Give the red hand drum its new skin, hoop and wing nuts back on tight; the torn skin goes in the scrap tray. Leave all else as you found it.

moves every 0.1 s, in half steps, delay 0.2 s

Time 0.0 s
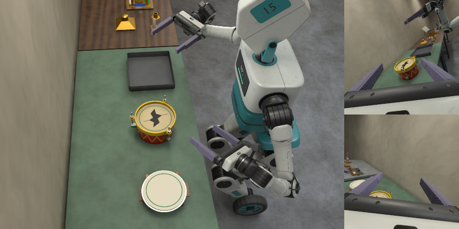C551 R502722525431507428428492569128e549777620 L541760441430507571569531565128e633813413

hold
R500496500 L500496500
R500486500e500486500 L500486500e500486500
R500474500e502474501 L500474500e501472503
R500462500e500462500 L500462500e500462500
R500452500e497454498 L500452500e497456494
R500450500e495450497 L500448500e497454494
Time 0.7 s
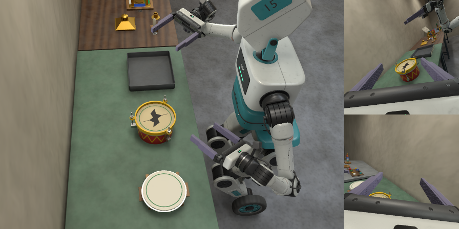C551 R502716525431507428428492569128e548771620 L541755441430507571569531565128e633807413

R500452500e498454499 L500452500e498456496
R500458500e500458500 L500458500e500458500
R500460500e500460500 L500460500e502460501
R500460500e500460500 L500460500e502460501
R500460500e500460500 L500460500e499460502
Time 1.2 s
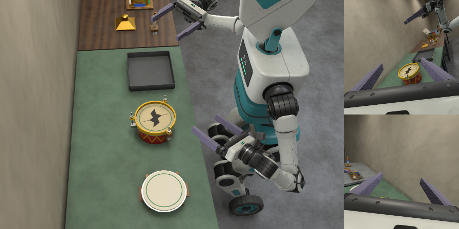C551 R502705525431507428428492569128e548761619 L541743441430507571570530565128e632797412

R500462500e502460501 L500462500e501460503
R500460500e502460501 L500462500e501460503
R500458500e500458500 L500458500e500458500
R500458500e500458500 L500458500e498458499
R500462500e500460500 L500460500e500460500
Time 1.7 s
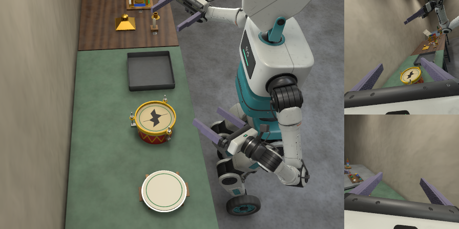C551 R502692525431507428428492569128e548747619 L541731441430507571570530565128e632784412

R500470500e503468502 L500468500e503464506
R500482500e508480502 L500482500e505474512
hold
hold
hold
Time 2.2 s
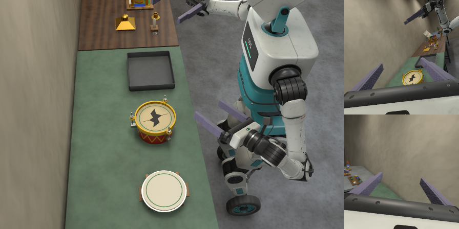C551 R502686525431507428428492569128e548741620 L541724441430507571569531565128e633776413

hold
hold
B500500502
B500500508
B500500517
B500500528
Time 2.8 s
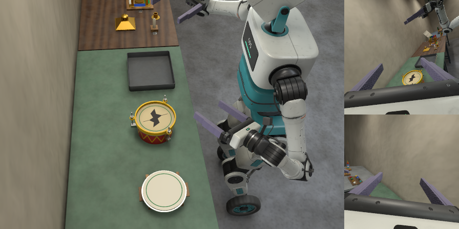C551 R502686525431507428428492569128e548741620 L541724441430507571569530565128e633776414

R501498498 L501500498 B500500538
B500500547
R501500498 B500500556
B500500563
R499500497 L501500498 B500500568
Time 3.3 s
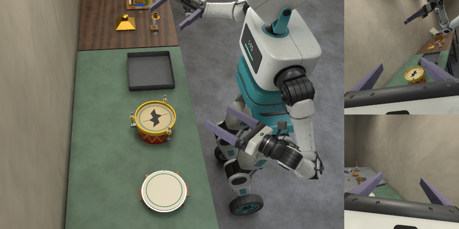C551 R501685511440507420420492560128e537740610 L551724432422507562561531573128e645776416

B500500573
B500500576
B500500578
B500500578
B500500577
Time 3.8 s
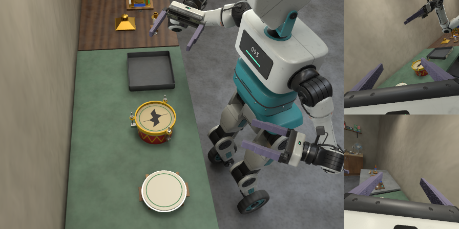C551 R507686479463507407407492536128e515740584 L576724416408507540540530587128e671776425

B500500575
B500500571
B500500566
B500500559
B500500552
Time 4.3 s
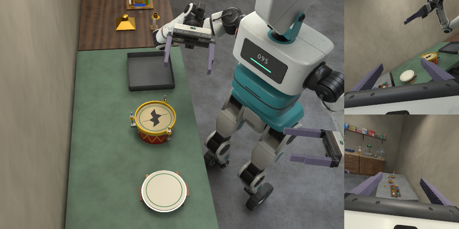C551 R523686447491507401401492508128e500740550 L606724407401507512513530594128e695776443

R499500502 B500500543
B500500534
R499500502 L497498501 B500500524
R499500502 B500500514
L497500501 B502500505
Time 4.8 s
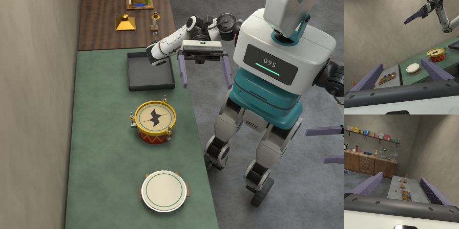C551 R537686430510507401401492490128e495740527 L627724406400507493495530595128e707776458

R499500502 B512500501
B527500502
B542500505
B551500506
B555500506
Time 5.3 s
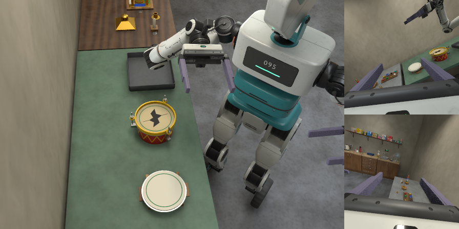C551 R537685424512507401401492487128e492740519 L627723402401507490493531595128e705776456

B553501506
B546501506
B534500504
B519500502
B505500499
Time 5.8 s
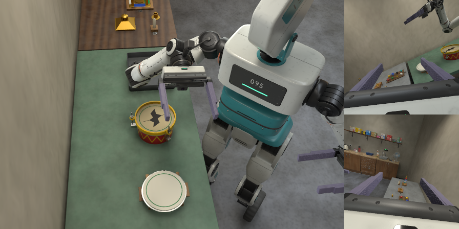C551 R522686398515507401402492485128e476740493 L613724378401507488491530595128e691776434

B499500493
B499500484
B502500475
R497502498 B503500466
R497500501 L498500499 B504500458
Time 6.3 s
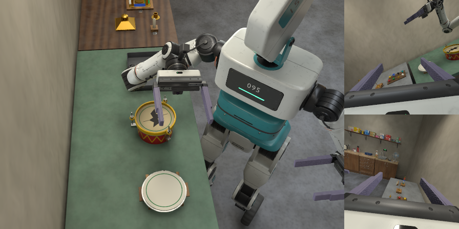C551 R518685396513507401401492486128e473740491 L608724375401507490492531595128e687776429

B504500450
B505500444
B505499438
L499500502 B505499432
R499500502 B505500427
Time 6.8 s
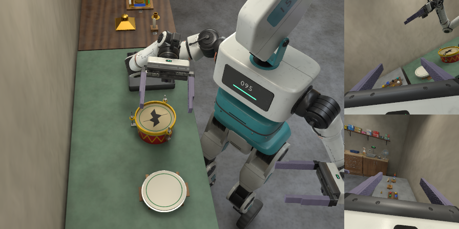C551 R503686410496507400400492503128e475740512 L588724373400507507509530595128e675776413

B505500424
B506500422
B506499420
L498500499 B506499419
B506500420
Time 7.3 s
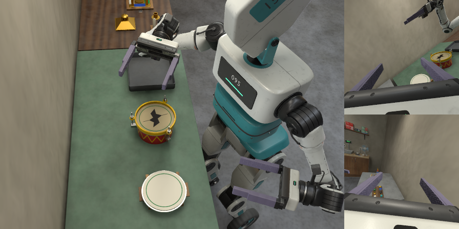C551 R482686441466507406406492534128e489741550 L552724380407507537537530588128e644776390

B505500422
L501500498500500500500 B505500424
B505499427
B505499432
B505500437
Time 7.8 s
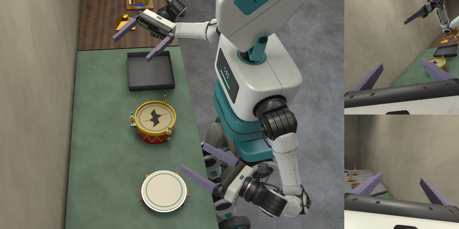C551 R473686473442507419419492558128e507741573 L524724395421507561560530574128e619776380

B504500443
B504500450
B503500458
L501500498 B502500466
B502500474
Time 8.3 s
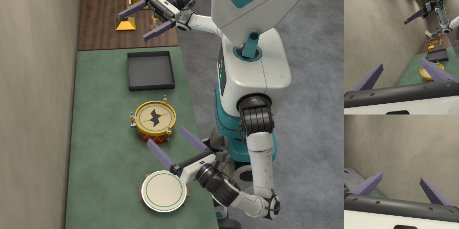C551 R473686501424507435434492575128e528741590 L504724413437507578575530558128e592776377

R501500498 B502500483
R499500497 L501500498 B501500492
hold
hold
hold
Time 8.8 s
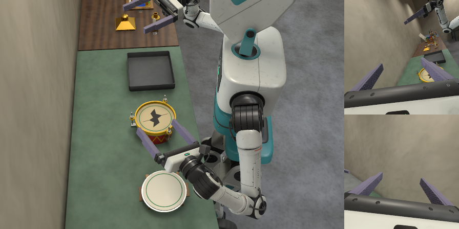C551 R474686511419507442441492581128e537741595 L497724421444507583580530551128e582776377

hold
R521526464523484504500 L488468525495514509500
R544556426546468508489 L476434553490528517491
R554576409554456511500 L469420568483536520500
R563586405557448510470 L471418573477536519465
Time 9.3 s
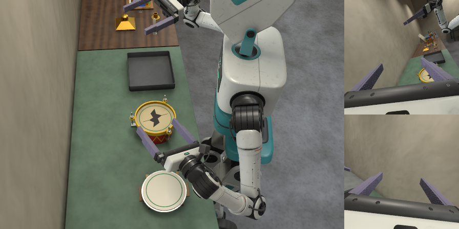C551 R476688508422510438438486577128e536740595 L497721423448507585581533548128e579775374

R569592406554444506500 L468432567471530513500
R571596412551444500465 L464454553470522508460
R567592421545450494500 L461480531476510502471
R560588433541456489500 L458500512479502497500e477402475
R557594438542460483478 L454522503482500492472e472436493
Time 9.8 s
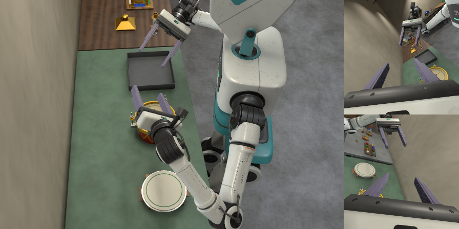C551 R493711482454542422415453524078e529734590 L488703441474522594585551512078e551742352

R554606439546464476500 L446544496485500486500
R549618445552474470482 L445574498488502481467
R541626454558488469500 L455600506489504475500
R528632468565504473500 L471616518492508474482
R513632482568518482500 L487620530494514475500
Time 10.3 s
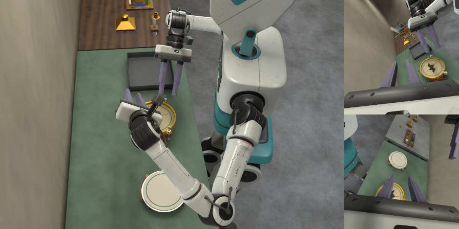C551 R508739465493578438408472475038e514728569 L475712442479540589590543501018e541729351

R500620496563528491500e487488388 L502622540495516476500
R491600504555530502500e495478406 L516620549496518479500
R490566506538524506500e498466441 L528616551496520479500
R492526505516512505500 L537612552498522480500
L545606554497522482500
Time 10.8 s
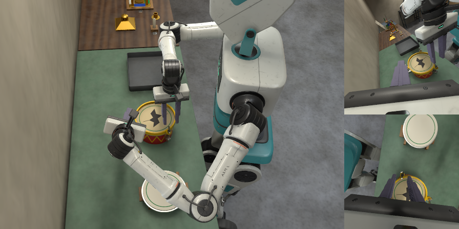C551 R510775461501600497401501486038e508719536 L474748453505548588597519484000e531744362

R500500500 L549598554497522485500
L551588548499520486500
L552580542499520486500
L539556532499514490500
L519526516
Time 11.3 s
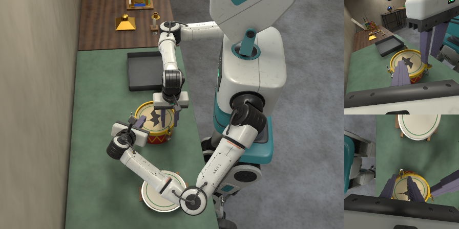C551 R510777461500600500401500489038e508719536 L485773466528547584594504466000e529754370

L505506503500502500500
hold
L498498499
R501512498 L498510499
R502534497500498500500 L498530499
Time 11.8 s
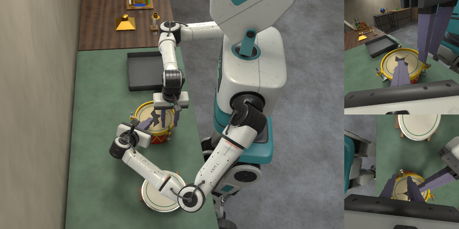C551 R510777461500600500401500489038e508719536 L490780470536545581591500459000e529758374

R502542497500496500500 L498538499
R501532498 L498530499
R501518498 L500522500
R500508500 L500520500
L500516500
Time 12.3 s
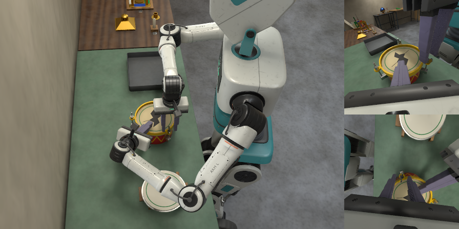C551 R510784460500600500401500487038e508723535 L490787470536545582591500459000e529760375

hold
R498500499500500500462
hold
hold
hold
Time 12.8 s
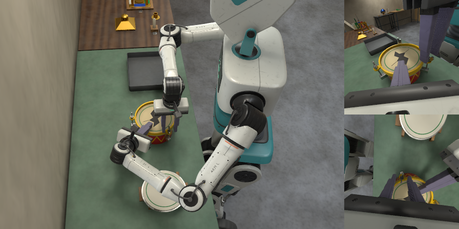C551 R510785460500600500401500487038e508723535 L490788470536544582591501459000e530761376

hold
hold
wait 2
R500500500501452498500
R500500500501406498500
R500500500500390500500
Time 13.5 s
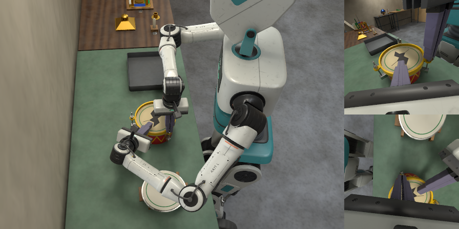C551 R510785460500600500401500484004e508723535 L490788470536544582591501459000e530761376

R500500500500388500500
R500500500500388500500
R500500500500396500534
R500500500500436500500
R500500500500478500500
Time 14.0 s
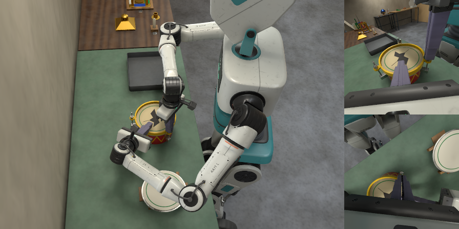C551 R510785460500600500454500411004e508720536 L490788470536544582591501459000e530761376

hold
hold
hold
R502500501
R520500502501510498500
R536500505501520498500
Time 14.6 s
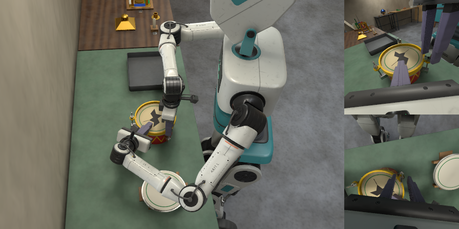C551 R510785460500600500481500402038e508720536 L490788470536544582591501459000e530761376

R537500512500526500500
R528500523500526500500
R518500529500526500500
R506500534501526498500e501512531
R475500539501526498500
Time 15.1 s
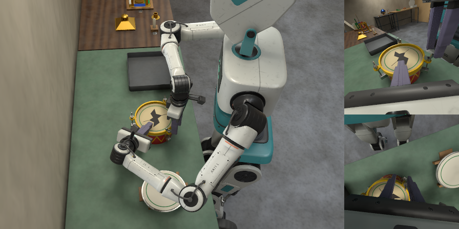C551 R518784463500600500464500407038e508720538 L490788470536544582591501459000e530761376

R446500536500526500500
R447502515502526501500
R463500488503524499500
R478500471502524501500
R490500462499526502500
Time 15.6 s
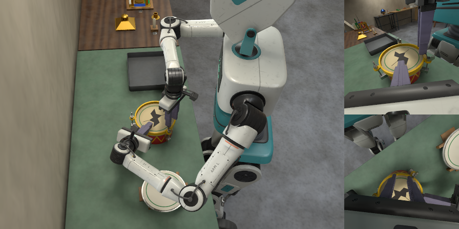C551 R511785471500600500443500418038e508722546 L490788470536544582591501459000e530761376

R518500450499526502500
R546500441500526500500
R554500460498524499500
R543500493498524499500
R534500513498524499500
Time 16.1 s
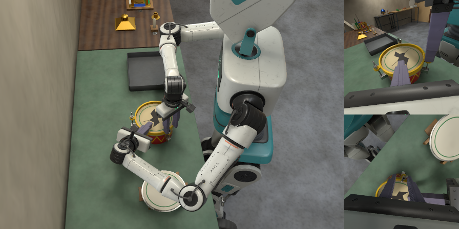C551 R513784460500600501424500434038e508721534 L490788470536544582591501459000e530761376

R525500524500526500500
R500500544500526500500
R474500559501526498500
R461500542501526498500
R463500508500524500500
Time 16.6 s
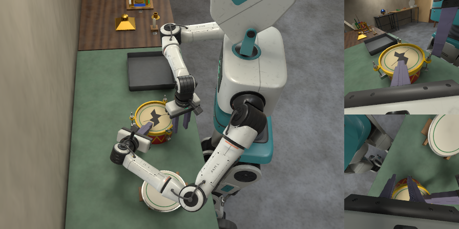C551 R520784465499600500410499456038e508723541 L490788470536544582591501459000e530761376

R466502487502524501500
R471502474502526501500
R486500448500526500500
R507500425500526500500
R523500437499524502500
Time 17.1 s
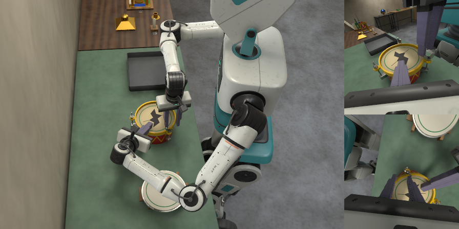C551 R512784466500600501403500477038e508722540 L490788470536544582591501459000e530761376

R532500470499524502500
R535500492497524501500
R534500506498524499500
R525500536499526497500
R510500562500526500500
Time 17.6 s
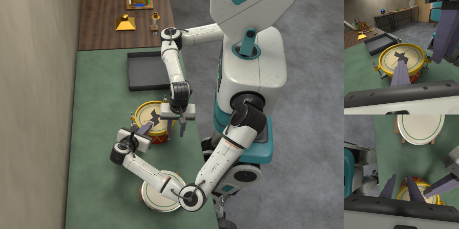C551 R517784454499600500400499501038e509722529 L490788470536544582591501459000e530761376

R494500554501526498500
R475500527501526498500
R464502507501526498500
R460502493502526501500e501508494
R459502464502526501500e502502464
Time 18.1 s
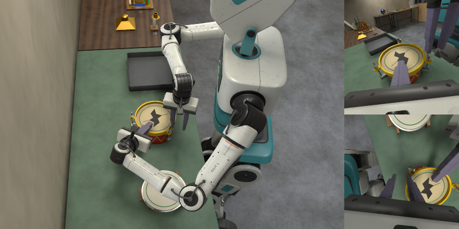C551 R519784464500600500403500525037e508724539 L490788470536544582591501459000e530761376

R465500433500524500500e505496436
R485500435499524502500
R509500457499524502500
R525500473499524502500
R532500484498526499500
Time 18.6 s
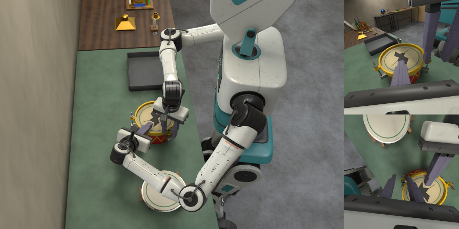C551 R511784454500600501412500548038e509724529 L490788470536544582591501459000e530761376

R542500515498526499500
R545500545500524500500
R524500549501524498500
R493500535501526498500
R474500524501526498500
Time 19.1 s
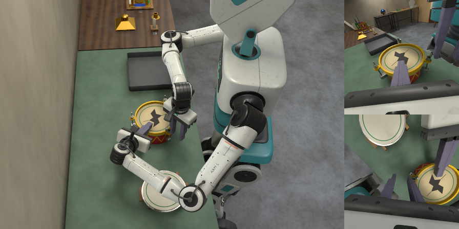C551 R520784455500600500426500568038e509725529 L490788470536544582591501459000e530761376

R465500516500524500500
R457502498500516500500
R455502478
R470502487
R486500508
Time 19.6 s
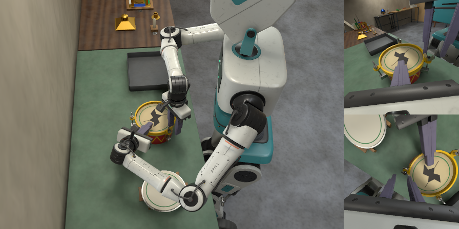C551 R514784461500600500442500582038e509726535 L490788470536544582591501459000e530761376

R496500514
hold
hold
R501502498502500501462
hold
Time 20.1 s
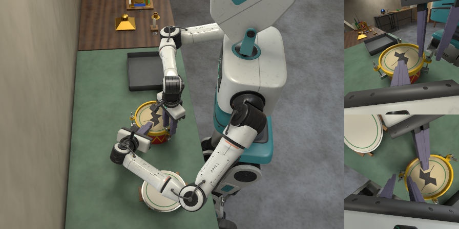C551 R510784460500600500443500582038e509725535 L490788470536544582591501459000e530761376

hold
hold
hold
R500500500
R500500500498492499500
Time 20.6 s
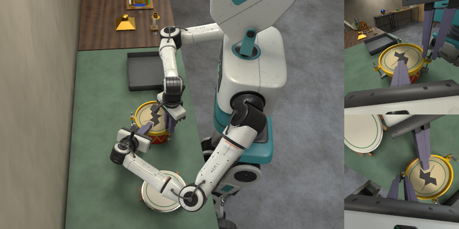C551 R510784460500600501443499582004e509725535 L490788470536544582591501459000e530761376

R500500500498452499500
R500500500501412498500
R500500500500394500500
R500500500500390500500
R500500500501388498500
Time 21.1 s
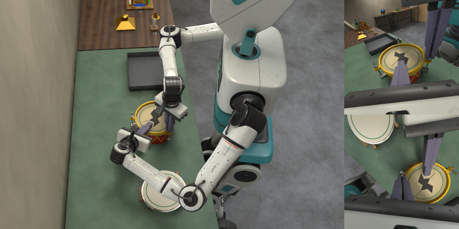C551 R510784460500600500413500549004e508723535 L490788470536544582591501459000e530761376

R501500498501388498500e500500500
R501500498500390500500
R500500500500398500500
R500494500501436498500
R501488498501476498500
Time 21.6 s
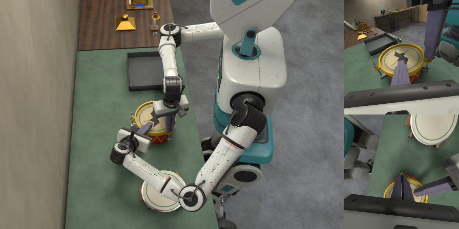C551 R510784460500600500409500458004e508722535 L490788470536544582591501459000e530761376

R501490498
hold
hold
hold
hold
hold
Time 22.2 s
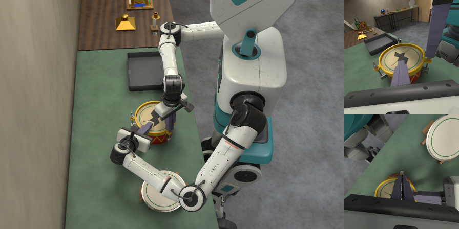C551 R510782460500600500425500434004e508720535 L490788470536544582591501459000e530761376

R497502501
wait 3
R501476522
R504456549500502500500
R505466582500510500500
R509488607501518498500
R512500621501522498500
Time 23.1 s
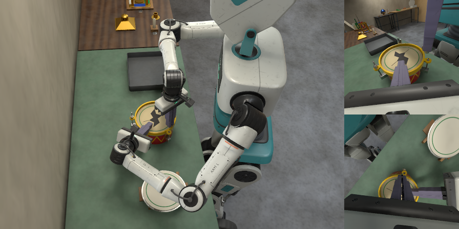C551 R511777465500600500425500434004e508718540 L490788470536544582591501459000e530761376

R513502624501524498500
R513500624501524498500
R512506621501524498500
R511528608503524499500
R507556590503524499500
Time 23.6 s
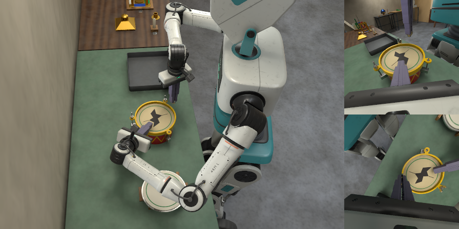C551 R514776497499600499413499451004e514719572 L490788470536544582591501459000e530761376

R504590553501522498500
R502610517501520498500
R499606502503512499500
R498588499500504500500
R500562500
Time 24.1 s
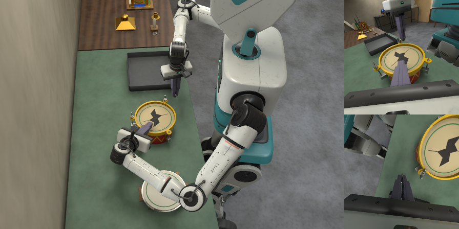C551 R516797516501600501404501471004e528731590 L490788470536544582591501459000e530761376

R500540500499500502518
R498520499
hold
hold
hold
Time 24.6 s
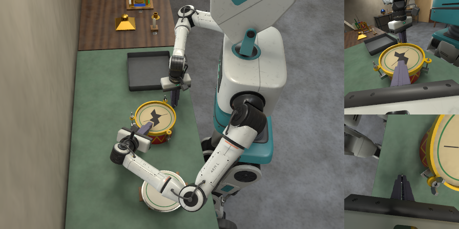C551 R516809516500600500404500472004e529736590 L490788470536544582591501459000e530761376

hold
hold
hold
R500468500
R500432500500502500503
R500406500500504500500
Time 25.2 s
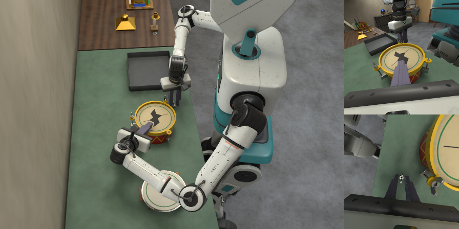C551 R516809516500600500404500472022e529736590 L490788470536544582591501459000e530761376

R496394500501506498507
R490390494501508498500
R478396482501508498504
R453428458501508498500
R426466436500508500504
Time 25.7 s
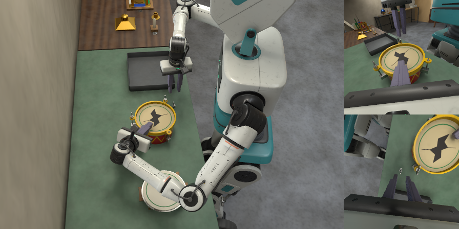C551 R514778514500600500403500478033e524722588 L490788470536544582591501459000e530761376

R412490425500508500500
R407498425500506500500
R407502425500506500500
R407504425499508502500
R407504425498508503500
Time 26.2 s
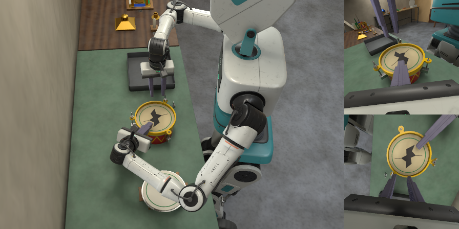C551 R494773498501600501401501484037e514718571 L490788470536544582591501459000e530761376

R413506428498506503500
R428514441501504503500
R445522459
R468518479
R487510495
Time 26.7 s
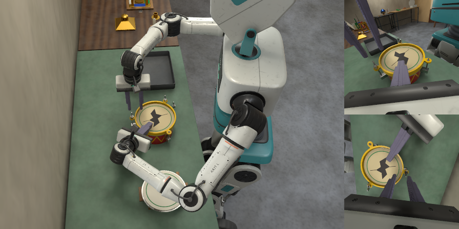C551 R473775480501600501401502489037e508716546 L490788470536544582591501459000e530761376

hold
hold
R498524499497500501500
R497546498
R498544499
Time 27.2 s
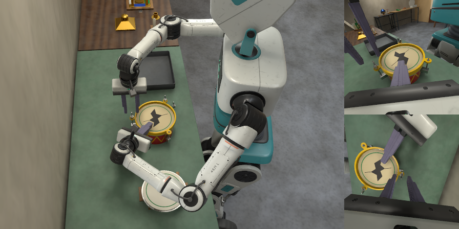C551 R470777478500600500401500489037e508717542 L490788470536544582591501459000e530761376

R498528499
R500514500
R497504501500502500500
hold
R498500499500500500463
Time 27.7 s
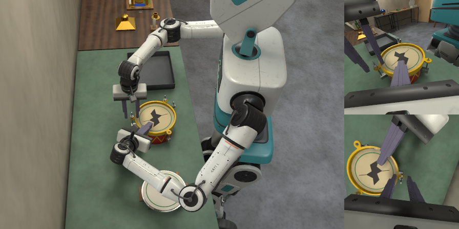C551 R470785478500600499401500489037e508721543 L490788470536544582591501459000e530761376

hold
hold
hold
hold
hold
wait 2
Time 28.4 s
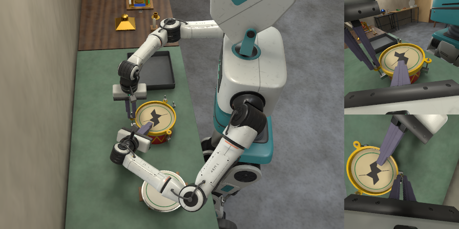C551 R470785478500600500401500490004e508721543 L490788470536544582591501459000e530761376

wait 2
R497500501500454500500
R497500501499408502500
R497500501499390502500
R497500501502388501500
R497500501502388501500
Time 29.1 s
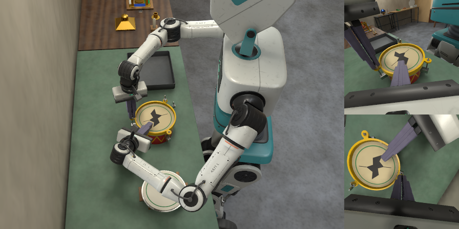C551 R470785478500600499414499449004e508720543 L490788470536544582591501459000e530761376

R496500500500396500534
R496500500499436502500
R496500500501478503500
hold
hold
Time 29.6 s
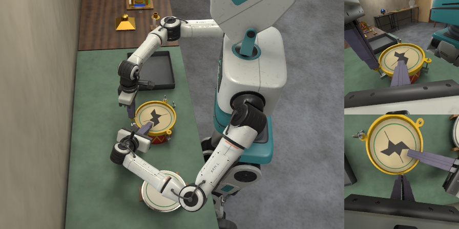C551 R470785478500600499478499402025e508719543 L490788470536544582591501459000e530761376

R500502500
R497502498
R480502498498510499500
R463500497498520499500
R460500486500526500500
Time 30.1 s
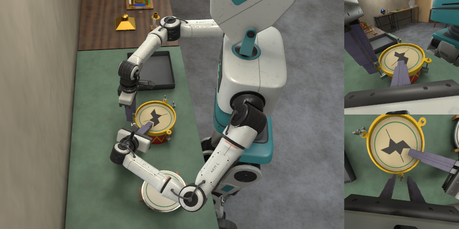C551 R469785478499600500478500402038e508719543 L490788470536544582591501459000e530761376

R468500476500526500500
R479500472500526500500
R490500466500526500500
R521500461499526502500
R550500462499524502500
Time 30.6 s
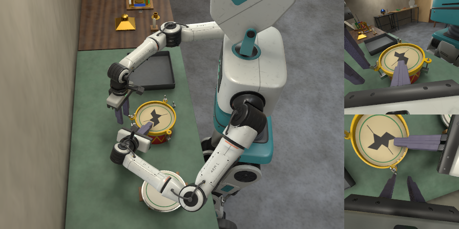C551 R461785473500600499455500411038e508718533 L490788470536544582591501459000e530761376

R551500484500524500500
R532502512500526500500
R519502530498526499500
R510502538499526497500
R481502552501526498500
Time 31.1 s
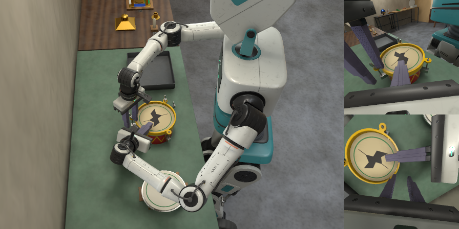C551 R470785469499600499435499424037e508719534 L490788470536544582591501459000e530761376

R452502558501526498500
R445502542501526498500
R454500510500524500500
R464498486502524501500
R473498475502526501500
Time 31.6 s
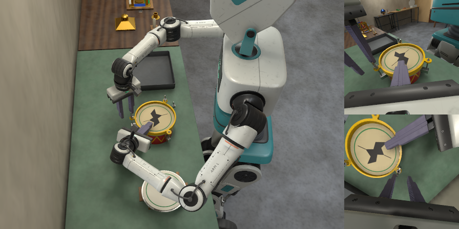C551 R462785480500600499417500444038e508719540 L490788470536544582591501459000e530761376

R497500454499526502500
R521500440499524502500
R533502456499524502500
R534502490500526500500
R531502514498526499500
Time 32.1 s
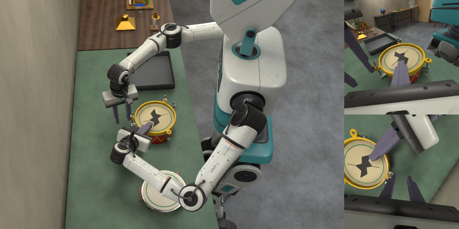C551 R463784470499600500406499465038e508718530 L490788470536544582591501459000e530761376

R529502526498524499500
R512502551501524498500
R491500574501526498500
R477500563501526498500
R467500532501526498500
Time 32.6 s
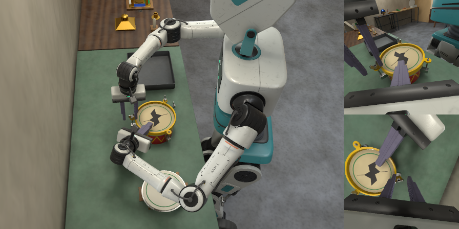C551 R468785477499600499401499486038e508719540 L490788470536544582591501459000e530761376

R463500508501526498500
R464500495500526500500
R472500465499524502500
R485500438501524503500
R505500445502526501500
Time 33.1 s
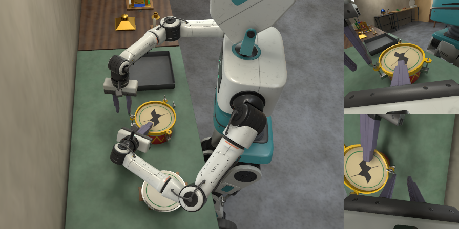C551 R460785483500600499401500511038e508719542 L490788470536544582591501459000e530761376

R522502471500526500500
R533502491497526501500
R536502505497524501500
R540502535500524500500e499516562
R533500566501526498500
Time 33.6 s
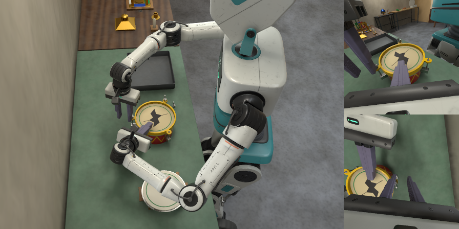C551 R464784474499600499406500535038e508719535 L490788470536544582591501459000e530761376

R513502565501526498500
R488502544501526498500
R475502527501526498500
R468500516501526498500
R455500485500526500500
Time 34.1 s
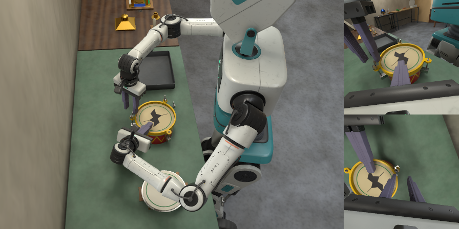C551 R468784486499600499417500556038e509721550 L490788470536544582591501459000e530760376

R453500454500524500500
R473500452502524501500
R504500465500526500500
R521500475499526502500
R532500482499522502500
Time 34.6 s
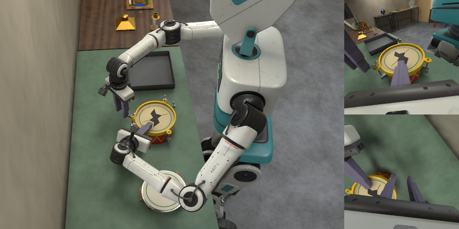C551 R461784480500600500435500576037e508720538 L490788470536544582591501459000e530760376

R541502501500514500500
R542502520
R528504512
R512502491
R502502485
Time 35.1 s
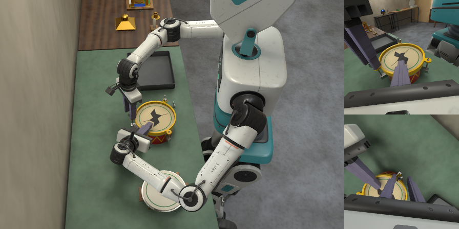C551 R470784480499600500445500583038e508721544 L490788470536544582591501459000e530760376

hold
hold
R500500500500500500462
R498500499
hold
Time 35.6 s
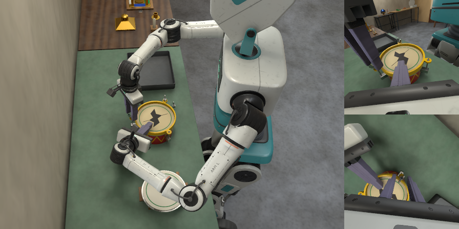C551 R470784478500600500444500583038e508721543 L490788470536544582591501459000e530760376

hold
hold
hold
R500500500500492500500
R500500500500454500500
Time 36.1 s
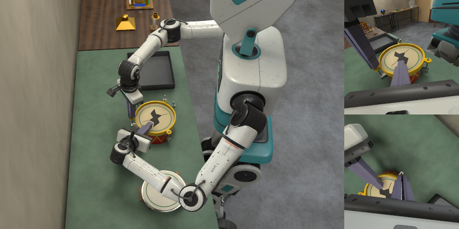C551 R470784478500600500444500583004e508721542 L490788470536544582591501459000e530760376

R498500499500412500500
R498500499500392500500
R497500501500390500500
R497500501500390500500
R497500501500390500500
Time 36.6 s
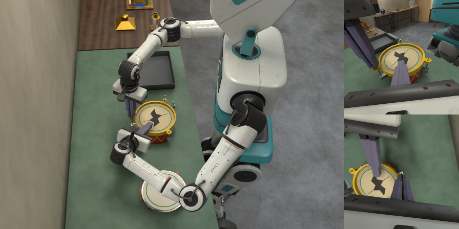C551 R470784478500600500405500532004e508720543 L490788470536544582591501459000e530760376

R497500501500390500500
R500500500500396500500
R499494502500436500500
R497490501500478500500
R498492499
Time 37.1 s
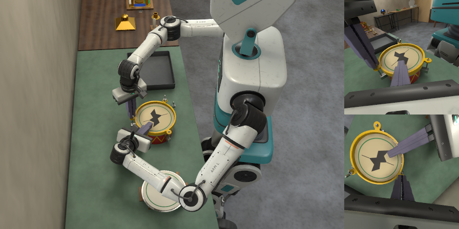C551 R470784478500600499421500439004e508719543 L490788470536544582591501459000e530760376

hold
hold
hold
R486478520500504500500
R472460544500512500500
R457486570500524500500
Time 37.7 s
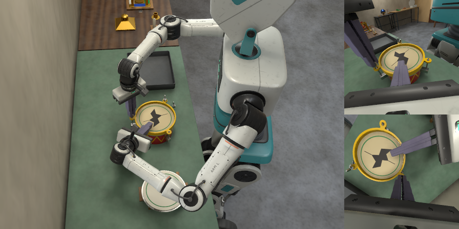C551 R470783478500600499423500436004e508718543 L490788470536544582591501459000e530760376

R449532579500534500500
R463582555500538500500
R483612520500538500500
R496614502502530501500
R499598497500520500500
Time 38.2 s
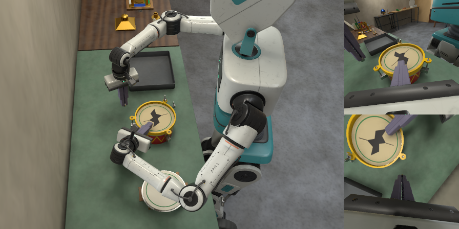C551 R460786494500600499410500456004e509719551 L490788470536544582591501459000e530760376

R501570498500510500500
R500544500499504502518
R498522499499500502500
hold
R498500499
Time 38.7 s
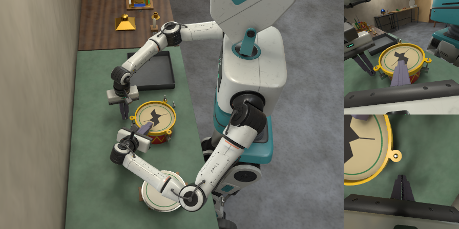C551 R460809494500600500404500472004e510730549 L490788470536544582591501459000e530760376

hold
hold
hold
hold
R498468499
R498432499500502500504
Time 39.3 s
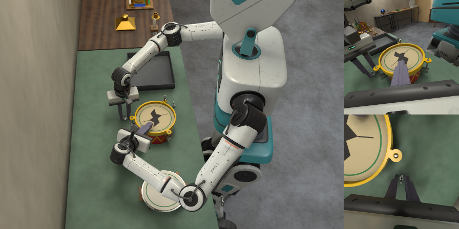C551 R460810494500600499404499472022e510731549 L490788470536544582591501459000e530760376

R499406502500506500500
R502396501501508498508e495456509
R510390503501508498500
R525396505501508498505
R559428514500508500500
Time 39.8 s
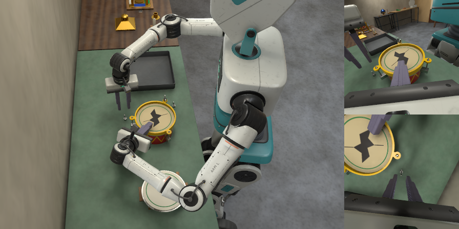C551 R460788494499600499403499476030e509722552 L490788470536544582591501459000e530761376

R592466521500508500503
R608490526501510498500
R613500525499510497500
R613504525499508497500
R607506523500508496500
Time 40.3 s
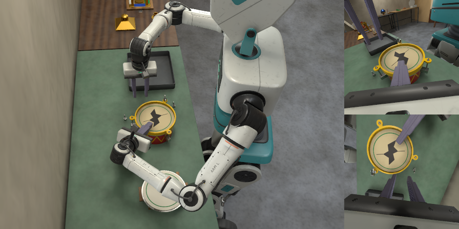C551 R485774499498600499401498485038e513716569 L490788470536544582591501459000e530761376

R588516519
R565524512
R535520507
hold
hold
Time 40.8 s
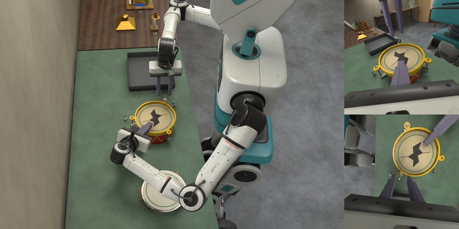C551 R505777504499600499401499489038e517719577 L490788470536544582591501459000e530761376

hold
hold
R498520499500502500500
R498538499503502499500
R500536500
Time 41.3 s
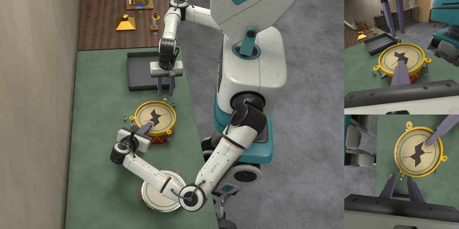C551 R505778504500600499401500489038e517719578 L490788470536544582591501459000e530761376

R500524500500500500500
R498512499
hold
R498502499
R499502502500500500462
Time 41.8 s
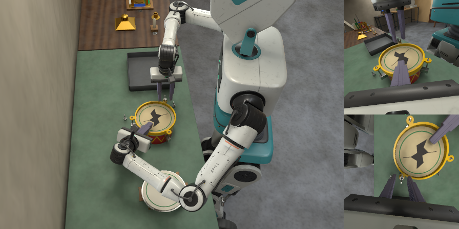C551 R505785504500600500401500490038e517723577 L490788470536544582591501459000e530761376

hold
hold
R498500499
hold
hold
hold
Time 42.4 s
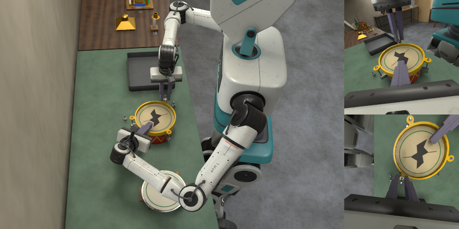C551 R505785504500600500401500490008e517723577 L490788470536544582591501459000e530761376

hold
R498500499500454500500
R498500499500408500500
R498500499500390500500
R498500499500388500500
R498500499500388500500
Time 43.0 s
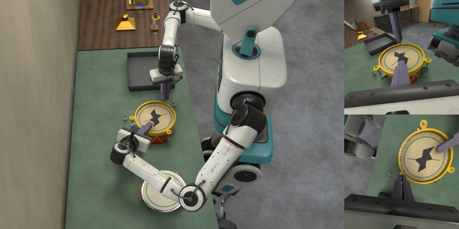C551 R505785504500600500409500458004e517722577 L490788470536544582591501459000e530761376

R498500499500396500534
R498500499500436500500
R498500499500478500500
R498500499500496500500
hold
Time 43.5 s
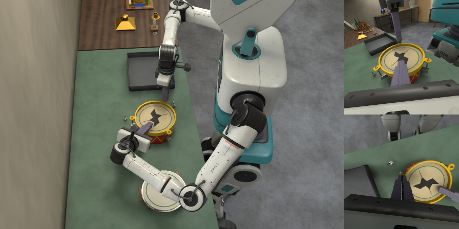C551 R505785504500600500479500402004e517721578 L490788470536544582591501459000e530761376

hold
R502500501500502500500
R520500502500512500500
R536500505500522500500
R539500513501524498500
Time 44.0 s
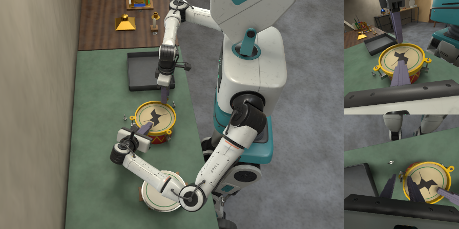C551 R506784504500600500478500402038e517721578 L490788470536544582591501459000e530761376

R529500522501526498500
R519502527500526500500
R509502533500526500500
R477500540499526497500
R445500538499524497500
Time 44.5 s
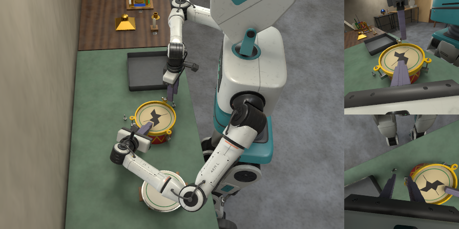C551 R514784508499600500458500409038e520721582 L490788470536544582591501459000e530761376

R444500516502526501500
R463500488502526501500
R479500469502526501500
R487500462499526502500
R516500449499526502500
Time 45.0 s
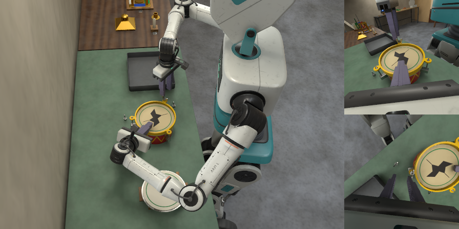C551 R505784513501600500437501422037e522721586 L490788470536544582591501459000e530761376

R546500441500524500500
R554500460500524500500
R542500492500526500500
R534502513498524499500
R525502524498524499500
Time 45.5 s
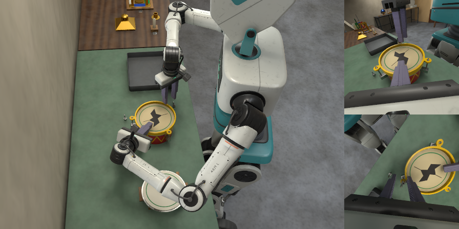C551 R511784501500600501420500440038e516722576 L490788470536544582591501459000e530761376

R501500545500526500500
R474500559501526498500
R464500541501526498500
R464500509500526500500
R466500487500526500500
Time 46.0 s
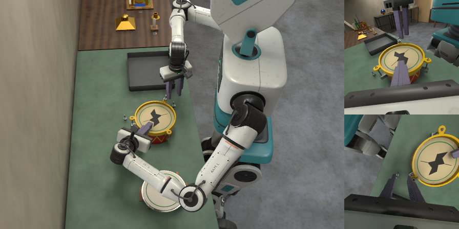C551 R514784510500600500408500461038e522723584 L490788470536544582591501459000e530761376

R469500475500524500500e481492473
R485500447499524502500
R504500426499526502500
R521500436500526500500
R530502469500524500500
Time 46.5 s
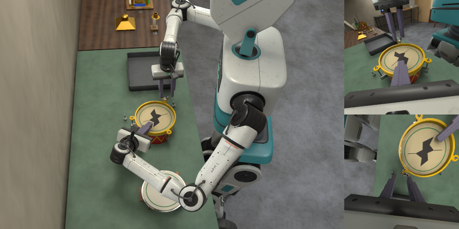C551 R507784506500600500401500484038e518722580 L490788470536544582591501459000e530761376

R535500492499524502500
R535500507498524499500
R525500536498526499500
R511500560500526500500
R494500554501526498500
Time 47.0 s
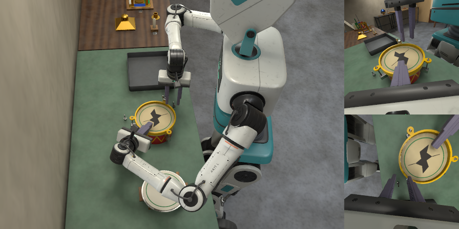C551 R514784498500600500400500508038e515723573 L490788470536544582591501459000e530761376

R475500527501526498500
R463502508501526498500
R459502495500524500500
R459500464501526503500
R462500434502526501500
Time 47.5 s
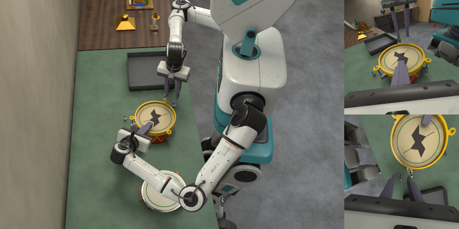C551 R512784508501600500405501532037e520723582 L490788470536544582591501459000e530761376

R483500434500524500500
R507500456499524502500
R523500472499524502500
R532500484500524500500
R542500515500526500500
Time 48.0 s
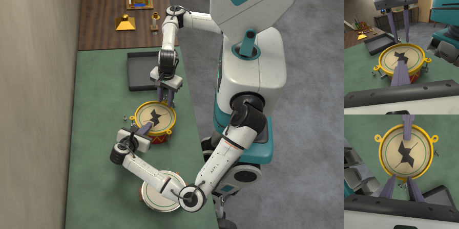C551 R507784495500600501417500556038e513724569 L490788470536544582591501459000e530761376

R545500545498526499500
R524500549498526499500
R493500535500526500500
R472500523503526499500
R465502516501524498500
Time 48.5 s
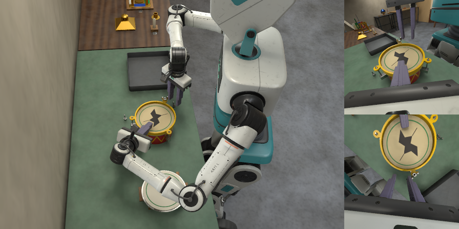C551 R516784501500600499431500573038e517725576 L490788470536544582591501459000e530761376

R457502498500514500500
R456500481
R469500489
R486502508
R497502512
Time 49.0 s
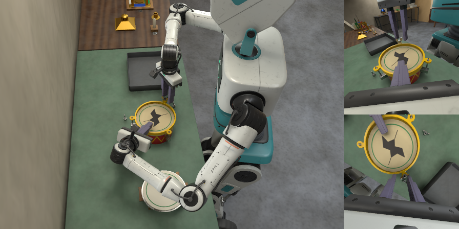C551 R507784502500600500444500583038e517725576 L490788470536544582591501459000e530761376

hold
hold
R498500499500500500462
hold
hold
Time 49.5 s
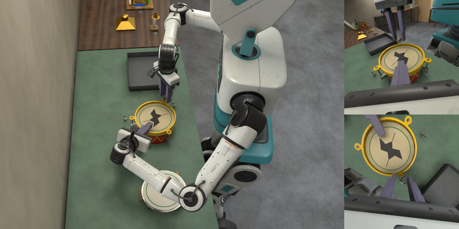C551 R505784504500600500444500583038e518725577 L490788470536544582591501459000e530761376

hold
hold
R501502498501500498500
R501502498501492498500
R501502498500454500500
R501502498500412500500
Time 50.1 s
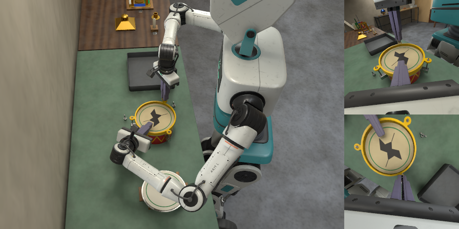C551 R505784504500600500444500583004e518725577 L490788470536544582591501459000e530761376

R501500498501392498500
R501500498501390498500
R500502500501390498500
R500502500501388498500
R500500500501388498500
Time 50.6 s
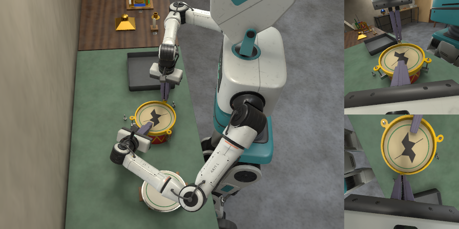C551 R505784504499600500401499512004e517723578 L490788470536544582591501459000e530761376

R500500500501398498500
R498494499500436500500
R498490499
R498492499
R499496502500500500500
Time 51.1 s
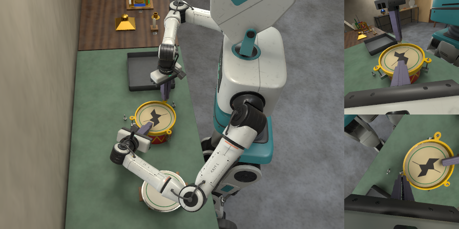C551 R505783504500600500422500437004e517722577 L490788470536544582591501459000e530761376

hold
hold
R487478518500506500500 L498498496487486499510
R474462540500512500500 L493482496478470498513
R464490562500524500500 L489472498472452497500
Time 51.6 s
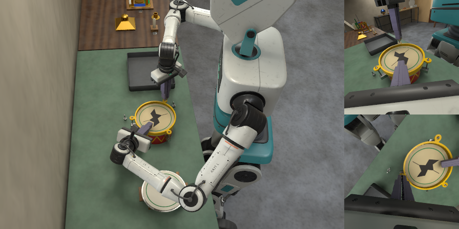C551 R505782504500600500424500436004e517721578 L490788470536544582591501459000e530761376

R460536572501534498500 L485474498470438496521
R473578549500538500500 L483476497472432497500
R489604519502538501500 L481478496476430497509
R499604502502530501500 L478480494484430500500e513484487
R499592497499520502500 L472482493487428502500e506522510
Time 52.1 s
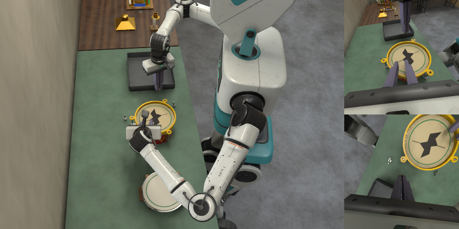C551 R497789518501600500409501460004e525726588 L486782469494566575599494513029e537748360

R501570498499512502500 L467492492491430504500e496542530
R502548501499504502518 L463506492495438504500e493550540
R500526500 L472510493498458503500e494540529
hold
L497502498499496502500
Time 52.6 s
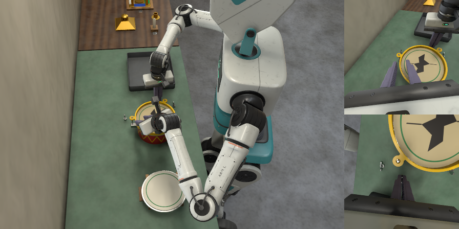C551 R497808518500600500404500472004e526733587 L479780468455571554577499564030e537755365

hold
hold
hold
hold
hold
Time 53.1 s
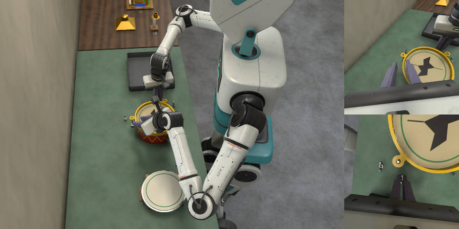C551 R497809518500600500404500472022e526734587 L478780467450571550571500570030e537757367

hold
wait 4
R501500498 L503520499
L504540500501500498500
L502538501
L502526501
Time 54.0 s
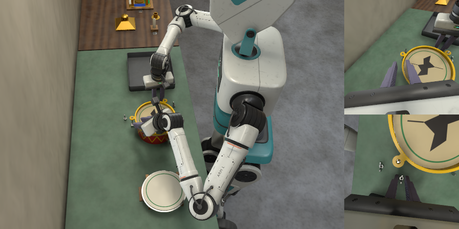C551 R497809518500600500404500472022e526734587 L478785467451571550571500570030e539758367

L500514500
hold
hold
L500498500502500501470
hold
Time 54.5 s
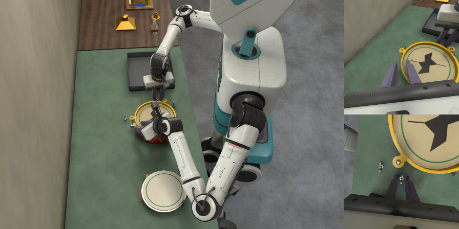C551 R497809518500600500404500472022e526734587 L478788467451571550571500570030e541759367

hold
hold
hold
hold
hold
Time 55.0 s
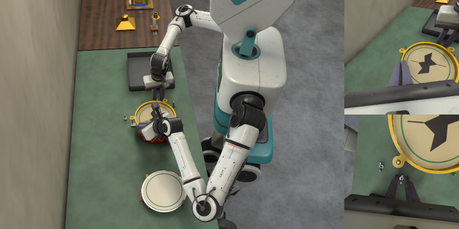C551 R497809518500600500404500472022e526734587 L478788467450570551571499570005e541759366

hold
R500480500 L500490500
R500458500 L500474500
R499444502 L500454500
R500442500 L500448500
R500462500 L499464502
hold
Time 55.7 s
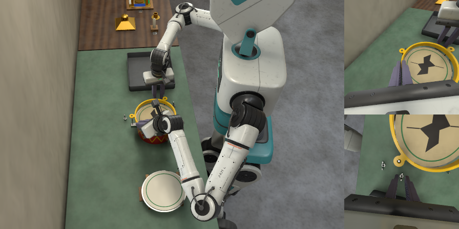C551 R497800518500600500404500472022e525729588 L478781467450570551571500570005e538757367

L500498500500500500500
R500500500
R501496498498500499504 L498500496
R500470496485504498500 L477498475
R497444489468508495519 L455498450
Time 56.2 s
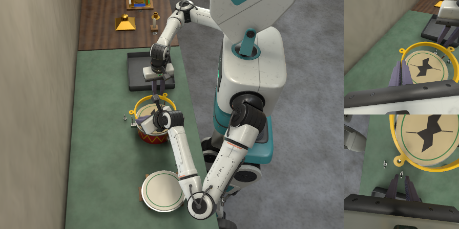C551 R497796518500600499404500472022e525728588 L478778467450571551571500570005e537757367

R488438477443512490500 L437498430
R480448467426516484522 L424496416
R476486470422518482500e571540549 L419496413
R479524476433514484500 L418496410
R487526487461508491500 L418496410
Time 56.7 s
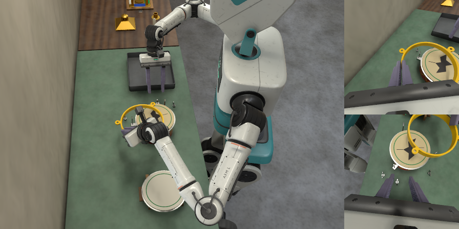C551 R494784512506589454401498483050e536729599 L463777450451571551571499570005e540748359

R496510495487504499500 L420500411
R499502497497502501500 L428522418
L437548430
L460582458
L485606482
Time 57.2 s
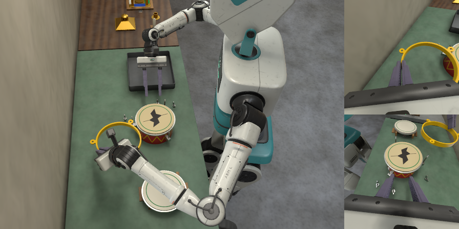C551 R492788510507574433401500489050e545737603 L441780427451570551571499570005e540743356

L499604495
L503586499
L502560501
L501538503500500500521
L500520500
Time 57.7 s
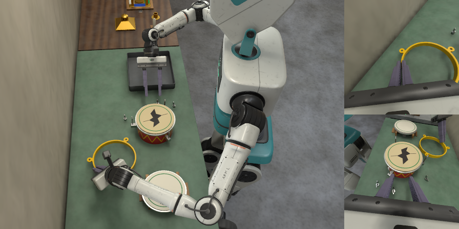C551 R492788510507574433401500489050e545737603 L438805423450570551571500570005e541752361

hold
hold
hold
hold
R502500485 L500466500
R504500470 L502432501
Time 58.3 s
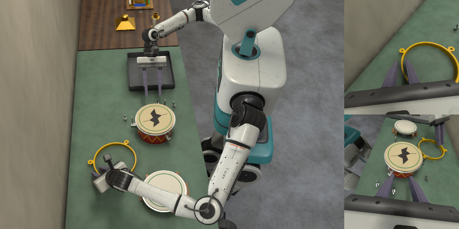C551 R492788510507574434401500489050e545737603 L437808423450570551571500570026e541754362

R504500477 L502406501498504499500
L509398505498508499505
L538410522497516498500
L572438540496528495510
L592468552496532495500
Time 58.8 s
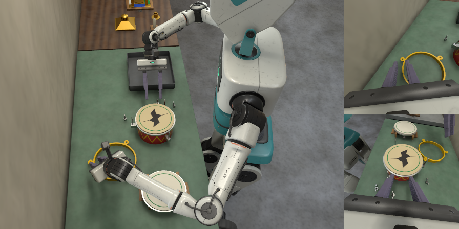C551 R492788506507574434401500489050e543738601 L439787424452571552574500567026e540746358

L603490558497534498515
L608502561498534499500
L608502561499534497505
L609502559499534497500
L609502559499534497504
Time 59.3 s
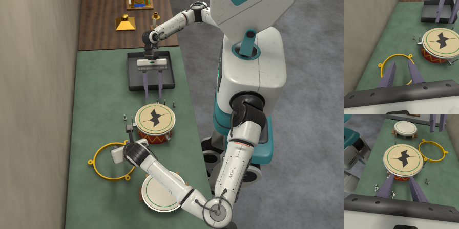C551 R492788506507574433401500489050e543738601 L469781440473574561592501540046e546739352

L607504558501532498500
L599510556503530499500
L573526541501522498500
L544540524501512498500
L519528511
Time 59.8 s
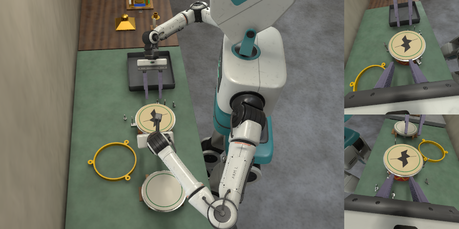C551 R492788506507574433401500489050e543738601 L494783454490575566599501515050e548738351

L505510503
L500502500500502500500
hold
L498500499500500500500
hold
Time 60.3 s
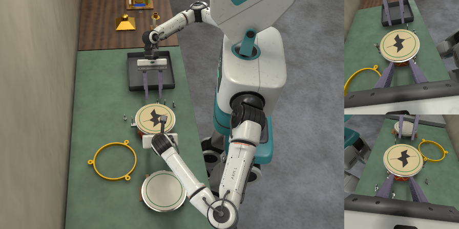C551 R492788506507574434401500489050e543738601 L498788456493574566599500511050e549740352

hold
R498526499 L500524500
R498550499500498500500 L497548501
R499550497 L498548503
R500536496 L499536506
R502518489 L500518512
R503504483 L497504517
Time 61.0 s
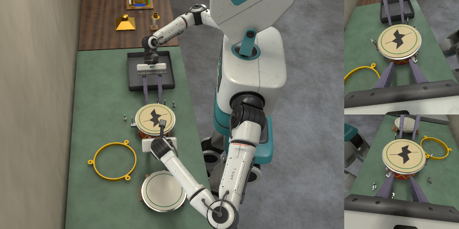C551 R492796505508574433401500488050e543741600 L497795456493574566599500511050e550743353

R502496485 L498494515
R500490493 L499490509
R499480497 L501482503
R501470498 L500470500
R501458498 L500456500
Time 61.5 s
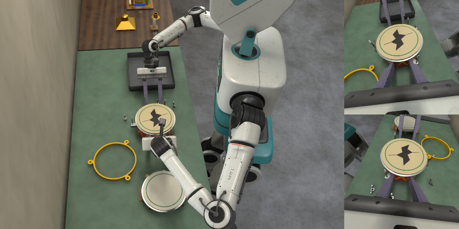C551 R492797502508574434401500488050e542742599 L497797459493575566599500511050e548747355

R500450500 L500450500
R500466500 L500468500
L500490500
hold
hold
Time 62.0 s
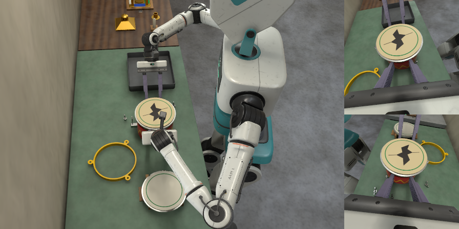C551 R492787502508575434401500488050e541738600 L497787459492575566599500511050e546743354

R502500497 L503500499500498500500 B501500499
R509500493 L509500496 B504500496
R516500493500498500500 L516500493 B507500492
R517500494 L517500494502498501500 B510500490
R516500493 L520500493 B510500490
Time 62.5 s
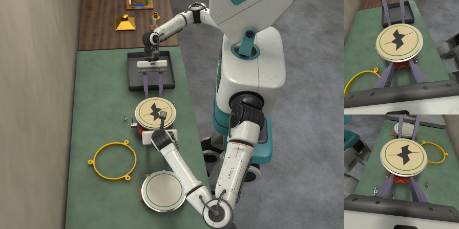C551 R493787502507574434401500489050e541738600 L498787459492575566599500511050e546742353

R512500491500498500500 L516500493500498500500 B508500492
R507500492 L510500492 B505500495
R502500492500496500500 L507500492501498498500
R500500493 L504500493
R500500493500498500500 L501498494500498500500
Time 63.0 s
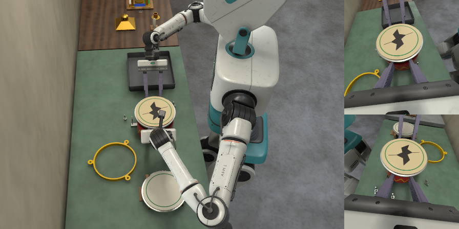C551 R492787504506574434400500490050e541738602 L497787460493574567599500510050e541737352

hold
hold
R500496504 L500496504
R497476521 L498476522
R494458545 L496458546
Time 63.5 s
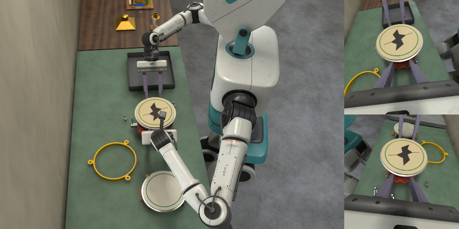C551 R492787503508574434401500489050e540739602 L497786460493574567599500511050e542735351

R491466578 L491466578
R489486605 L488486604
R488496616 L488496616
R488500616501500498500 L488498616497500501500
R488502616504500500500 L488498616496500500500
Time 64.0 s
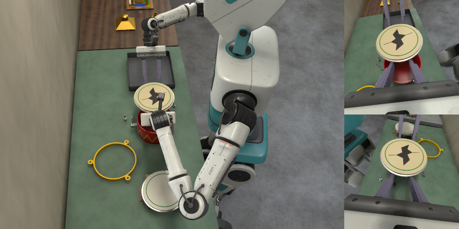C551 R490780525507574434401500489050e549733609 L495780482493574566599500511050e524755371

R486500615506498501500 L488500616496500500500
R488500616509498501500 L489500617494498499500
R488500616509500501500 L488498616493498500500
R488502616509500501500 L488496616493500500500
R488502616509500501500e498482503 L489498614494500499500
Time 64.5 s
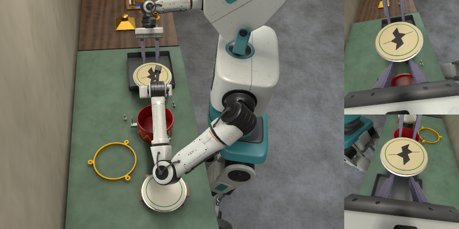C551 R487780554507578437401500488050e555730613 L492780511493578562599499512050e508762399

R486502615509500501500 L489498614496500500500
R487506613511498502500 L488504611495500501500
R488532600511498502500 L491530599493498500500
R490560580509500501500 L493556579494498499500
R494576545509500501500 L495570544496500500500
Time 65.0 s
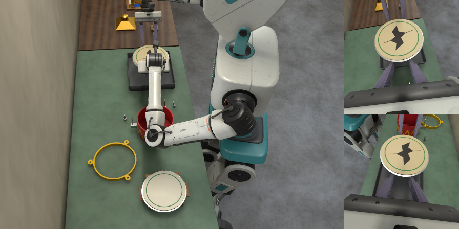C551 R484783588506582443401499488050e553727613 L489783544493583555599500512050e500755438

R496572514509500501500 L497568512497500501500
R498546499 L500542500
L501514498
R500502500
L500500500
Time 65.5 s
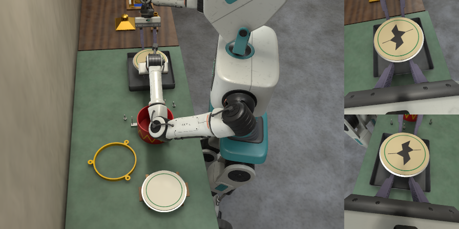C551 R483796594506585447401500488050e551731611 L488796550493585553599500512050e503758442

R499504502503500499500 L500502500498500499500
R498516503515500502500 L500514500492500498500
R497528505530498504500 L499526502485500498500
R499532506536498505500 L499530502480498498500
R498532503535500504500 L499532502480498498500
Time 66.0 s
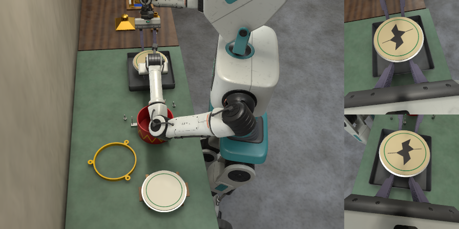C551 R483799594506589455401500488050e552731611 L488798549494587549599500512050e503757443

R499532502530500504500 L499534502483500497500
R498534499526498504500 L501534503487500499500
R499532497515500502500 L501530503e513506517
R500526496 L501524503500500500500
R501514498 L500514500
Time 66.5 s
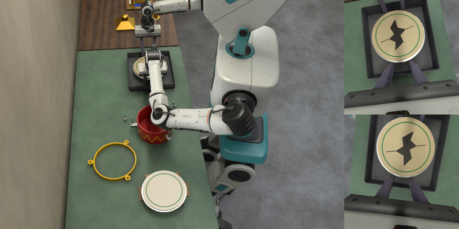C551 R482809596502599484401500487050e555730612 L488808549496594533599500513050e505754454

R499504502 L501504498
R498500503 L500500496
R500500504 L501500494
R500500504
R499500506 L500502496
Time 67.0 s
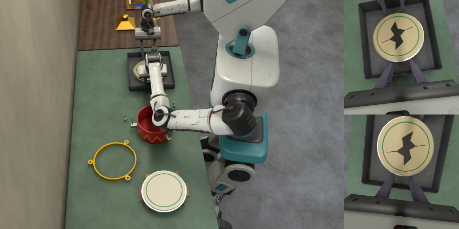C551 R482810596502599483401500487050e554731612 L488810549496594534599500513050e506755453

hold
L501500498
hold
hold
R502462501 L500466500
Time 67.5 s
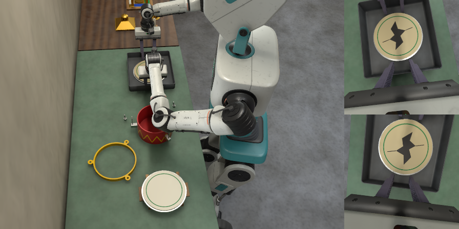C551 R482810597502599483401500487050e554731612 L489810548496594534599500513050e506756452

R500422500 L498426499
R500390496 L499392497
R502380485 L501382487
R507400448494500499500 L507400448504500500500e474486461
R514434406488500497500e493484500 L512432405509500501500e479520413
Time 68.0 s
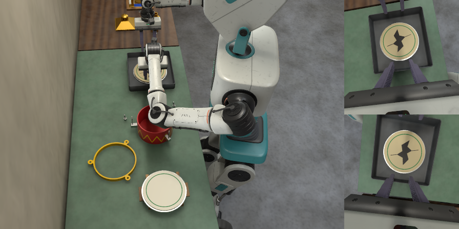C551 R482789596502599483401500488050e556724614 L489789547496594535599500513050e501747452

R517468380486500496500 L515468376511500502500e488538379
R517490368483500497500 L516492363511500502500e502544362
R518502367483500497500 L519506361510502499500e519544353
R518502367483500497500 L519506361510502499500e534534351
R518502367483500497500 L519504361510502499500e549522346
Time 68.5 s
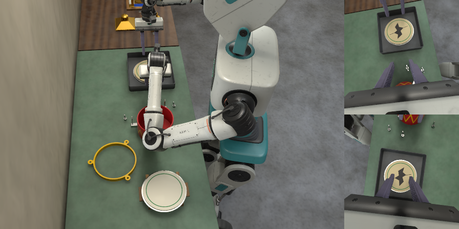C551 R486780568503596472401500488050e554723613 L492779519494590543599501513050e498754428

R518502367483500497500 L519504361510502499500e566510340
R518502367483500497500 L518506360512502500500
R519502369482502499500 L518506362511500502500
R519500377484502500500 L518504371509500501500
R517500385485500498500 L517504380510502499500
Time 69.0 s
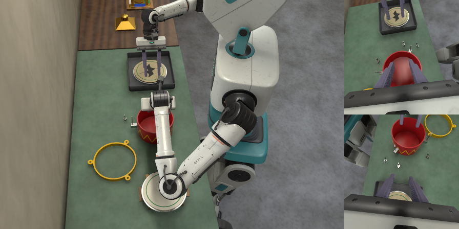C551 R490780532506591459401501488050e545728608 L496780481494584553599500512050e514758384

R512500405488500497500 L514502401507502500500
R508502431491500499500 L509500429504500500500
R507500448493500500500 L507502448503500499500
R508500451 L507502453503502499500
R506500450496500500500 L508500451504502500500
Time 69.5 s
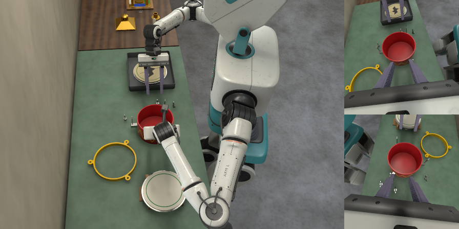C551 R494781506506586449401500489050e535734600 L500780454493580559599500511050e542735351

R507500441496500500500e476504474 L508500442e526322504
R510502420 L508502419
R512500396 L509500394
R515500379 L513498375
R518500371 L517498368
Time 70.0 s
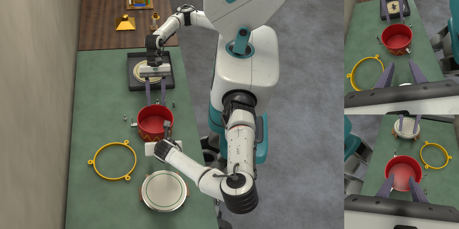C551 R496781487507584447401501488050e527736591 L502781436494579561599500511050e552694348

R518498367 L520500368501500498500
R516500366 L522502367e545480510
R516502366 L522504367e528490507
R516504366 L520506368e518502501
R514532385 L518534386
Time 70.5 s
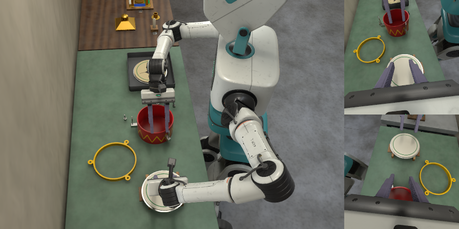C551 R501781451507585447401501488050e512737563 L506780400492578561599500512050e570682352

R512566409 L515570411
R505584447497502501500 L509586449
R501580482 L504582481498502499500
R499552502 L503554499
R498522503 L502522504
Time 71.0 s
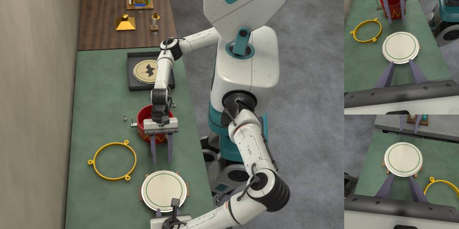C551 R504795427507584447401501489050e510742538 L509794376493578562599500512050e568690349

hold
hold
R500522500 L499526502
R498546499 L498550503
R499548497 L498550503
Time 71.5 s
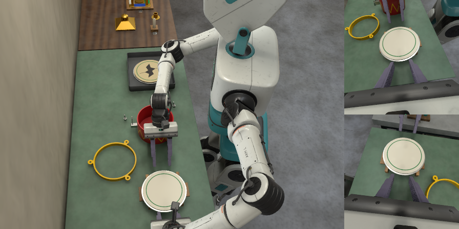C551 R504800427506584446401500489050e512745538 L509800376493579561599500511050e566693348

R499534495499500502500 L499536506
R502518489 L499518513499500502500
R503504483 L499504518
R502494485 L499496513
R501490491 L499490509
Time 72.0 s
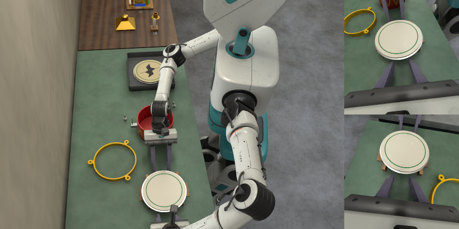C551 R504809425506584446401500489050e514750535 L509809379493579561599500511050e562699346

R499480497 L499480502
R501470498 L500470500
R500458500 L501458503
R500450500 L501450503
R500466500 L499466502
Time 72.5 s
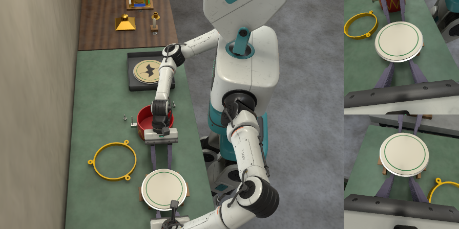C551 R504804424506584446401500489050e513748534 L509804380493579561599500511050e563696347

hold
L500500500
hold
hold
R500460500 L499464502
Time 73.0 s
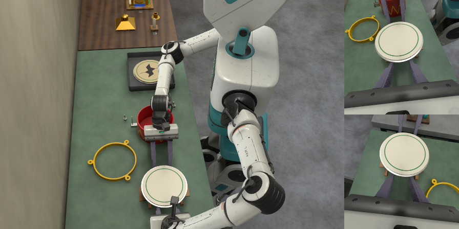C551 R504798424506584446401500489050e512745535 L509798380493579561599500511050e566692348

R499422506 L499426506
R495410532 L496412535
R490422564 L492422565
R484450590 L485452593
R482480610 L484482611
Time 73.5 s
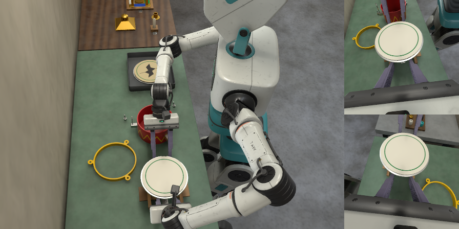C551 R503783429505584446401499489050e509738537 L508784385493579561599501511050e571685351

R482496617499498497500 L483496620
R481502619 L483498620503500499500
R481504619 L483500620
R481502619 L481500619
R482502614 L483498615
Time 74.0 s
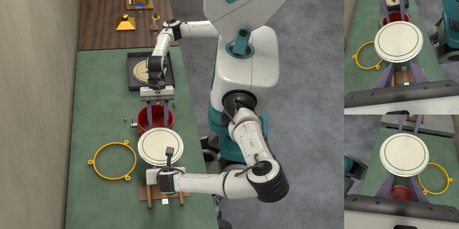C551 R499778459506584446401500488050e512737564 L504779415493579561599500511050e567683351

R483502608 L486500610e431566487
R486502594 L487500597e448610479
R488502579 L486498580e463654480
R488502567 L486498568
R489510563 L486506564
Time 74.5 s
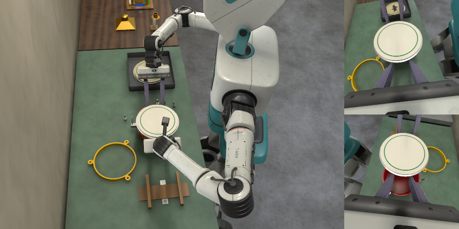C551 R494778488507584446401500488050e524736588 L500779444494579561599500511050e550699348

R489528558 L487524557
R493536547 L492534546
R497522524 L497522524
R500508504 L499506506
hold
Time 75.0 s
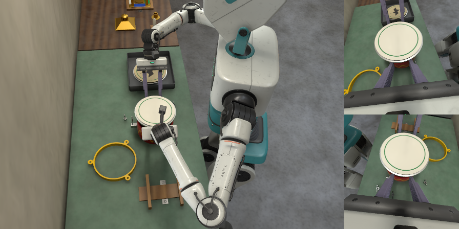C551 R492784503507584446401500488050e534737598 L497784459493579561599500511050e540740354

hold
R500500500
R500500500 L503502499494500499500
R500504500 L502508497479500497500
R499514502 L499516497472500497500
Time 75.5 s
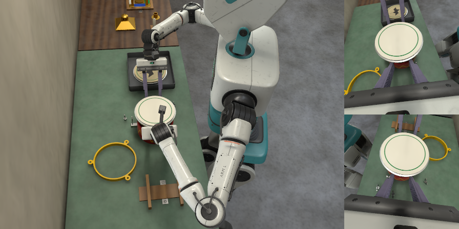C551 R492784503507584446401500488050e534737598 L498784459493579561599500511050e540740354

R499534502 L498532499482500499500
R500544500 L500544500
R501542498 L500544500
R501534498501500503500 L500534500
R501526498 L500524500
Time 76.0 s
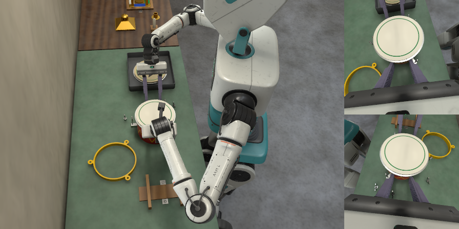C551 R492792503507584446401500488050e535740598 L498793459494587549599500512050e534748360

R501516498500500500500 L502518501
R500514500 L502514501
R500512500 L499512502
R500510500 L499510502
R500506500 L500506500
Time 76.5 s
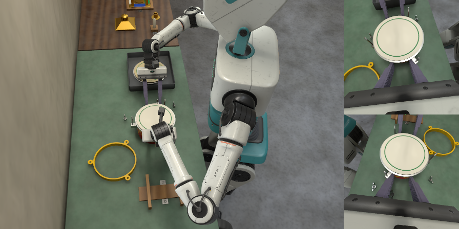C551 R492797503507584446401500488050e536742597 L498798459494587549599500512050e536749360

hold
R500502500
hold
hold
R498500511 L501500491497500501500
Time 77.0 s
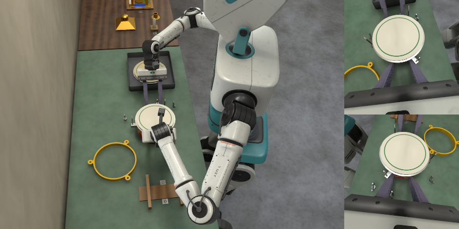C551 R492798503506584446401500488050e536743597 L498799459494587549599500512050e536750360

R498496520 L501498482
R497484521 L503484479
R500474523504500500493 L503468479
R512492535533492508500 L501446487
R524518546561484515488 L492432493
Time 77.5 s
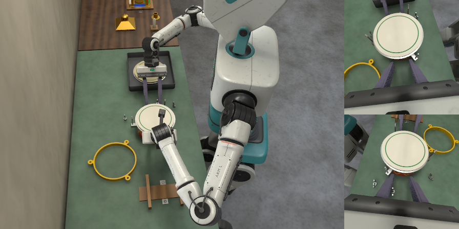C551 R492796507506584446401500488050e538742599 L498796455494588548599500512050e537747358

R523532548573480515500 L463436480500496500500
R517534542569480513500 L429450463500492500495
R506520525544488507500 L406472451500482500500
R501506510 L394492447502472501490
L392500443502468504500
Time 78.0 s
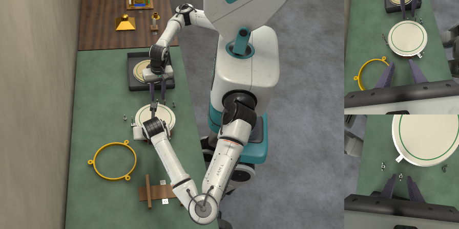C551 R497801518500600497404499473038e526735591 L487781448492588548599501516050e534740356

L390500442502466504486
L390500442502464504500
L389500444504464505495
L389504444504466505500
L399516447504466505500
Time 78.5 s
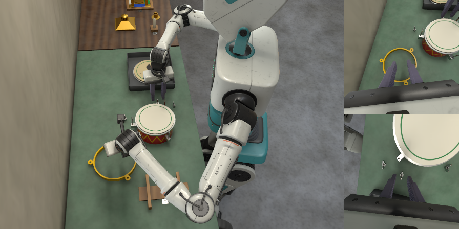C551 R497802519500600500404500473038e524734589 L457781433476586545589501546031e532740357

L427552462506466506500
L459586478506470506500
L484590491504482505500
L497574498501492503500
L500542500
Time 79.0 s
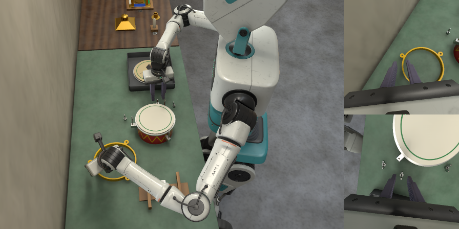C551 R497802518500600500404500473038e524734589 L438794423461582541572500569031e530746361

L500514500
L502500501500500500500
L502500501
L500504500
L499520502
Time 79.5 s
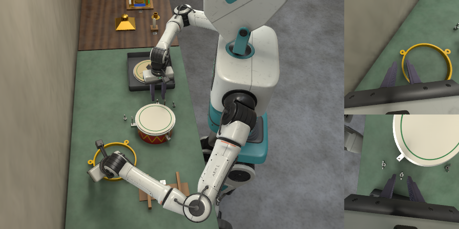C551 R497802519500600500404500473038e524734589 L438801423459582540571501570031e532749361

L500538504503500499500
L500536504
L501526503
L500512500
hold
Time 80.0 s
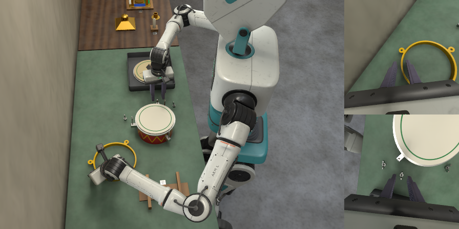C551 R497802518500600500404500473038e524734589 L437808424460582541571499570031e532752363

hold
L500500500500500500469
hold
hold
hold
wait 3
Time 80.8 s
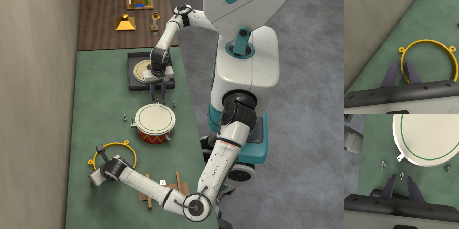C551 R497802519500600500404500473038e524734589 L437809424460582541571499571030e532752363

hold
hold
hold
L500468500
L500434500
L500406500
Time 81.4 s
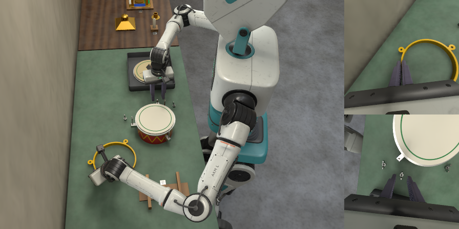C551 R497802519500600500404500473038e524734589 L438808424460582541571499570005e532751362

L503394502
L516394516
L533408535
L552442558
L567474576
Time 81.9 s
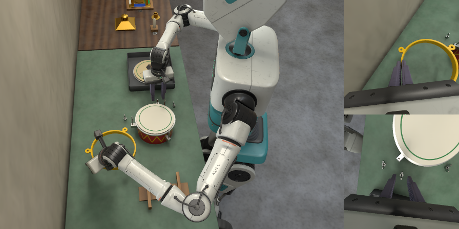C551 R497802519500600500404500473038e524734589 L439785425460582541571500571005e530743360

L575492586
L578498585
L578500585
L578500585
L576500584
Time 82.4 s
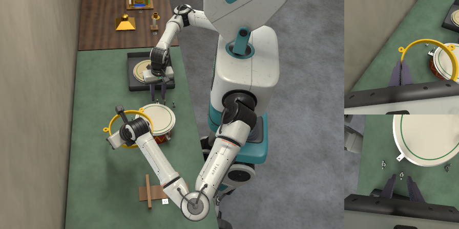C551 R497802519500600500404500473038e524734589 L457776445459582540571500571005e528744361

L570504578
L552518558
L533532538
L517526519
hold
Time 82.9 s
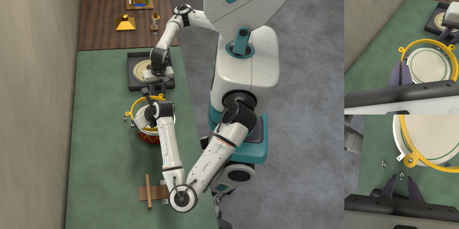C551 R497802519500600500404500473038e524734589 L476778465459582541571500571005e521754372

hold
hold
hold
L501506498500504500500
L501514498500506500500
L500518500
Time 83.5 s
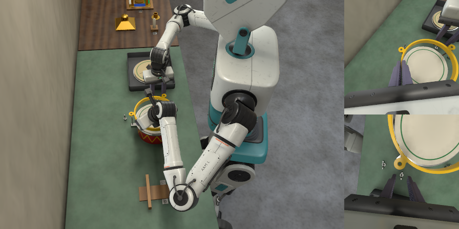C551 R497802518500600500404500473038e524734589 L478781468460582541571500570005e522756373

L500518500502502501500
L500518500
L500516500
L500516500
L500514500
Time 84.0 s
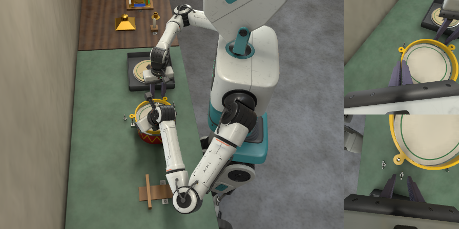C551 R497802519500600500404500473038e524734589 L478786467461581543573500568005e525756371

L500508500
hold
hold
L500500500500502500515
hold
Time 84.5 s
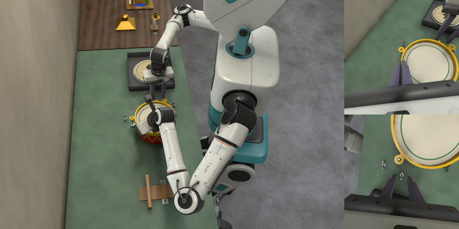C551 R497802519500600500404500473038e524734589 L478788467461582543573500568005e526757371

hold
hold
hold
hold
R500512500 L502488501501508498500
R501532498500498500500 L508466502505522496500
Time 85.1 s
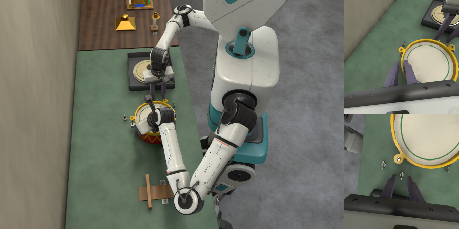C551 R497802519500600500404500473038e524734589 L478788467461582543574500568020e526757371

R501538498 L520460505510544494497
R500530500 L532472505519566495500
R500518500 L535486507527576497500
R500508500 L533500508532574500500e524500486
L531512507536572502482e513528510
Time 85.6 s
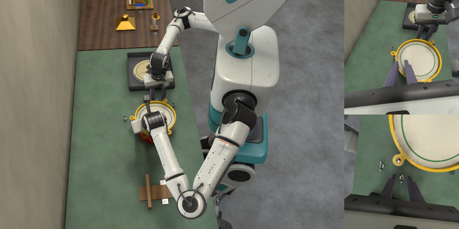C551 R497809518500600500404500472038e525737588 L483782468485577562594492534020e527749364

L526518506543572506500e501548531
L520520505546566508500
L514520504537548508500
L510522503522528506500
R500500500 L503522502510512503500
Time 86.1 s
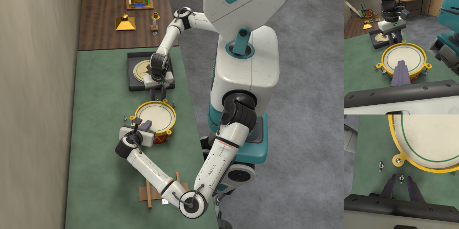C551 R497809518500600500404500472038e525738588 L489785470529550582595496469000e530757368

R500500500500500500462 L500522500502504501500
L501516498
hold
hold
L499516497
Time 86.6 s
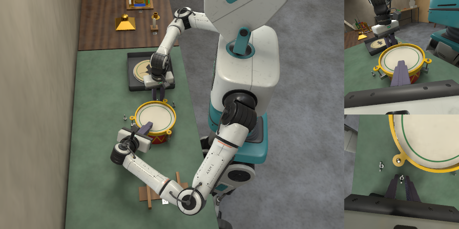C551 R497809518500600500404500472012e525738588 L490788470536543583592501460000e528761373

hold
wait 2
R498478499500498500500
R498450499500494500500
R498422499500478500500
R500406500501462498500
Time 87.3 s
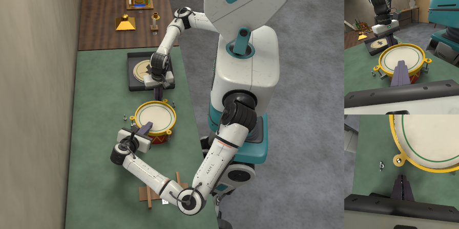C551 R497808518500600500404500471004e525737588 L490788470536543583592501460000e528761373

R501394498501454498500
R505392491501450498500
R519414464500450500500
R534444439500452500500
R536484435503466499500
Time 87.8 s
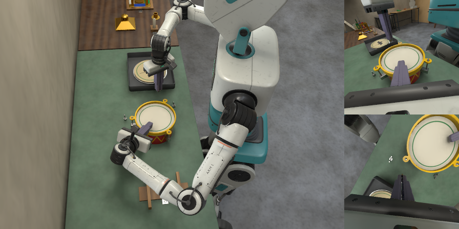C551 R498782518500600500419500441004e521724588 L490788470536543583592501460000e528761373

R529512447501480498500
R516516472
hold
hold
hold
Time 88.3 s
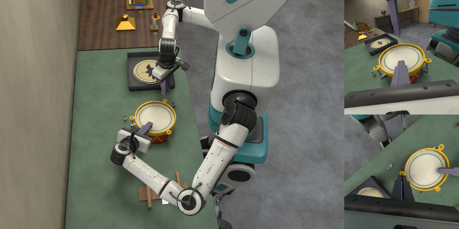C551 R505777504500600501439501421004e514721577 L490788470536543583592501460000e528761373

R498502499
hold
hold
R498502499
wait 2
R497500501
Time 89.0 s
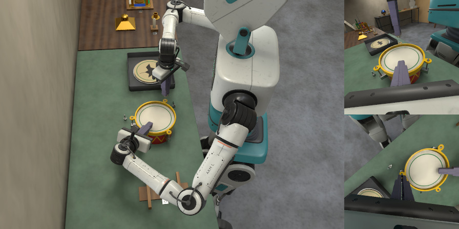C551 R505777504500600500438500421004e514722577 L490788470536543583592501460000e528761373

hold
R498508499
R498522499
R498530499
R500524500
R500518500
R498514499
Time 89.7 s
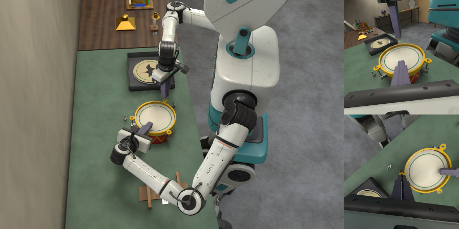C551 R505782504500600500438500421004e514724578 L490788470536543583592501460000e528761373

R498510499500524500500
R497504501500568500500
R498504499500600500500
R498504499500612500500
R500502500499612502500
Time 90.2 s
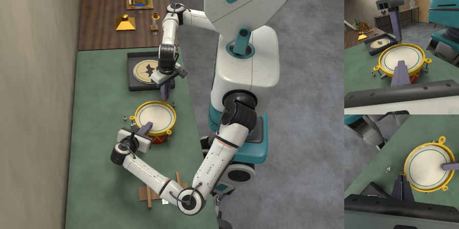C551 R505784504500600500422500437004e515726578 L490788470536543583592501460000e528761373

R500502500500612500500
R500502500500612500500
R500500500500610500500e500494504
R500500500500586500500e497476505
R500500500500542500500
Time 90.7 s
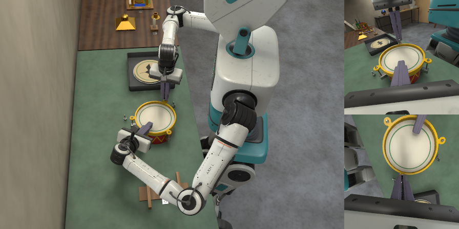C551 R505784504500600500407500537004e515729577 L490788470536543583592501460000e528761373

hold
hold
R500500500500500500534
hold
hold
hold
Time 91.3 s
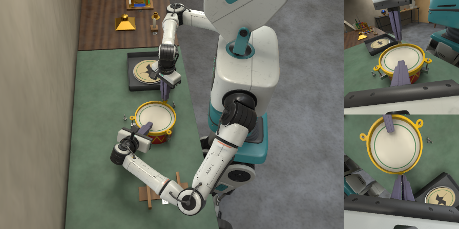C551 R505784504500600500428500570004e515726578 L490788470536543583592501460000e528761373

hold
hold
R502500501498498499500
R516500509498490499500
R531500518500480500500
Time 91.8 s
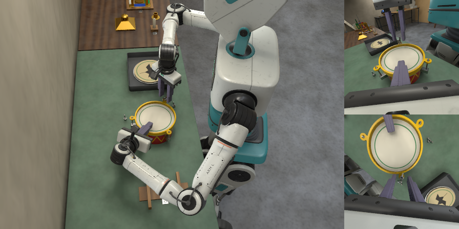C551 R505784504500600500428500569038e515726578 L490788470536543583592501460000e528761373

R537502512500476500500
R535502500500476500500
R531502486501476498500
R524500475501474498500
R502500453501474498500
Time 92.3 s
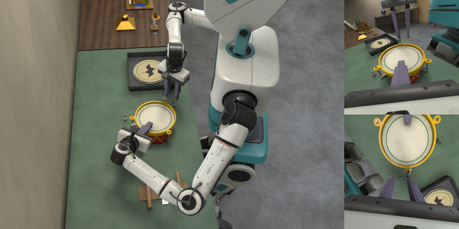C551 R513784506499600500416500555038e516726581 L490788470536543583592501460000e528761373

R475500439500476500500
R465500456498476499500
R464502490498476499500
R465500512499476502500
R469500526499476502500
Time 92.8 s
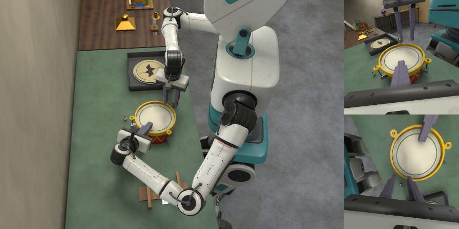C551 R510784496501600500405501531037e511725570 L490788470536543583592501460000e528761373

R485502554500476500500
R507502576500476500500
R522502562500476500500
R532502528500476500500
R535502507501476498500
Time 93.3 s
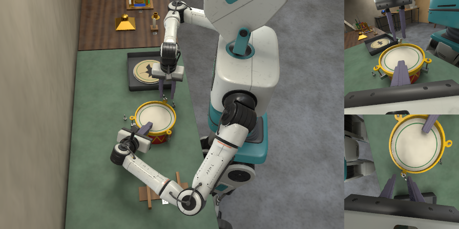C551 R508784509500600499400500509038e518725583 L490788470536543583592501460000e528761373

R535500492501476498500
R527500462501476498500
R511500437500476500500
R493500445500474500500
R474500473500474500500
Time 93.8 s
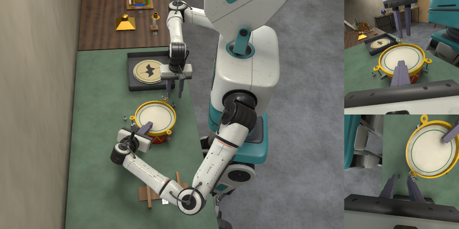C551 R516784503500600500401500485038e514725578 L490788470536543583592501460000e528761373

R465502493498476499500
R460502504498476499500
R460500537500476500500
R465500568500476500500
R485502565499476502500
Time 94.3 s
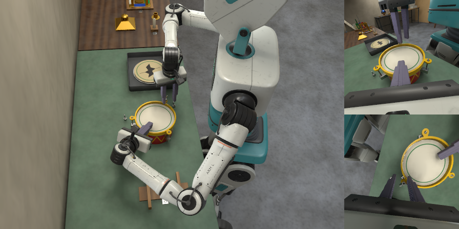C551 R508784501501600500407501464038e513724575 L490788470536543583592501460000e528761373

R511502541499476502500
R525500524502476501500
R531500514503476499500
R540502484501476498500
R543502454501476498500
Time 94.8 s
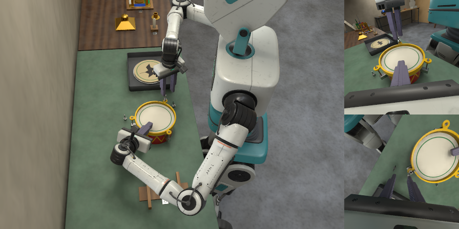C551 R509784513499600499417499444038e520723587 L490788470536543583592501460000e528761373

R523502449501476498500
R494500462500476500500
R473500475498476499500
R463500483498476499500
R446500510500476500500
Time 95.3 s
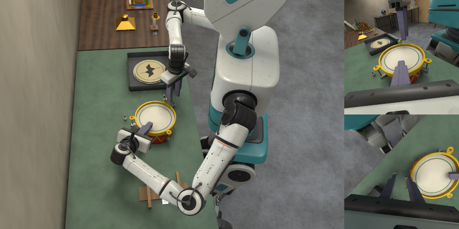C551 R514784504500600501432500427037e515724580 L490788470536543583592501460000e528761373

R434500538500476500500
R451500548499476502500
R486502543499476502500
R507502536502476501500
R521502528502476501500
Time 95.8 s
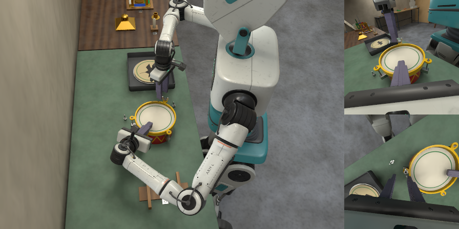C551 R502784511500600499453499412038e518722585 L490788470536543583592501460000e528761373

R544502507500476500500e510492515
R563500484501476498500
R546500469501476498500
R511500465501476498500
R490502466499474497500
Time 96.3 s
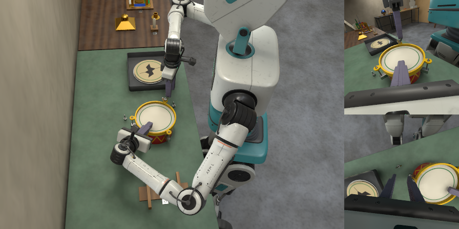C551 R512784512499600500472500404038e520721588 L490788470536543583592501460000e528761373

R480502467498476499500
R462500482500486500500
R451500501500496500500
R462500506
hold
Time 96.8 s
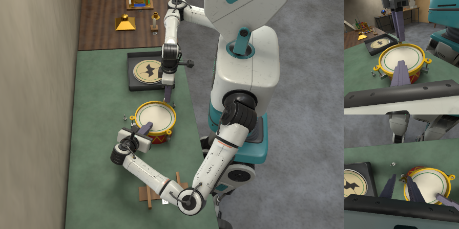C551 R507784506500600500490501400038e515721580 L490788470536543583592501460000e528761373

hold
hold
hold
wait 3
R483470497500508500500
R462444489500518500500
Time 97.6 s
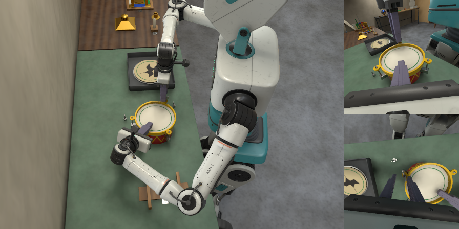C551 R504784506500600500490500401038e516721581 L490788470536543583592501460000e528761373

R427454478500540500500
R395480469500560500500
R380496464500570500500
R378502463500570500500
R381516465499570502500
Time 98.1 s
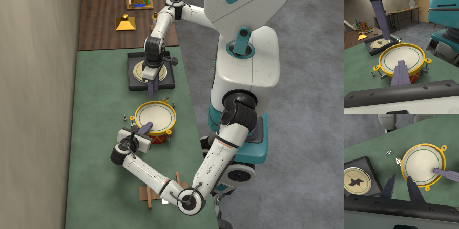C551 R489776502500600500462500408038e512716573 L490788470536543583592501460000e528761373

R393538469501572503500
R431576480501572503500
R468604491501566503500
R489604498498546503500
R496584500498524503500
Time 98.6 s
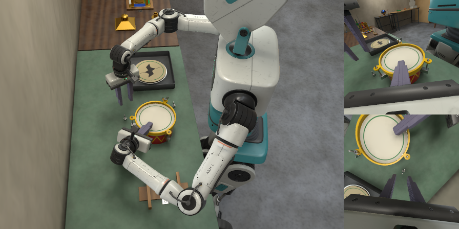C551 R461787494501600501410502457038e506722553 L490788470536543583592501460000e528761373

R497548501
hold
hold
hold
R498524499
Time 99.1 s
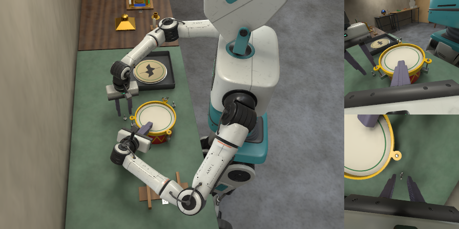C551 R460801494500600500404500472038e507728553 L490788470536543583592501460000e528761373

R498544499503500499500
R500542500
R500528500500500500500
hold
R498504499
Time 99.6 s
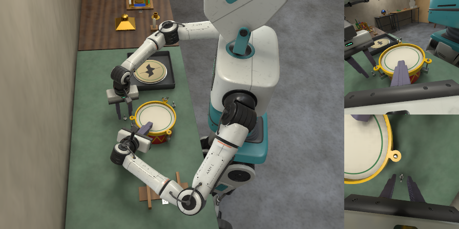C551 R460808494500600501404500472038e507731551 L490788470536543583592501460000e528761373

hold
R498500499500500500462
hold
hold
hold
hold
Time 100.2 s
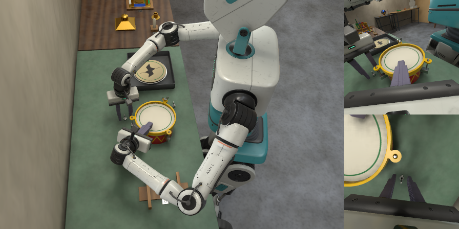C551 R460809494500600500404500473037e507732551 L490788470536543583592501460000e528761373

R500502500
hold
hold
R500476500500498500500
R500448500500496500500
R498420499500490500500
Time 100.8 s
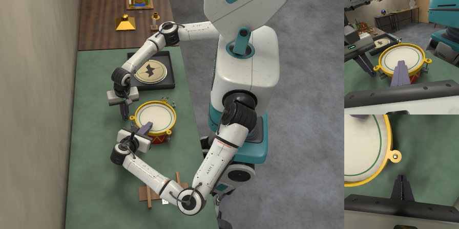C551 R460807494500600500404500472004e507731551 L490788470536543583592501460000e528761373

R500404500501482498500
R502390497501476498500
R507392488501474498500
R524418459501476498500
R542452432500476500500
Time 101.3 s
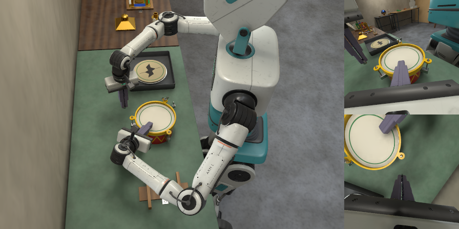C551 R460784493499600500409500458004e506720553 L490788470536543583592501460000e528761373

R545490431500482500500
R533514448500490500500
R516516472
R505506491498500499500
hold
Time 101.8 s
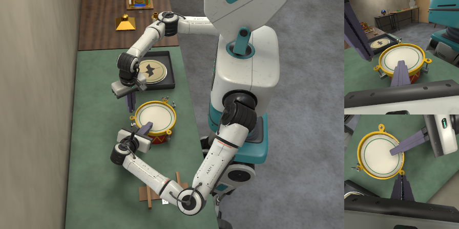C551 R470777478499600501417500444004e505714545 L490788470536543583592501460000e528761373

hold
R498520499
R498534499
R498532499
R498520499
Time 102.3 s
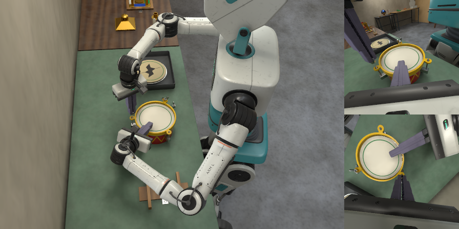C551 R470779478500600500417500444004e505716545 L490788470536543583592501460000e528761373

R498516499
R498516499500508500500
R498510499501546498500
R498506499500588500500
R500506500500608500500
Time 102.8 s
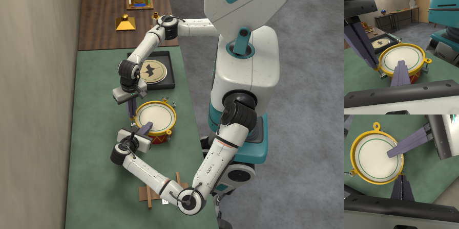C551 R470784478500600500414500450004e505719544 L490788470536543583592501460000e528761373

R500506500500612500500
R500506500500612500500
R500504500500612500500
R500504500500612500500e501514498
R500504500500604500500
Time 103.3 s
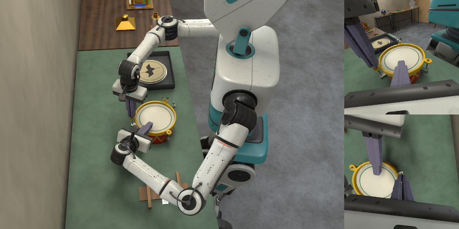C551 R470784478500600500411500546004e505719544 L490788470536543583592501460000e528761373

R500504500500566500500
hold
hold
hold
R500504500500500500534
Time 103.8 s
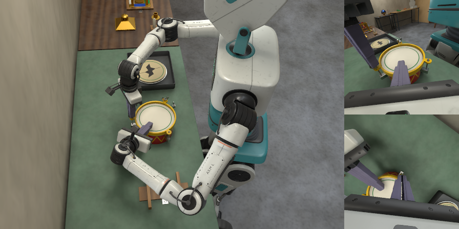C551 R470784478500600500453500588004e505721544 L490788470536543583592501460000e529761373

hold
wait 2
R498500499
hold
R488500497500496500500
R469500493500486500500
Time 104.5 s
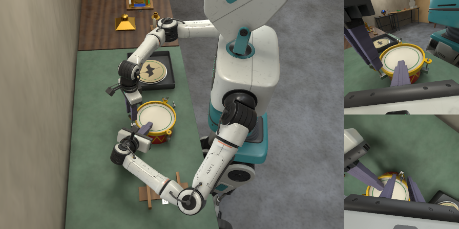C551 R470784478500600500453500588038e505721544 L490788470536543583592501460000e529761373

R458500496500478500500
R459500506500476500500
R468502518500474500500
R475502527500474500500
R493502540500476500500
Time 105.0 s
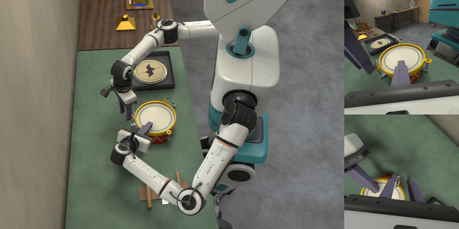C551 R463784478500600500441500581038e505720539 L490788470536543583592501460000e529761373

R525502552500478500500
R545502542500476500500
R542502515501476498500
R532500484501476498500
R526502471501476498500
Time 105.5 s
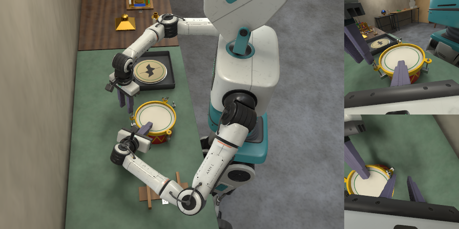C551 R466784488500600500422500563038e506721552 L490788470536543583592501460000e529761373

R509502457501474498500
R481502433500474500500
R464500435498476499500
R459500464498476499500
R459500495499476502500
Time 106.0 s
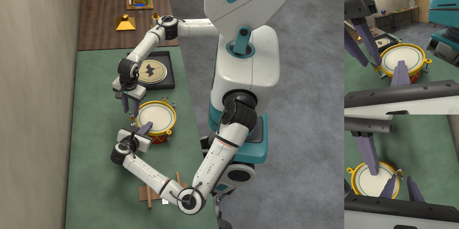C551 R468784479500600501411500545038e505720543 L490788470536543583592501460000e528761373

R462502510499476502500
R474502529499476502500
R494500557499476502500
R513500561500478500500
R526502539500478500500
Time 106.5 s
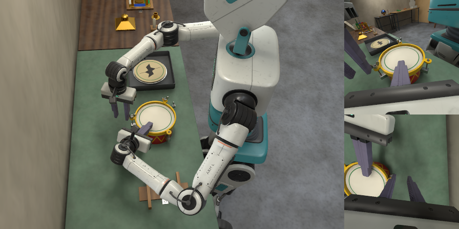C551 R460784478501600500402501520038e505719540 L490788470536543583592501460000e529761373

R535502504500476500500
R536502491503474499500
R530502469501474498500
R518500434501476498500
R502500425499476497500
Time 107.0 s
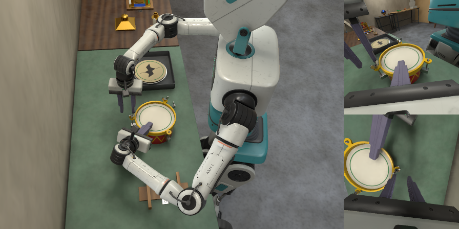C551 R467785483500600500400500498038e505719547 L490788470536543583592501460000e528761373

R484500444498476499500
R469502475500476500500
R465502489499476502500
R463502511499476502500
R465502547500476500500
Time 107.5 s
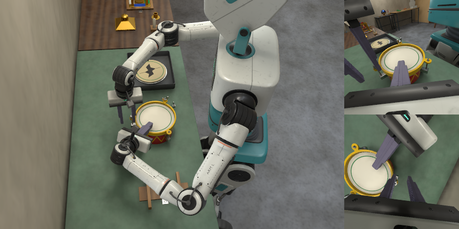C551 R465785470501600501403501474038e506718532 L490788470536543583592501460000e529761373

R479500560500476500500
R502500548500476500500
R526502522500476500500
R535502511500476500500
R541502489501476498500
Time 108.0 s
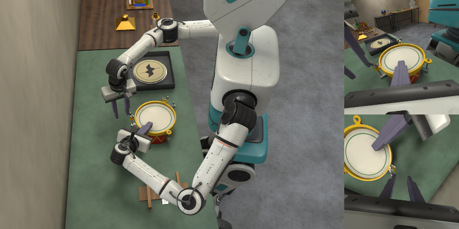C551 R460784479500600500411500455038e505718539 L490788470536543583592501460000e528761373

R550502455501476498500
R541502438501476498500
R514500445500476500500
R487500462498476499500
R477500472498476499500
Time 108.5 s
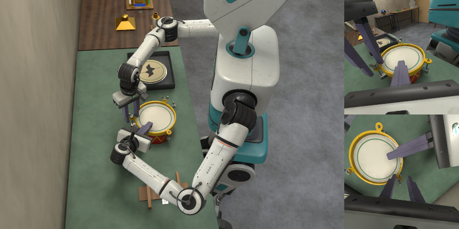C551 R471785473500600501423501436038e505718540 L490788470536543583592501460000e528761373

R463500492500476500500
R446502521500476500500
R452502542499476502500
R479502543499476502500
R509502533500476500500
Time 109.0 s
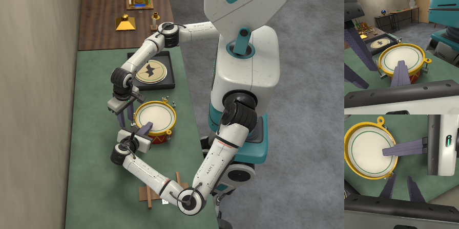C551 R464785469501600500440501420038e506718531 L490788470536543583592501460000e529761373

R522502527500476500500
R533502515500482500500
R545502494501492498500
R541500482
R524500486501500498500
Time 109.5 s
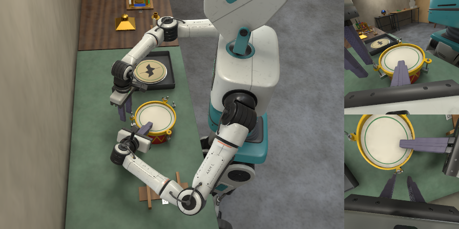C551 R465785477500600499458499409038e505718542 L490788470536543583592501460000e529761373

hold
hold
hold
R512472512500502500500e500496516
R529446526500508500500e500484539
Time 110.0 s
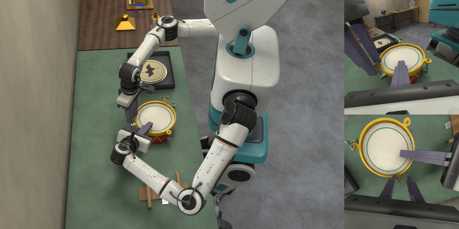C551 R471785475500600500459500409038e505718542 L490788470536543583592501460000e529761373

R555456553500524500500
R581480575501536498500
R592494584501542498500
R595500586501544498500
R595500586499544497500
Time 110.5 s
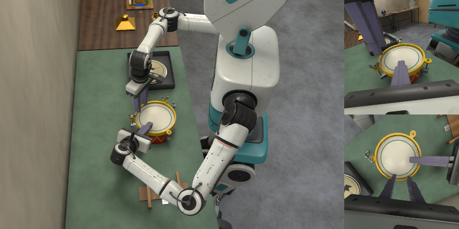C551 R482776486500600500445500416038e506716557 L490788470536543583592501460000e528761373

R595502586499544497500
R592516584502544497500
R585534576502544497500
R557572550502544497500
R526604522501542498500
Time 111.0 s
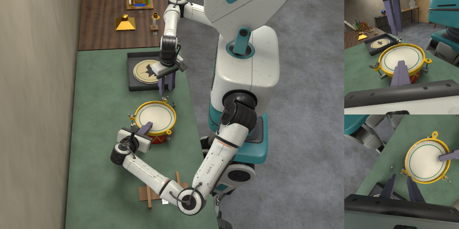C551 R508777509499600500416499445038e517718583 L490788470536543583592501460000e528761373

R508604507501528498500
R501582503
R500546500500502500500
R500514500
hold
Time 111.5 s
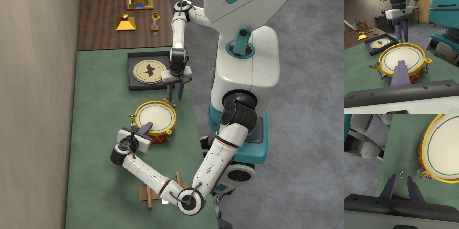C551 R516800516500600501404500472038e524731590 L490788470536543583592501460000e528761373

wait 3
R498500499
hold
hold
R498522499
R498542499
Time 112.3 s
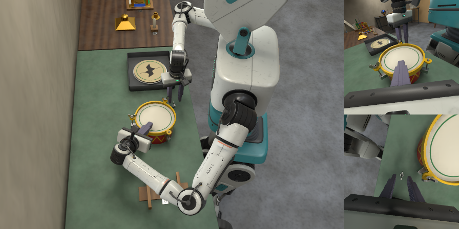C551 R517801516500600500404500472038e525732590 L490788470536543583592501460000e528761373

R498540499
R497528501498502499500
R500514500
R500504500500500500500
hold
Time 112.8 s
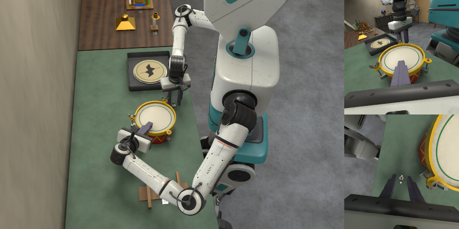C551 R516810516500600500404500473038e526736590 L490788470536543583592501460000e528761373

R498500499500500500462
hold
hold
hold
hold
hold
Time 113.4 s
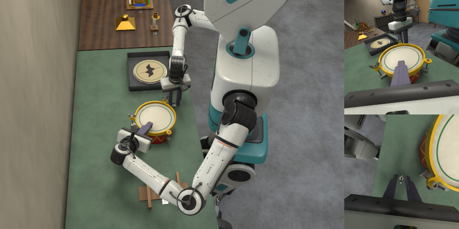C551 R516810516500600500404500472017e526736590 L490788470536543583592501460000e528761373

hold
hold
R499478502
R499450502500498500500
R498422499500492500500
R498404499501484498500
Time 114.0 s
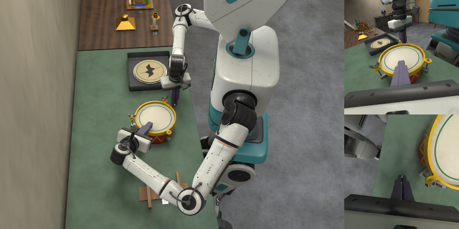C551 R516806516500600500404500472004e526735590 L490788470536543583592501460000e528761373

R499394497501476498500
R498394487501472498500e477436484
R494414455501470498500e458446450
R489444419501472498500e443464415
R487474395500472500500e441482398
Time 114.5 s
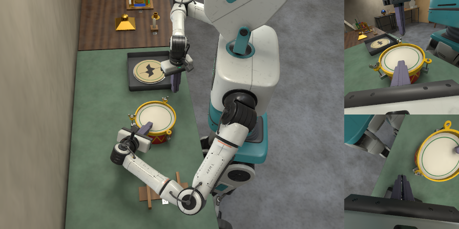C551 R516779513500600500411500454004e522721589 L490788470536543583592501460000e529761373

R485492387499470502500
R487500383497470501500
R486502382497472501500
R486504385497472501500
R487506392499474502500
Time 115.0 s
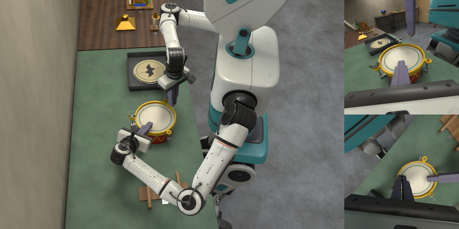C551 R512774481501600501429501430004e506715555 L490788470536543583592501460000e528761373

R487514411499484502500
R490522434
R492518465
hold
hold
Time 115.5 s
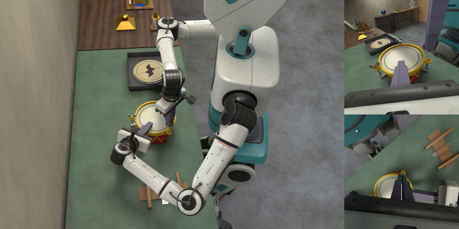C551 R510777461501600501439501421004e505715536 L490788470536543583592501460000e528761373

hold
L501516498
R497500501 L501516503 B500500503
R497500505 L500516504495502501500 B500500508
R496500507500502500500 L500516504 B500500512
R496500507500504500500 L499516506494502499500 B500500516
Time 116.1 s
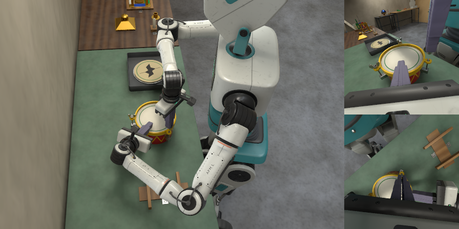C551 R510777460500600500439500421004e505715535 L490788470536543583592501460000e529762373

R497500510500504500500 L498516511494504499500 B500500518
R497502512501504498500 L499516513495504501500 B500500517
R495502513501506498500 L501516514495504501500 B500500515
R495500513500506500500 L500516512494506499500 B500500512
R496500511500504500500 L501516510494506499500 B500500508
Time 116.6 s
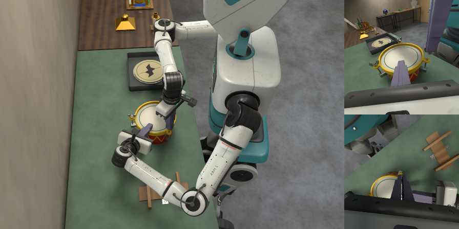C551 R510777459500600500441500419004e501716533 L490788468533543584593501462000e532763373

R496500511500504500500 L499516509
R497500510500504500500 L500516512495504501500
R497500510500504500500 L500516512
L500516504
hold
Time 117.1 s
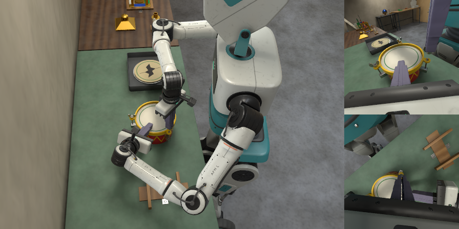C551 R510777460500600500439500421004e500716534 L490788469535543583592501461000e531764375

hold
hold
L500508500497500501500
L499516497496500500500
L499518497494500499500
hold
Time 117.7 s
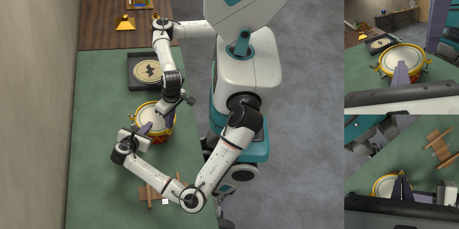C551 R510777461500600500438500421004e500716535 L490788470536543583592501460000e530764376

L501518498
hold
R500504500
R500518500
R503530499
R503528499
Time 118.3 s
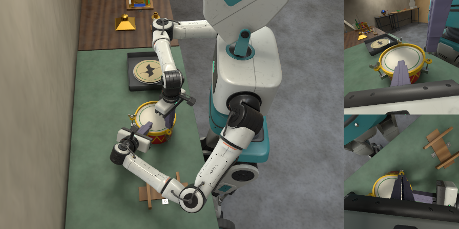C551 R510777461500600500438500421004e500716535 L490788470536543583592501460000e530764376

R500522500
R498518499
R498514499500508500500
R500508500500546500500
R500506500500588500500
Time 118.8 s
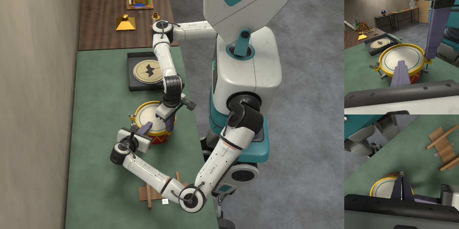C551 R510784460500600500438500421004e500719535 L490788470536543583592501460000e530764376

R500506500500608500500
R500504500500612500500
R500504500500612500500
R500504500500612500500
R502504501501612498500
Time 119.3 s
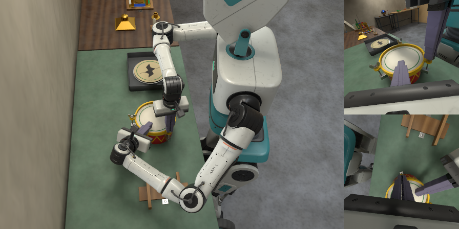C551 R510784460500600500401500485004e500720535 L490788470536543583592501460000e530764376

R502502501501604498500e502516497
R502502501500564500500
R502502501500524500500
hold
hold
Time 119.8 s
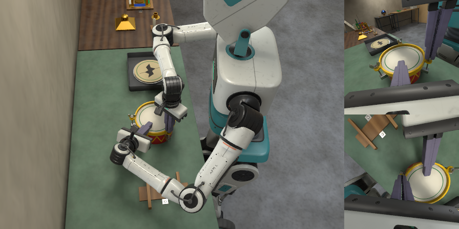C551 R510784460500600500427500568004e500723535 L490788470536543583592501460000e530764376

R502502501501500498534
hold
hold
hold
hold
hold
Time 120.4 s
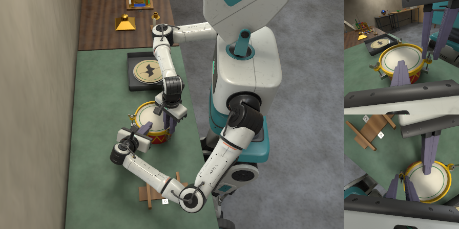C551 R510784460500600500428500570031e500723535 L490788470536543583592501460000e530764376

R502500501500498500500
R515500511500486500500
R530500520500472500500
R536502514500466500500
R534502501500464500500
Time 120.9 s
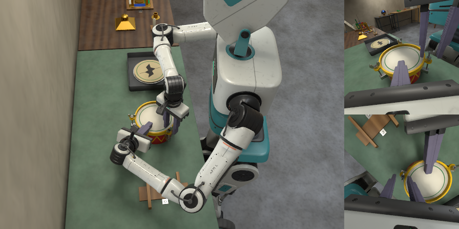C551 R513784462500600500423500564038e500723535 L490788470536543583592501460000e530764376

R531500490501464498500
R526500483499466497500
R508500458498466499500
R486500441500466500500
R474500454500466500500
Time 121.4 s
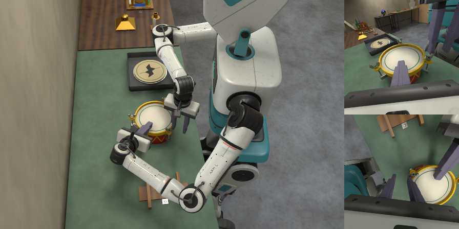C551 R521784460500600500407500535038e500722534 L490788470536543583592501460000e530764376

R468502488500466500500
R464502509498466499500
R465502521498466499500
R473500549499466502500
R486500575499466502500
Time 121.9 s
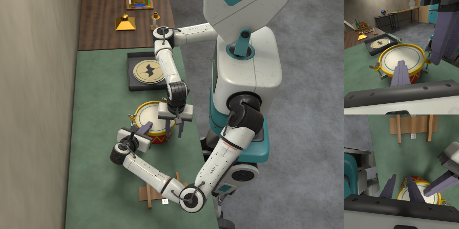C551 R514784455501600500400501504038e501721528 L490788470536543583592501460000e530764376

R503502567500466500500
R519502539501466498500
R530502520503466499500
R533500508503466499500
R535500476501466498500
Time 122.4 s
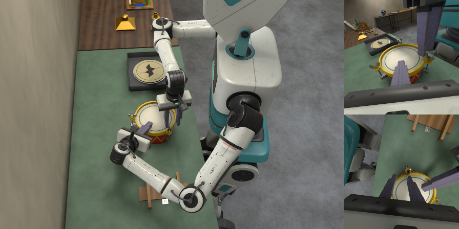C551 R514784468500600499404500471038e500721542 L490788470536543583592501460000e530764376

R531500447500466500500
R512502449500466500500
R486500469500466500500
R469500482498466499500
R461500491498466499500
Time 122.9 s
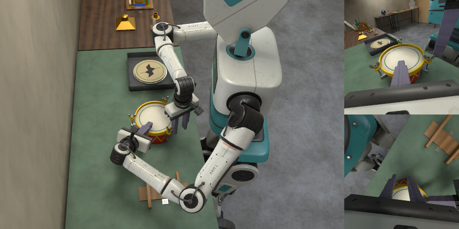C551 R520785460500600501421500439037e500720532 L490788470536543583592501460000e530764376

R446500517500466500500
R437500544500466500500
R453502552500466500500
R486502543500466500500
R508502535500466500500
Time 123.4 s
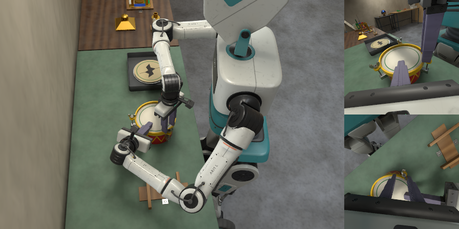C551 R508785465500600500442500419038e500719538 L490788470536543583592501460000e530764376

R518502529500466500500
R541502510500466500500
R557500485502466501500
R545500471503464499500
R512500468501464498500
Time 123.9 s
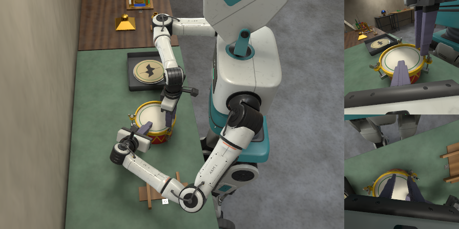C551 R513785471499600499471499404038e500719546 L490788470536543583592501460000e530764376

R491502467499466497500
R480502467498466499500
R450500475500466500500
R424500488500466500500
R431500506500466500500
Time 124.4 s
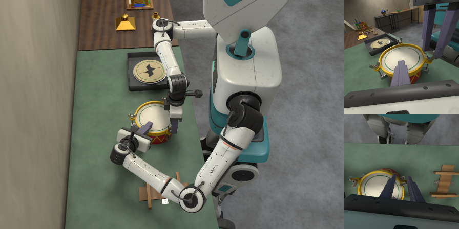C551 R514785463500600500504500400038e500718537 L490788470536543583592501460000e530764376

R460502521500466500500
R478502529499466502500
R490502533499466502500
R521500535500466500500
R551500532500466500500
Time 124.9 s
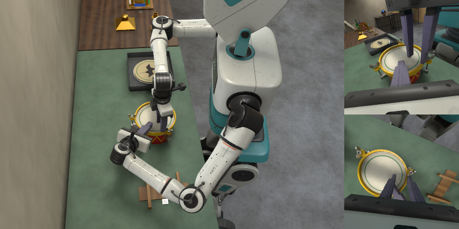C551 R502785466500600500536500407038e500717541 L490788470536543583592501460000e530764376

R550500513502464501500
R530500488500466500500
R517502471501466498500
R510502464501468498500
R488500461501480498500
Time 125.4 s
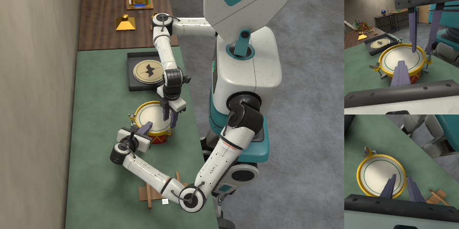C551 R511785469499600500564500423037e500717545 L490788470536543583592501460000e530764376

R469500461
R481500473
R506500485
hold
R504502500
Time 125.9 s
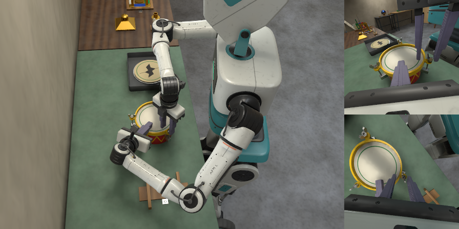C551 R509785461501600501573500432038e500717535 L490788470536543583592501460000e530764376

hold
R498502499500500500462
R498500499
hold
hold
hold
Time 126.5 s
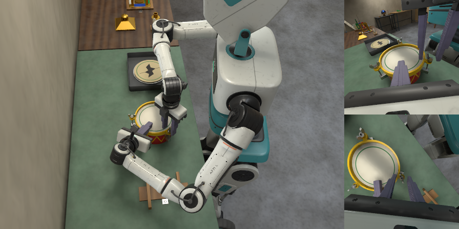C551 R510785460500600500573500432038e500717535 L490788470536543583592501460000e530764376

hold
hold
hold
hold
hold
R497500501500544500500
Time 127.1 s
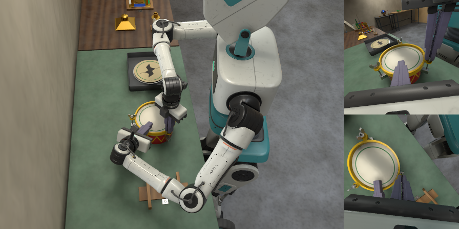C551 R510785460500600500573500431004e500717535 L490788470536543583592501460000e530764376

R497500501500588500500e500508504
R497500501500604500500
R497500501500606500500
R497500501500606500500
R497500501500606500500
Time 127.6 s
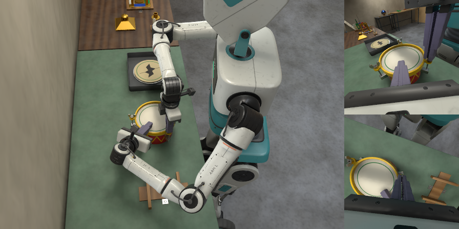C551 R510785460500600500519500402004e500718535 L490788470536543583592501460000e530764376

R497500501500606500500e501508498
R497500501500606500500
R497502501500606500500
R497502501500608500500
R497502501502608501500
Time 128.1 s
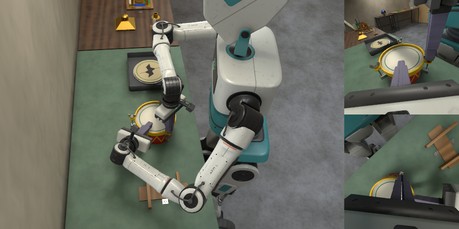C551 R510785460500600500429500430004e500720535 L490788470536543583592501460000e530764376

R498502499502610501500
R498502499500610500500e502516497
R498502499500610500500
R497502501500612500500
R498502499500612500500
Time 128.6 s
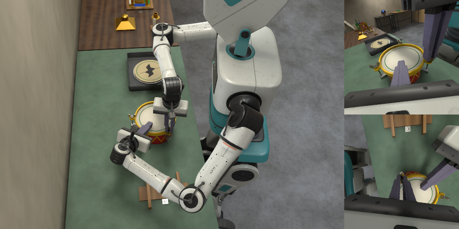C551 R510785460500600500402500520010e500722535 L490788470536543583592501460000e530764376

R498502499500612500500
R498502499500614500500
R497502501500614500500
R499500502500604500500
R499500502500564500500
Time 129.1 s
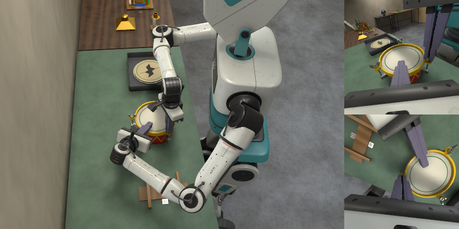C551 R510785460500600500465500594004e500724535 L490788470536543583592501460000e530764376

R499500502500524500500
hold
hold
R499500502501550498500
R499502502501588498500
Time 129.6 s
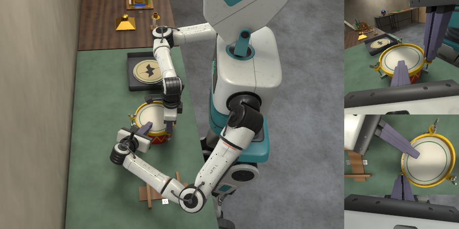C551 R510785460500600500503500600004e501725535 L490788470536543583592501460000e530764376

R499502502501564498500
R499502502501526498500
hold
hold
R499502502500548500500
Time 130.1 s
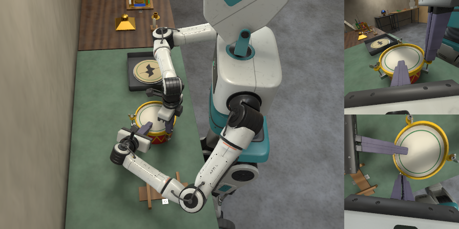C551 R510785460500600500543500590004e501727535 L490788470536543583592501460000e530764376

R499502502500588500500
R499502502500566500500
R499502502501526498500
hold
hold
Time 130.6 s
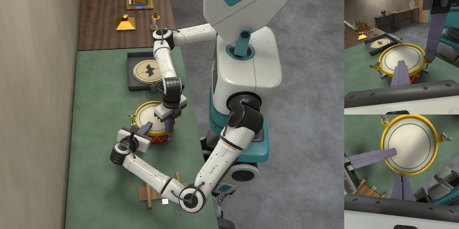C551 R510785460500600500575500566004e501728535 L490788470536543583592501460000e530764376

R499502502500502500522
hold
hold
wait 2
R498500499
R498488499500492500500
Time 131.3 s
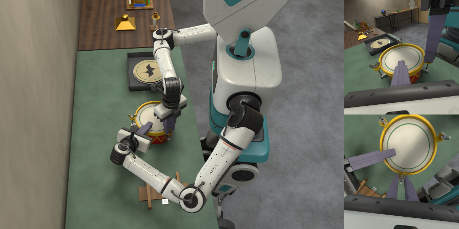C551 R510785461500600500576500565026e501728535 L490788470536543583592501460000e530764376

R496466500500474500500
R491458504500452500500
R485464505500428500500
R480474507501416498503
R476480509500412500500
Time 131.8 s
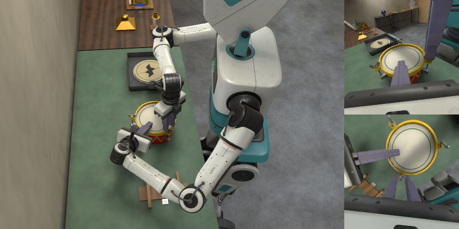C551 R509780461500600500562500578026e500724535 L490788470536543583592501460000e530764376

R472486512500410500504
R470492512500410500500
R469498514500410500500
R469500514500410500500
R467500513500412500503
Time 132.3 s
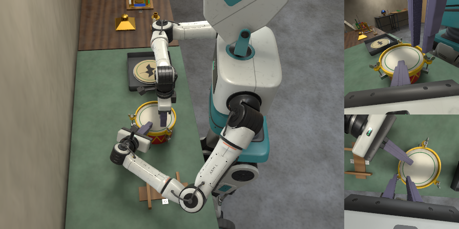C551 R503774464500600500485500599030e500719538 L490788470536543583592501460000e530764376

R467500513500412500500
R469502514500410500500
R469502514500410500500
R470500512500410500503
R468500511500410500500
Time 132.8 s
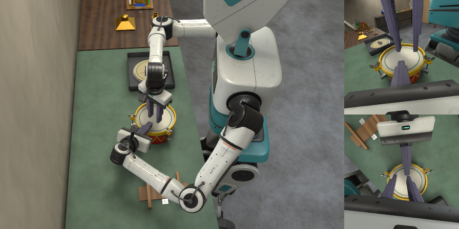C551 R494774468500600500416500554033e500717542 L490788470536543583592501460000e530764376

R467500513500410500500
R467500513500412500500
R470502512500412500500
R470502512500410500500
R469500514500410500500
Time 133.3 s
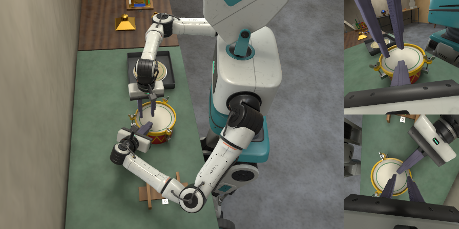C551 R486774471500600500404500473036e500716544 L490788470536543583592501460000e530764376

R467500513500410500500
R469502514500410500500
R469504514500410500500
R467510513500422500500
R464518514500444500500
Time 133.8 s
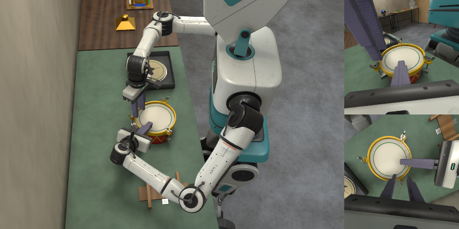C551 R477774475500600500457500410036e500715546 L490788470536543583592501460000e530764376

R470518512500468500500
R484510507500486500500
hold
hold
R500520500
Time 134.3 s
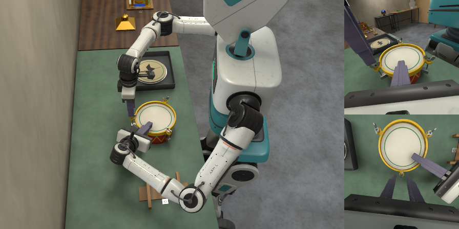C551 R470777478500600500501500400036e500716547 L490788470536543583592501460000e530764376

R500538500502502501500
R500538500
R500526500
R498514499
hold
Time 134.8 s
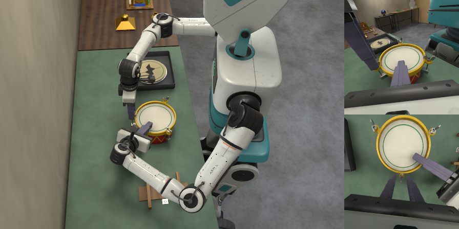C551 R470783478500600501500501400036e500719547 L490788470536543583592501460000e530764376

hold
R500500500500500500464
hold
hold
hold
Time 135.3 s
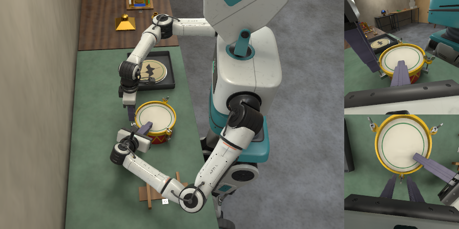C551 R470785478500600501500501400036e500719547 L490788470536543583592501460000e530764376

hold
hold
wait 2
R498502499500544500500
R498502499500588500500
R498502499499604502500
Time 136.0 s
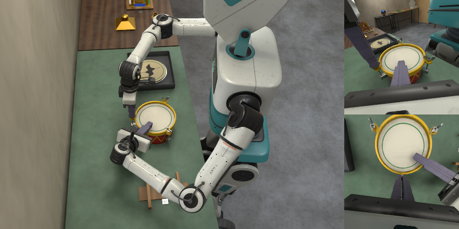C551 R470785478500600501500501400004e500719547 L490788470536543583592501460000e530764376

R497502501499606502500e502516504
R497502501500606500500
R499502502500606500500
R499502502500606500500
R499502502500606500500
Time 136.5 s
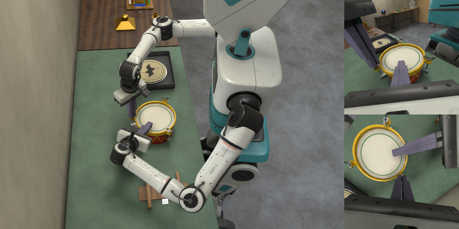C551 R470785478500600501421500439004e500722546 L490788470536543583592501460000e530764376

R499502502500606500500
R499502502500606500500
R501502503500606500500
R502502501500606500500
R502502501500608500500
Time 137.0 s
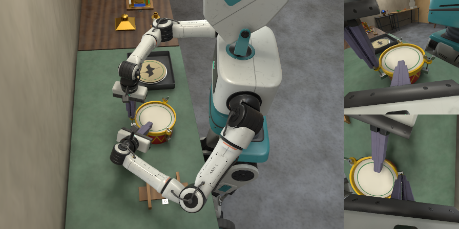C551 R470785478500600501405500532004e500723546 L490788470536543583592501460000e530764376

R502502501500608500500
R502502501499606502500
R502502501499606502500
R502502501500608500500
R503502499500602500500
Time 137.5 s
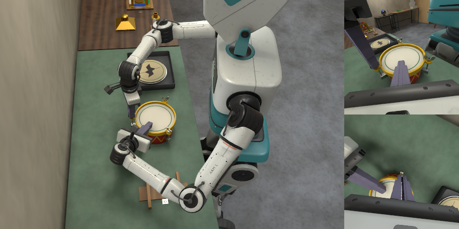C551 R470785478500600501474499597004e501725546 L490788470536543583592501460000e530764376

R503502499500564500500
R503502499498526499500
hold
hold
R503502499501548498500
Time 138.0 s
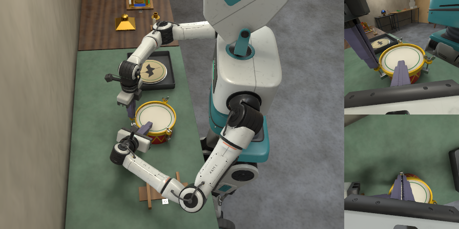C551 R470785478499600500540500592004e501727546 L490788470536543583592501460000e530764376

R503502499501588498500
R503502499500566500500
R501502498498526499500
hold
hold
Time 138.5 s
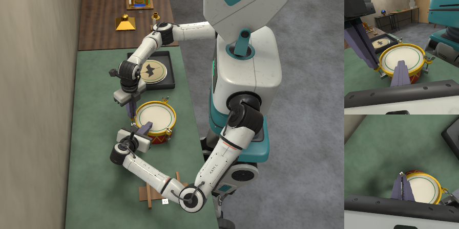C551 R470785478499600501572500570005e501728546 L490788470536543583592501460000e530764376

R501502498501506498521
hold
R501502498498504499500
Re502512501
hold
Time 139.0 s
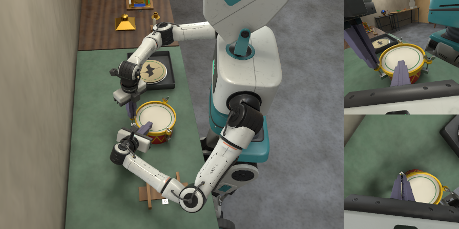C551 R470785478499600501573500568005e501728545 L490788470536543583592501460000e530764376

hold
R499488502500492500500
R503468502500474500500
R506458506500452500500e492454509
R509464508501428498500e493450512
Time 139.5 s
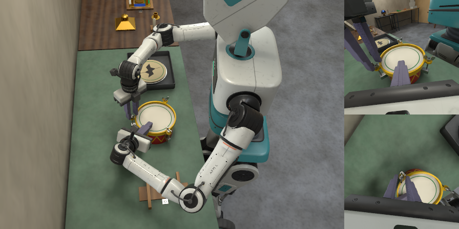C551 R470784478500600500573500569026e501729546 L490788470536543583592501460000e530764376

R513474510501416498503e498472515
R516482512500412500500
R519486516500412500500
R522492518501412498500
R522496518501412498505
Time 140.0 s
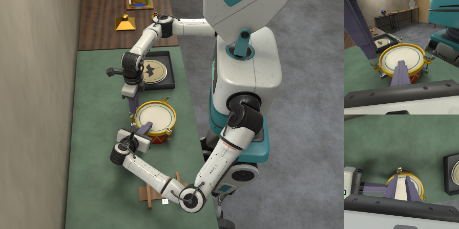C551 R474775481499600500507500600026e500720551 L490788470536543583592501460000e530764376

R525498517501410498500
R525500517501410498500
R524502519500412500500
R524502519500412500503
R524502519501412498500
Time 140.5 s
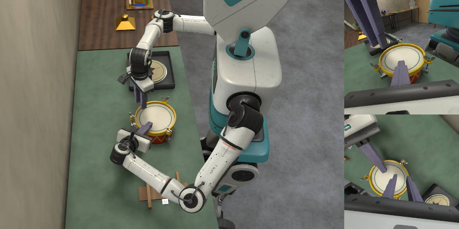C551 R481774486499600500430499571031e501719558 L490788470536543583592501460000e530764376

R522500518501412498500
R522500518501412498500
R524500519501410498503
R524502519501410498500
R524502519501412498500
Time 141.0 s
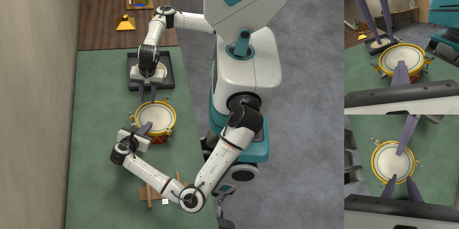C551 R487774490499600500400499504034e503719563 L490788470536543583592501460000e530764376

R524502519501412498500
R525500517501412498500
R523500516501412498500
R522500518501412498500
R524502519500412500500
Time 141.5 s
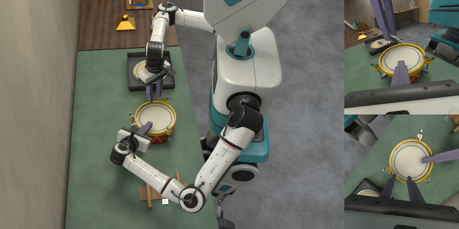C551 R494774495499600500431500428037e505719569 L490788470536543583592501460000e530764376

R524502519500410500500
R524502519501410498500
R526508520501424498500
R527518521501446498500
R522518518501468498500
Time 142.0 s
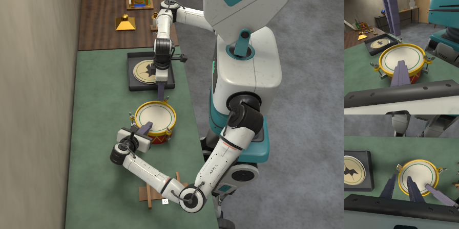C551 R502774501499600500516500401037e508720575 L490788470536543583592501460000e530764376

R509510508
R502502501500498500500
hold
hold
R499522502
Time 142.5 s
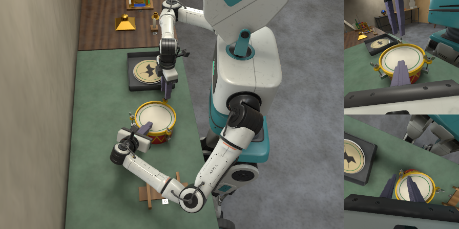C551 R506777504500600500536500407037e509721578 L490788470536543583592501460000e530764376

R499542502501504498500
R499540502
R497526501
R498514499
hold
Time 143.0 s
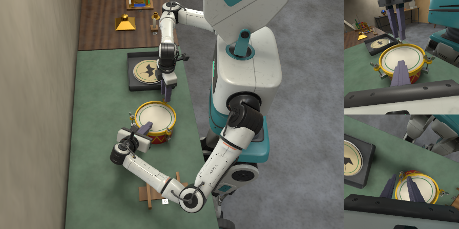C551 R506783504500600501534500406037e510725578 L490788470536543583592501460000e530764376

hold
R499500502500500500463
hold
hold
R498500499
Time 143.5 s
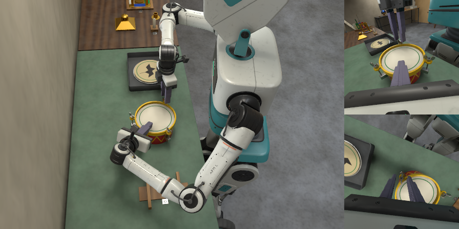C551 R506785504500600500534500406033e510725578 L490788470536543583592501460000e530764376

hold
hold
R497500501500500500500
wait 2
R497500501500544500500
R497500501500588500500
R497500501500604500500
R497500501500606500500
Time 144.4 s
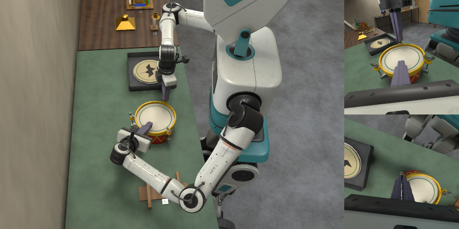C551 R506785504500600500522500402004e510726578 L490788470536543583592501460000e530764376

R497500501502606501500
R499500502502606501500
R499500502500608500500
R499500502500606500500
R499500502502606501500e499494502
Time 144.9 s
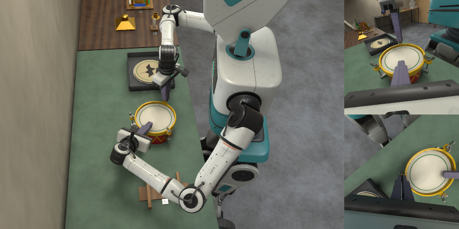C551 R506785504500600500431500427004e510728578 L490788470536543583592501460000e530764376

R499500502500606500500e498480503
R499500502500606500500
R499500502500606500500
R501500503501608498500
R501500503501608498500
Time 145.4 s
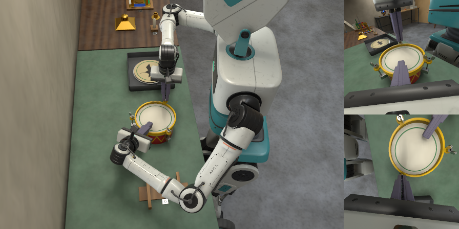C551 R506785504500600500401500517004e510727578 L490788470536543583592501460000e530764376

R501500503500608500500
R501500503503608499500
R501500503501608498500e497482501
R502500501501600498500
R502500501501564498500
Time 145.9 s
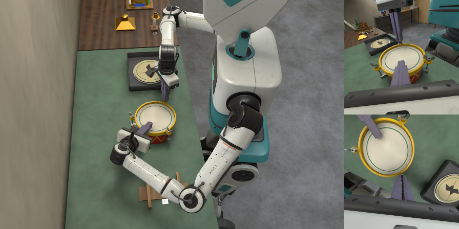C551 R505785504500600500460500592004e510730578 L490788470536543583592501460000e530764376

R502500501501526498500
hold
hold
R502500501501504498522
hold
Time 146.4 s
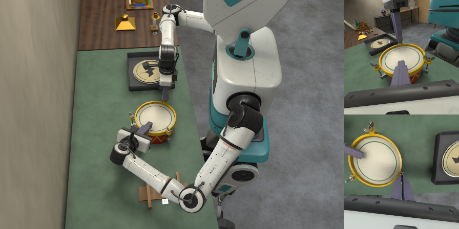C551 R505785504500600500506500600004e510728578 L490788470536543583592501460000e530764376

hold
hold
R498496499 L501512498
R497464501 L502486497
R490430508496500502533e500450512 L500454493492496502519
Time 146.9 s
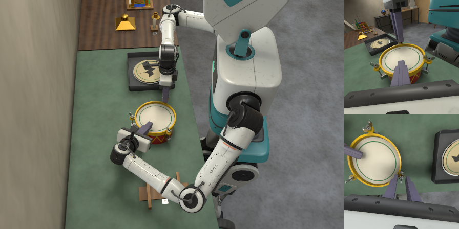C551 R506784504500600500507500600026e510727578 L490788470536543583592500460000e530764376

R468420527472500512500e546454580 L494428475483474502500
R444430548448500521540e605494641 L491428453473448498540
R429448565436500525540e651540649 L493442433473434498540
R423464568435500527540 L491458421476430497540
R437478556452500523529 L493472429484440500540
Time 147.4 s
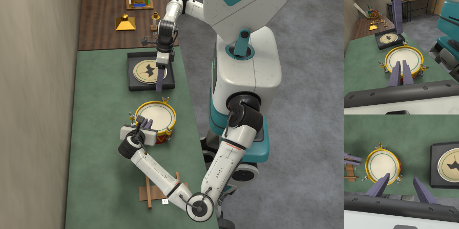C551 R497767511490596474506526596091e521721594 L489774463514556582599496486019e535755365

R460484537470500515500 L497480445491456499540
R471490525480500511500 L496484451494464499540
R474492524481500509500 L494484455495464501540
R482494519487502506500 L497484454495462501500e545326491
R492496509494502503500 L497482450496460502500
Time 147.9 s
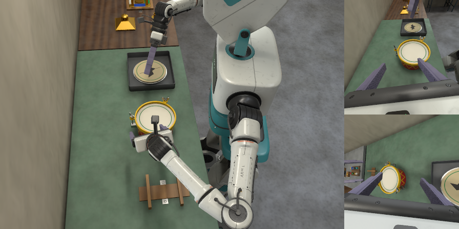C551 R484762523475578442498559581128e552725614 L487767446476566572594497534118e555726345

L494482450498462503500
L495488469498478503500
hold
hold
hold
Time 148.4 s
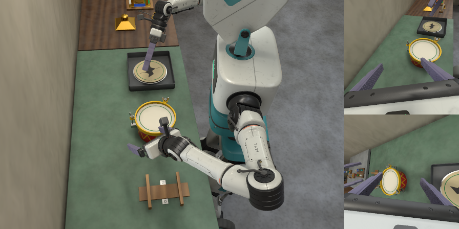C551 R482761526473574439498563578128e556725615 L486763435456567560580500559128e566687348

hold
hold
hold
R503502499
hold
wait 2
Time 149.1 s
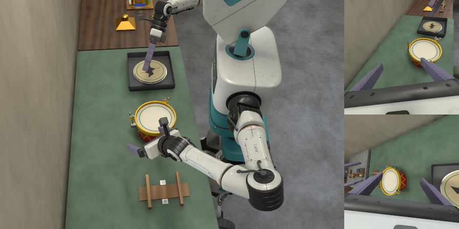C551 R482761525473574439498563578128e556725615 L486763435456567560581500559128e566687348

hold
hold
hold
hold
hold
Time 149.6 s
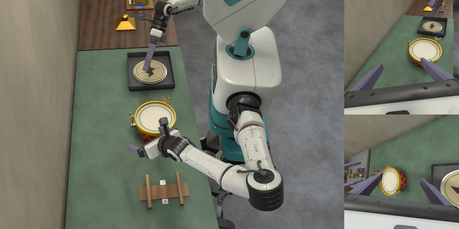C551 R482761525473574439498563578128e556725615 L486763435456567560581500559128e566687348

hold
hold
hold
hold
hold
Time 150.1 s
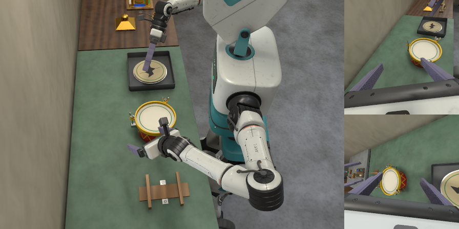C551 R482761525473574439498563578128e556725615 L486763435456567560581500559128e566687348

done
